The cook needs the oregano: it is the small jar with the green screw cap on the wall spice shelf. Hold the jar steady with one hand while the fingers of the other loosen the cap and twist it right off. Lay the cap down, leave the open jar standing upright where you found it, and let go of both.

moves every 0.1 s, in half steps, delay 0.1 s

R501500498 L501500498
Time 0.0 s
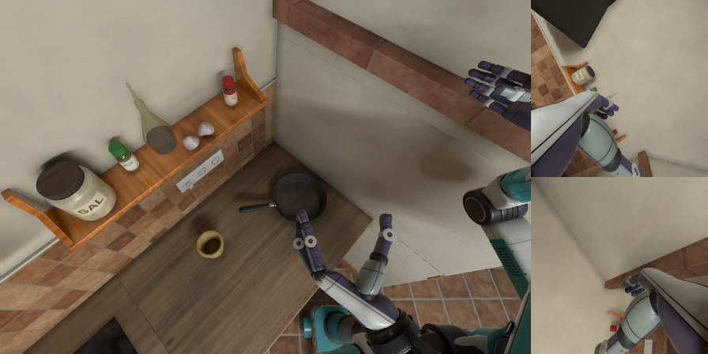C563 R600580337408489536531535588093t515490622i521603619m504605623r487605619l472601598e650656308 L528588276510483598598486488093t515510622i521397619m504395623r487394619l472398598e489646213

hold
Ri501500500r500493502l500498501
Ri502500500m501500500r500464501l501481507
R500498500m502500500r501442485l504457503
Rm502500500r503440464l509440482
Ri501500500r504463462l509453467
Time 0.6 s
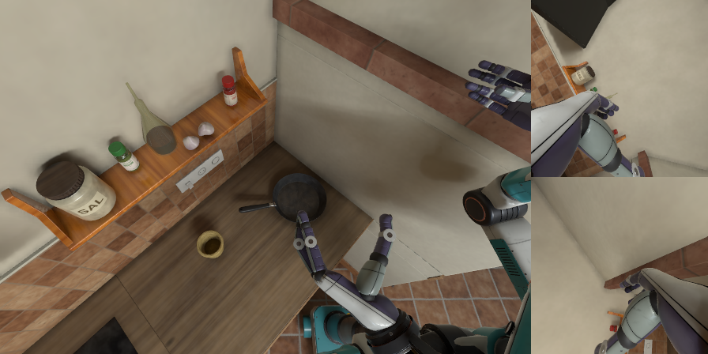C563 R600580337408489536531535588093t515490622i523603619m505605623r487556614l474569605e650656308 L528588276510483598598486488093t515510622i521397619m504395623r487394619l472398598e489646213

Rr503485473
Rr501497492l502495488
Rr500499494l502498494 L500498500
R499500502502500501500t500504500i500497501m500496500 L501494507499504502500t500496500i500503501m500504500r500504500l500502501
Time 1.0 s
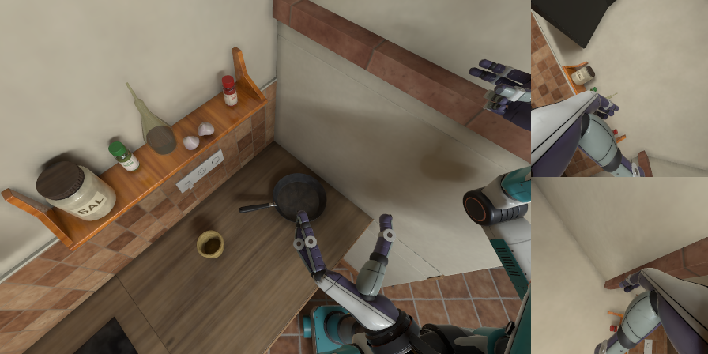C563 R600580337408489536531535588093t515490622i524603619m506605623r491532582l481533574e650656308 L528588276510483598598486488093t515510622i521397619m504395623r487394619l472398598e489646213

R495502506508500502500t500507500i500494502m500493500e514512504 L500488520496510505500t500493500i500506502m500507500r500507500l500505503
R487506514514500502500t500510500i500491503m500490500r500500499e525524508 L495480544491520509500t500490500i500509503m500510500r500510500l500507504
R480510524523500502500t500511500i500492502m500489500e531534508 L491472571488530512500t500490500i500510503m500511500r500510500l500507503
R470512526531498504500t500511500i500491502m500489500e540540510 L485470588489536515500t500489500i500510502m500511500r500511500l501507503
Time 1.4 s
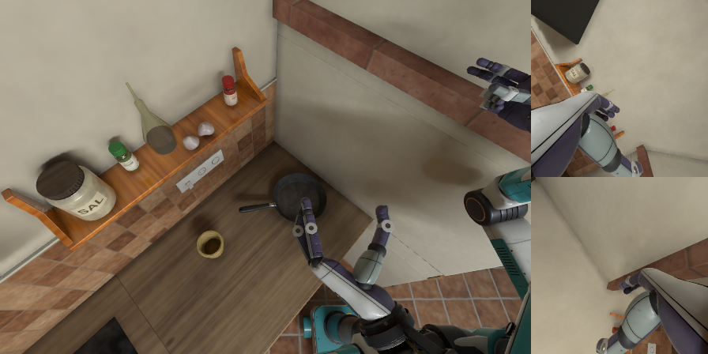C563 R598580339408485535530528591082t515499622i524596621m506596623r491531578l482532571e655661310 L528585283522489597597490477082t515501622i521404621m504404623r488404620l472405602e489647216

R463516522536498504500t500511500i500491501m500489500e549538508 L477472595492540516500t500494500i500503500m500501500r500505500
R504498502500500500500t500510500i500492501m500494500 L504500497500498500500t501479499i499510501m500505500r500504500l500504502
Ri500494500m500495500 Lt502464493i499519501m500510499r500503500l500503501
Rt500502500i500495500m500496500 Lt503460488i499524500m500515498
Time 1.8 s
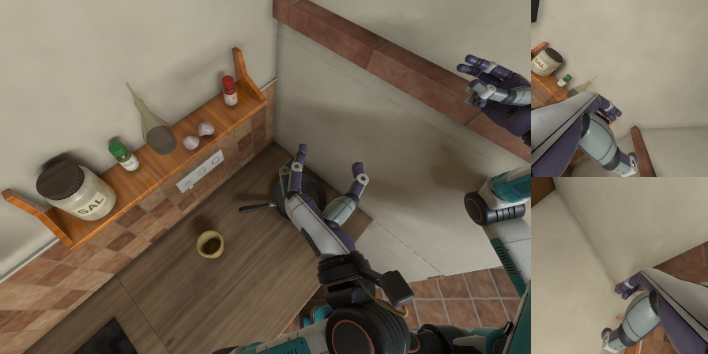C563 R594581342407482533529521593058t515512622i524585623m506585623r491531579l482532571e656663310 L527583291532494594594494467055t516484622i521415623m504412623r488412620l472411604e488648217

Rt500498500 Li500519498m500512498
Rt500499500 Lt501489496i500511498m500508499
Ri500499500m500498500 Lt497534509i501486500m500497501r500507500l500506502
Rt500510499i499494500m500494499r500499497l501500498 Li501480501m500492502r500503500l500503501
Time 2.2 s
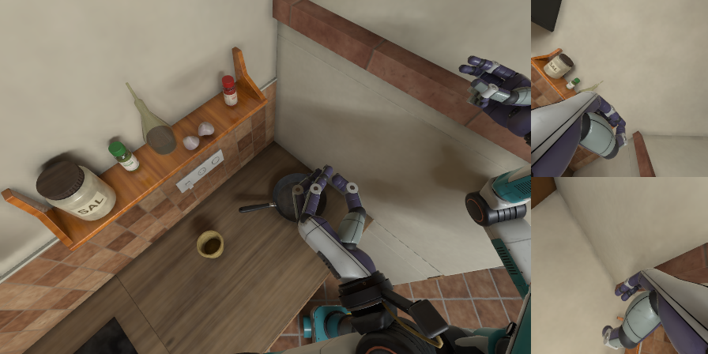C563 R595581342408481533529521593054t515512622i524581623m506581623r491531579l482532571e656663310 L527583291531493595595493468005t518452613i520437622m504426621r488414620l472413605e488647217

Rt500502500i500499500m501500500r500500499l500501500 Lt498533506i501480500m500489501r500498500l500499500
Ri500501500m500502500 Li500490500
Lm500496500
R498502499i500502500l501500501 L499500502
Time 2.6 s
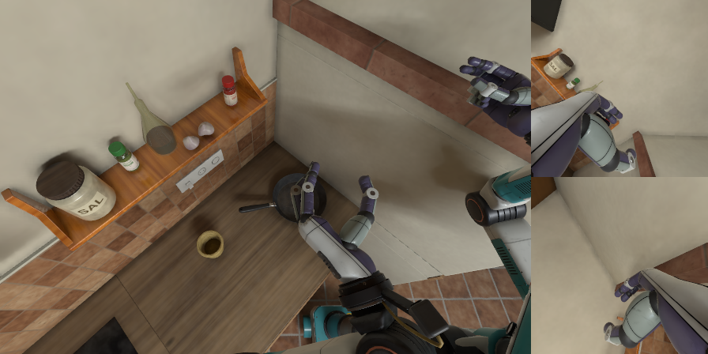C563 R595581341408481533529520593050t515515622i524580623m506580623r491531578l481532570e656663310 L527583290531493595595493468060t515490622i521415623m504415623r488414620l472413605e488647217

R488528492496492505500e521518503 L495496515499506502500
R474562485490482511500e544544505 L491492533498514504500
R511500505500500500500e502500501 L511498505500500500500
hold
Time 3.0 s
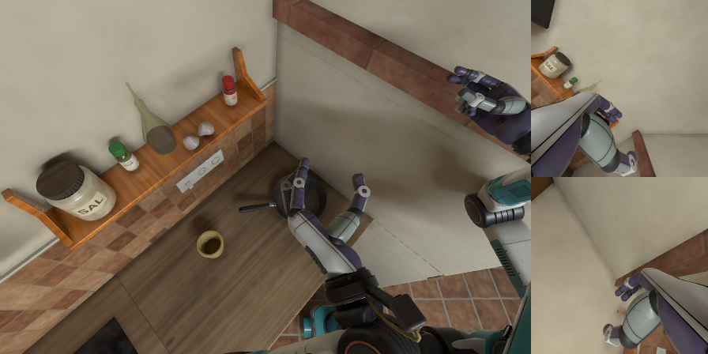C563 R592584339407480531526522594051t515514622i524581623m506581623r491532578l482532570e658665310 L524582293536494593593493464062t515491622i521414623m504414623r488413620l472413605e488648218

R514494507500502500500
hold
R513496506 L510498507
R509502509
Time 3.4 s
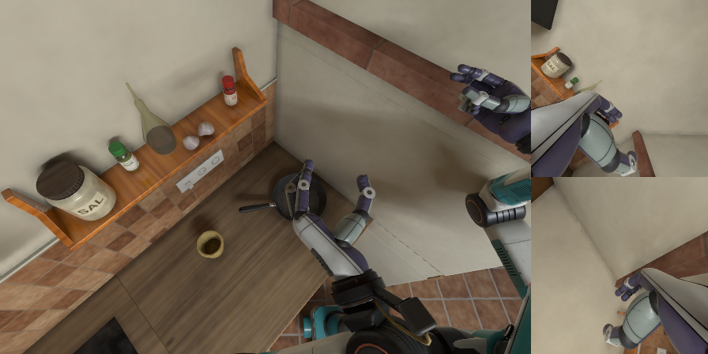C563 R592583338407481531526522594051t515514622i524581623m506581623r491532578l482532570e658664310 L526582291533493594594493467062t515491622i521414623m504414623r488413620l472413605e488648218

Re492502498
Re479508497
Re476508495
hold
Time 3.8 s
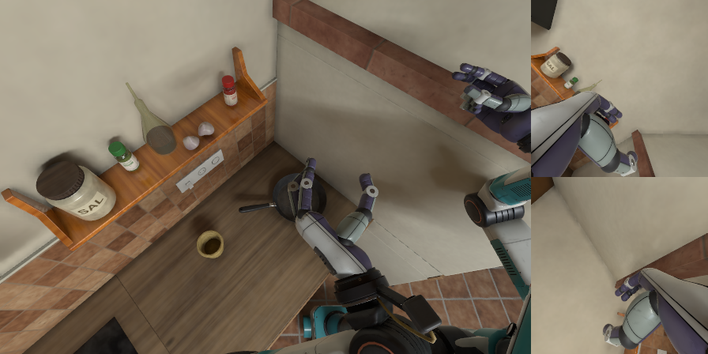C563 R594583340407480531527522594051t515514622i524581623m506581623r491532578l482532570e655665310 L527582292533494594594494467062t515491622i521414623m504414623r488413620l472413605e488648218

hold
R500498496 L502500496
R504498500
hold
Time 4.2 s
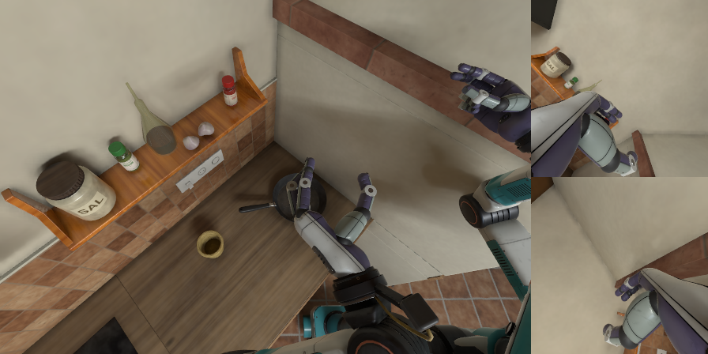C563 R593583339407480531527522594051t515514622i524581623m506581623r491532578l482532570e654665310 L527582292533493594594493467062t515491622i521414623m504414623r488413620l472413605e488648218

R491496491501498498500e502492501 L500500500
R473490474504496497500e510480502
R462484460506494496500e521466503
R458482453509492495500e530456503
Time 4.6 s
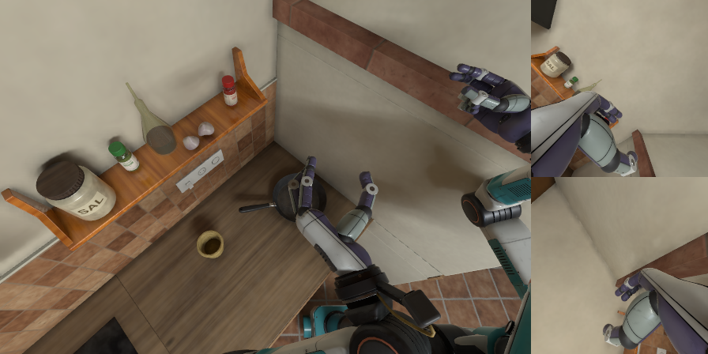C563 R589582336406481529525520595051t515514622i524581623m506581623r491532578l482532570e656661310 L527582292533493594594493467062t515491622i521414623m504414623r488413620l472413605e488648218

R456486453510492494500e530452501
R504500502500500500500
hold
hold
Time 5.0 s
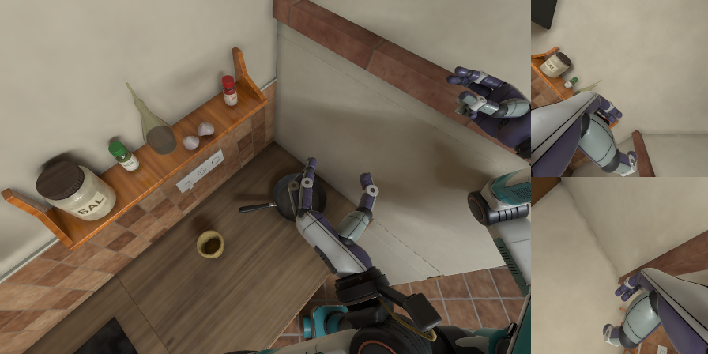C563 R588581334406481528525519595051t515514622i524581623m506581623r491532578l482532570e656661310 L527582292533493594594493467062t515491622i521414623m504414623r488413620l472413605e488648218

hold
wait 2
Re471514495
Re453520491
R497500501e462514491
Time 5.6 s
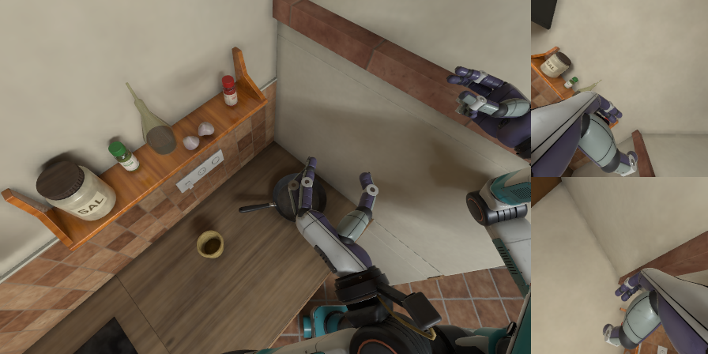C563 R588581334406481528524519595051t515514622i524581623m506581623r491532578l482532570e651663309 L527582292533493594594493467062t515491622i521414623m504414623r488413620l472413605e488648218

R498500499500500500500e486506498
hold
R503498499
hold
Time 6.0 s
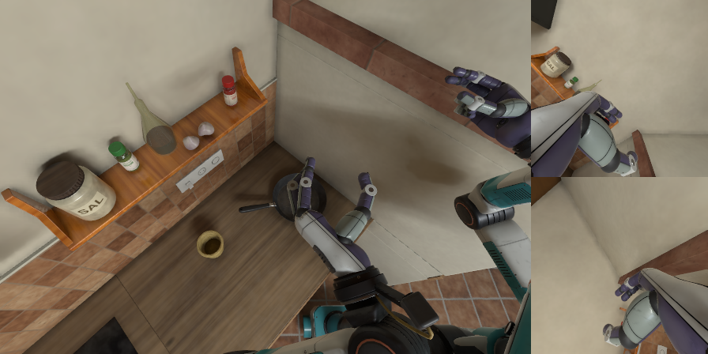C563 R588581334406481528524519595051t515514622i524581623m506581623r491532578l482532570e649664308 L527582292533493594594493467062t515491622i521414623m504414623r488413620l472413605e488648218

hold
R458548509508488511500e535552506
R422598516515478520500e567596508
R419626508516474523500e580606500
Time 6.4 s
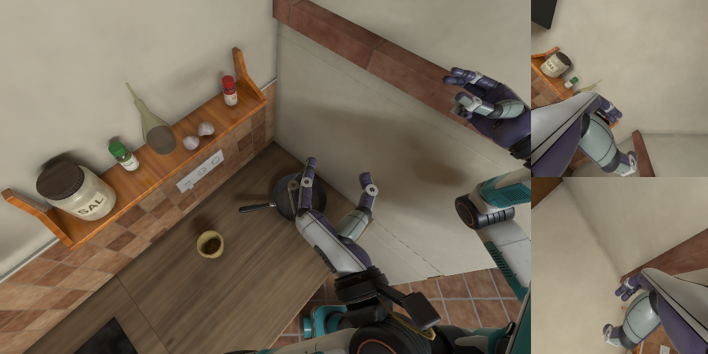C563 R581588335406475522518516597051t515514622i524581623m506581623r491532578l482532570e656673309 L527582291533493594594494467062t515491622i521414623m504414623r488413620l472413605e488648218

R427632485516474523500e562600490
R504498500500498500500 L511498505
hold
hold
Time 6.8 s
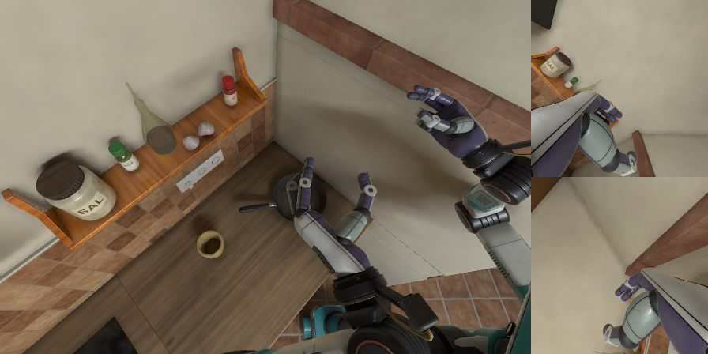C563 R577593335406471517513514598051t515514622i523581623m506581623r491532578l482532570e657676309 L527583291533493594594493467062t515491622i521414623m504414623r488413620l472413605e488648218

R496502498
R496502498
hold
Re485514495
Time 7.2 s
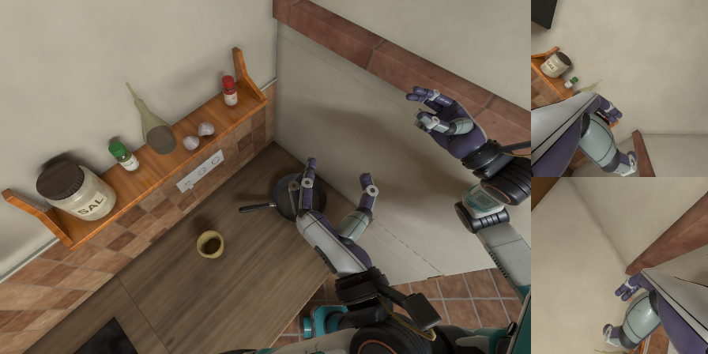C563 R576594335406471516513514598051t515514622i523581623m506581623r491532578l482532570e657676309 L527582292533493594594493467062t515491622i521414623m504414623r488413620l472413605e488648218

Re463524489 L502500501
Re461522488
hold
hold
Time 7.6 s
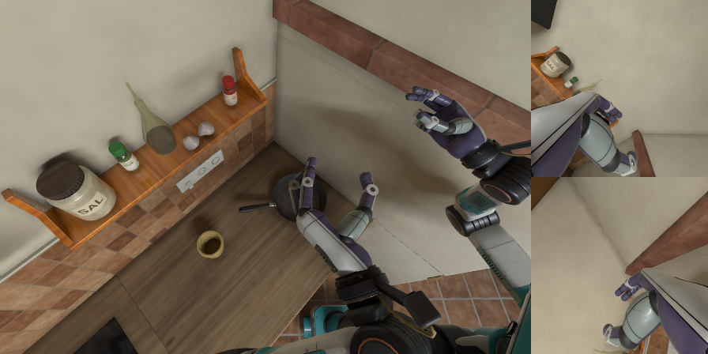C563 R576594335406471516513514598051t515514622i523581623m506581623r491532578l482532570e651679307 L527583292533493594594493467062t515491622i521414623m504414623r488413620l472413605e488648218

hold
hold
R498498499502500501500
R494498499504500500500
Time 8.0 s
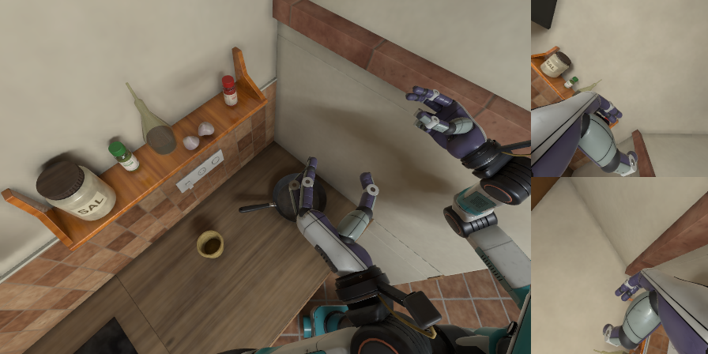C563 R576594335406471516513514598051t515514622i523581623m506581623r491532578l482532570e651679307 L527583292533493594594493467062t515491622i521414623m504414623r488413620l472413605e488648218

R489496499507500499500
R484494501511498501500
R478492500515498501500
R473492501520498500500
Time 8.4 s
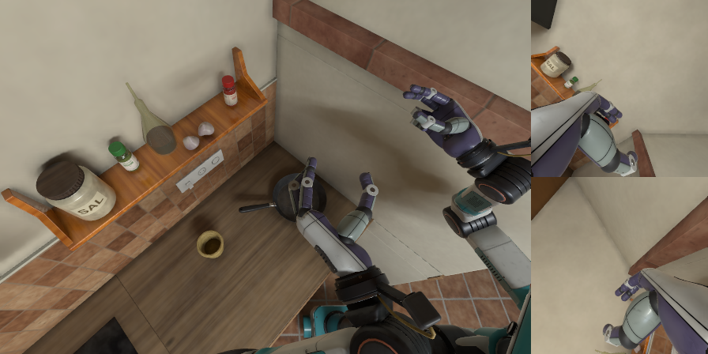C563 R573593336406470513512507599051t515514622i523581623m506581623r491532578l482532570e650680307 L527583292533493594594493467062t515491622i521414623m504414623r488413620l472413605e488648218

R467492500522498500500
R461492499528496498500
R458494496532496498500e502500501
R455498492534496498500e502500501
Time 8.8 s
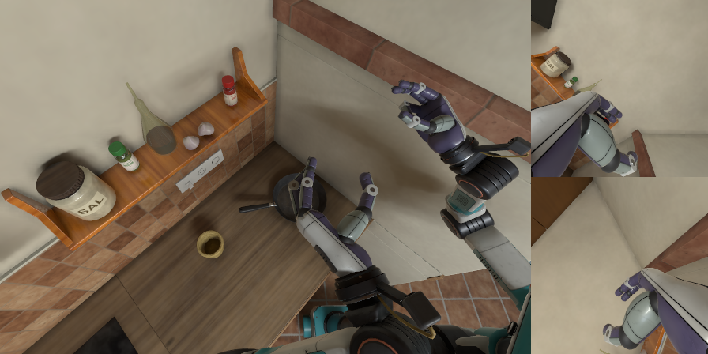C563 R565591335405469505509488599051t515514622i523581623m506581623r491532578l482532570e649680307 L527583292533493594594493467062t515491622i521414623m504414623r488413620l472413605e488648218

R452502488538496498500e498502499
R448506484543496498500e495504497
R445516481544496496500
R445524476546494495500
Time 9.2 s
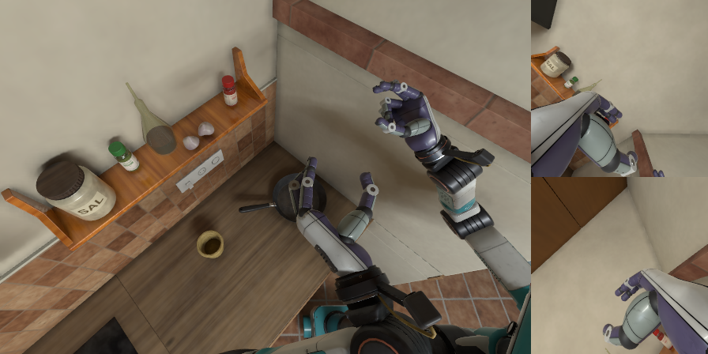C563 R554592332404471493506458591051t515514622i523581623m506581623r491532578l482532570e648681306 L527583292533493594594493467062t515491622i521414623m504414623r488413620l472413605e488648218

R446532470551492495500
R447542466554490494500
R450552461554490494500
R453564458554488494500
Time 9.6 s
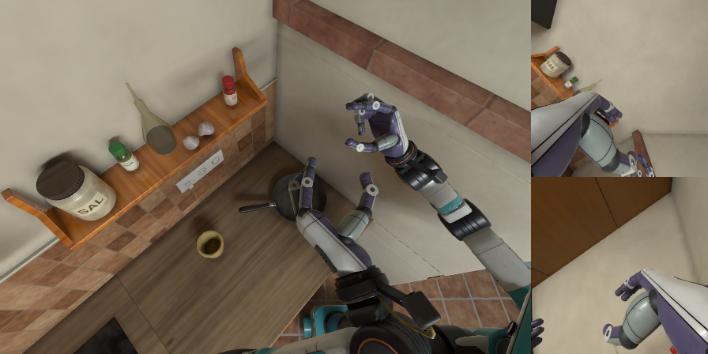C563 R541601325404481478499427568051t515514622i523581623m506581623r491532578l482532570e647682306 L527583292533493594594493467062t515491622i521414623m504414623r488413620l472413605e488648218

R458574453554486494500
R465584452554482493500
R471592453554480493500
R481598456552480494500
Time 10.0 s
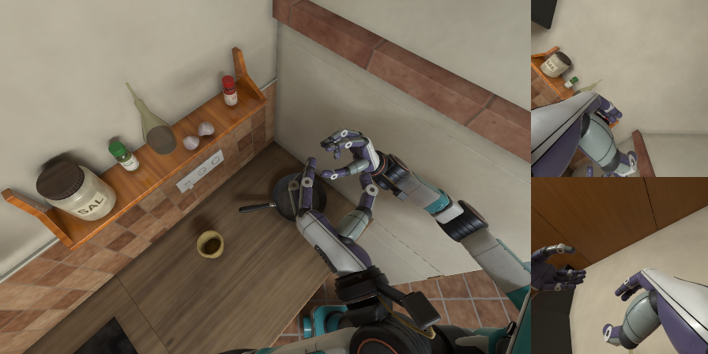C563 R532619314407498463489406532051t515514622i523581623m506581623r491532578l482532570e646682305 L527583292533493594594493467062t515491622i521414623m504414623r488413620l472413605e488648218

R490604455549478494500
R500608458547474494500
R509608462543472494500
R517604468538472494500
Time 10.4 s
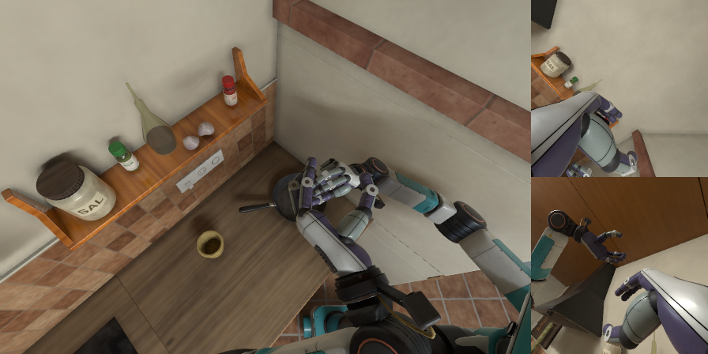C563 R531643305415518450483402493051t515514622i523581623m506581623r491532578l482532570e645684305 L527583292533493594594493467062t515491622i521414623m504414623r488413620l472413605e488648218

R524600472537474493500
R529592476532474493500
R533584482528474493500 L501498498
R534576485525474494500
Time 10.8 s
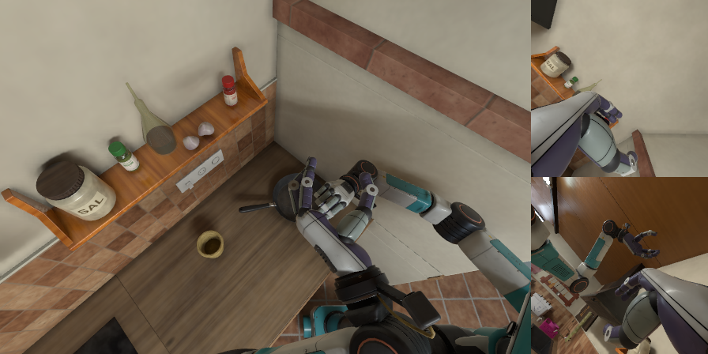C563 R537666299427535442483408465051t515514622i523581623m506581623r491532578l482532570e645685304 L527583292533493594594493467062t515491622i521414623m504414623r488413620l472413605e488648218

R533568487520476494500
R531556490516480494500
R529546494512484497500
R526536497510486498500
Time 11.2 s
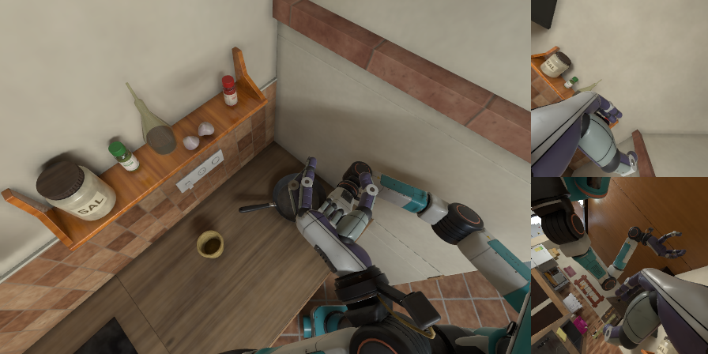C563 R544681296438547437487414450051t515514622i523581623m506581623r491532578l482532570e644685304 L527583292533493594594493467062t515491622i521414623m504414623r488413620l472413605e488648218

R519526498508488497500
R512516497505492498500
hold
hold
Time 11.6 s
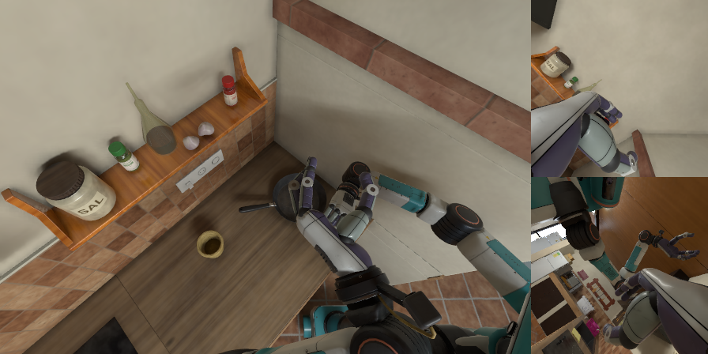C563 R548686296443550435490417445051t515514622i523581623m506581623r491532578l482532570e644686304 L527583292533493594594493467062t515491622i521414623m504414623r488413620l472413605e488648218

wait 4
R501498498
hold
hold
hold
R508516502503498499500e505490504 L497494512499506502500
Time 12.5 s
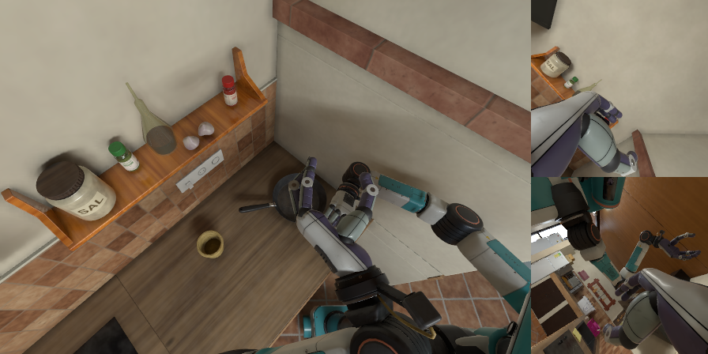C563 R548686296444550435490417445051t515514622i523581623m506581623r491532578l482532570e644685304 L527583292533493594594493467062t515491622i521414623m504414623r488413620l472413605e488648218

R515532505506496496500e508484506 L492490523499512506500
R521538508512492494500e502482505 L487488536498516508500
R521538508516488494500e492480503 L484488548499518506500
R518534504520486494500 L470488568501524507500
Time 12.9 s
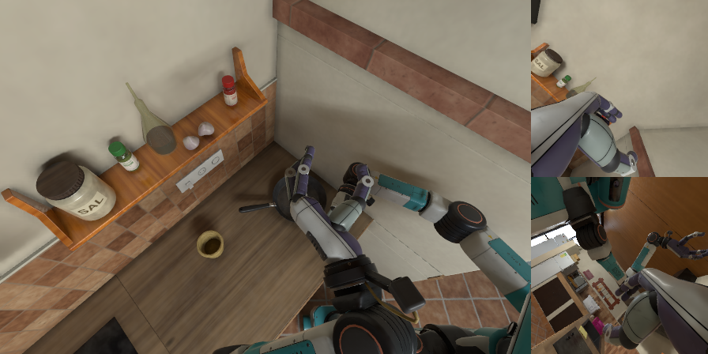C563 R552693297448556436491421439051t515514622i523581623m506581623r491532578l482532570e644682305 L525580298542496591591497458062t515491622i521414623m504414623r488413620l472413605e488649221

R519532502523484493500 L457490586505528509500
R519534502524482491500 L444500595507526508500
R521534503524482491500 L437510596511522505500
R521532499523484493500 L431520594515516501500
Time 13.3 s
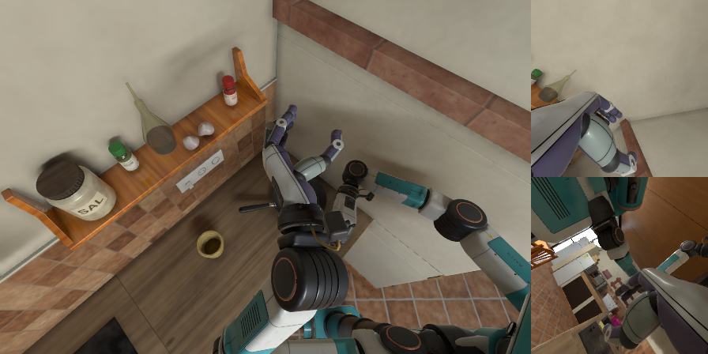C563 R556701298459569441495433426051t515514622i523581623m506581623r491532578l482532570e641678305 L516580317559496581581504441062t515491622i521414623m504414623r488413620l472413605e487653226

R523532498523484493500 L427530589514510498500
R522532500524484491500 L422544585513504495500
R522532500524484491500 L418556580515500492500
R523532498522482491500 L418564574514498489500
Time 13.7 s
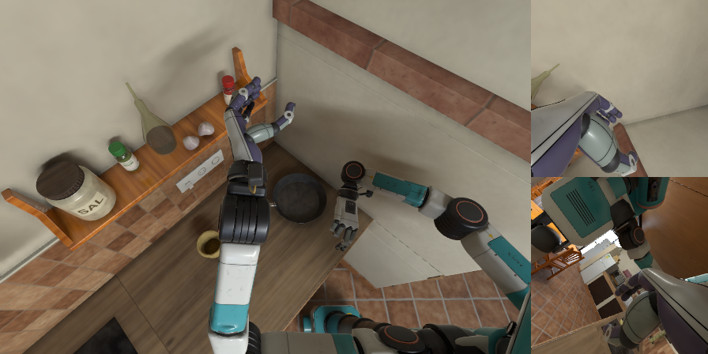C563 R562709298470581450501448415051t515514622i523581623m506581623r491532578l482532570e640675305 L499588336565487575576509436062t515491622i521414623m504414623r488413620l472413605e487658229

R523532498521482492500 L424564566515496487500
R523532498523484493500 L436554551517492488500
R526530497524484491500 L448540540518490491500
R526530497524484491500e505502503 L459526531518488491500
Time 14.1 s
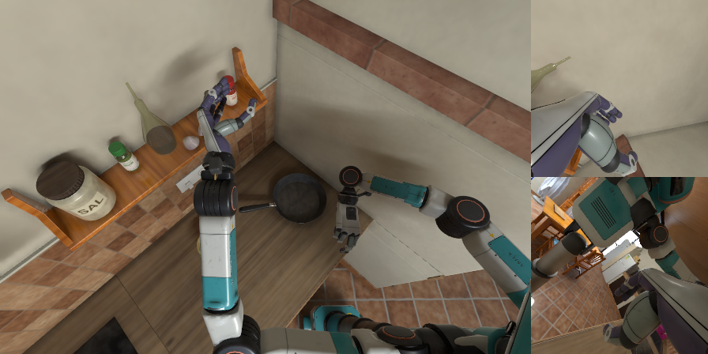C563 R567717299481590462510463408051t515514622i523581623m506581623r491532578l482532570e640672305 L484600350560472575579510440062t515491622i521414623m504414623r488413620l472413605e487658230

R526532497523484493500 L466514526520486490500
R526532497523484493500e510502502 L474502518520484490500e509438504
R526532497523484493500e507500503 L478496514519482489500e514424504
R525530494521484492500e508504502 L480490506517478488500e516428508
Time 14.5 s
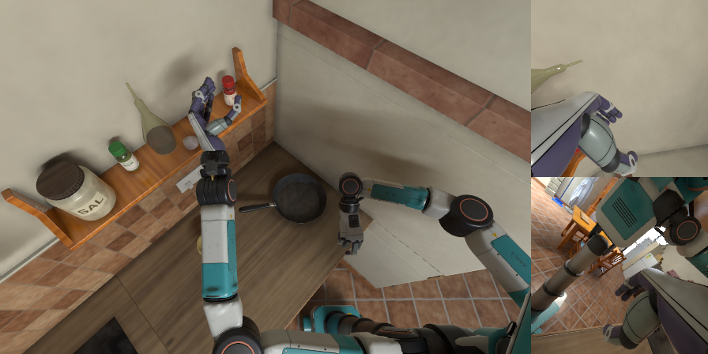C563 R573724299490597477521479404051t515514622i523581623m506581623r491532578l482532570e643673306 L476603355549457576586512451062t515491622i521414623m504414623r488413620l472413605e488646231

R525528494521484492500e508508502 L482494505514476489500e517438510
R522528495520486494500e510510502 L481494502510474487500
R521528497519488493500e508510502 L482496500507472486500
R521528497516488494500e513518500 L483502494502470486500
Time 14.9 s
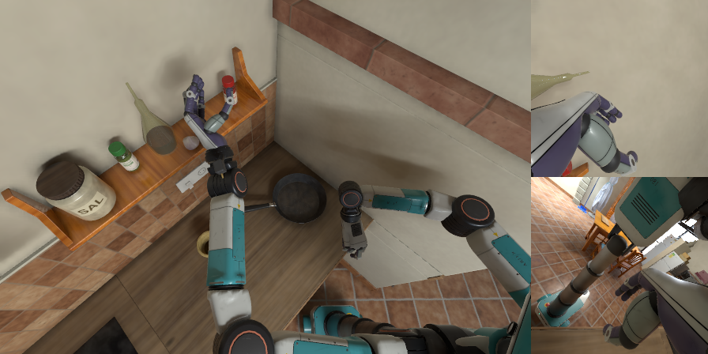C563 R578731298497600492531493405051t515514622i523581623m506581623r491532578l482532570e645675306 L471601356531446579595508469062t515491622i521414623m504414623r488413620l472413605e492634234

R524526496512490497500 L482508491500468487500
R523524498508494497500 L477522489493464486500
R519522498 L468538487484462486500
R510514498 L459556483477462487500
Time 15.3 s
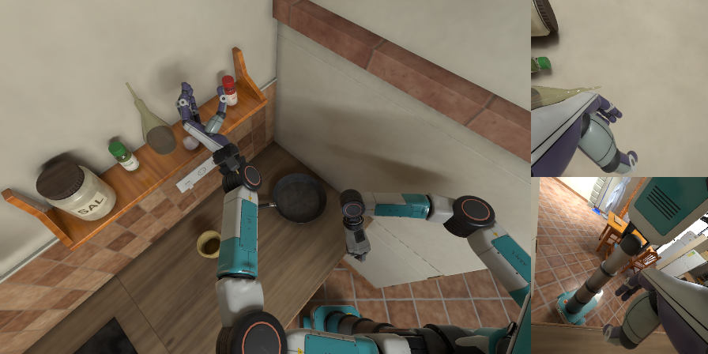C563 R583737298500600500536500407051t515514622i523581623m506581623r491532578l482532570e648677307 L465605355504447585600498494062t515491622i521414623m504414623r488413620l472413605e497624235

L452570475472460489500
R501498498 L444580465468460489500
R501498498 L436586457463462489500
L426588445460466490500
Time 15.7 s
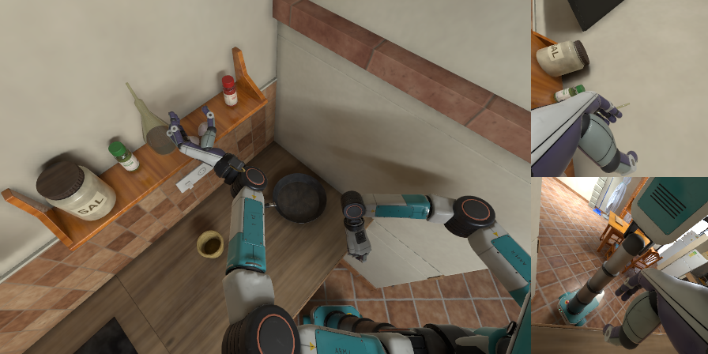C563 R584738298500600500536499407051t515514622i523581623m506581623r491532578l482532570e648678307 L452622349473468591596492525062t515491622i521414623m504414623r488413620l472413605e500618236

L421586434461470493500
L417578423464474492500
L415568418467478491500
L420552416471484491500
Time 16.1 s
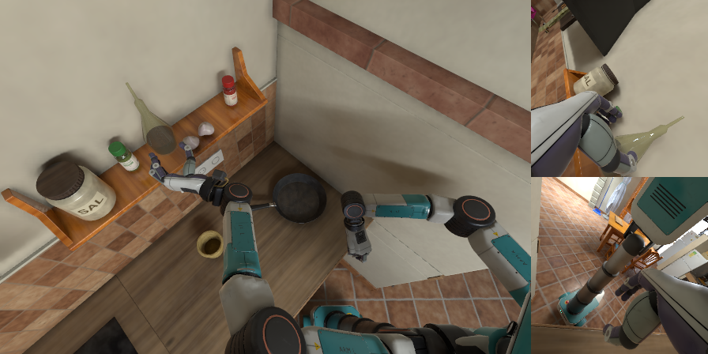C563 R584738298500600500536499407051t515514622i523581623m506581623r491532578l482532570e648678307 L434642333453496588588497547062t515491622i521414623m504414623r488413620l472413605e501616232

L432538424477488492500
L452522442484492492500
L472512465489494495500
L490504484
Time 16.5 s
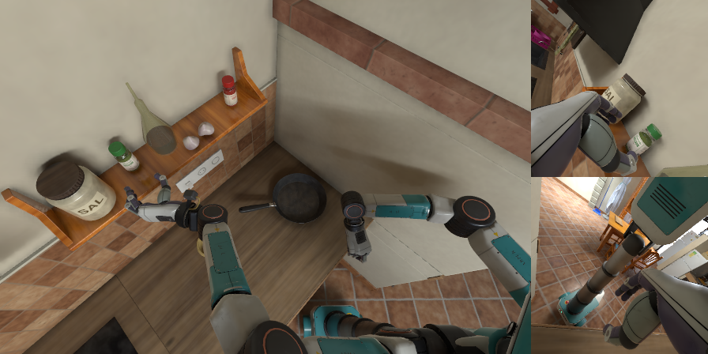C563 R584738298500600500536499407051t515514622i523581623m506581623r491532578l482532570e648678307 L420650318446513583584500554062t515491622i521414623m504414623r488413620l472413605e503614228

hold
L500498500
hold
L499500502
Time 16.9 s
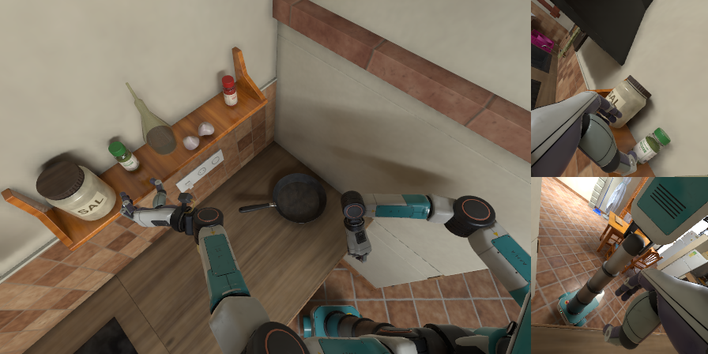C563 R584738298500600500536499407051t515514622i523581623m506581623r491532578l482532570e648678307 L419650317446514583584501555062t515491622i521414623m504414623r488413620l472413605e503613228

L491502514
L480506528
L471510542e498512556
L464510552e502514572
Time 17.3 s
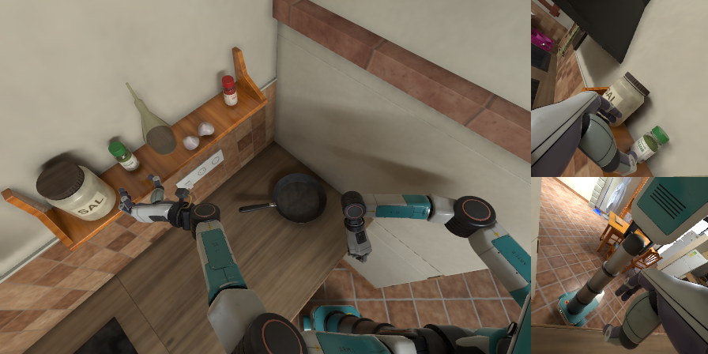C563 R584738298500600500536500407051t515514622i523581623m506581623r491532578l482532570e648678307 L415652323446514583584500555062t515491622i521414623m504414623r488413620l472413605e502616235

L463506560
L461506559501500498500
L462506553
L467506546
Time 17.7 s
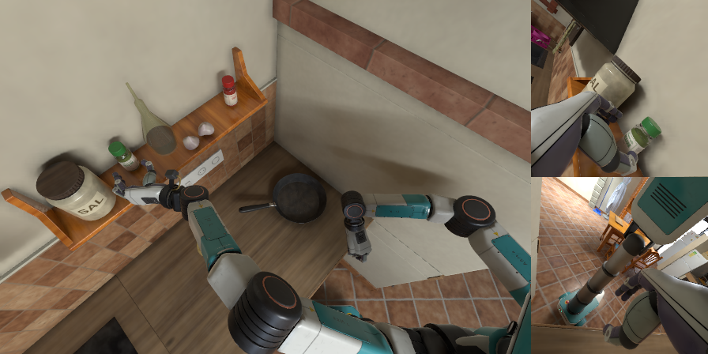C563 R584738298500600500536500407051t515514622i523581623m506581623r491532578l482532570e648678307 L406653336446514583584500555062t515491622i521414623m504414623r488413620l472413605e501624251

L472502540
L477500535i500501500m500502500r500501500l500502500
L482498529t500496500i500505500m500505500r500504500l500504501
L488498521l500502501
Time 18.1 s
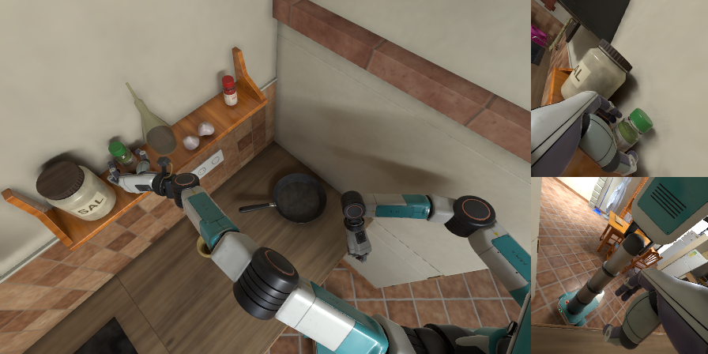C563 R584738298500600500536500407051t515514622i523581623m506581623r491532578l482532570e648678307 L401654344446514583584500555059t515491622i521416623m504416623r488415620l472415605e502631262

L493498510r500504500l500499500
Li500499500m500500501l500501500
Lt500493500i500504500m500503500
Lt500501500i500501500m500501500l501500500
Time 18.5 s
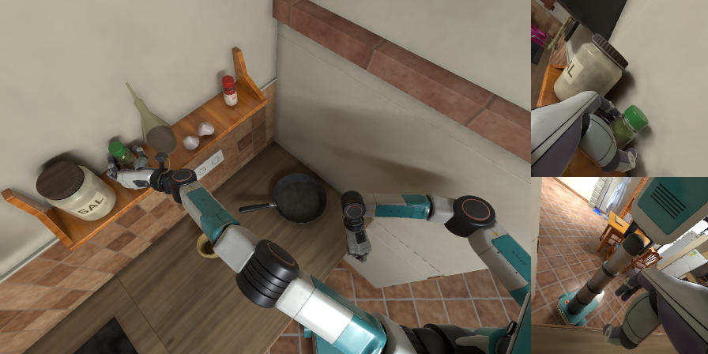C563 R584738298500600500536500407051t515514622i523581623m506581623r491532578l482532570e648678307 L400654346446514583584500555052t515486622i521419623m504419623r488418620l472417606e502633264

L501500498t500499500i500504500m500505500r500504500l500502501
Lt500497500i500506500m500507500r500508500l500505501
Lt500492500i500509500m500510500r500510500l500509502
Lt500490500i500511500m500510500r500511500l500510501
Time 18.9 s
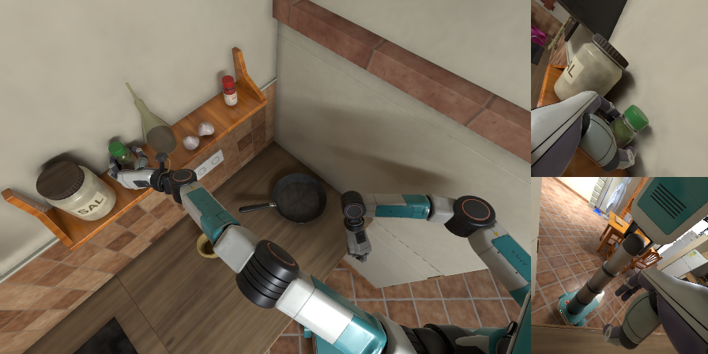C563 R584738298500600500536499407051t515514622i523581623m506581623r491532578l482532570e648678307 L400654346446514583584500555040t515482622i521426623m504427623r488426620l472422607e502633264

Lt500492500i500511500m500511500l500509501
Lt500500499i500502499m500501499r500502499l500508500
Lt502480494i500509498m500504498r500504499l500506500
Lt504462485i499518495m500507496r500505499
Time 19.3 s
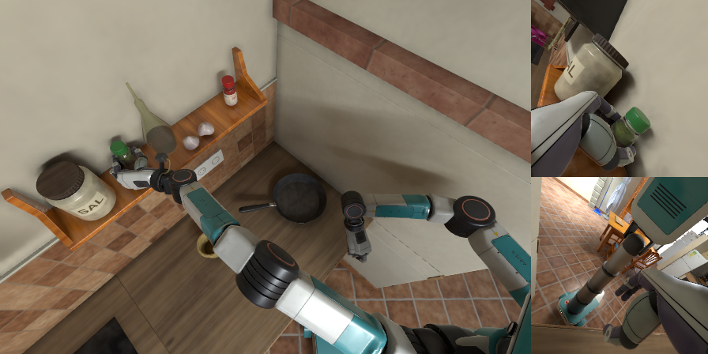C563 R584738298500600500536499407051t515514622i523581623m506581623r491532578l482532570e648678307 L400654346446514583584500555035t515482622i521431623m504432623r487430620l472432608e502633264

Lt505455479i499524492m500512495r500506499
Lr501507498l501502500
Lt504455478i500526491m501515495l501503500
Lt503455478i500526492
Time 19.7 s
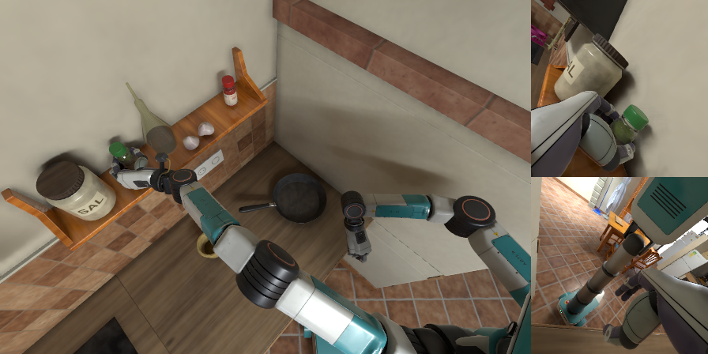C563 R584738298500600500536499407051t515514622i523581623m506581623r491532578l482532570e648678307 L400654346446514583584500555031t517480622i520433623m503433622r488432619l473434608e502633264

Lm501514496r500505499
Lt502454477i499525492r500504499l500502500
hold
hold
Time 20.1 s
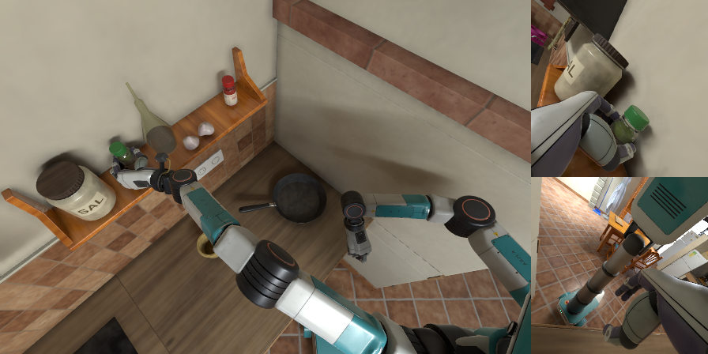C563 R584738298500600500536499407051t515514622i523581623m506581623r491532578l482532570e648678307 L400654346446514583584500555031t517480622i521434623m504434623r487432619l472435608e502633264

L501498498l500504500
hold
hold
L508486488t502454478m501513495l501501500
L516474475e508456475
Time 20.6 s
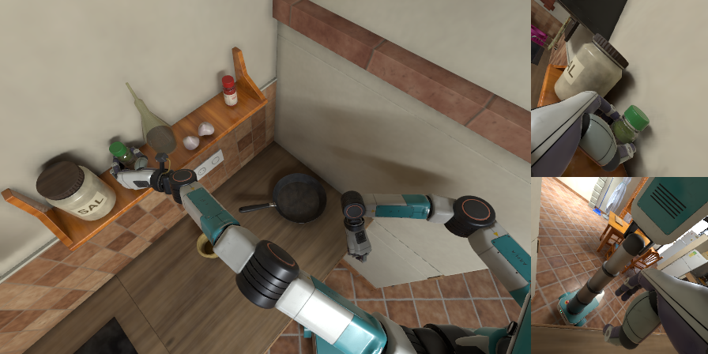C563 R584738298500600500536499407051t515514622i523581623m506581623r491532578l482532570e648678307 L400654345446514583584500555031t517480622i521434623m504434623r487432619l472436608e502632263

L529472456e509440453
L543476438t502453477e503436428
L552486423e501438410
L556492414e508440404
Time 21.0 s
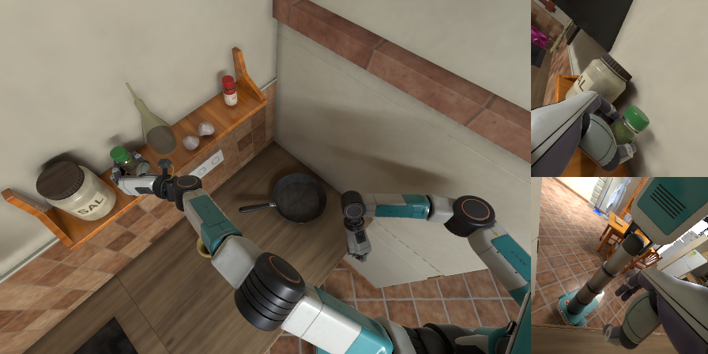C563 R584738298500600499536499407051t515514622i523581623m506581623r491532578l482532570e648678307 L407649335446514583584500555032t517480622i521434623m505434623r487432619l473435608e503618248

L557494412500502500500t501454477
L559496413500504500500
L563510419500508500500e510476400
L565526429500514500500
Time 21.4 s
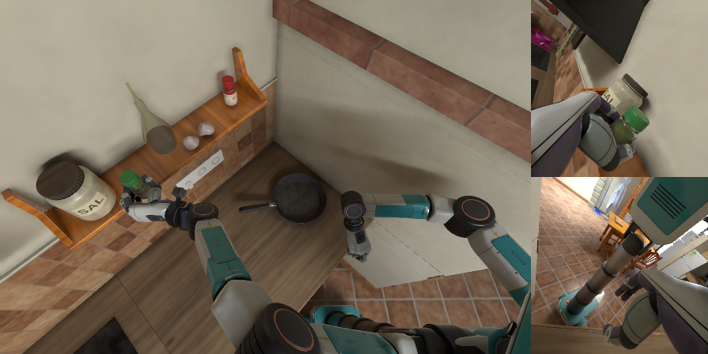C563 R584738298500600499536499407051t515514622i523581623m506581623r491532578l482532570e648678307 L420649316448514584585500553032t516481622i521434623m505434623r487432619l473435608e506609226

L564548444500522500500
L564562459499528502500
L564568473500532500500
L561570478500534500500
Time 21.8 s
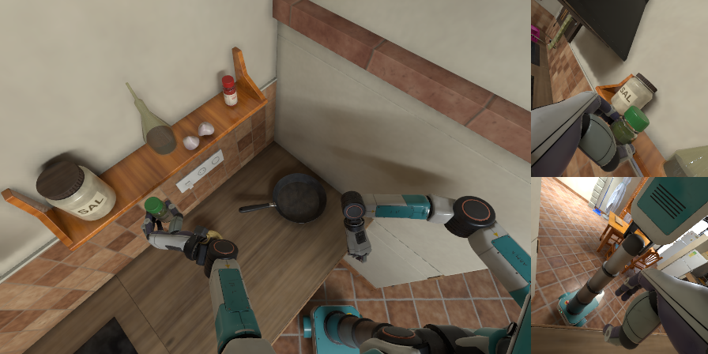C563 R584738298500600499536499407051t515514622i523581623m506581623r491532578l482532570e648678307 L435660304463514592593500537032t516481622i521434623m505434623r487432619l473435608e505612209

L558570481500534500500
L557572483500534500500
L556572484500534500500
L555572486500536500500
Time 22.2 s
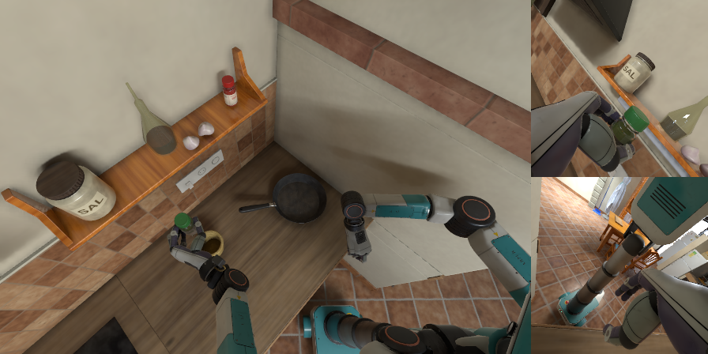C563 R584738298500600499536499407051t515514622i523581623m506581623r491532578l482532570e648678307 L448676300488514598599500513032t516481622i521434623m505434623r487432619l473435608e501622199

L555572486499534502500
L555572486499534502500
L554572488500534500500e483534503
L555572491500534500500
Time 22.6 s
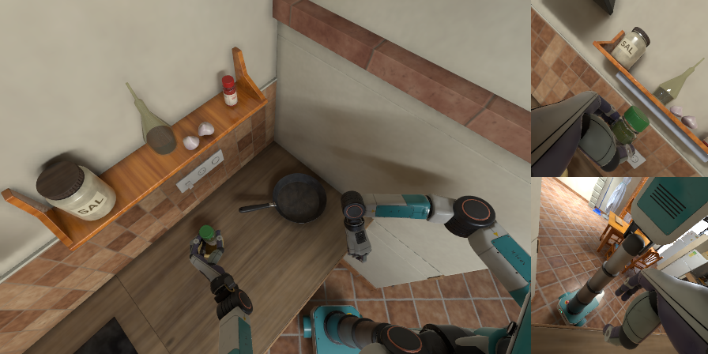C563 R584738298500600500536499407051t515514622i523581623m506581623r491532578l482532570e648678307 L461693298513513598599500487031t516481622i521434623m505434623r487432619l473435608e498632196

L556570493499534502500
L558570494499534502500
L559570492500534500500
L561568493500534500500
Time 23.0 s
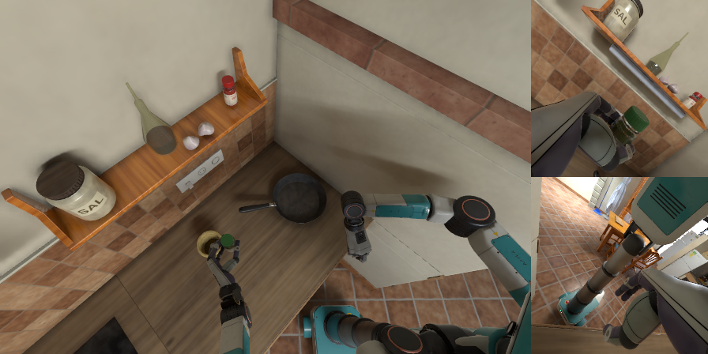C563 R584738298500600500536499407051t515514622i523581623m506581623r491532578l482532570e648678307 L475709296538514592592500462032t516481622i521434623m505434623r487432619l473435608e493640202

L562566496500534500500
L563566499500534500500
L564566500499534502500
L564564500499534502500
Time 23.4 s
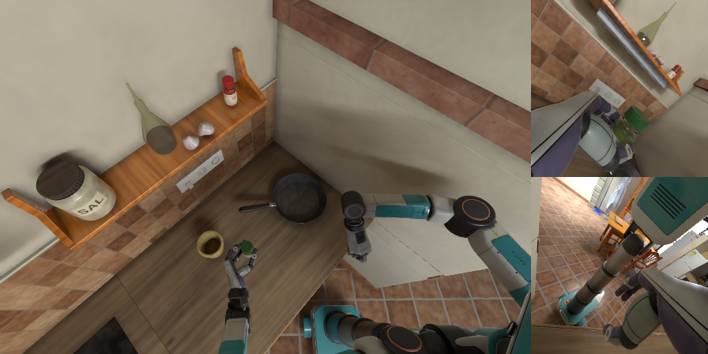C563 R584738298500600500536500407051t515514622i523581623m506581623r491532578l482532570e648678307 L489724295560513579579500439032t516481622i521434623m505434623r487432619l473435608e489650211

L566562500500534500500
L569560504500534500500
L570558507499534502500
L572558507499532502500
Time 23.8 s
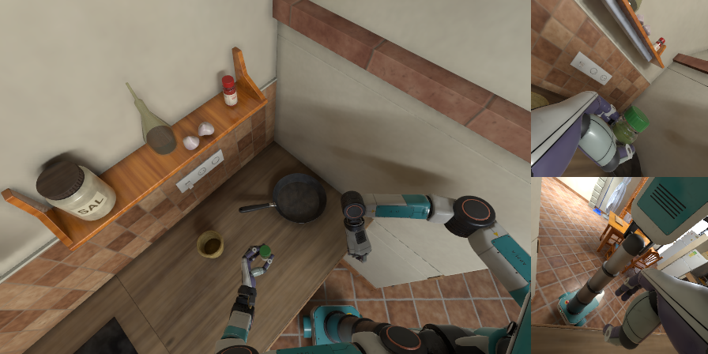C563 R584738298500600500536500407051t515514622i523581623m506581623r491532578l482532570e648678307 L505738294579514560561500420032t516481622i521434623m505434623r487432619l473435608e487662220

L574556508500532500500
L575552509500534500500
L577550510499534502500
L579548511499534502500
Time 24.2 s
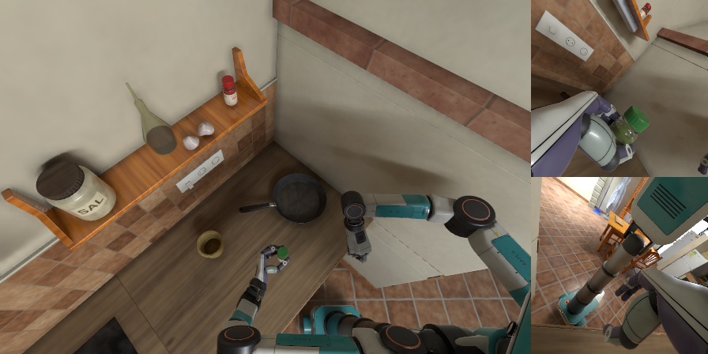C563 R584738298500600500536500407051t515514622i523581623m506581623r491532578l482532570e648678307 L522751296591514538538501408032t516481622i521434623m505434623r487432619l473435608e487674228

L583546513500534500500
L584544513500532500500
L589542513499528502500e517548548
L594540511499526502500e520544547
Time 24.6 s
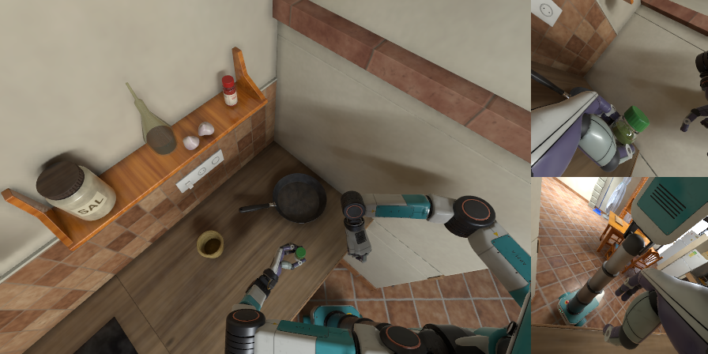C563 R584738298500600500536500407051t515514622i523581623m506581623r491532578l482532570e648678307 L540761297598514514514500401032t516481622i521434623m505434623r487432619l473435608e490686238

L598536509499520502500
L599532505500512500500
L598524504500506500500
L594520502
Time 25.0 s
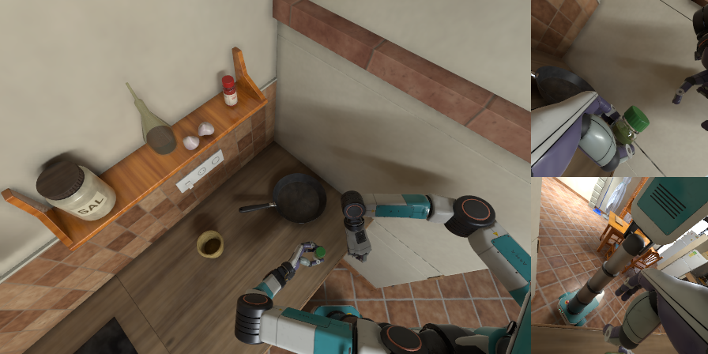C563 R584738298500600500536499407051t515514622i523581623m506581623r491532578l482532570e648678307 L562769299599514501501500400032t516481622i521434623m505434623r487432619l473435608e495695245

L586514501
L575508500
L562502500i499524492m500512495r501504499l500503500
L549500499
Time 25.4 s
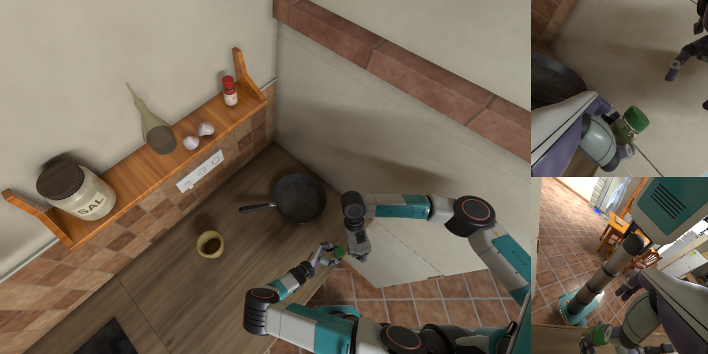C563 R584738298500600500536499407051t515514622i523581623m506581623r491532578l482532570e648678307 L580772299599514501501500400032t516481622i521434623m505434623r487432619l473435608e499702248

L526498501
L507498499
hold
hold
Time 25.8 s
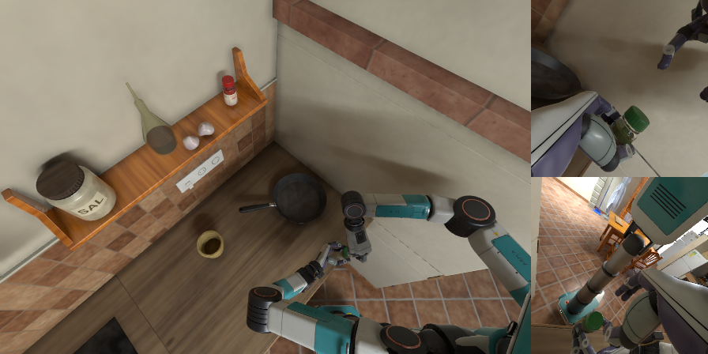C563 R584738298500600500536499407051t515514622i523581623m506581623r491532578l482532570e648678307 L585772300599514501501500400032t516481622i522434623m504433623r488431619l473435608e500703248

hold
hold
R500522500e498526495
R500548500502502501500e502548490
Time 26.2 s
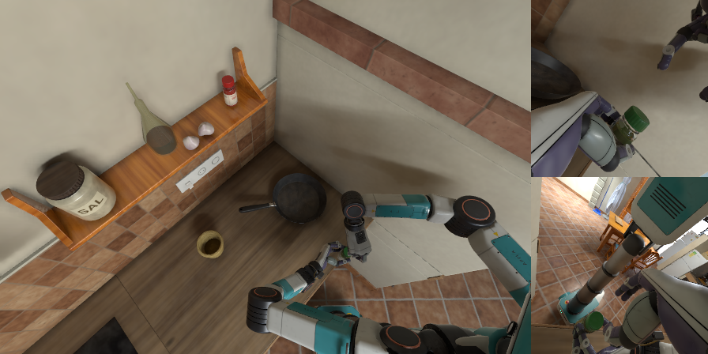C563 R584740298500600500536500407051t515514622i523581623m506581623r491532578l482532570e648680306 L585772300599514501501500400032t516481622i522434623m504433623r488431619l473435608e500703248

R501562498502504501500e501548489
R501566498500506500500e498550486
R501562498500506500500e497552483
R501552498t500502500i500499500m500498500e496542485
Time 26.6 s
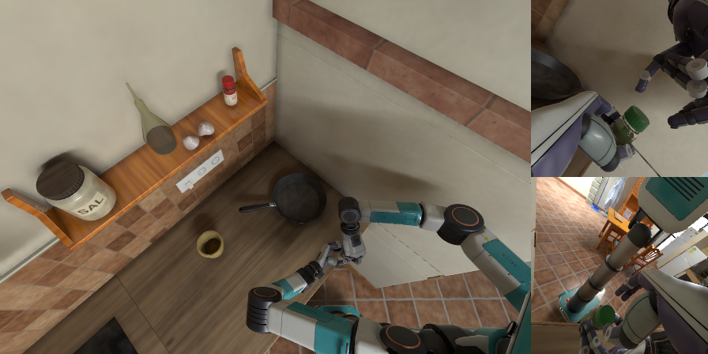C563 R584754298500600500533500405051t515514622i523581623m506581623r491532578l482532570e648691303 L585772300599514501501500400032t516481622i522434623m504433623r488431619l473435608e500703248

R500542500502502501500t500501500i500501500m500499500
R500532500t500508499i500497500m500497500r500499499l501500499
R501516498t499500500i500499500m500499500r500499500l501500500
Rt500499500i500501500r500500499
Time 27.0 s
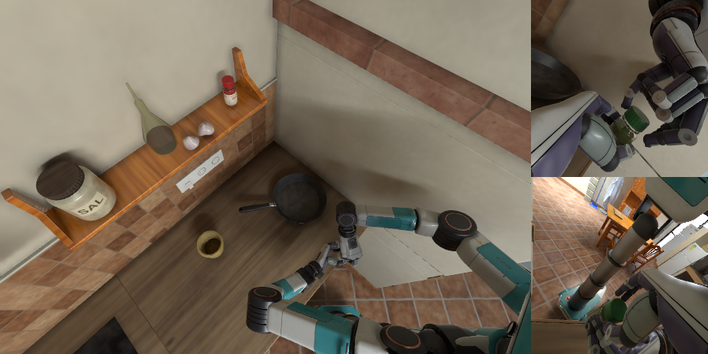C563 R584762298500600500532500405045t515519622i523580623m506579623r491531578l482532570e647695301 L585772300599514501501500400032t516481622i522434623m504433623r488431619l473435608e500703248

Rt501508498i500496500m500494499r500500498l501500499
Rt500499500i500499500m500499500r500501500l500500501
Rt500501500i500496500m500496500
Rt500495501i500494500m500495501 L500500500m500512496r500503500l501503500
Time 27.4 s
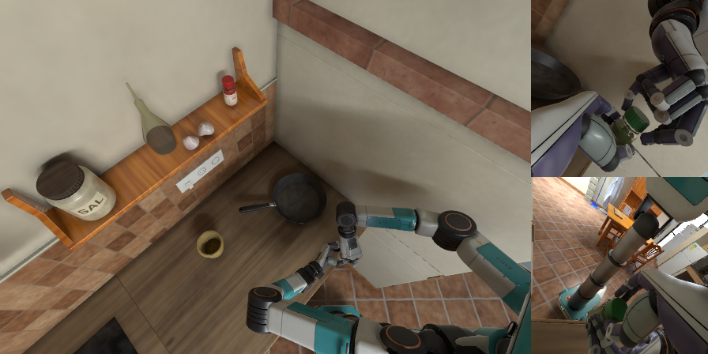C563 R584762298500600500532500405043t515519622i523578623m506576623r491532578l482532570e647695302 L585772300599514501501500400032t516481622i522434623m504434623r488431619l473435608e500703248

Rt500497500i500491500m500491500
Ri500489500m500490500r500499500
Ri500493500m500494500 Lm501512496r501505499
Ri500493499m500501499
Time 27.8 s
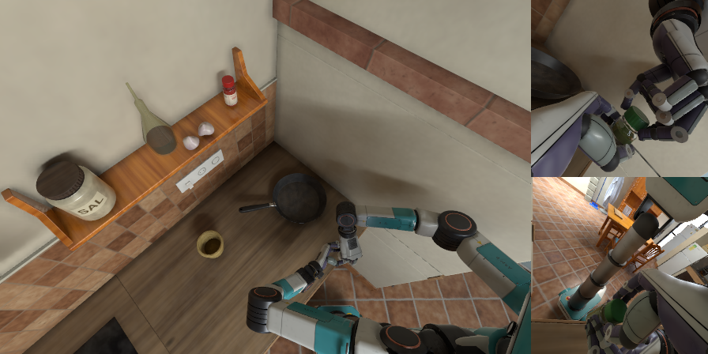C563 R584761298500600500532500405036t515516622i524567623m506567624r491531579l482532571e647695302 L585772300599514501501500400032t515480622i522434623m504433623r488431620l473435608e500704248

Rt500509499m500496498r500500498l501500499
Rt501518497i499491498m500491497r500499496l501500497
Rt502526493i498487496m500486495r500499496l502499496
Ri498486496r500499496l502499496
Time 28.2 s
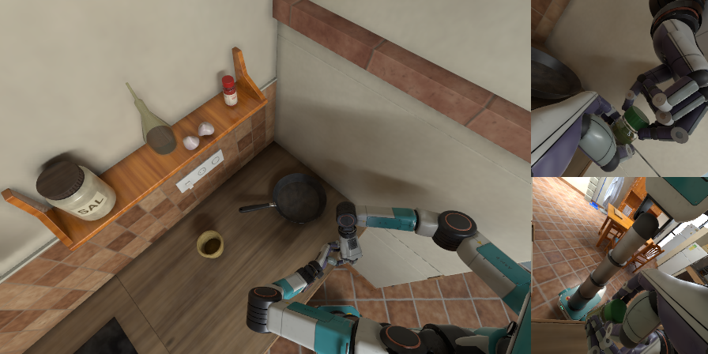C563 R584761298500600500532500405031t515520622i524566623m506567623r492531576l482531568e647695302 L585772300599514501501500400032t516481622i522434623m504433623r488431620l473435608e500704248

Rt502525493i498483496m500485495r500499496l502500496
Rr500499496l501499496
Rr500499496l501499496
Ri497484496r500499496l501499496
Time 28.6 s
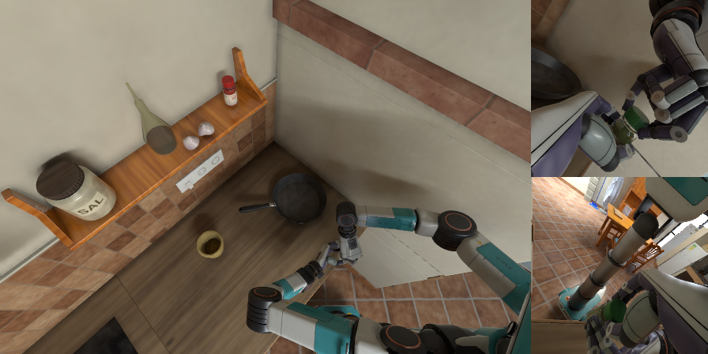C563 R584761298500600500532500405031t516520622i525565623m507566623r492529572l483530562e647695302 L585772300599514501501500400032t516480622i522434623m504433623r488431620l473435608e500704248

Rr500499496 Lt500463486i498518495m500509497r500504499l500501500
Rt502526492r500499496 Lt500487497i499506499m500503499r500501500
Rr500499496l500501499 Lt500501500i501500500m500499500r500499500l500499500
Li501500500
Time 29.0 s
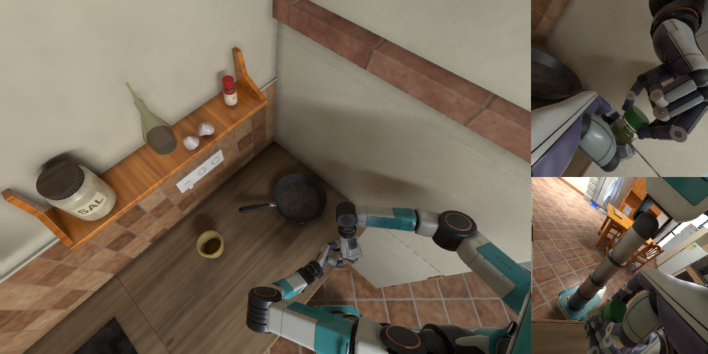C563 R584761298500600500532500405031t516520622i525565623m507566623r492528568l484530559e647695302 L585772300599514501501500400034t516482622i522432623m504432623r488431620l473434608e500704248

Li501500500m500499500r500499500l501499500
Rr500500497l500501499 Lt500500499r500499500l500498500
L504500497t500503500i500497500m500496500r500496500l501496500
L513502500500502496500t499504499i499493499m500492499r500493500l501494499
Rt501523494i497487497m499488495r500501498 L526504501501502489500t499503500i499490499m500490499r500492500l500491499
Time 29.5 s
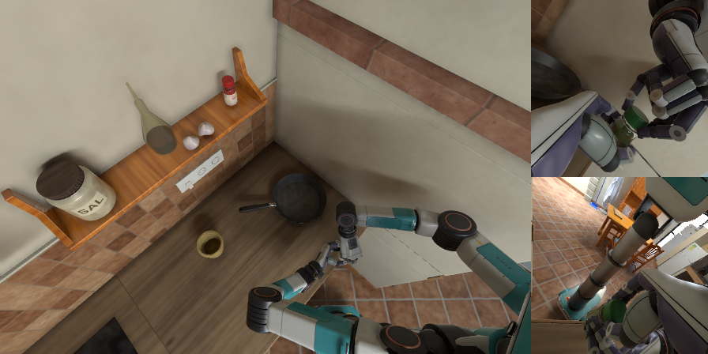C563 R584762298500600500532500405031t516519622i525565623m507566623r492528565l483531557e647695302 L586773300599514501501500400040t516484622i522429623m504428623r488427620l473431608e501704249

Rt501519495i497489497m499490496r500501498 L534506503500500487500t499500500m500494500r499495499l500491499e525528518
Rt502519495 L534508503501500485500t500500501i499502500m500503500r499504499l499500500e526530519
L532506502500500487500t500496500m500504500l499505500
L527506499500500491500t500495500m500505500r500505500l499505501
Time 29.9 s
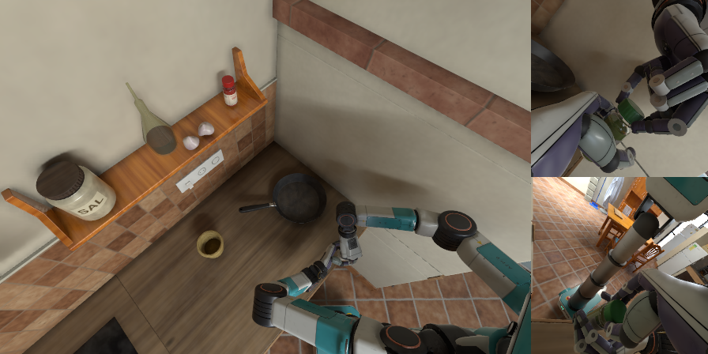C563 R584762298500600500532500405031t515519622i524565623m506566623r492529564l483531557e647696302 L593774300600503500500500400047t515486622i521423623m504424623r487424619l473424607e506711252

L515502501t500494500i500503500m500505500r500504500l500504500
Lt500495500i500503500r500504500l500506500
L500498500500500500500t500495500i500503500m500505500r500504500l500504500
Lt500495500i500503500m500505500r500504500l500505500
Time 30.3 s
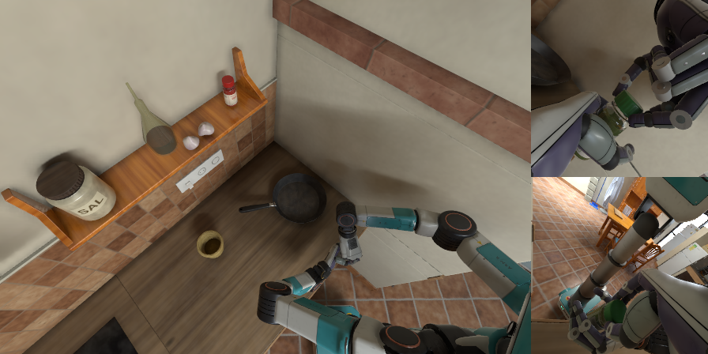C563 R584762298500600500532500405031t515519622i524565623m506566623r492529564l483531557e647695302 L596774300600500500500500400035t515479622i521428623m504429623r487430619l472432608e507713253

Lt500495500i500503500m500505500r500504500l500505500
Lt500495500m500505500r500504500l500505500
Lt500495500i500503500m500505500r500504500l500505500
Lt500495500i500503500m500505500r500504500l500499500
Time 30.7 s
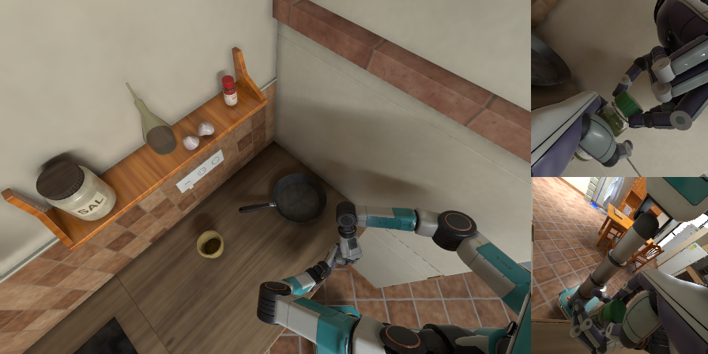C563 R584762298500600500532500405031t516519622i524565623m506566623r492529564l483531557e647695302 L595774300600500500500500400025t515473622i521431623m504436623r487435619l472437608e507712253

Lt500500499m500505500r500504500
Lt500501500i500503500m500505500r500504500
Li500503500m500505500r500504500
Li500503500m500505500r500504500
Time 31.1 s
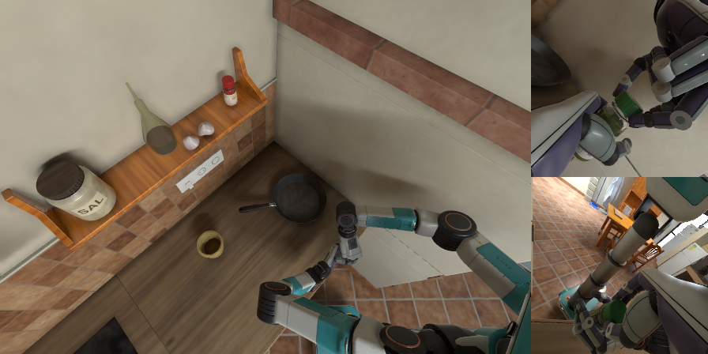C563 R584762298500600500532500405031t516519622i524565623m506565623r492529564l483531557e647695302 L595774300600500500500500400018t515472622i521435623m504442623r487440619l472436608e507712253

Li500503500m500505500r500504500
Li500503500m500504500r500504500
Li500504500r500504500
Rt501520495i499490498 Lt501489497m500502499
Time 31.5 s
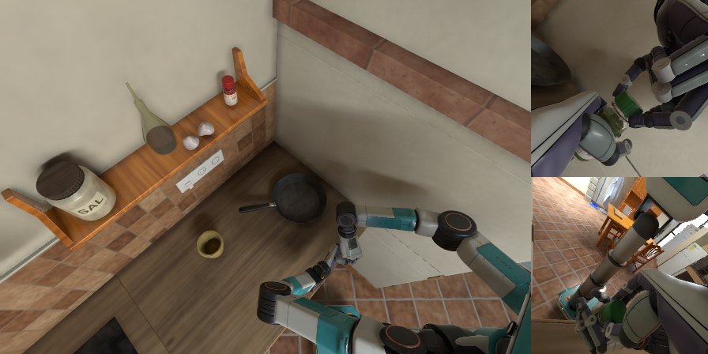C563 R584762298500600500532500405031t516519622i524565623m506565623r492529564l483531557e647695302 L595774300600500500500500400014t515473622i521438623m504448623r487445619l472435608e507712253

Lt503472489i500511497m500506497l501501500
Lt505460479i499520493m501510494l501502500
Lt505467480i499523490m501510494l501504500
Lt503476487l501506499
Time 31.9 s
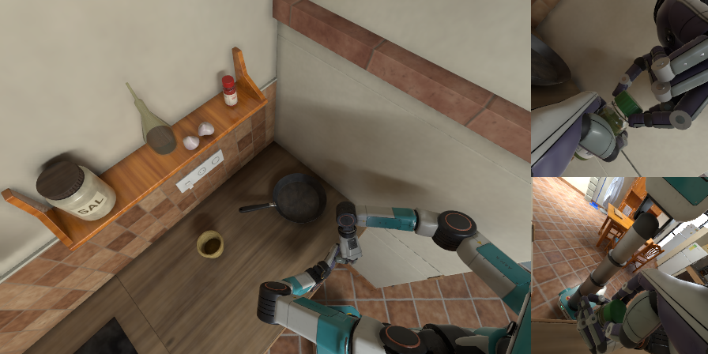C563 R584762298500600500532500405031t516519622i525565623m506565623r492529564l483531557e647695302 L596774300600500500500500400000t517455616i520445621m505454619r487447619l472436608e507713253

Lt502478488i500518492m500504497l502508499
Rt501523494i498489497m499490496
Rt502529490i497486496m499486494 Lt502478488l502503499
R501498498500490500500t503539485i497481494m499482492
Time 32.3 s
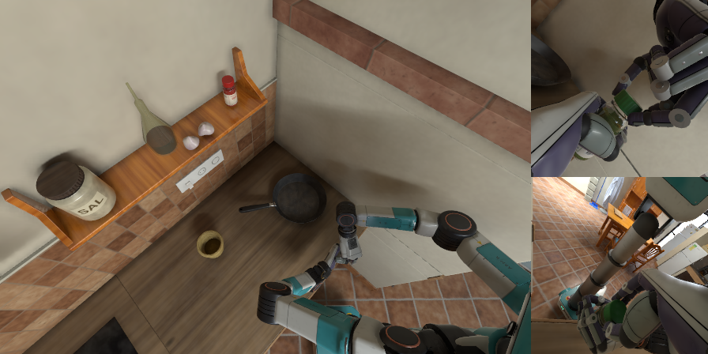C563 R584762298500600500532500405031t515518622i524564623m506565622r492529564l483531557e647695302 L596774300600500500500501400000t517455616i521447620m505457617r487447619l472440607e507713253

R501498498500474500500t504540484i497480494m500482492e482504491
R501500498500458500500e473508487 L500500500t501479489l502500500
R503500499501442498500
R506498501501420498500t498539484e459488489
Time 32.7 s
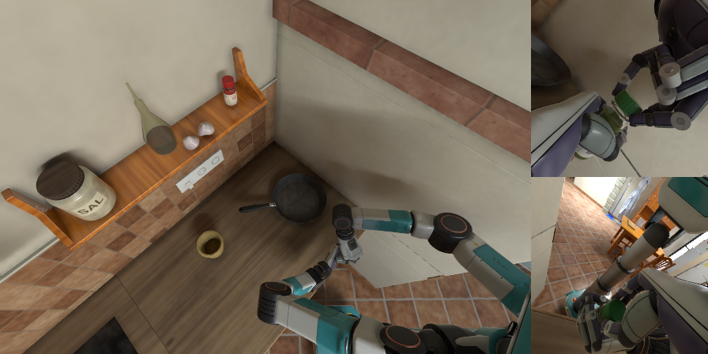C563 R584762298500600500558500419030t523519622i525565623m507563622r492529564l483531557e642696300 L596774300600500501501500400000t517455616i521447620m505457617r487447619l473439607e508713253

R507498503501402498500e464494487 Lt501480490
R506498505501394498500t490539484i496478493m499486493e477506487
R506498507501394498500e489502495
R505498509501394498500t483538484m500490495e500490504 Lt500482491i499519492l501501500
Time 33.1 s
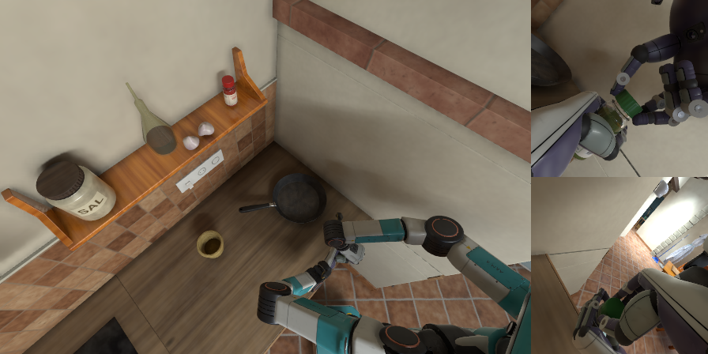C563 R585762299500600501598500481027t530520621i523565623m505560621r492529564l483531557e636696297 L596774301600500501501500400000t517454616i521446621m505456618r487447619l473440607e507713253

R503498508501392498500e512492508
R500498504499394497500t491538484i497479493m500483492e527504508
R501500503499394497500t500537485i497480494m499479490e540516510
R501500503498394499500t506536486i496482494m498477489e555524510 Lt500482492i500520491l501503500
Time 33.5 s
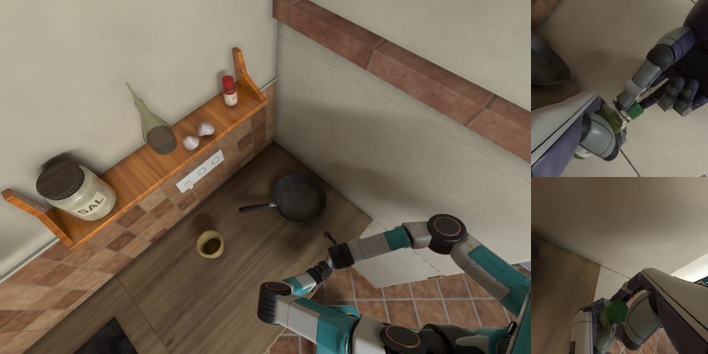C563 R585761301500600500581500558028t506521620i526562623m507568624r492529564l483531557e642696299 L596774300600500500500501400000t516455616i519445621m505457618r487447619l473439607e508713253

R499500502500398500500t510536486i496484495e566528509
R499500502500410500500t512536486m499477489e567526508
R502500501501426498500e562522505 Lt500482492i498518492l503506499
R502498501500456500500
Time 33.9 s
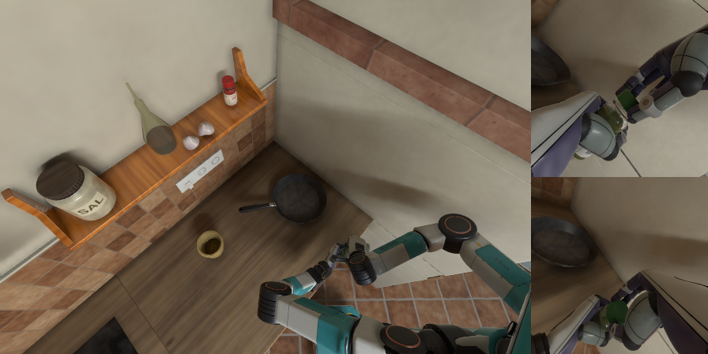C563 R584761301501600500526500596029t510520621i526563623m506567623r492529564l483531557e655701301 L596774300600500500500500400000t517455617i522447620m505457617r487447619l472439608e508713253

Rt508537485i495482494e515504501
Lt499483492i499519491l504505499
hold
R502500501t506529491i497486496m499483493
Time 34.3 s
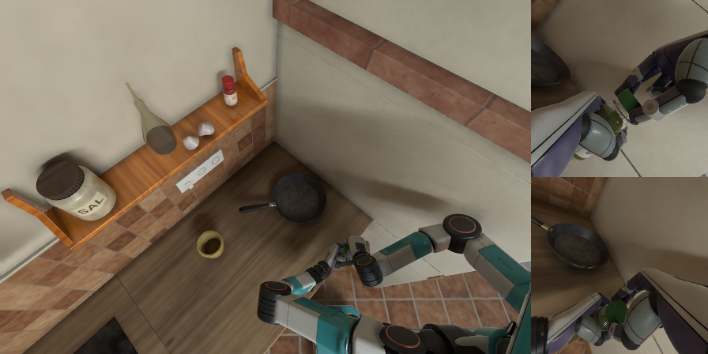C563 R584761301500600500520500598030t511520621i525563623m507567623r492529564l483531557e657702301 L596774300600500500500501400000t516455617i520447620m505457617r487447619l472441608e508713253

Rt502510498i499495499m500494498
Rt500499500i501500500m500501500r500500501
Ri500501500r500500501
Rr500500499
Rt500500499i499501500m500501500r500500499 Lt499485494i500517493m500501500l505505499
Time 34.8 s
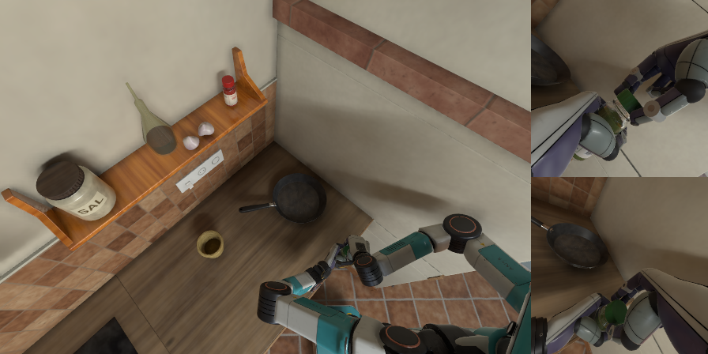C563 R584761301500600500520500598034t511518621i526565623m507569624r492529565l483531557e657702301 L596774300600500500500500400000t516455617i520447620m505457617r487447619l472441608e508713253

Rt500498500i500503500m500503500 Lt497493499i500513495m500499501l505504499
Rt501496500i499509500m500507500r500500503l500500503 Lt497495499i500512495l505505499
Rt502497501i499510500r499501507l500500504 Lt497493498
Rt503501501i499506500r499501505l499500509 Ll504506499
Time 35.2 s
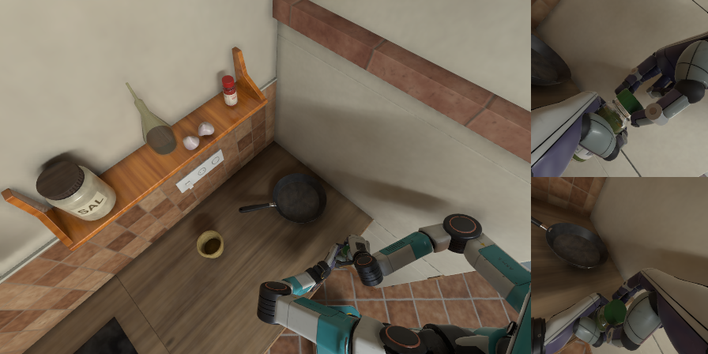C563 R585761301500600500520500598045t512514621i525573623m507575624r492529568l483531559e657702301 L595774300600500500500500400000t517457618i520447620m505457618r487447619l473441608e508713253

R501500498502504501500t502501501i499505500m500504500l500500505
R499500497502524501500t501500500i499505500m500505499r500501503l500500506e489538477 Li499510496l504506499
R499500497500548500500t501500500r500501503l500500505
R500500496498570499500r500501503e443484495
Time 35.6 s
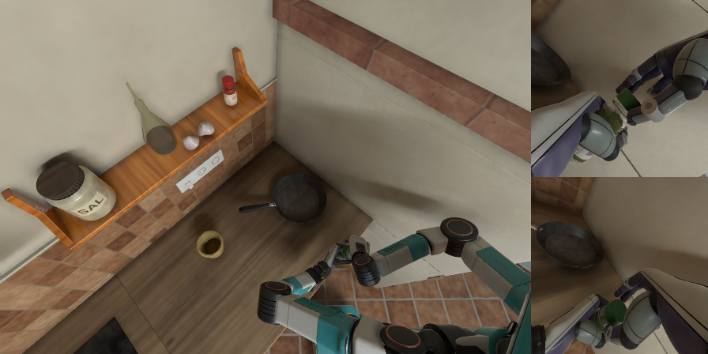C563 R585761301500600500538500592049t514515622i524579623m507580623r492530574l482531566e654708297 L596774300600500500500500400000t517457618i520447620m505457618r487447619l472441608e508713253

R497500496500586500500r500501503l500501502e422432514
R498498499503592499500r500501503l501501502e427430510 Lt497490497i500512495
R501498498500594500500e441456499 Lt497489496l504506499
R502498496500594500500l500501502e458478491 Li501513495
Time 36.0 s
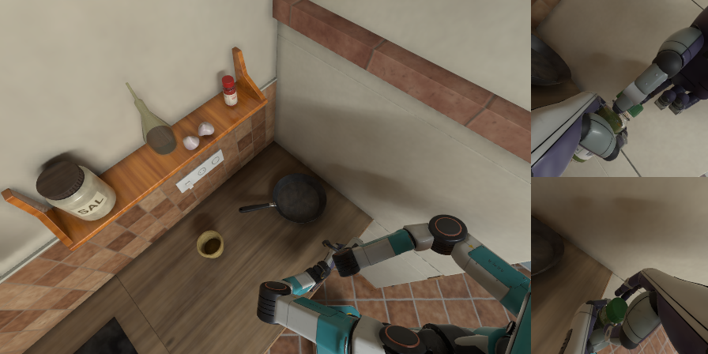C563 R584762301500600500588500548050t515515622i524580623m507580623r492532578l482531569e639696299 L595774300600500500500500400000t517457618i518447620m505457618r487447619l472442608e508713253

R501498498500594500500e472494489 Lt497488496i501514495m499500500
R499498497500592500500e485502490 Lt497487495i501514494
R499500497500592500500 Li500516493m500501499
R501498498500594500500 Lt498486494
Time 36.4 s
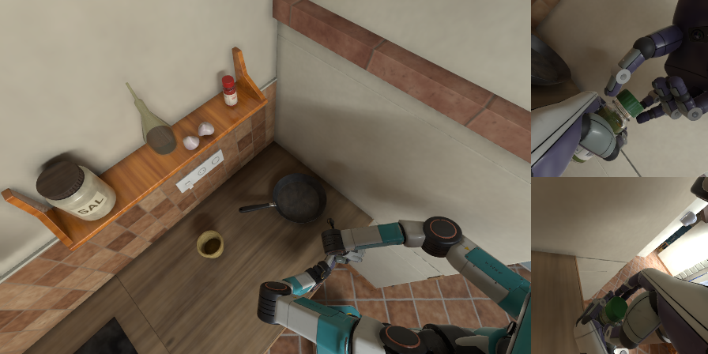C563 R584761300500600500598500478050t515515622i524580623m507580623r492532578l482532570e635696296 L595774300600500500500500400000t517457617i525449620m504457618r487447619l472442608e508713253

R504500497500594500500e519514502 Lt498484494i496509497l504506499
R502500496502592501500 Lt498483493i494505498l505506499
R499500497502590501500t500501500m499499500e541514511 Lt498484494i494509496
R501500498499580502500t500503500i500497500m499496500e548504516 Li496518492
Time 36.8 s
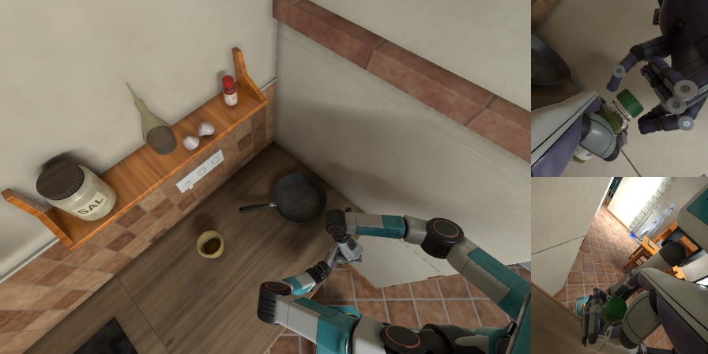C563 R584761299501600501559500420050t515515622i524580623m507580623r492532578l482532570e641700297 L595774300600500500500500400000t517456617i521445621m505457617r487447619l473442607e507713253

R502498501499566502500t500503500e547496518 Li499519492
R502498501500538500500i500497500 Lt499483493i498516493
R501500498500512500500t500505499i500499500m500498500r500499499 Lt499482492
Rt500498500i500499500m501500500r499500500 Lt499481491i498517492m500502499
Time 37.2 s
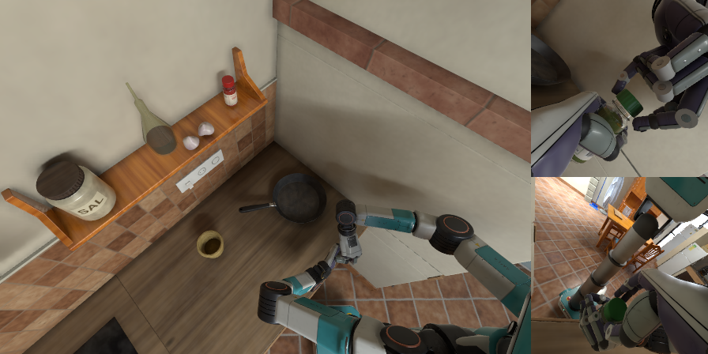C563 R584761300500600500531500405043t515519622i524577623m506576623r492532578l482532570e647699300 L596774300600500500500500400000t517457617i523448620m505457617r487447619l474443607e508713253

Rt500501500i500498500m500499500 Lt499480491i497516493l503506499
Rt500497500i500494500m500495500
Ri500491500m500492500
Ri500492500m500490500 Li499519491
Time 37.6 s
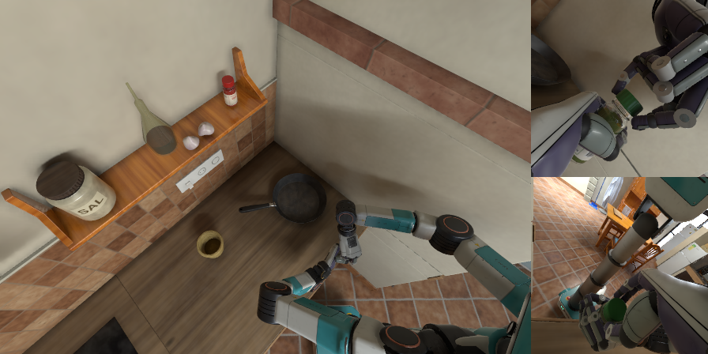C563 R584761300500600500531500405039t515517622i524571623m506571623r491532578l481532570e647700300 L596774300600500500500500400000t517456617i520446620m504458617r487447619l473443607e508713253

Ri500493500m500496500
Ri500498500m500498500
Rt500508499i499495499m500498499r500499498l501500499 Li498517492l503505499
Rt501517497i499491498m500494498r501499496l501499497
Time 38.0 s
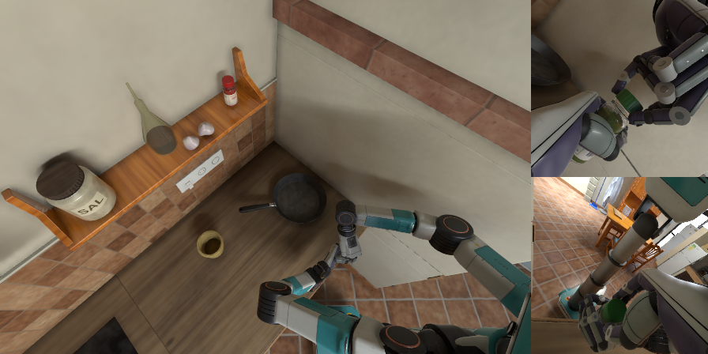C563 R584761299500600500532500405035t515517622i524568624m506567623r491532578l482532570e647700300 L595774300600500500500500400000t517456617i522448620m504458617r487447619l473443607e508713253

Rt502525493i498486496m499489495l502499496
Rt502525493i498485496m499488495r500499496l502500496
Rt502526493i498483496m500487495r500499496l502500496
R500498500r500499496l501499496
Rm500488496r500499496l501499496
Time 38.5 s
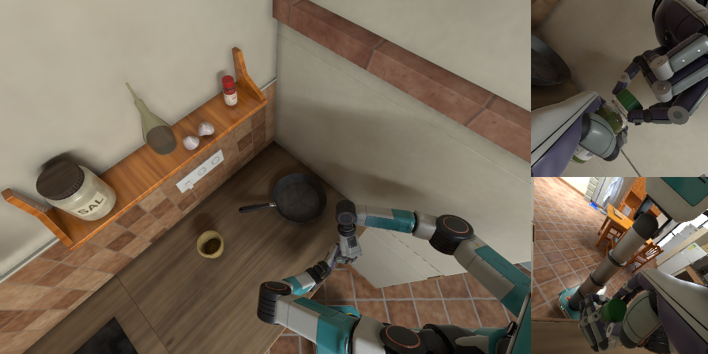C563 R584761299500600500532500405031t515520622i525566623m506566622r492530573l483531564e647700300 L595774300600500500500500400000t517456617i522448620m504458617r487447619l473443607e508713253

Rr500499496l501499496
Rr500499496l501500497
Rr500499496l500500498 Lt500485494i498512495l502504499
Rr500499496l500500498 Lt500495498i499504498m500501500l501501500
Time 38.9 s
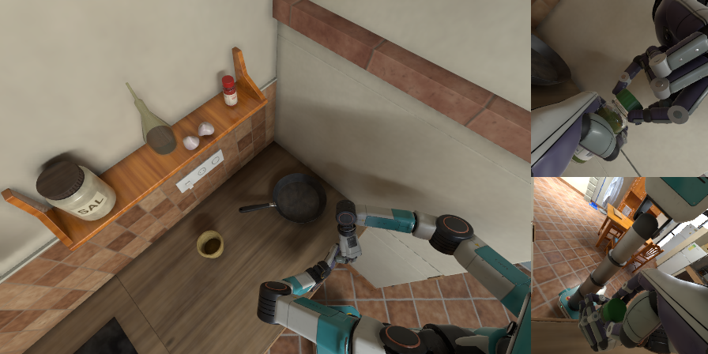C563 R584761300500600500532500405031t515520622i525566623m506566622r492529568l483530559e647699300 L595774300600500500500500400000t517457617i520447620m504458617r487447619l473443607e508713253

Lt500501500i501500500m500499500l500499500
Rt503526492r500500497l500501499 Li501500500r500499500
Li501500500m500498500r500498500l501499500
Lt499500500r500498500l501499500
Rr500501497 Lt498502500i501498500m499496501r500496500l501498500
Lt497509502i500490501m498488503r500492500l502493500
Lt497515503i501483502m498483504r500492500l501491500
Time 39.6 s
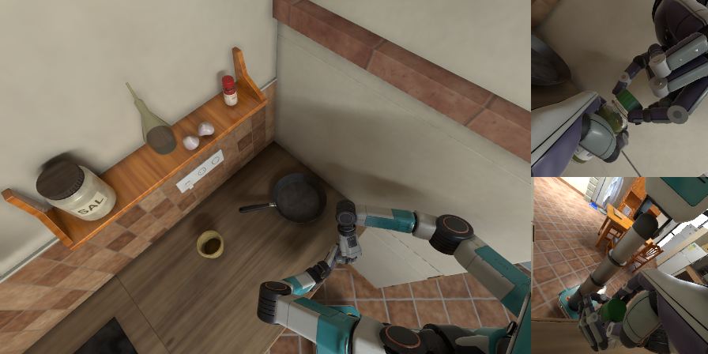C563 R584761300500600500532500405031t515520622i525566623m506566622r492529564l483531557e647700300 L595774300600500500500500400000t517460618i522443621m504455618r487443619l472439608e508713253

Lt497517504i499485502m500485503r500491500l502489499
Lt499509503i499493501m500488502l502491499
Lt500501501m501491501r500495500l500497499
L497498501t501498500i499500500m501493501r500496500l499500500
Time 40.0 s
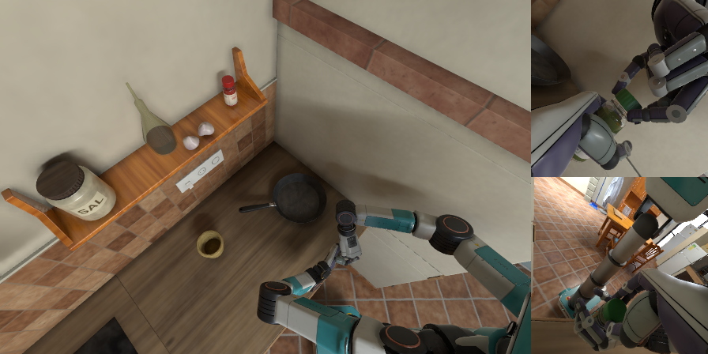C563 R584761300500600500532500405031t515520622i525566623m506566622r492529564l483531557e647699300 L596774300600500500500500400029t514476622i522428623m503436622r487433619l474427608e508713253

L486498502499500506500t501502500i499496500m501492501r500494500l499498500
L472496502500500513500t500507500i500493500m500491501r500491500l500496500
L465494503500500518500t500507500i500494500l500494499
L463492503500500520500i500498500m500496500
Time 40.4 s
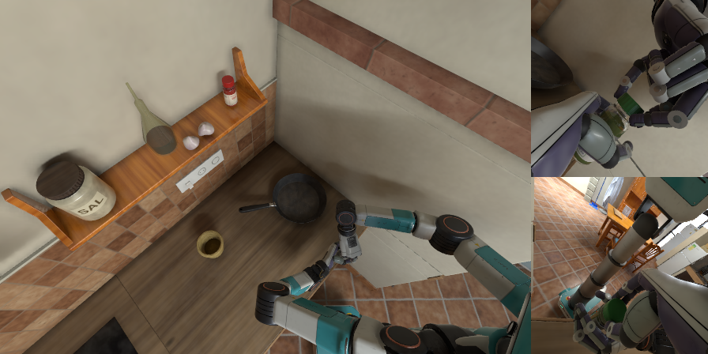C563 R584761300500600500532500405031t515520622i525566623m506566622r492529564l483531557e647699300 L591774301600507500500500400040t515479622i521423623m504425623r487425619l473424607e504708251

L468494502500500518500i500501500
L474496503500500513500
L484496501
Rt504526492 L494498499501500503500
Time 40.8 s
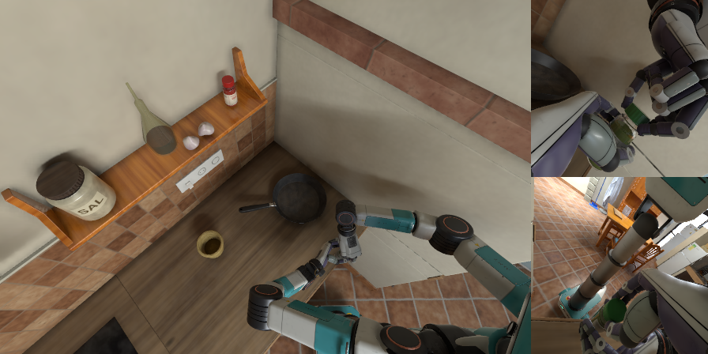C563 R584761300500600500532500405031t515520622i525566623m506565622r492529564l483531557e647699300 L585773301598518500500500400046t515484622i521423623m504423623r487422619l472421607e500703249

Lt500497500
Lt500498500i500502500m500502500r500502500l500502500
Li500505500m500505500r500505500l500505501
Li500508500m500508500r500508500l500508501
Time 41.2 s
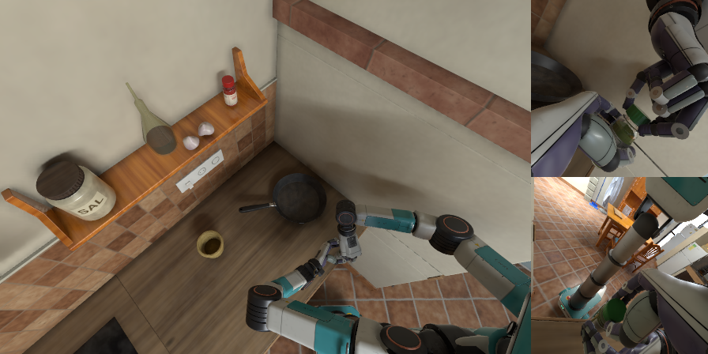C563 R584761300500600500532500405031t516519622i525566623m506565622r492529564l483531557e647699300 L585773301598519500500500400045t515484622i521424623m504424623r487423619l473422607e500702249

L500498500i500510500m500510500r500510500l500510501
Li500509500l500506500
Lt500486497i500503499m500500499r500502500l500502500
Lt502471492i499508497m500501498
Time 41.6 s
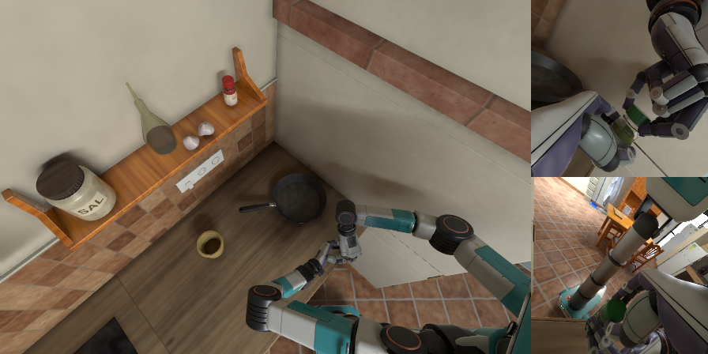C563 R584761300500600500532500405031t516519622i525566623m506565622r492529564l483531557e647699300 L585773301598519500500500400035t515485622i521434623m504434623r487434619l472432608e500702249

Lt504458484i499516495m500506497
Lt505459482i499521493m501508497
Lt505460481i499523492m501508497
Rt504528491i497485496m500491496 Lt506457478i499528490m501512496r500502500l500501500
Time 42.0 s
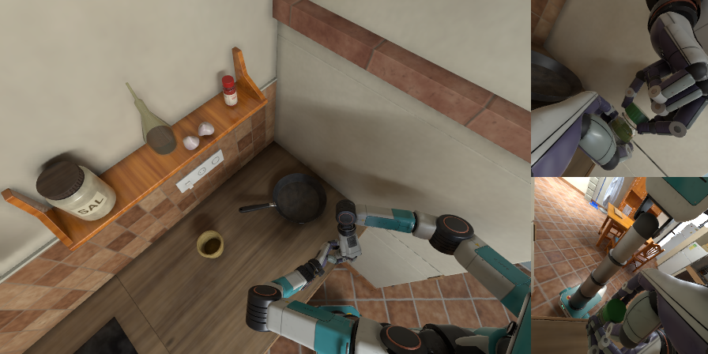C563 R584761300500600501532501405031t515519622i525565623m506564622r492529564l483531557e647699300 L585773301598519500500500400028t515477621i520433622m504435621r487432619l472431608e500702249

Lt506457479i500527491r500505500l500505500
Lt506457478r500505500
R503502499498496499500 Lt505455477r501507498l500496500
R504500497498476499500 Lr501507498l501502500
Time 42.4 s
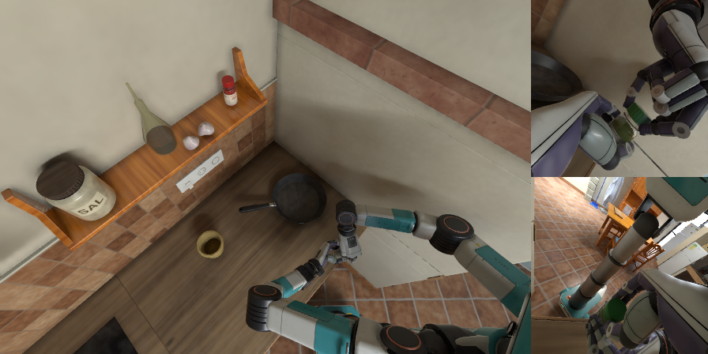C563 R584761300500600501532501405031t515520621i525566623m507565622r492529564l483531557e647699300 L585774301598519500500500400027t516478622i524435622m505437621r487435620l472434608e500702249

R504500497499452497500
R504500497499430497500 Lr501505498l500496500
R504500500499412497500t501527492m499490496 Ll500502500
R506500501499406497500
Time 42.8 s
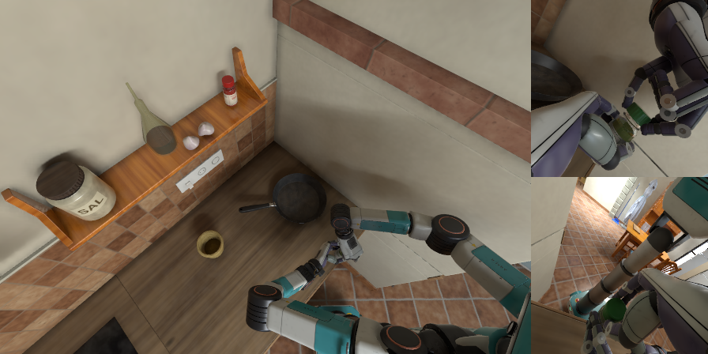C563 R584761300499600501567501426031t518519621i524566623m507565622r492529564l483531557e639695299 L585774301598519500500500400027t517478622i524435622m505437621r488436619l473431608e500703249

R506500501499404497500e477494492 Li496527490m500509496l500496500
R507500503499404497500e490508493 Ll500502500
R505500503500404496500e496502498 L497498501
R505500504500406496500t500526492e507498503 Ll500496500
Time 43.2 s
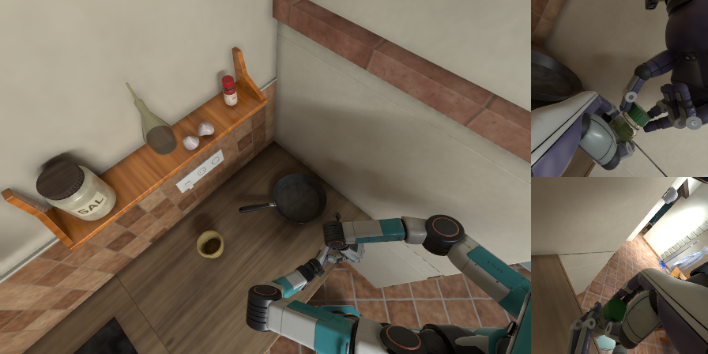C563 R585761301498600501599502488030t517520621i524566623m506565622r492529564l483531557e637694298 L585773302598518500500500400027t517478622i525435622m505437621r488435619l473433608e500703249

R505500504500406496500e517504506 Lt504455477l500502500
R505500504500404496500e530514507
R504500506500404496500e541524506 Ll500496500
R502500505502406496500e551530504
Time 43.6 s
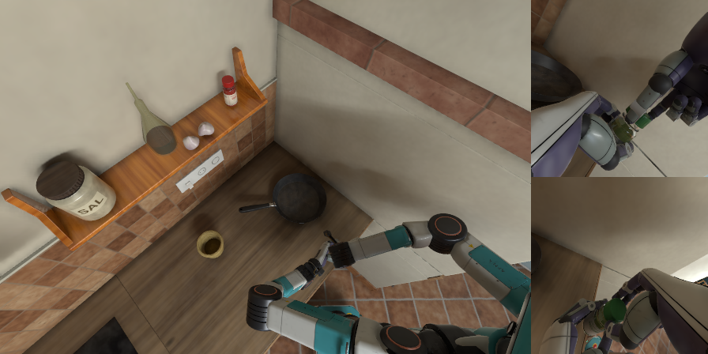C563 R585761301498600500582502557030t515520621i524566623m506565623r492529564l483531557e644697300 L585773302598518500500501400026t516478622i525436622m505436621r488434619l472432608e500703250

R500500504504408497500e561534502
R501500503504416497500e562534500
R499498502502432496500e555528500
R499494502501460498500e535520497
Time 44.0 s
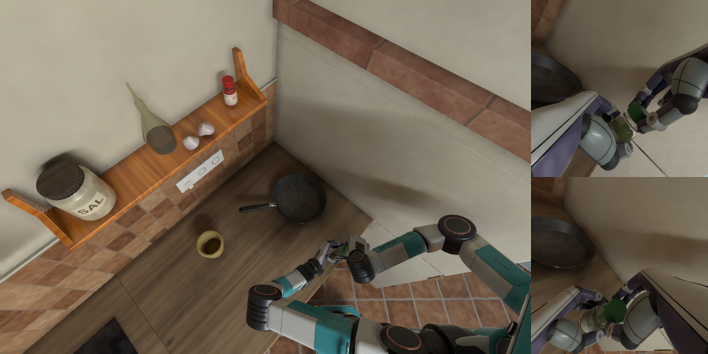C563 R584761302500600500531500595030t514520621i525566623m506565623r492529564l483531557e656703300 L585774302598519500500500400026t514477622i525435622m505436621r488434619l473427608e500703249

R499490502 Lt508456478
R500486500e504510495
R500482500e503512495
R500488500e502508496 Lt507456477i495528489r500506498
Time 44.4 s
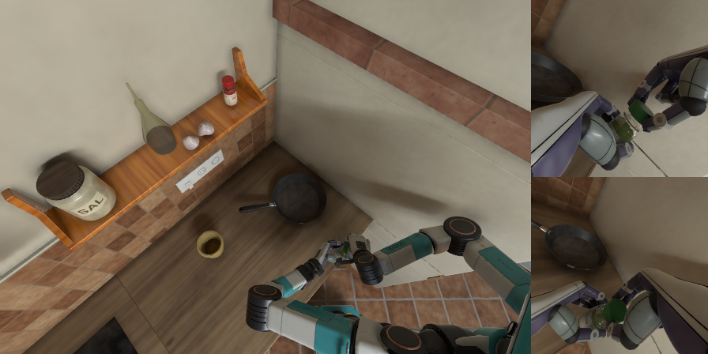C563 R584758302500600500520500598030t514520621i525566623m506565622r492529564l483531557e658706299 L584773302598519500500500400026t516477622i525435622m505437621r488435619l473427608e500702249

hold
Li497527489
Li502526491r500502500
R501496498
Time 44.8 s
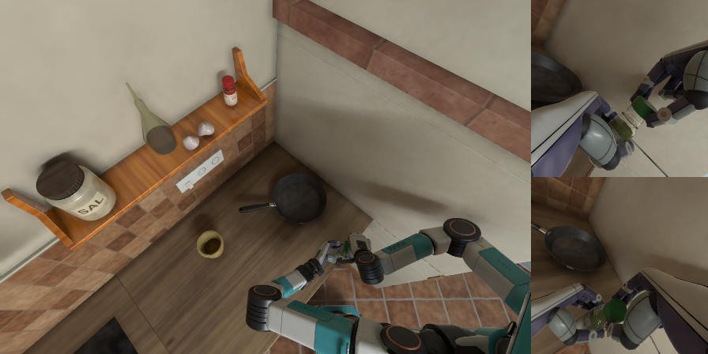C563 R584757302500600500520500598030t514520621i525566623m506565622r492529564l483531557e659706299 L585773302598519500500500400026t517477622i520434622m505438621r488437618l473427608e500702249

R500486500 Li497528490r501503499
R498476504 L496498498t507457478i492529488r501506498
R498468510500502500500i497483496m500489496 L479498499
R497466521500504500500 L455498501
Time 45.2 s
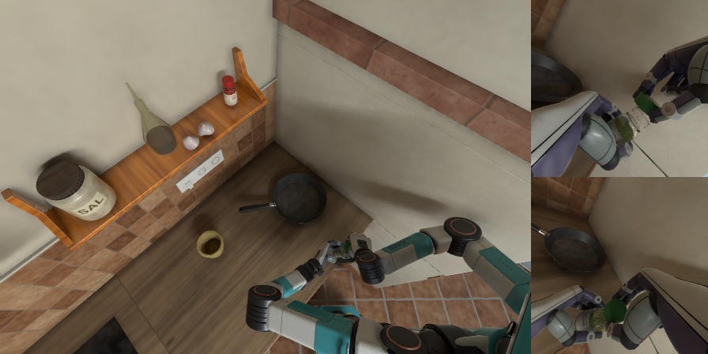C563 R584754303500600500521500598030t514520621i525566623m506565622r492529564l483531557e658704300 L584773301598519500500500400025t515476621i524435623m505437621r488436619l473427608e499702249

R494474541500510500500 L434494500i497528489m500509496r500504499
R492492554500518500500 L419488499
R490518553500520500500e486506493 L407482500500498500500
R491542547502522501500 L400476501500496500500
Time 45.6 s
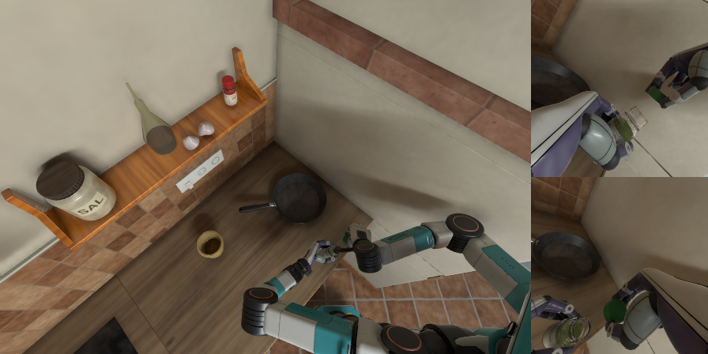C563 R583750313500600500530500595030t514520621i524566623m506565623r492529564l483531557e656702301 L568772302598519500500500400025t516476621i522435622m504438621r488437619l473427608e495695246

R495558533502522501500 L399468499500492500500
R498566519500522500500t504527493 L400464497500486500500
R498570508502518501500 L402460496501478498500
R501572503502512501500 L407456496501472498500
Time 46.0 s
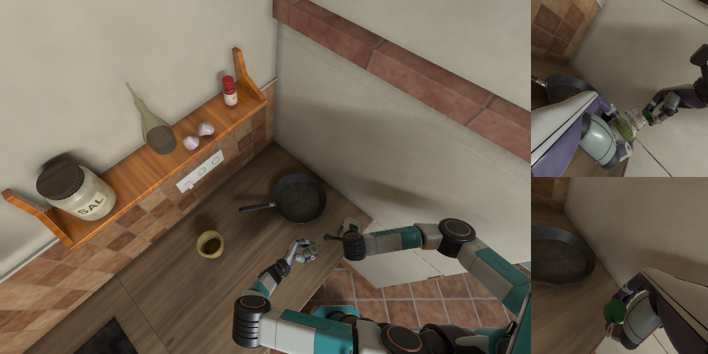C563 R582764319501600500546500589031t514519622i524565623m506565622r492529564l483531557e651708296 L545765302598519509509500400025t516476621i522435622m504438621r488437619l473427608e490686239

R500572500e490534475 L413452496501468498500
R500570500 L418450496500468500500
R501570498 L422448496502466501500
R501570498 L424446497503466499500
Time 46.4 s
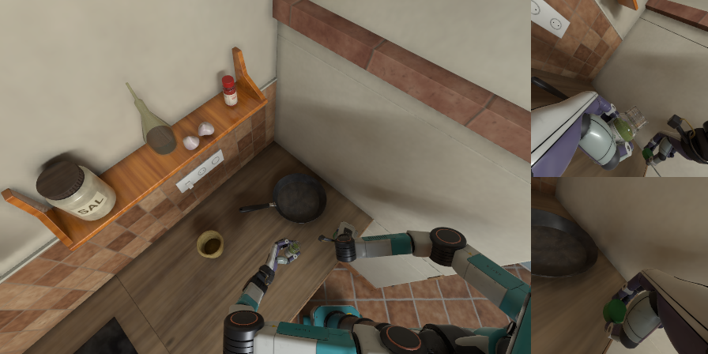C563 R581780320500600500549500587031t515519622i524565623m506565622r492529564l483531557e649714291 L526754302593519532532501405025t516476621i522435622m504438621r488437619l473427608e487674230

R501566498 L424446497501466498500
R502562501500502500500 L426444498501466498500
R501556498t505527491m500490496 L430440498500466500500
R501550498 L431438496500466500500e502452454
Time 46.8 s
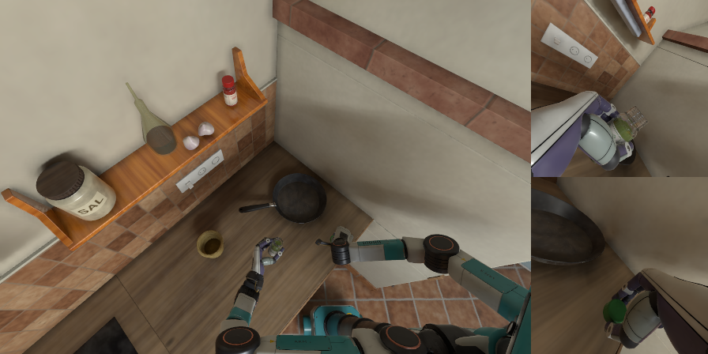C563 R581795320501600500550500587031t515519622i524565623m506565622r492529564l483531557e645718286 L509742303581518555556501417025t516476621i522435622m504438621r488437619l473427608e486662222

R500542500 L433436497503466499500
R500536500 L435436498503466499500
R502530501 L435434498501466498500
R501526498 L436432499501466498500
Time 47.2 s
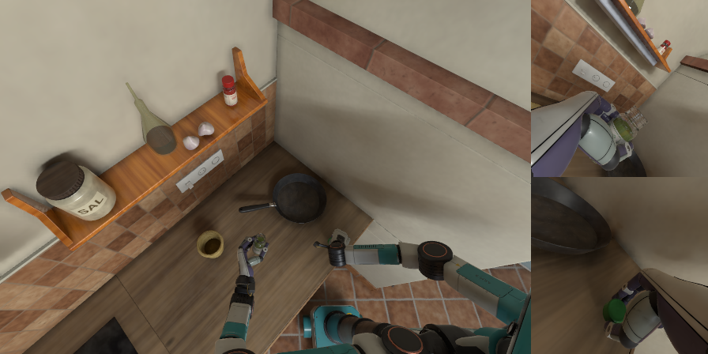C563 R581804320501600500550500587031t516519622i524565623m506564622r492529564l483531557e641721282 L493728303564517575576502435025t516476621i522435622m504438621r488437619l473427608e488652211

R501520498 L439432498500466500500
R501514498 L441430499502466501500
R500506500 L441428499502466501500
Rt501521495i497487497m500493498 L443428499501466498500
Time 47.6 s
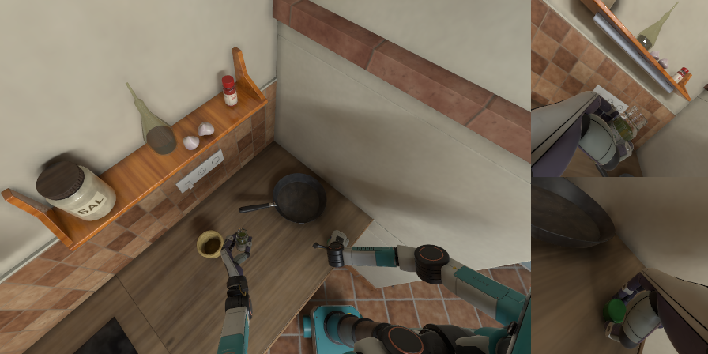C563 R581808319500600500549500587031t516519622i524565623m506564622r492529564l483531557e639722280 L478713303542516589590502457025t516476621i522435622m504438621r488437619l473427608e492643202

Rt500507499i499496499m500498499r500500499 L445426500501466498500
Rt500499500i501500500m500501500r500500501l500500501 L445426500502466501500
Ri501500500r499500500l499500500 L445426500502466501500
Rt501500500i500501500m500501500r500500499l500500499 L445426500501466498500
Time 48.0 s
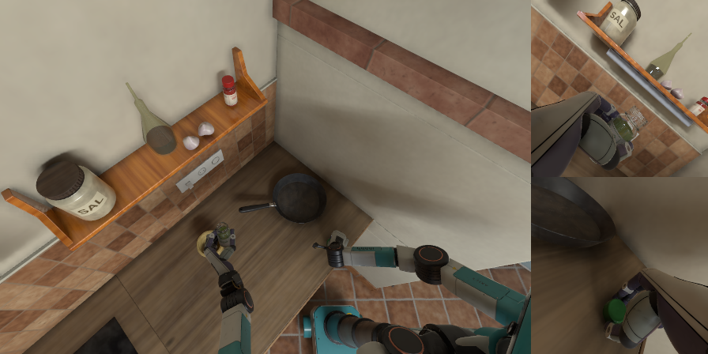C563 R581808319500600500549500587034t516517622i525567623m507566623r492529564l483531557e640722280 L464697304518516597598502481025t516476621i522435622m504438621r488437619l473427608e496636197

Rt501500500r500500499l501500500 L446424501501466498500
R501496498t500498500i499503500m500503500l501500500 L448424502500466500500
R501480498t500495500i499508500m500510500r500500503l501499504e514502507 L447424504500464500500
R498462499t499493500i499513499m500513500r500499506l500500505 L445424505503464499500
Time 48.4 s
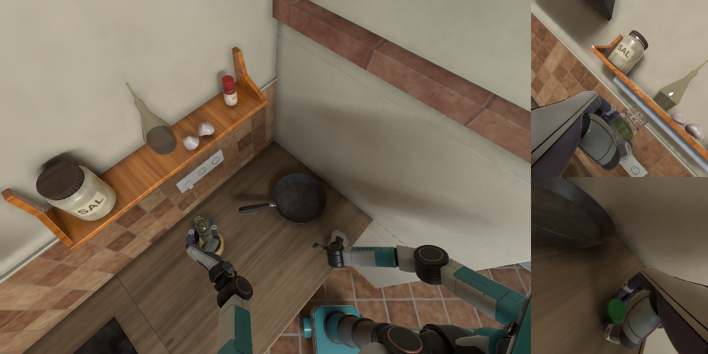C563 R581808319500600500549500587038t516516622i524569623m507568623r492529564l483531556e641722281 L451680304493515599600502507025t516476621i522435622m504438621r488437619l473427608e499626199

R490446498503500504500t499495500m500511500r499501509l500501509 L444426507503466499500
R480432495506500507500t499499500l500501506 L443426508501466498500e511464534
R469426492513500510500t499502500l500500506 L442426510501464498500e507468541
R461426488519500516500t500503500r500501503l500500505 L439428516500466500500
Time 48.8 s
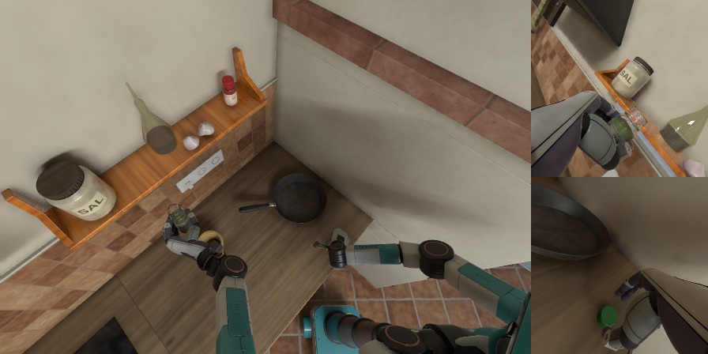C563 R578795319497600504550498587055t515511622i524581623m507581623r492530573l482531565e644718286 L438664306467515593594500533025t516476621i522435622m504438621r488437619l473427608e502618207

R458436487518500518500r500501503 L435430525500470500500
R460448490517500515500r500501503 L430436535502474501500e509474579
R462458491512500512500t500501500l500501502e481484507 L433460557502482501500e501490596
R470470493507500508500e480482506 L437484576500490500500e497506609
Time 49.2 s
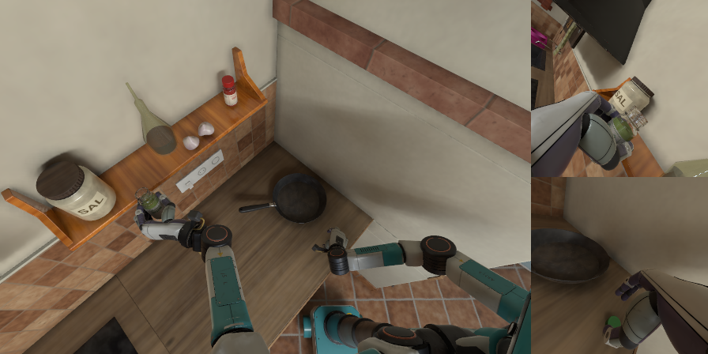C563 R568781317485597517550493586053t515513622i524582622m507581623r492531578l482531569e642715288 L422649313448514584585501552025t516476621i522435622m504438621r488437619l473427608e502614224

R482484496 L438498584501494498500e500516617
Rl500501501 L443504584t508457478e503526614
L451504574e500540598
L458504564e505542588
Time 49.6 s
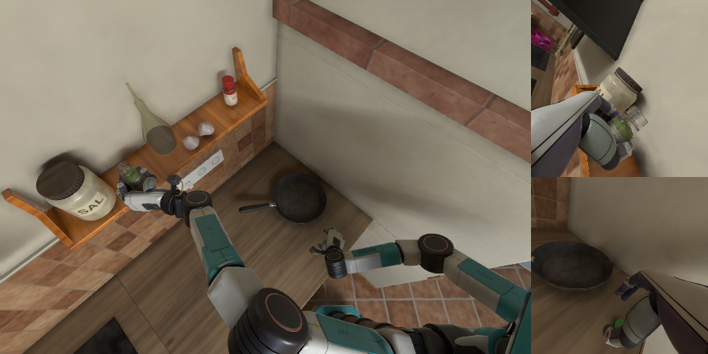C563 R565778316482597519550492586052t515514622i524582622m507581623r492531578l482532570e640714288 L409649332445514582583500555025t516476621i522435622m504438621r488437619l473427608e502620248

L462506553e513540586
L468504545e510542571
L478504536
L484502524
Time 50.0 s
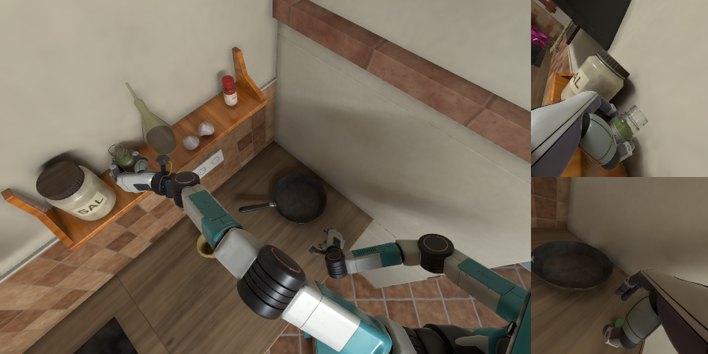C563 R565778316482597519550492586052t515514622i524582622m507581623r492531578l482532570e640714288 L401651344445514582583500555025t517476621i522435622m504438621r488438619l473427608e504629264

R501498498 L491500509
hold
hold
L501498498
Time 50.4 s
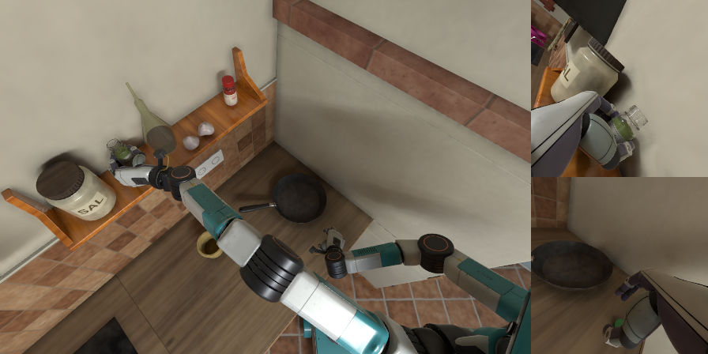C563 R565778316482597519550492586052t515514622i524582622m507581623r492531578l482532570e640714288 L400651346445514583583500555025t517476621i522435622m504438621r488438619l473427608e504632266

hold
hold
L500498500500502504500
L500500500500502509500
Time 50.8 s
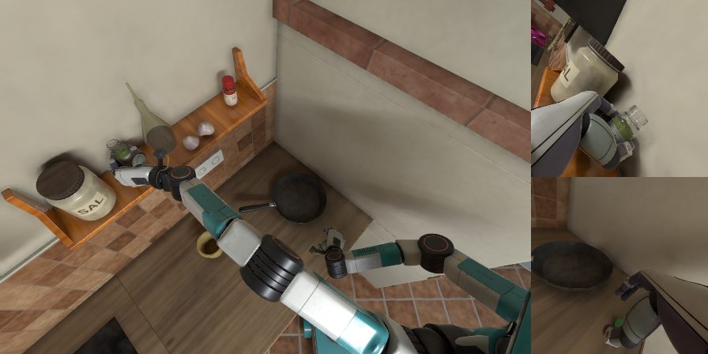C563 R565778316482597519550492586052t515514622i524582622m507581623r492531578l482532570e640714288 L400651347446513583584501555025t517476621i522435622m504438621r488438619l473427608e504632267

L500502500500500509500
L501502503501500507500
L501504503502500505500
L501506498
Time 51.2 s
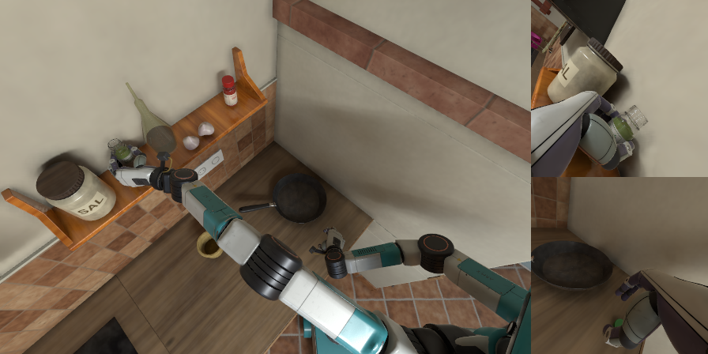C563 R565778316482597519550492586052t515514622i524582622m507581623r492531578l482532570e640714288 L399652347445510583584505555025t517476621i522435622m504438621r488438619l473427608e504634268

L501506498
L501506498
L501506498
L503506499
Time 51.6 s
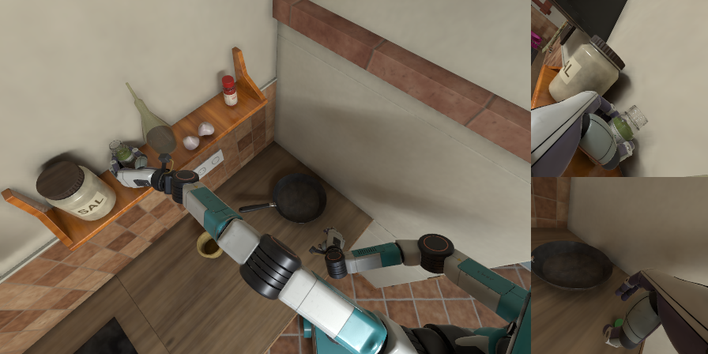C563 R565778316482597519550492586052t515514622i524582622m507581623r492531578l482532570e640714288 L399654347445509583584506555025t517476621i522435622m504438621r488438619l473427608e504635268

L503506499
L501506498
L501506498t506457479r501504499
L501508498
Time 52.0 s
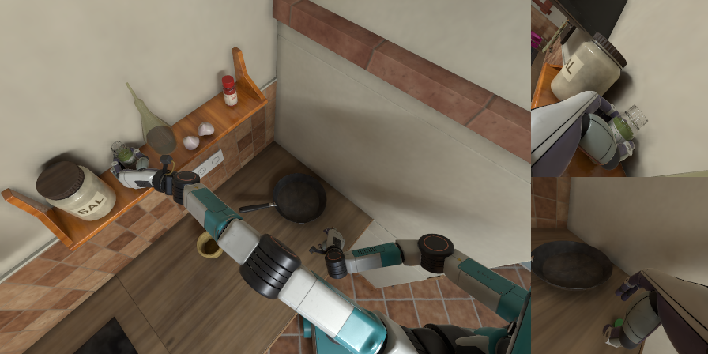C563 R565778316482597519550492586052t515514622i524582622m507581623r492531578l482532570e640714288 L399655347445509583583506555025t517476621i522434622m504438621r488438619l473427608e504635268

L500498500
hold
hold
hold
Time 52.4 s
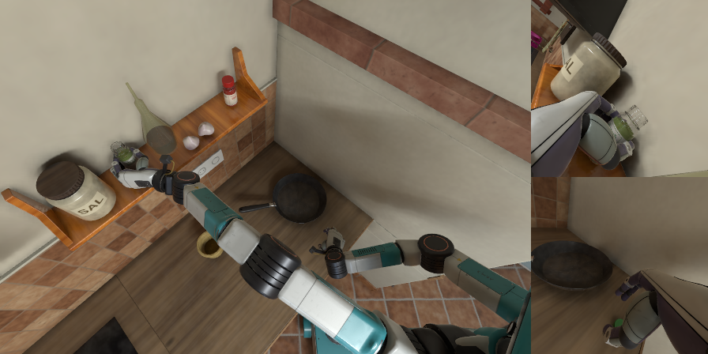C563 R565778316482597519550492586052t515514622i524582622m507581623r492531578l482532570e640714288 L399655347445509583584506555025t517476621i522434622m504438621r488438619l473427608e504635268

hold
hold
Lt503472490i498518495m500505498r500502499
Lt500495499i499503500m500501500r500501500
Lt500501500i501500500m500499500r500499500
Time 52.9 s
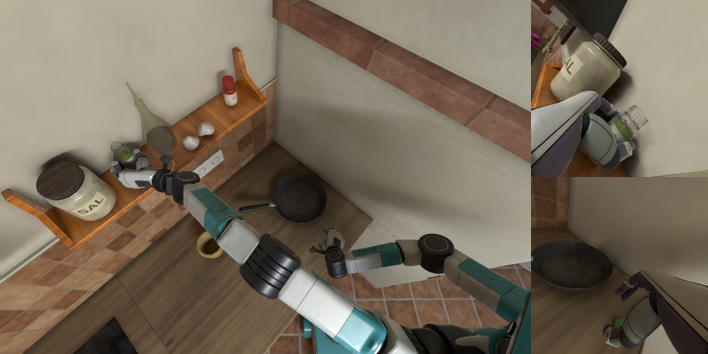C563 R565778316482597519550492586052t515514622i524582622m507581623r492531578l482532570e640714288 L399655347445509583584506555027t517477622i521433623m504438621r488438619l473427608e504635268

L501500498i501500500l500499500
Lt500499500m500499500r500499500l500498500
Lt500500499i500499500m500499500r500498500l500498500
L501498498t500503499i500496499m500496500r500496500l500496499
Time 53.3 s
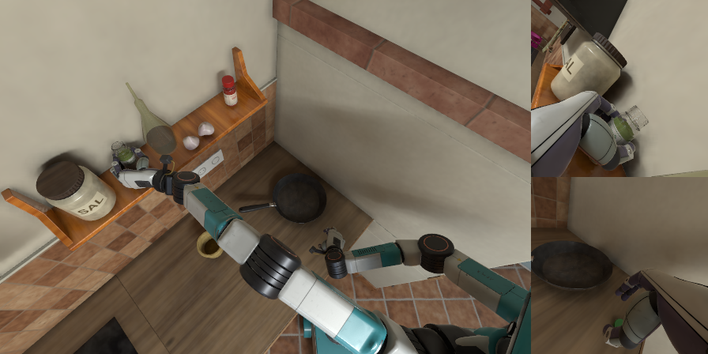C563 R565778316482597519550492586052t515514622i524582622m507581623r492531578l482532570e640714288 L399655347445509583584506555030t517479622i522432623m504436621r488436619l473425608e504635268

Lt500505500i499490500m500490501r500489500l500492499
Lt499507500i499487500m500486501r500487501l500489498
Lm500487501r499487500
Lt499503501r499492500
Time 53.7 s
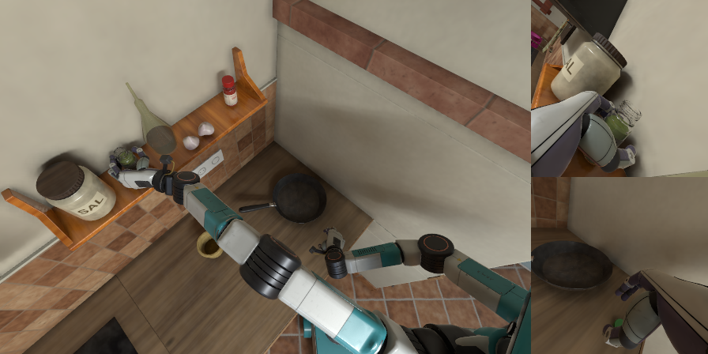C563 R565778316482597519550492586052t515514622i524582622m507581623r492531578l482532570e640714288 L399655347445510583584505555049t516486621i522420623m504422622r488422619l473415605e504635268

Li500499500
L504498495t499503500i500497500m500495500r500495500l500497499
L512494488t499504499i500496500m500495500r500495500l500497499
L520490476t500504499
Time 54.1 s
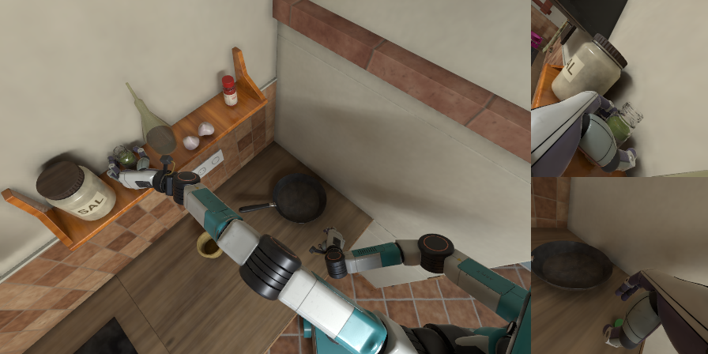C563 R565778316482597519550492586052t515514622i524582622m507581623r492531578l482532570e640714288 L400655346445510583584506555058t515489622i522416623m504416622r487416619l473412604e504633266

L529488463t500502500r500498500l499500500
L537488449l500502501
L543490436
L547492429l500501500
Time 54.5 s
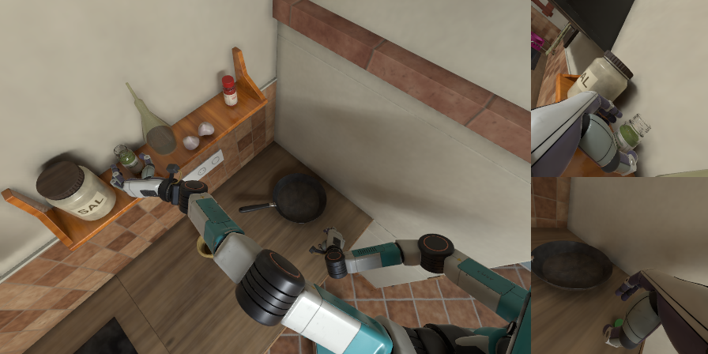C563 R565778316482597519550492586052t515514622i524582622m507581623r492531578l482532570e640714288 L408653335445509583583505555061t515491622i522415623m504415622r487414619l472413605e503621253

L549492428
L547494434
L539496441
L533496449
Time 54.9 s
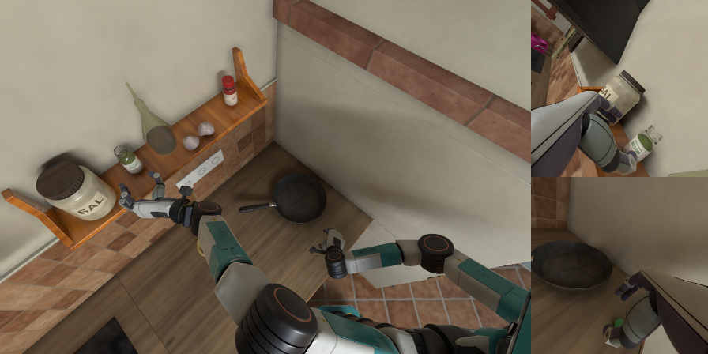C563 R565778316482597519550492586052t515514622i524582622m507581623r492531578l482532570e640714288 L418651321445509583584505555061t515491622i522415623m504415622r487414619l472413605e506611239

L527496457
L521496470
L510498485
L502500496
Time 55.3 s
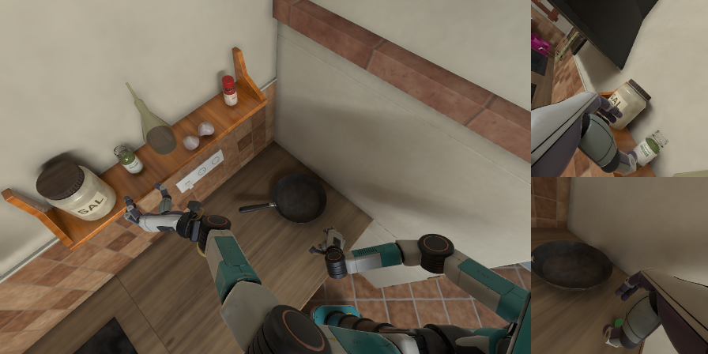C563 R565778316482597519550492586052t515514622i524582622m507581623r492531578l482532570e640714288 L422651314445509583584506555061t515491622i522415623m504415622r487414619l472413605e508607234

hold
hold
hold
hold
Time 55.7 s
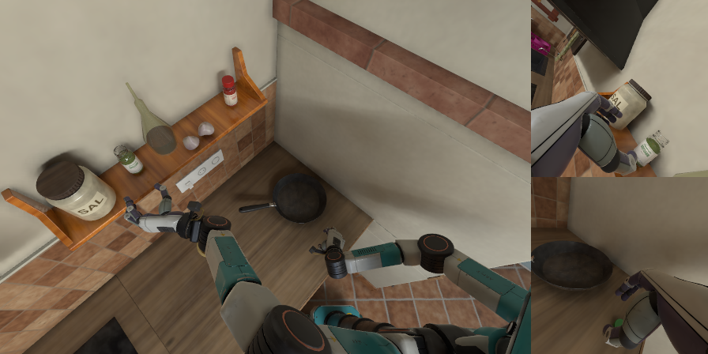C563 R565778316482597519550492586052t515514622i524582622m507581623r492531578l482532570e640714288 L422651314445509583584505555061t515491622i522415623m504415622r487414619l472413605e508607234

hold
hold
hold
hold
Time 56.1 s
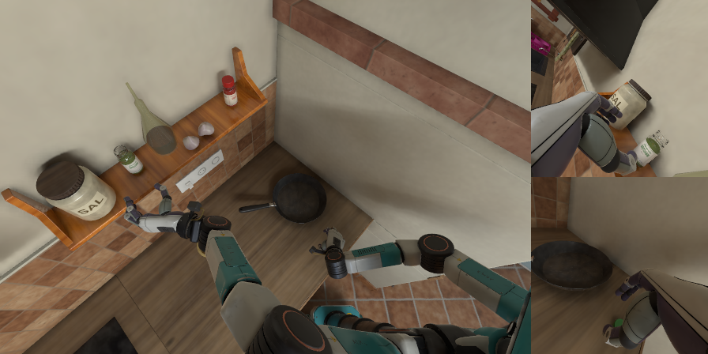C563 R565778316482597519550492586052t515514622i524582622m507581623r492531578l482532570e640714288 L422651314445509583584505555061t515491622i522415623m504415622r487414619l472413605e508607234

hold
hold
hold
hold
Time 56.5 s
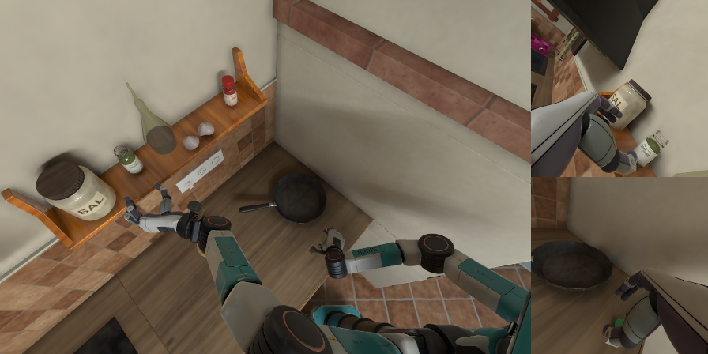C563 R565778316482597519550492586052t515514622i524582622m507581623r492531578l482532570e640714288 L422651314445509583584506555061t515491622i522415623m504415622r487414619l472413605e508607234

done
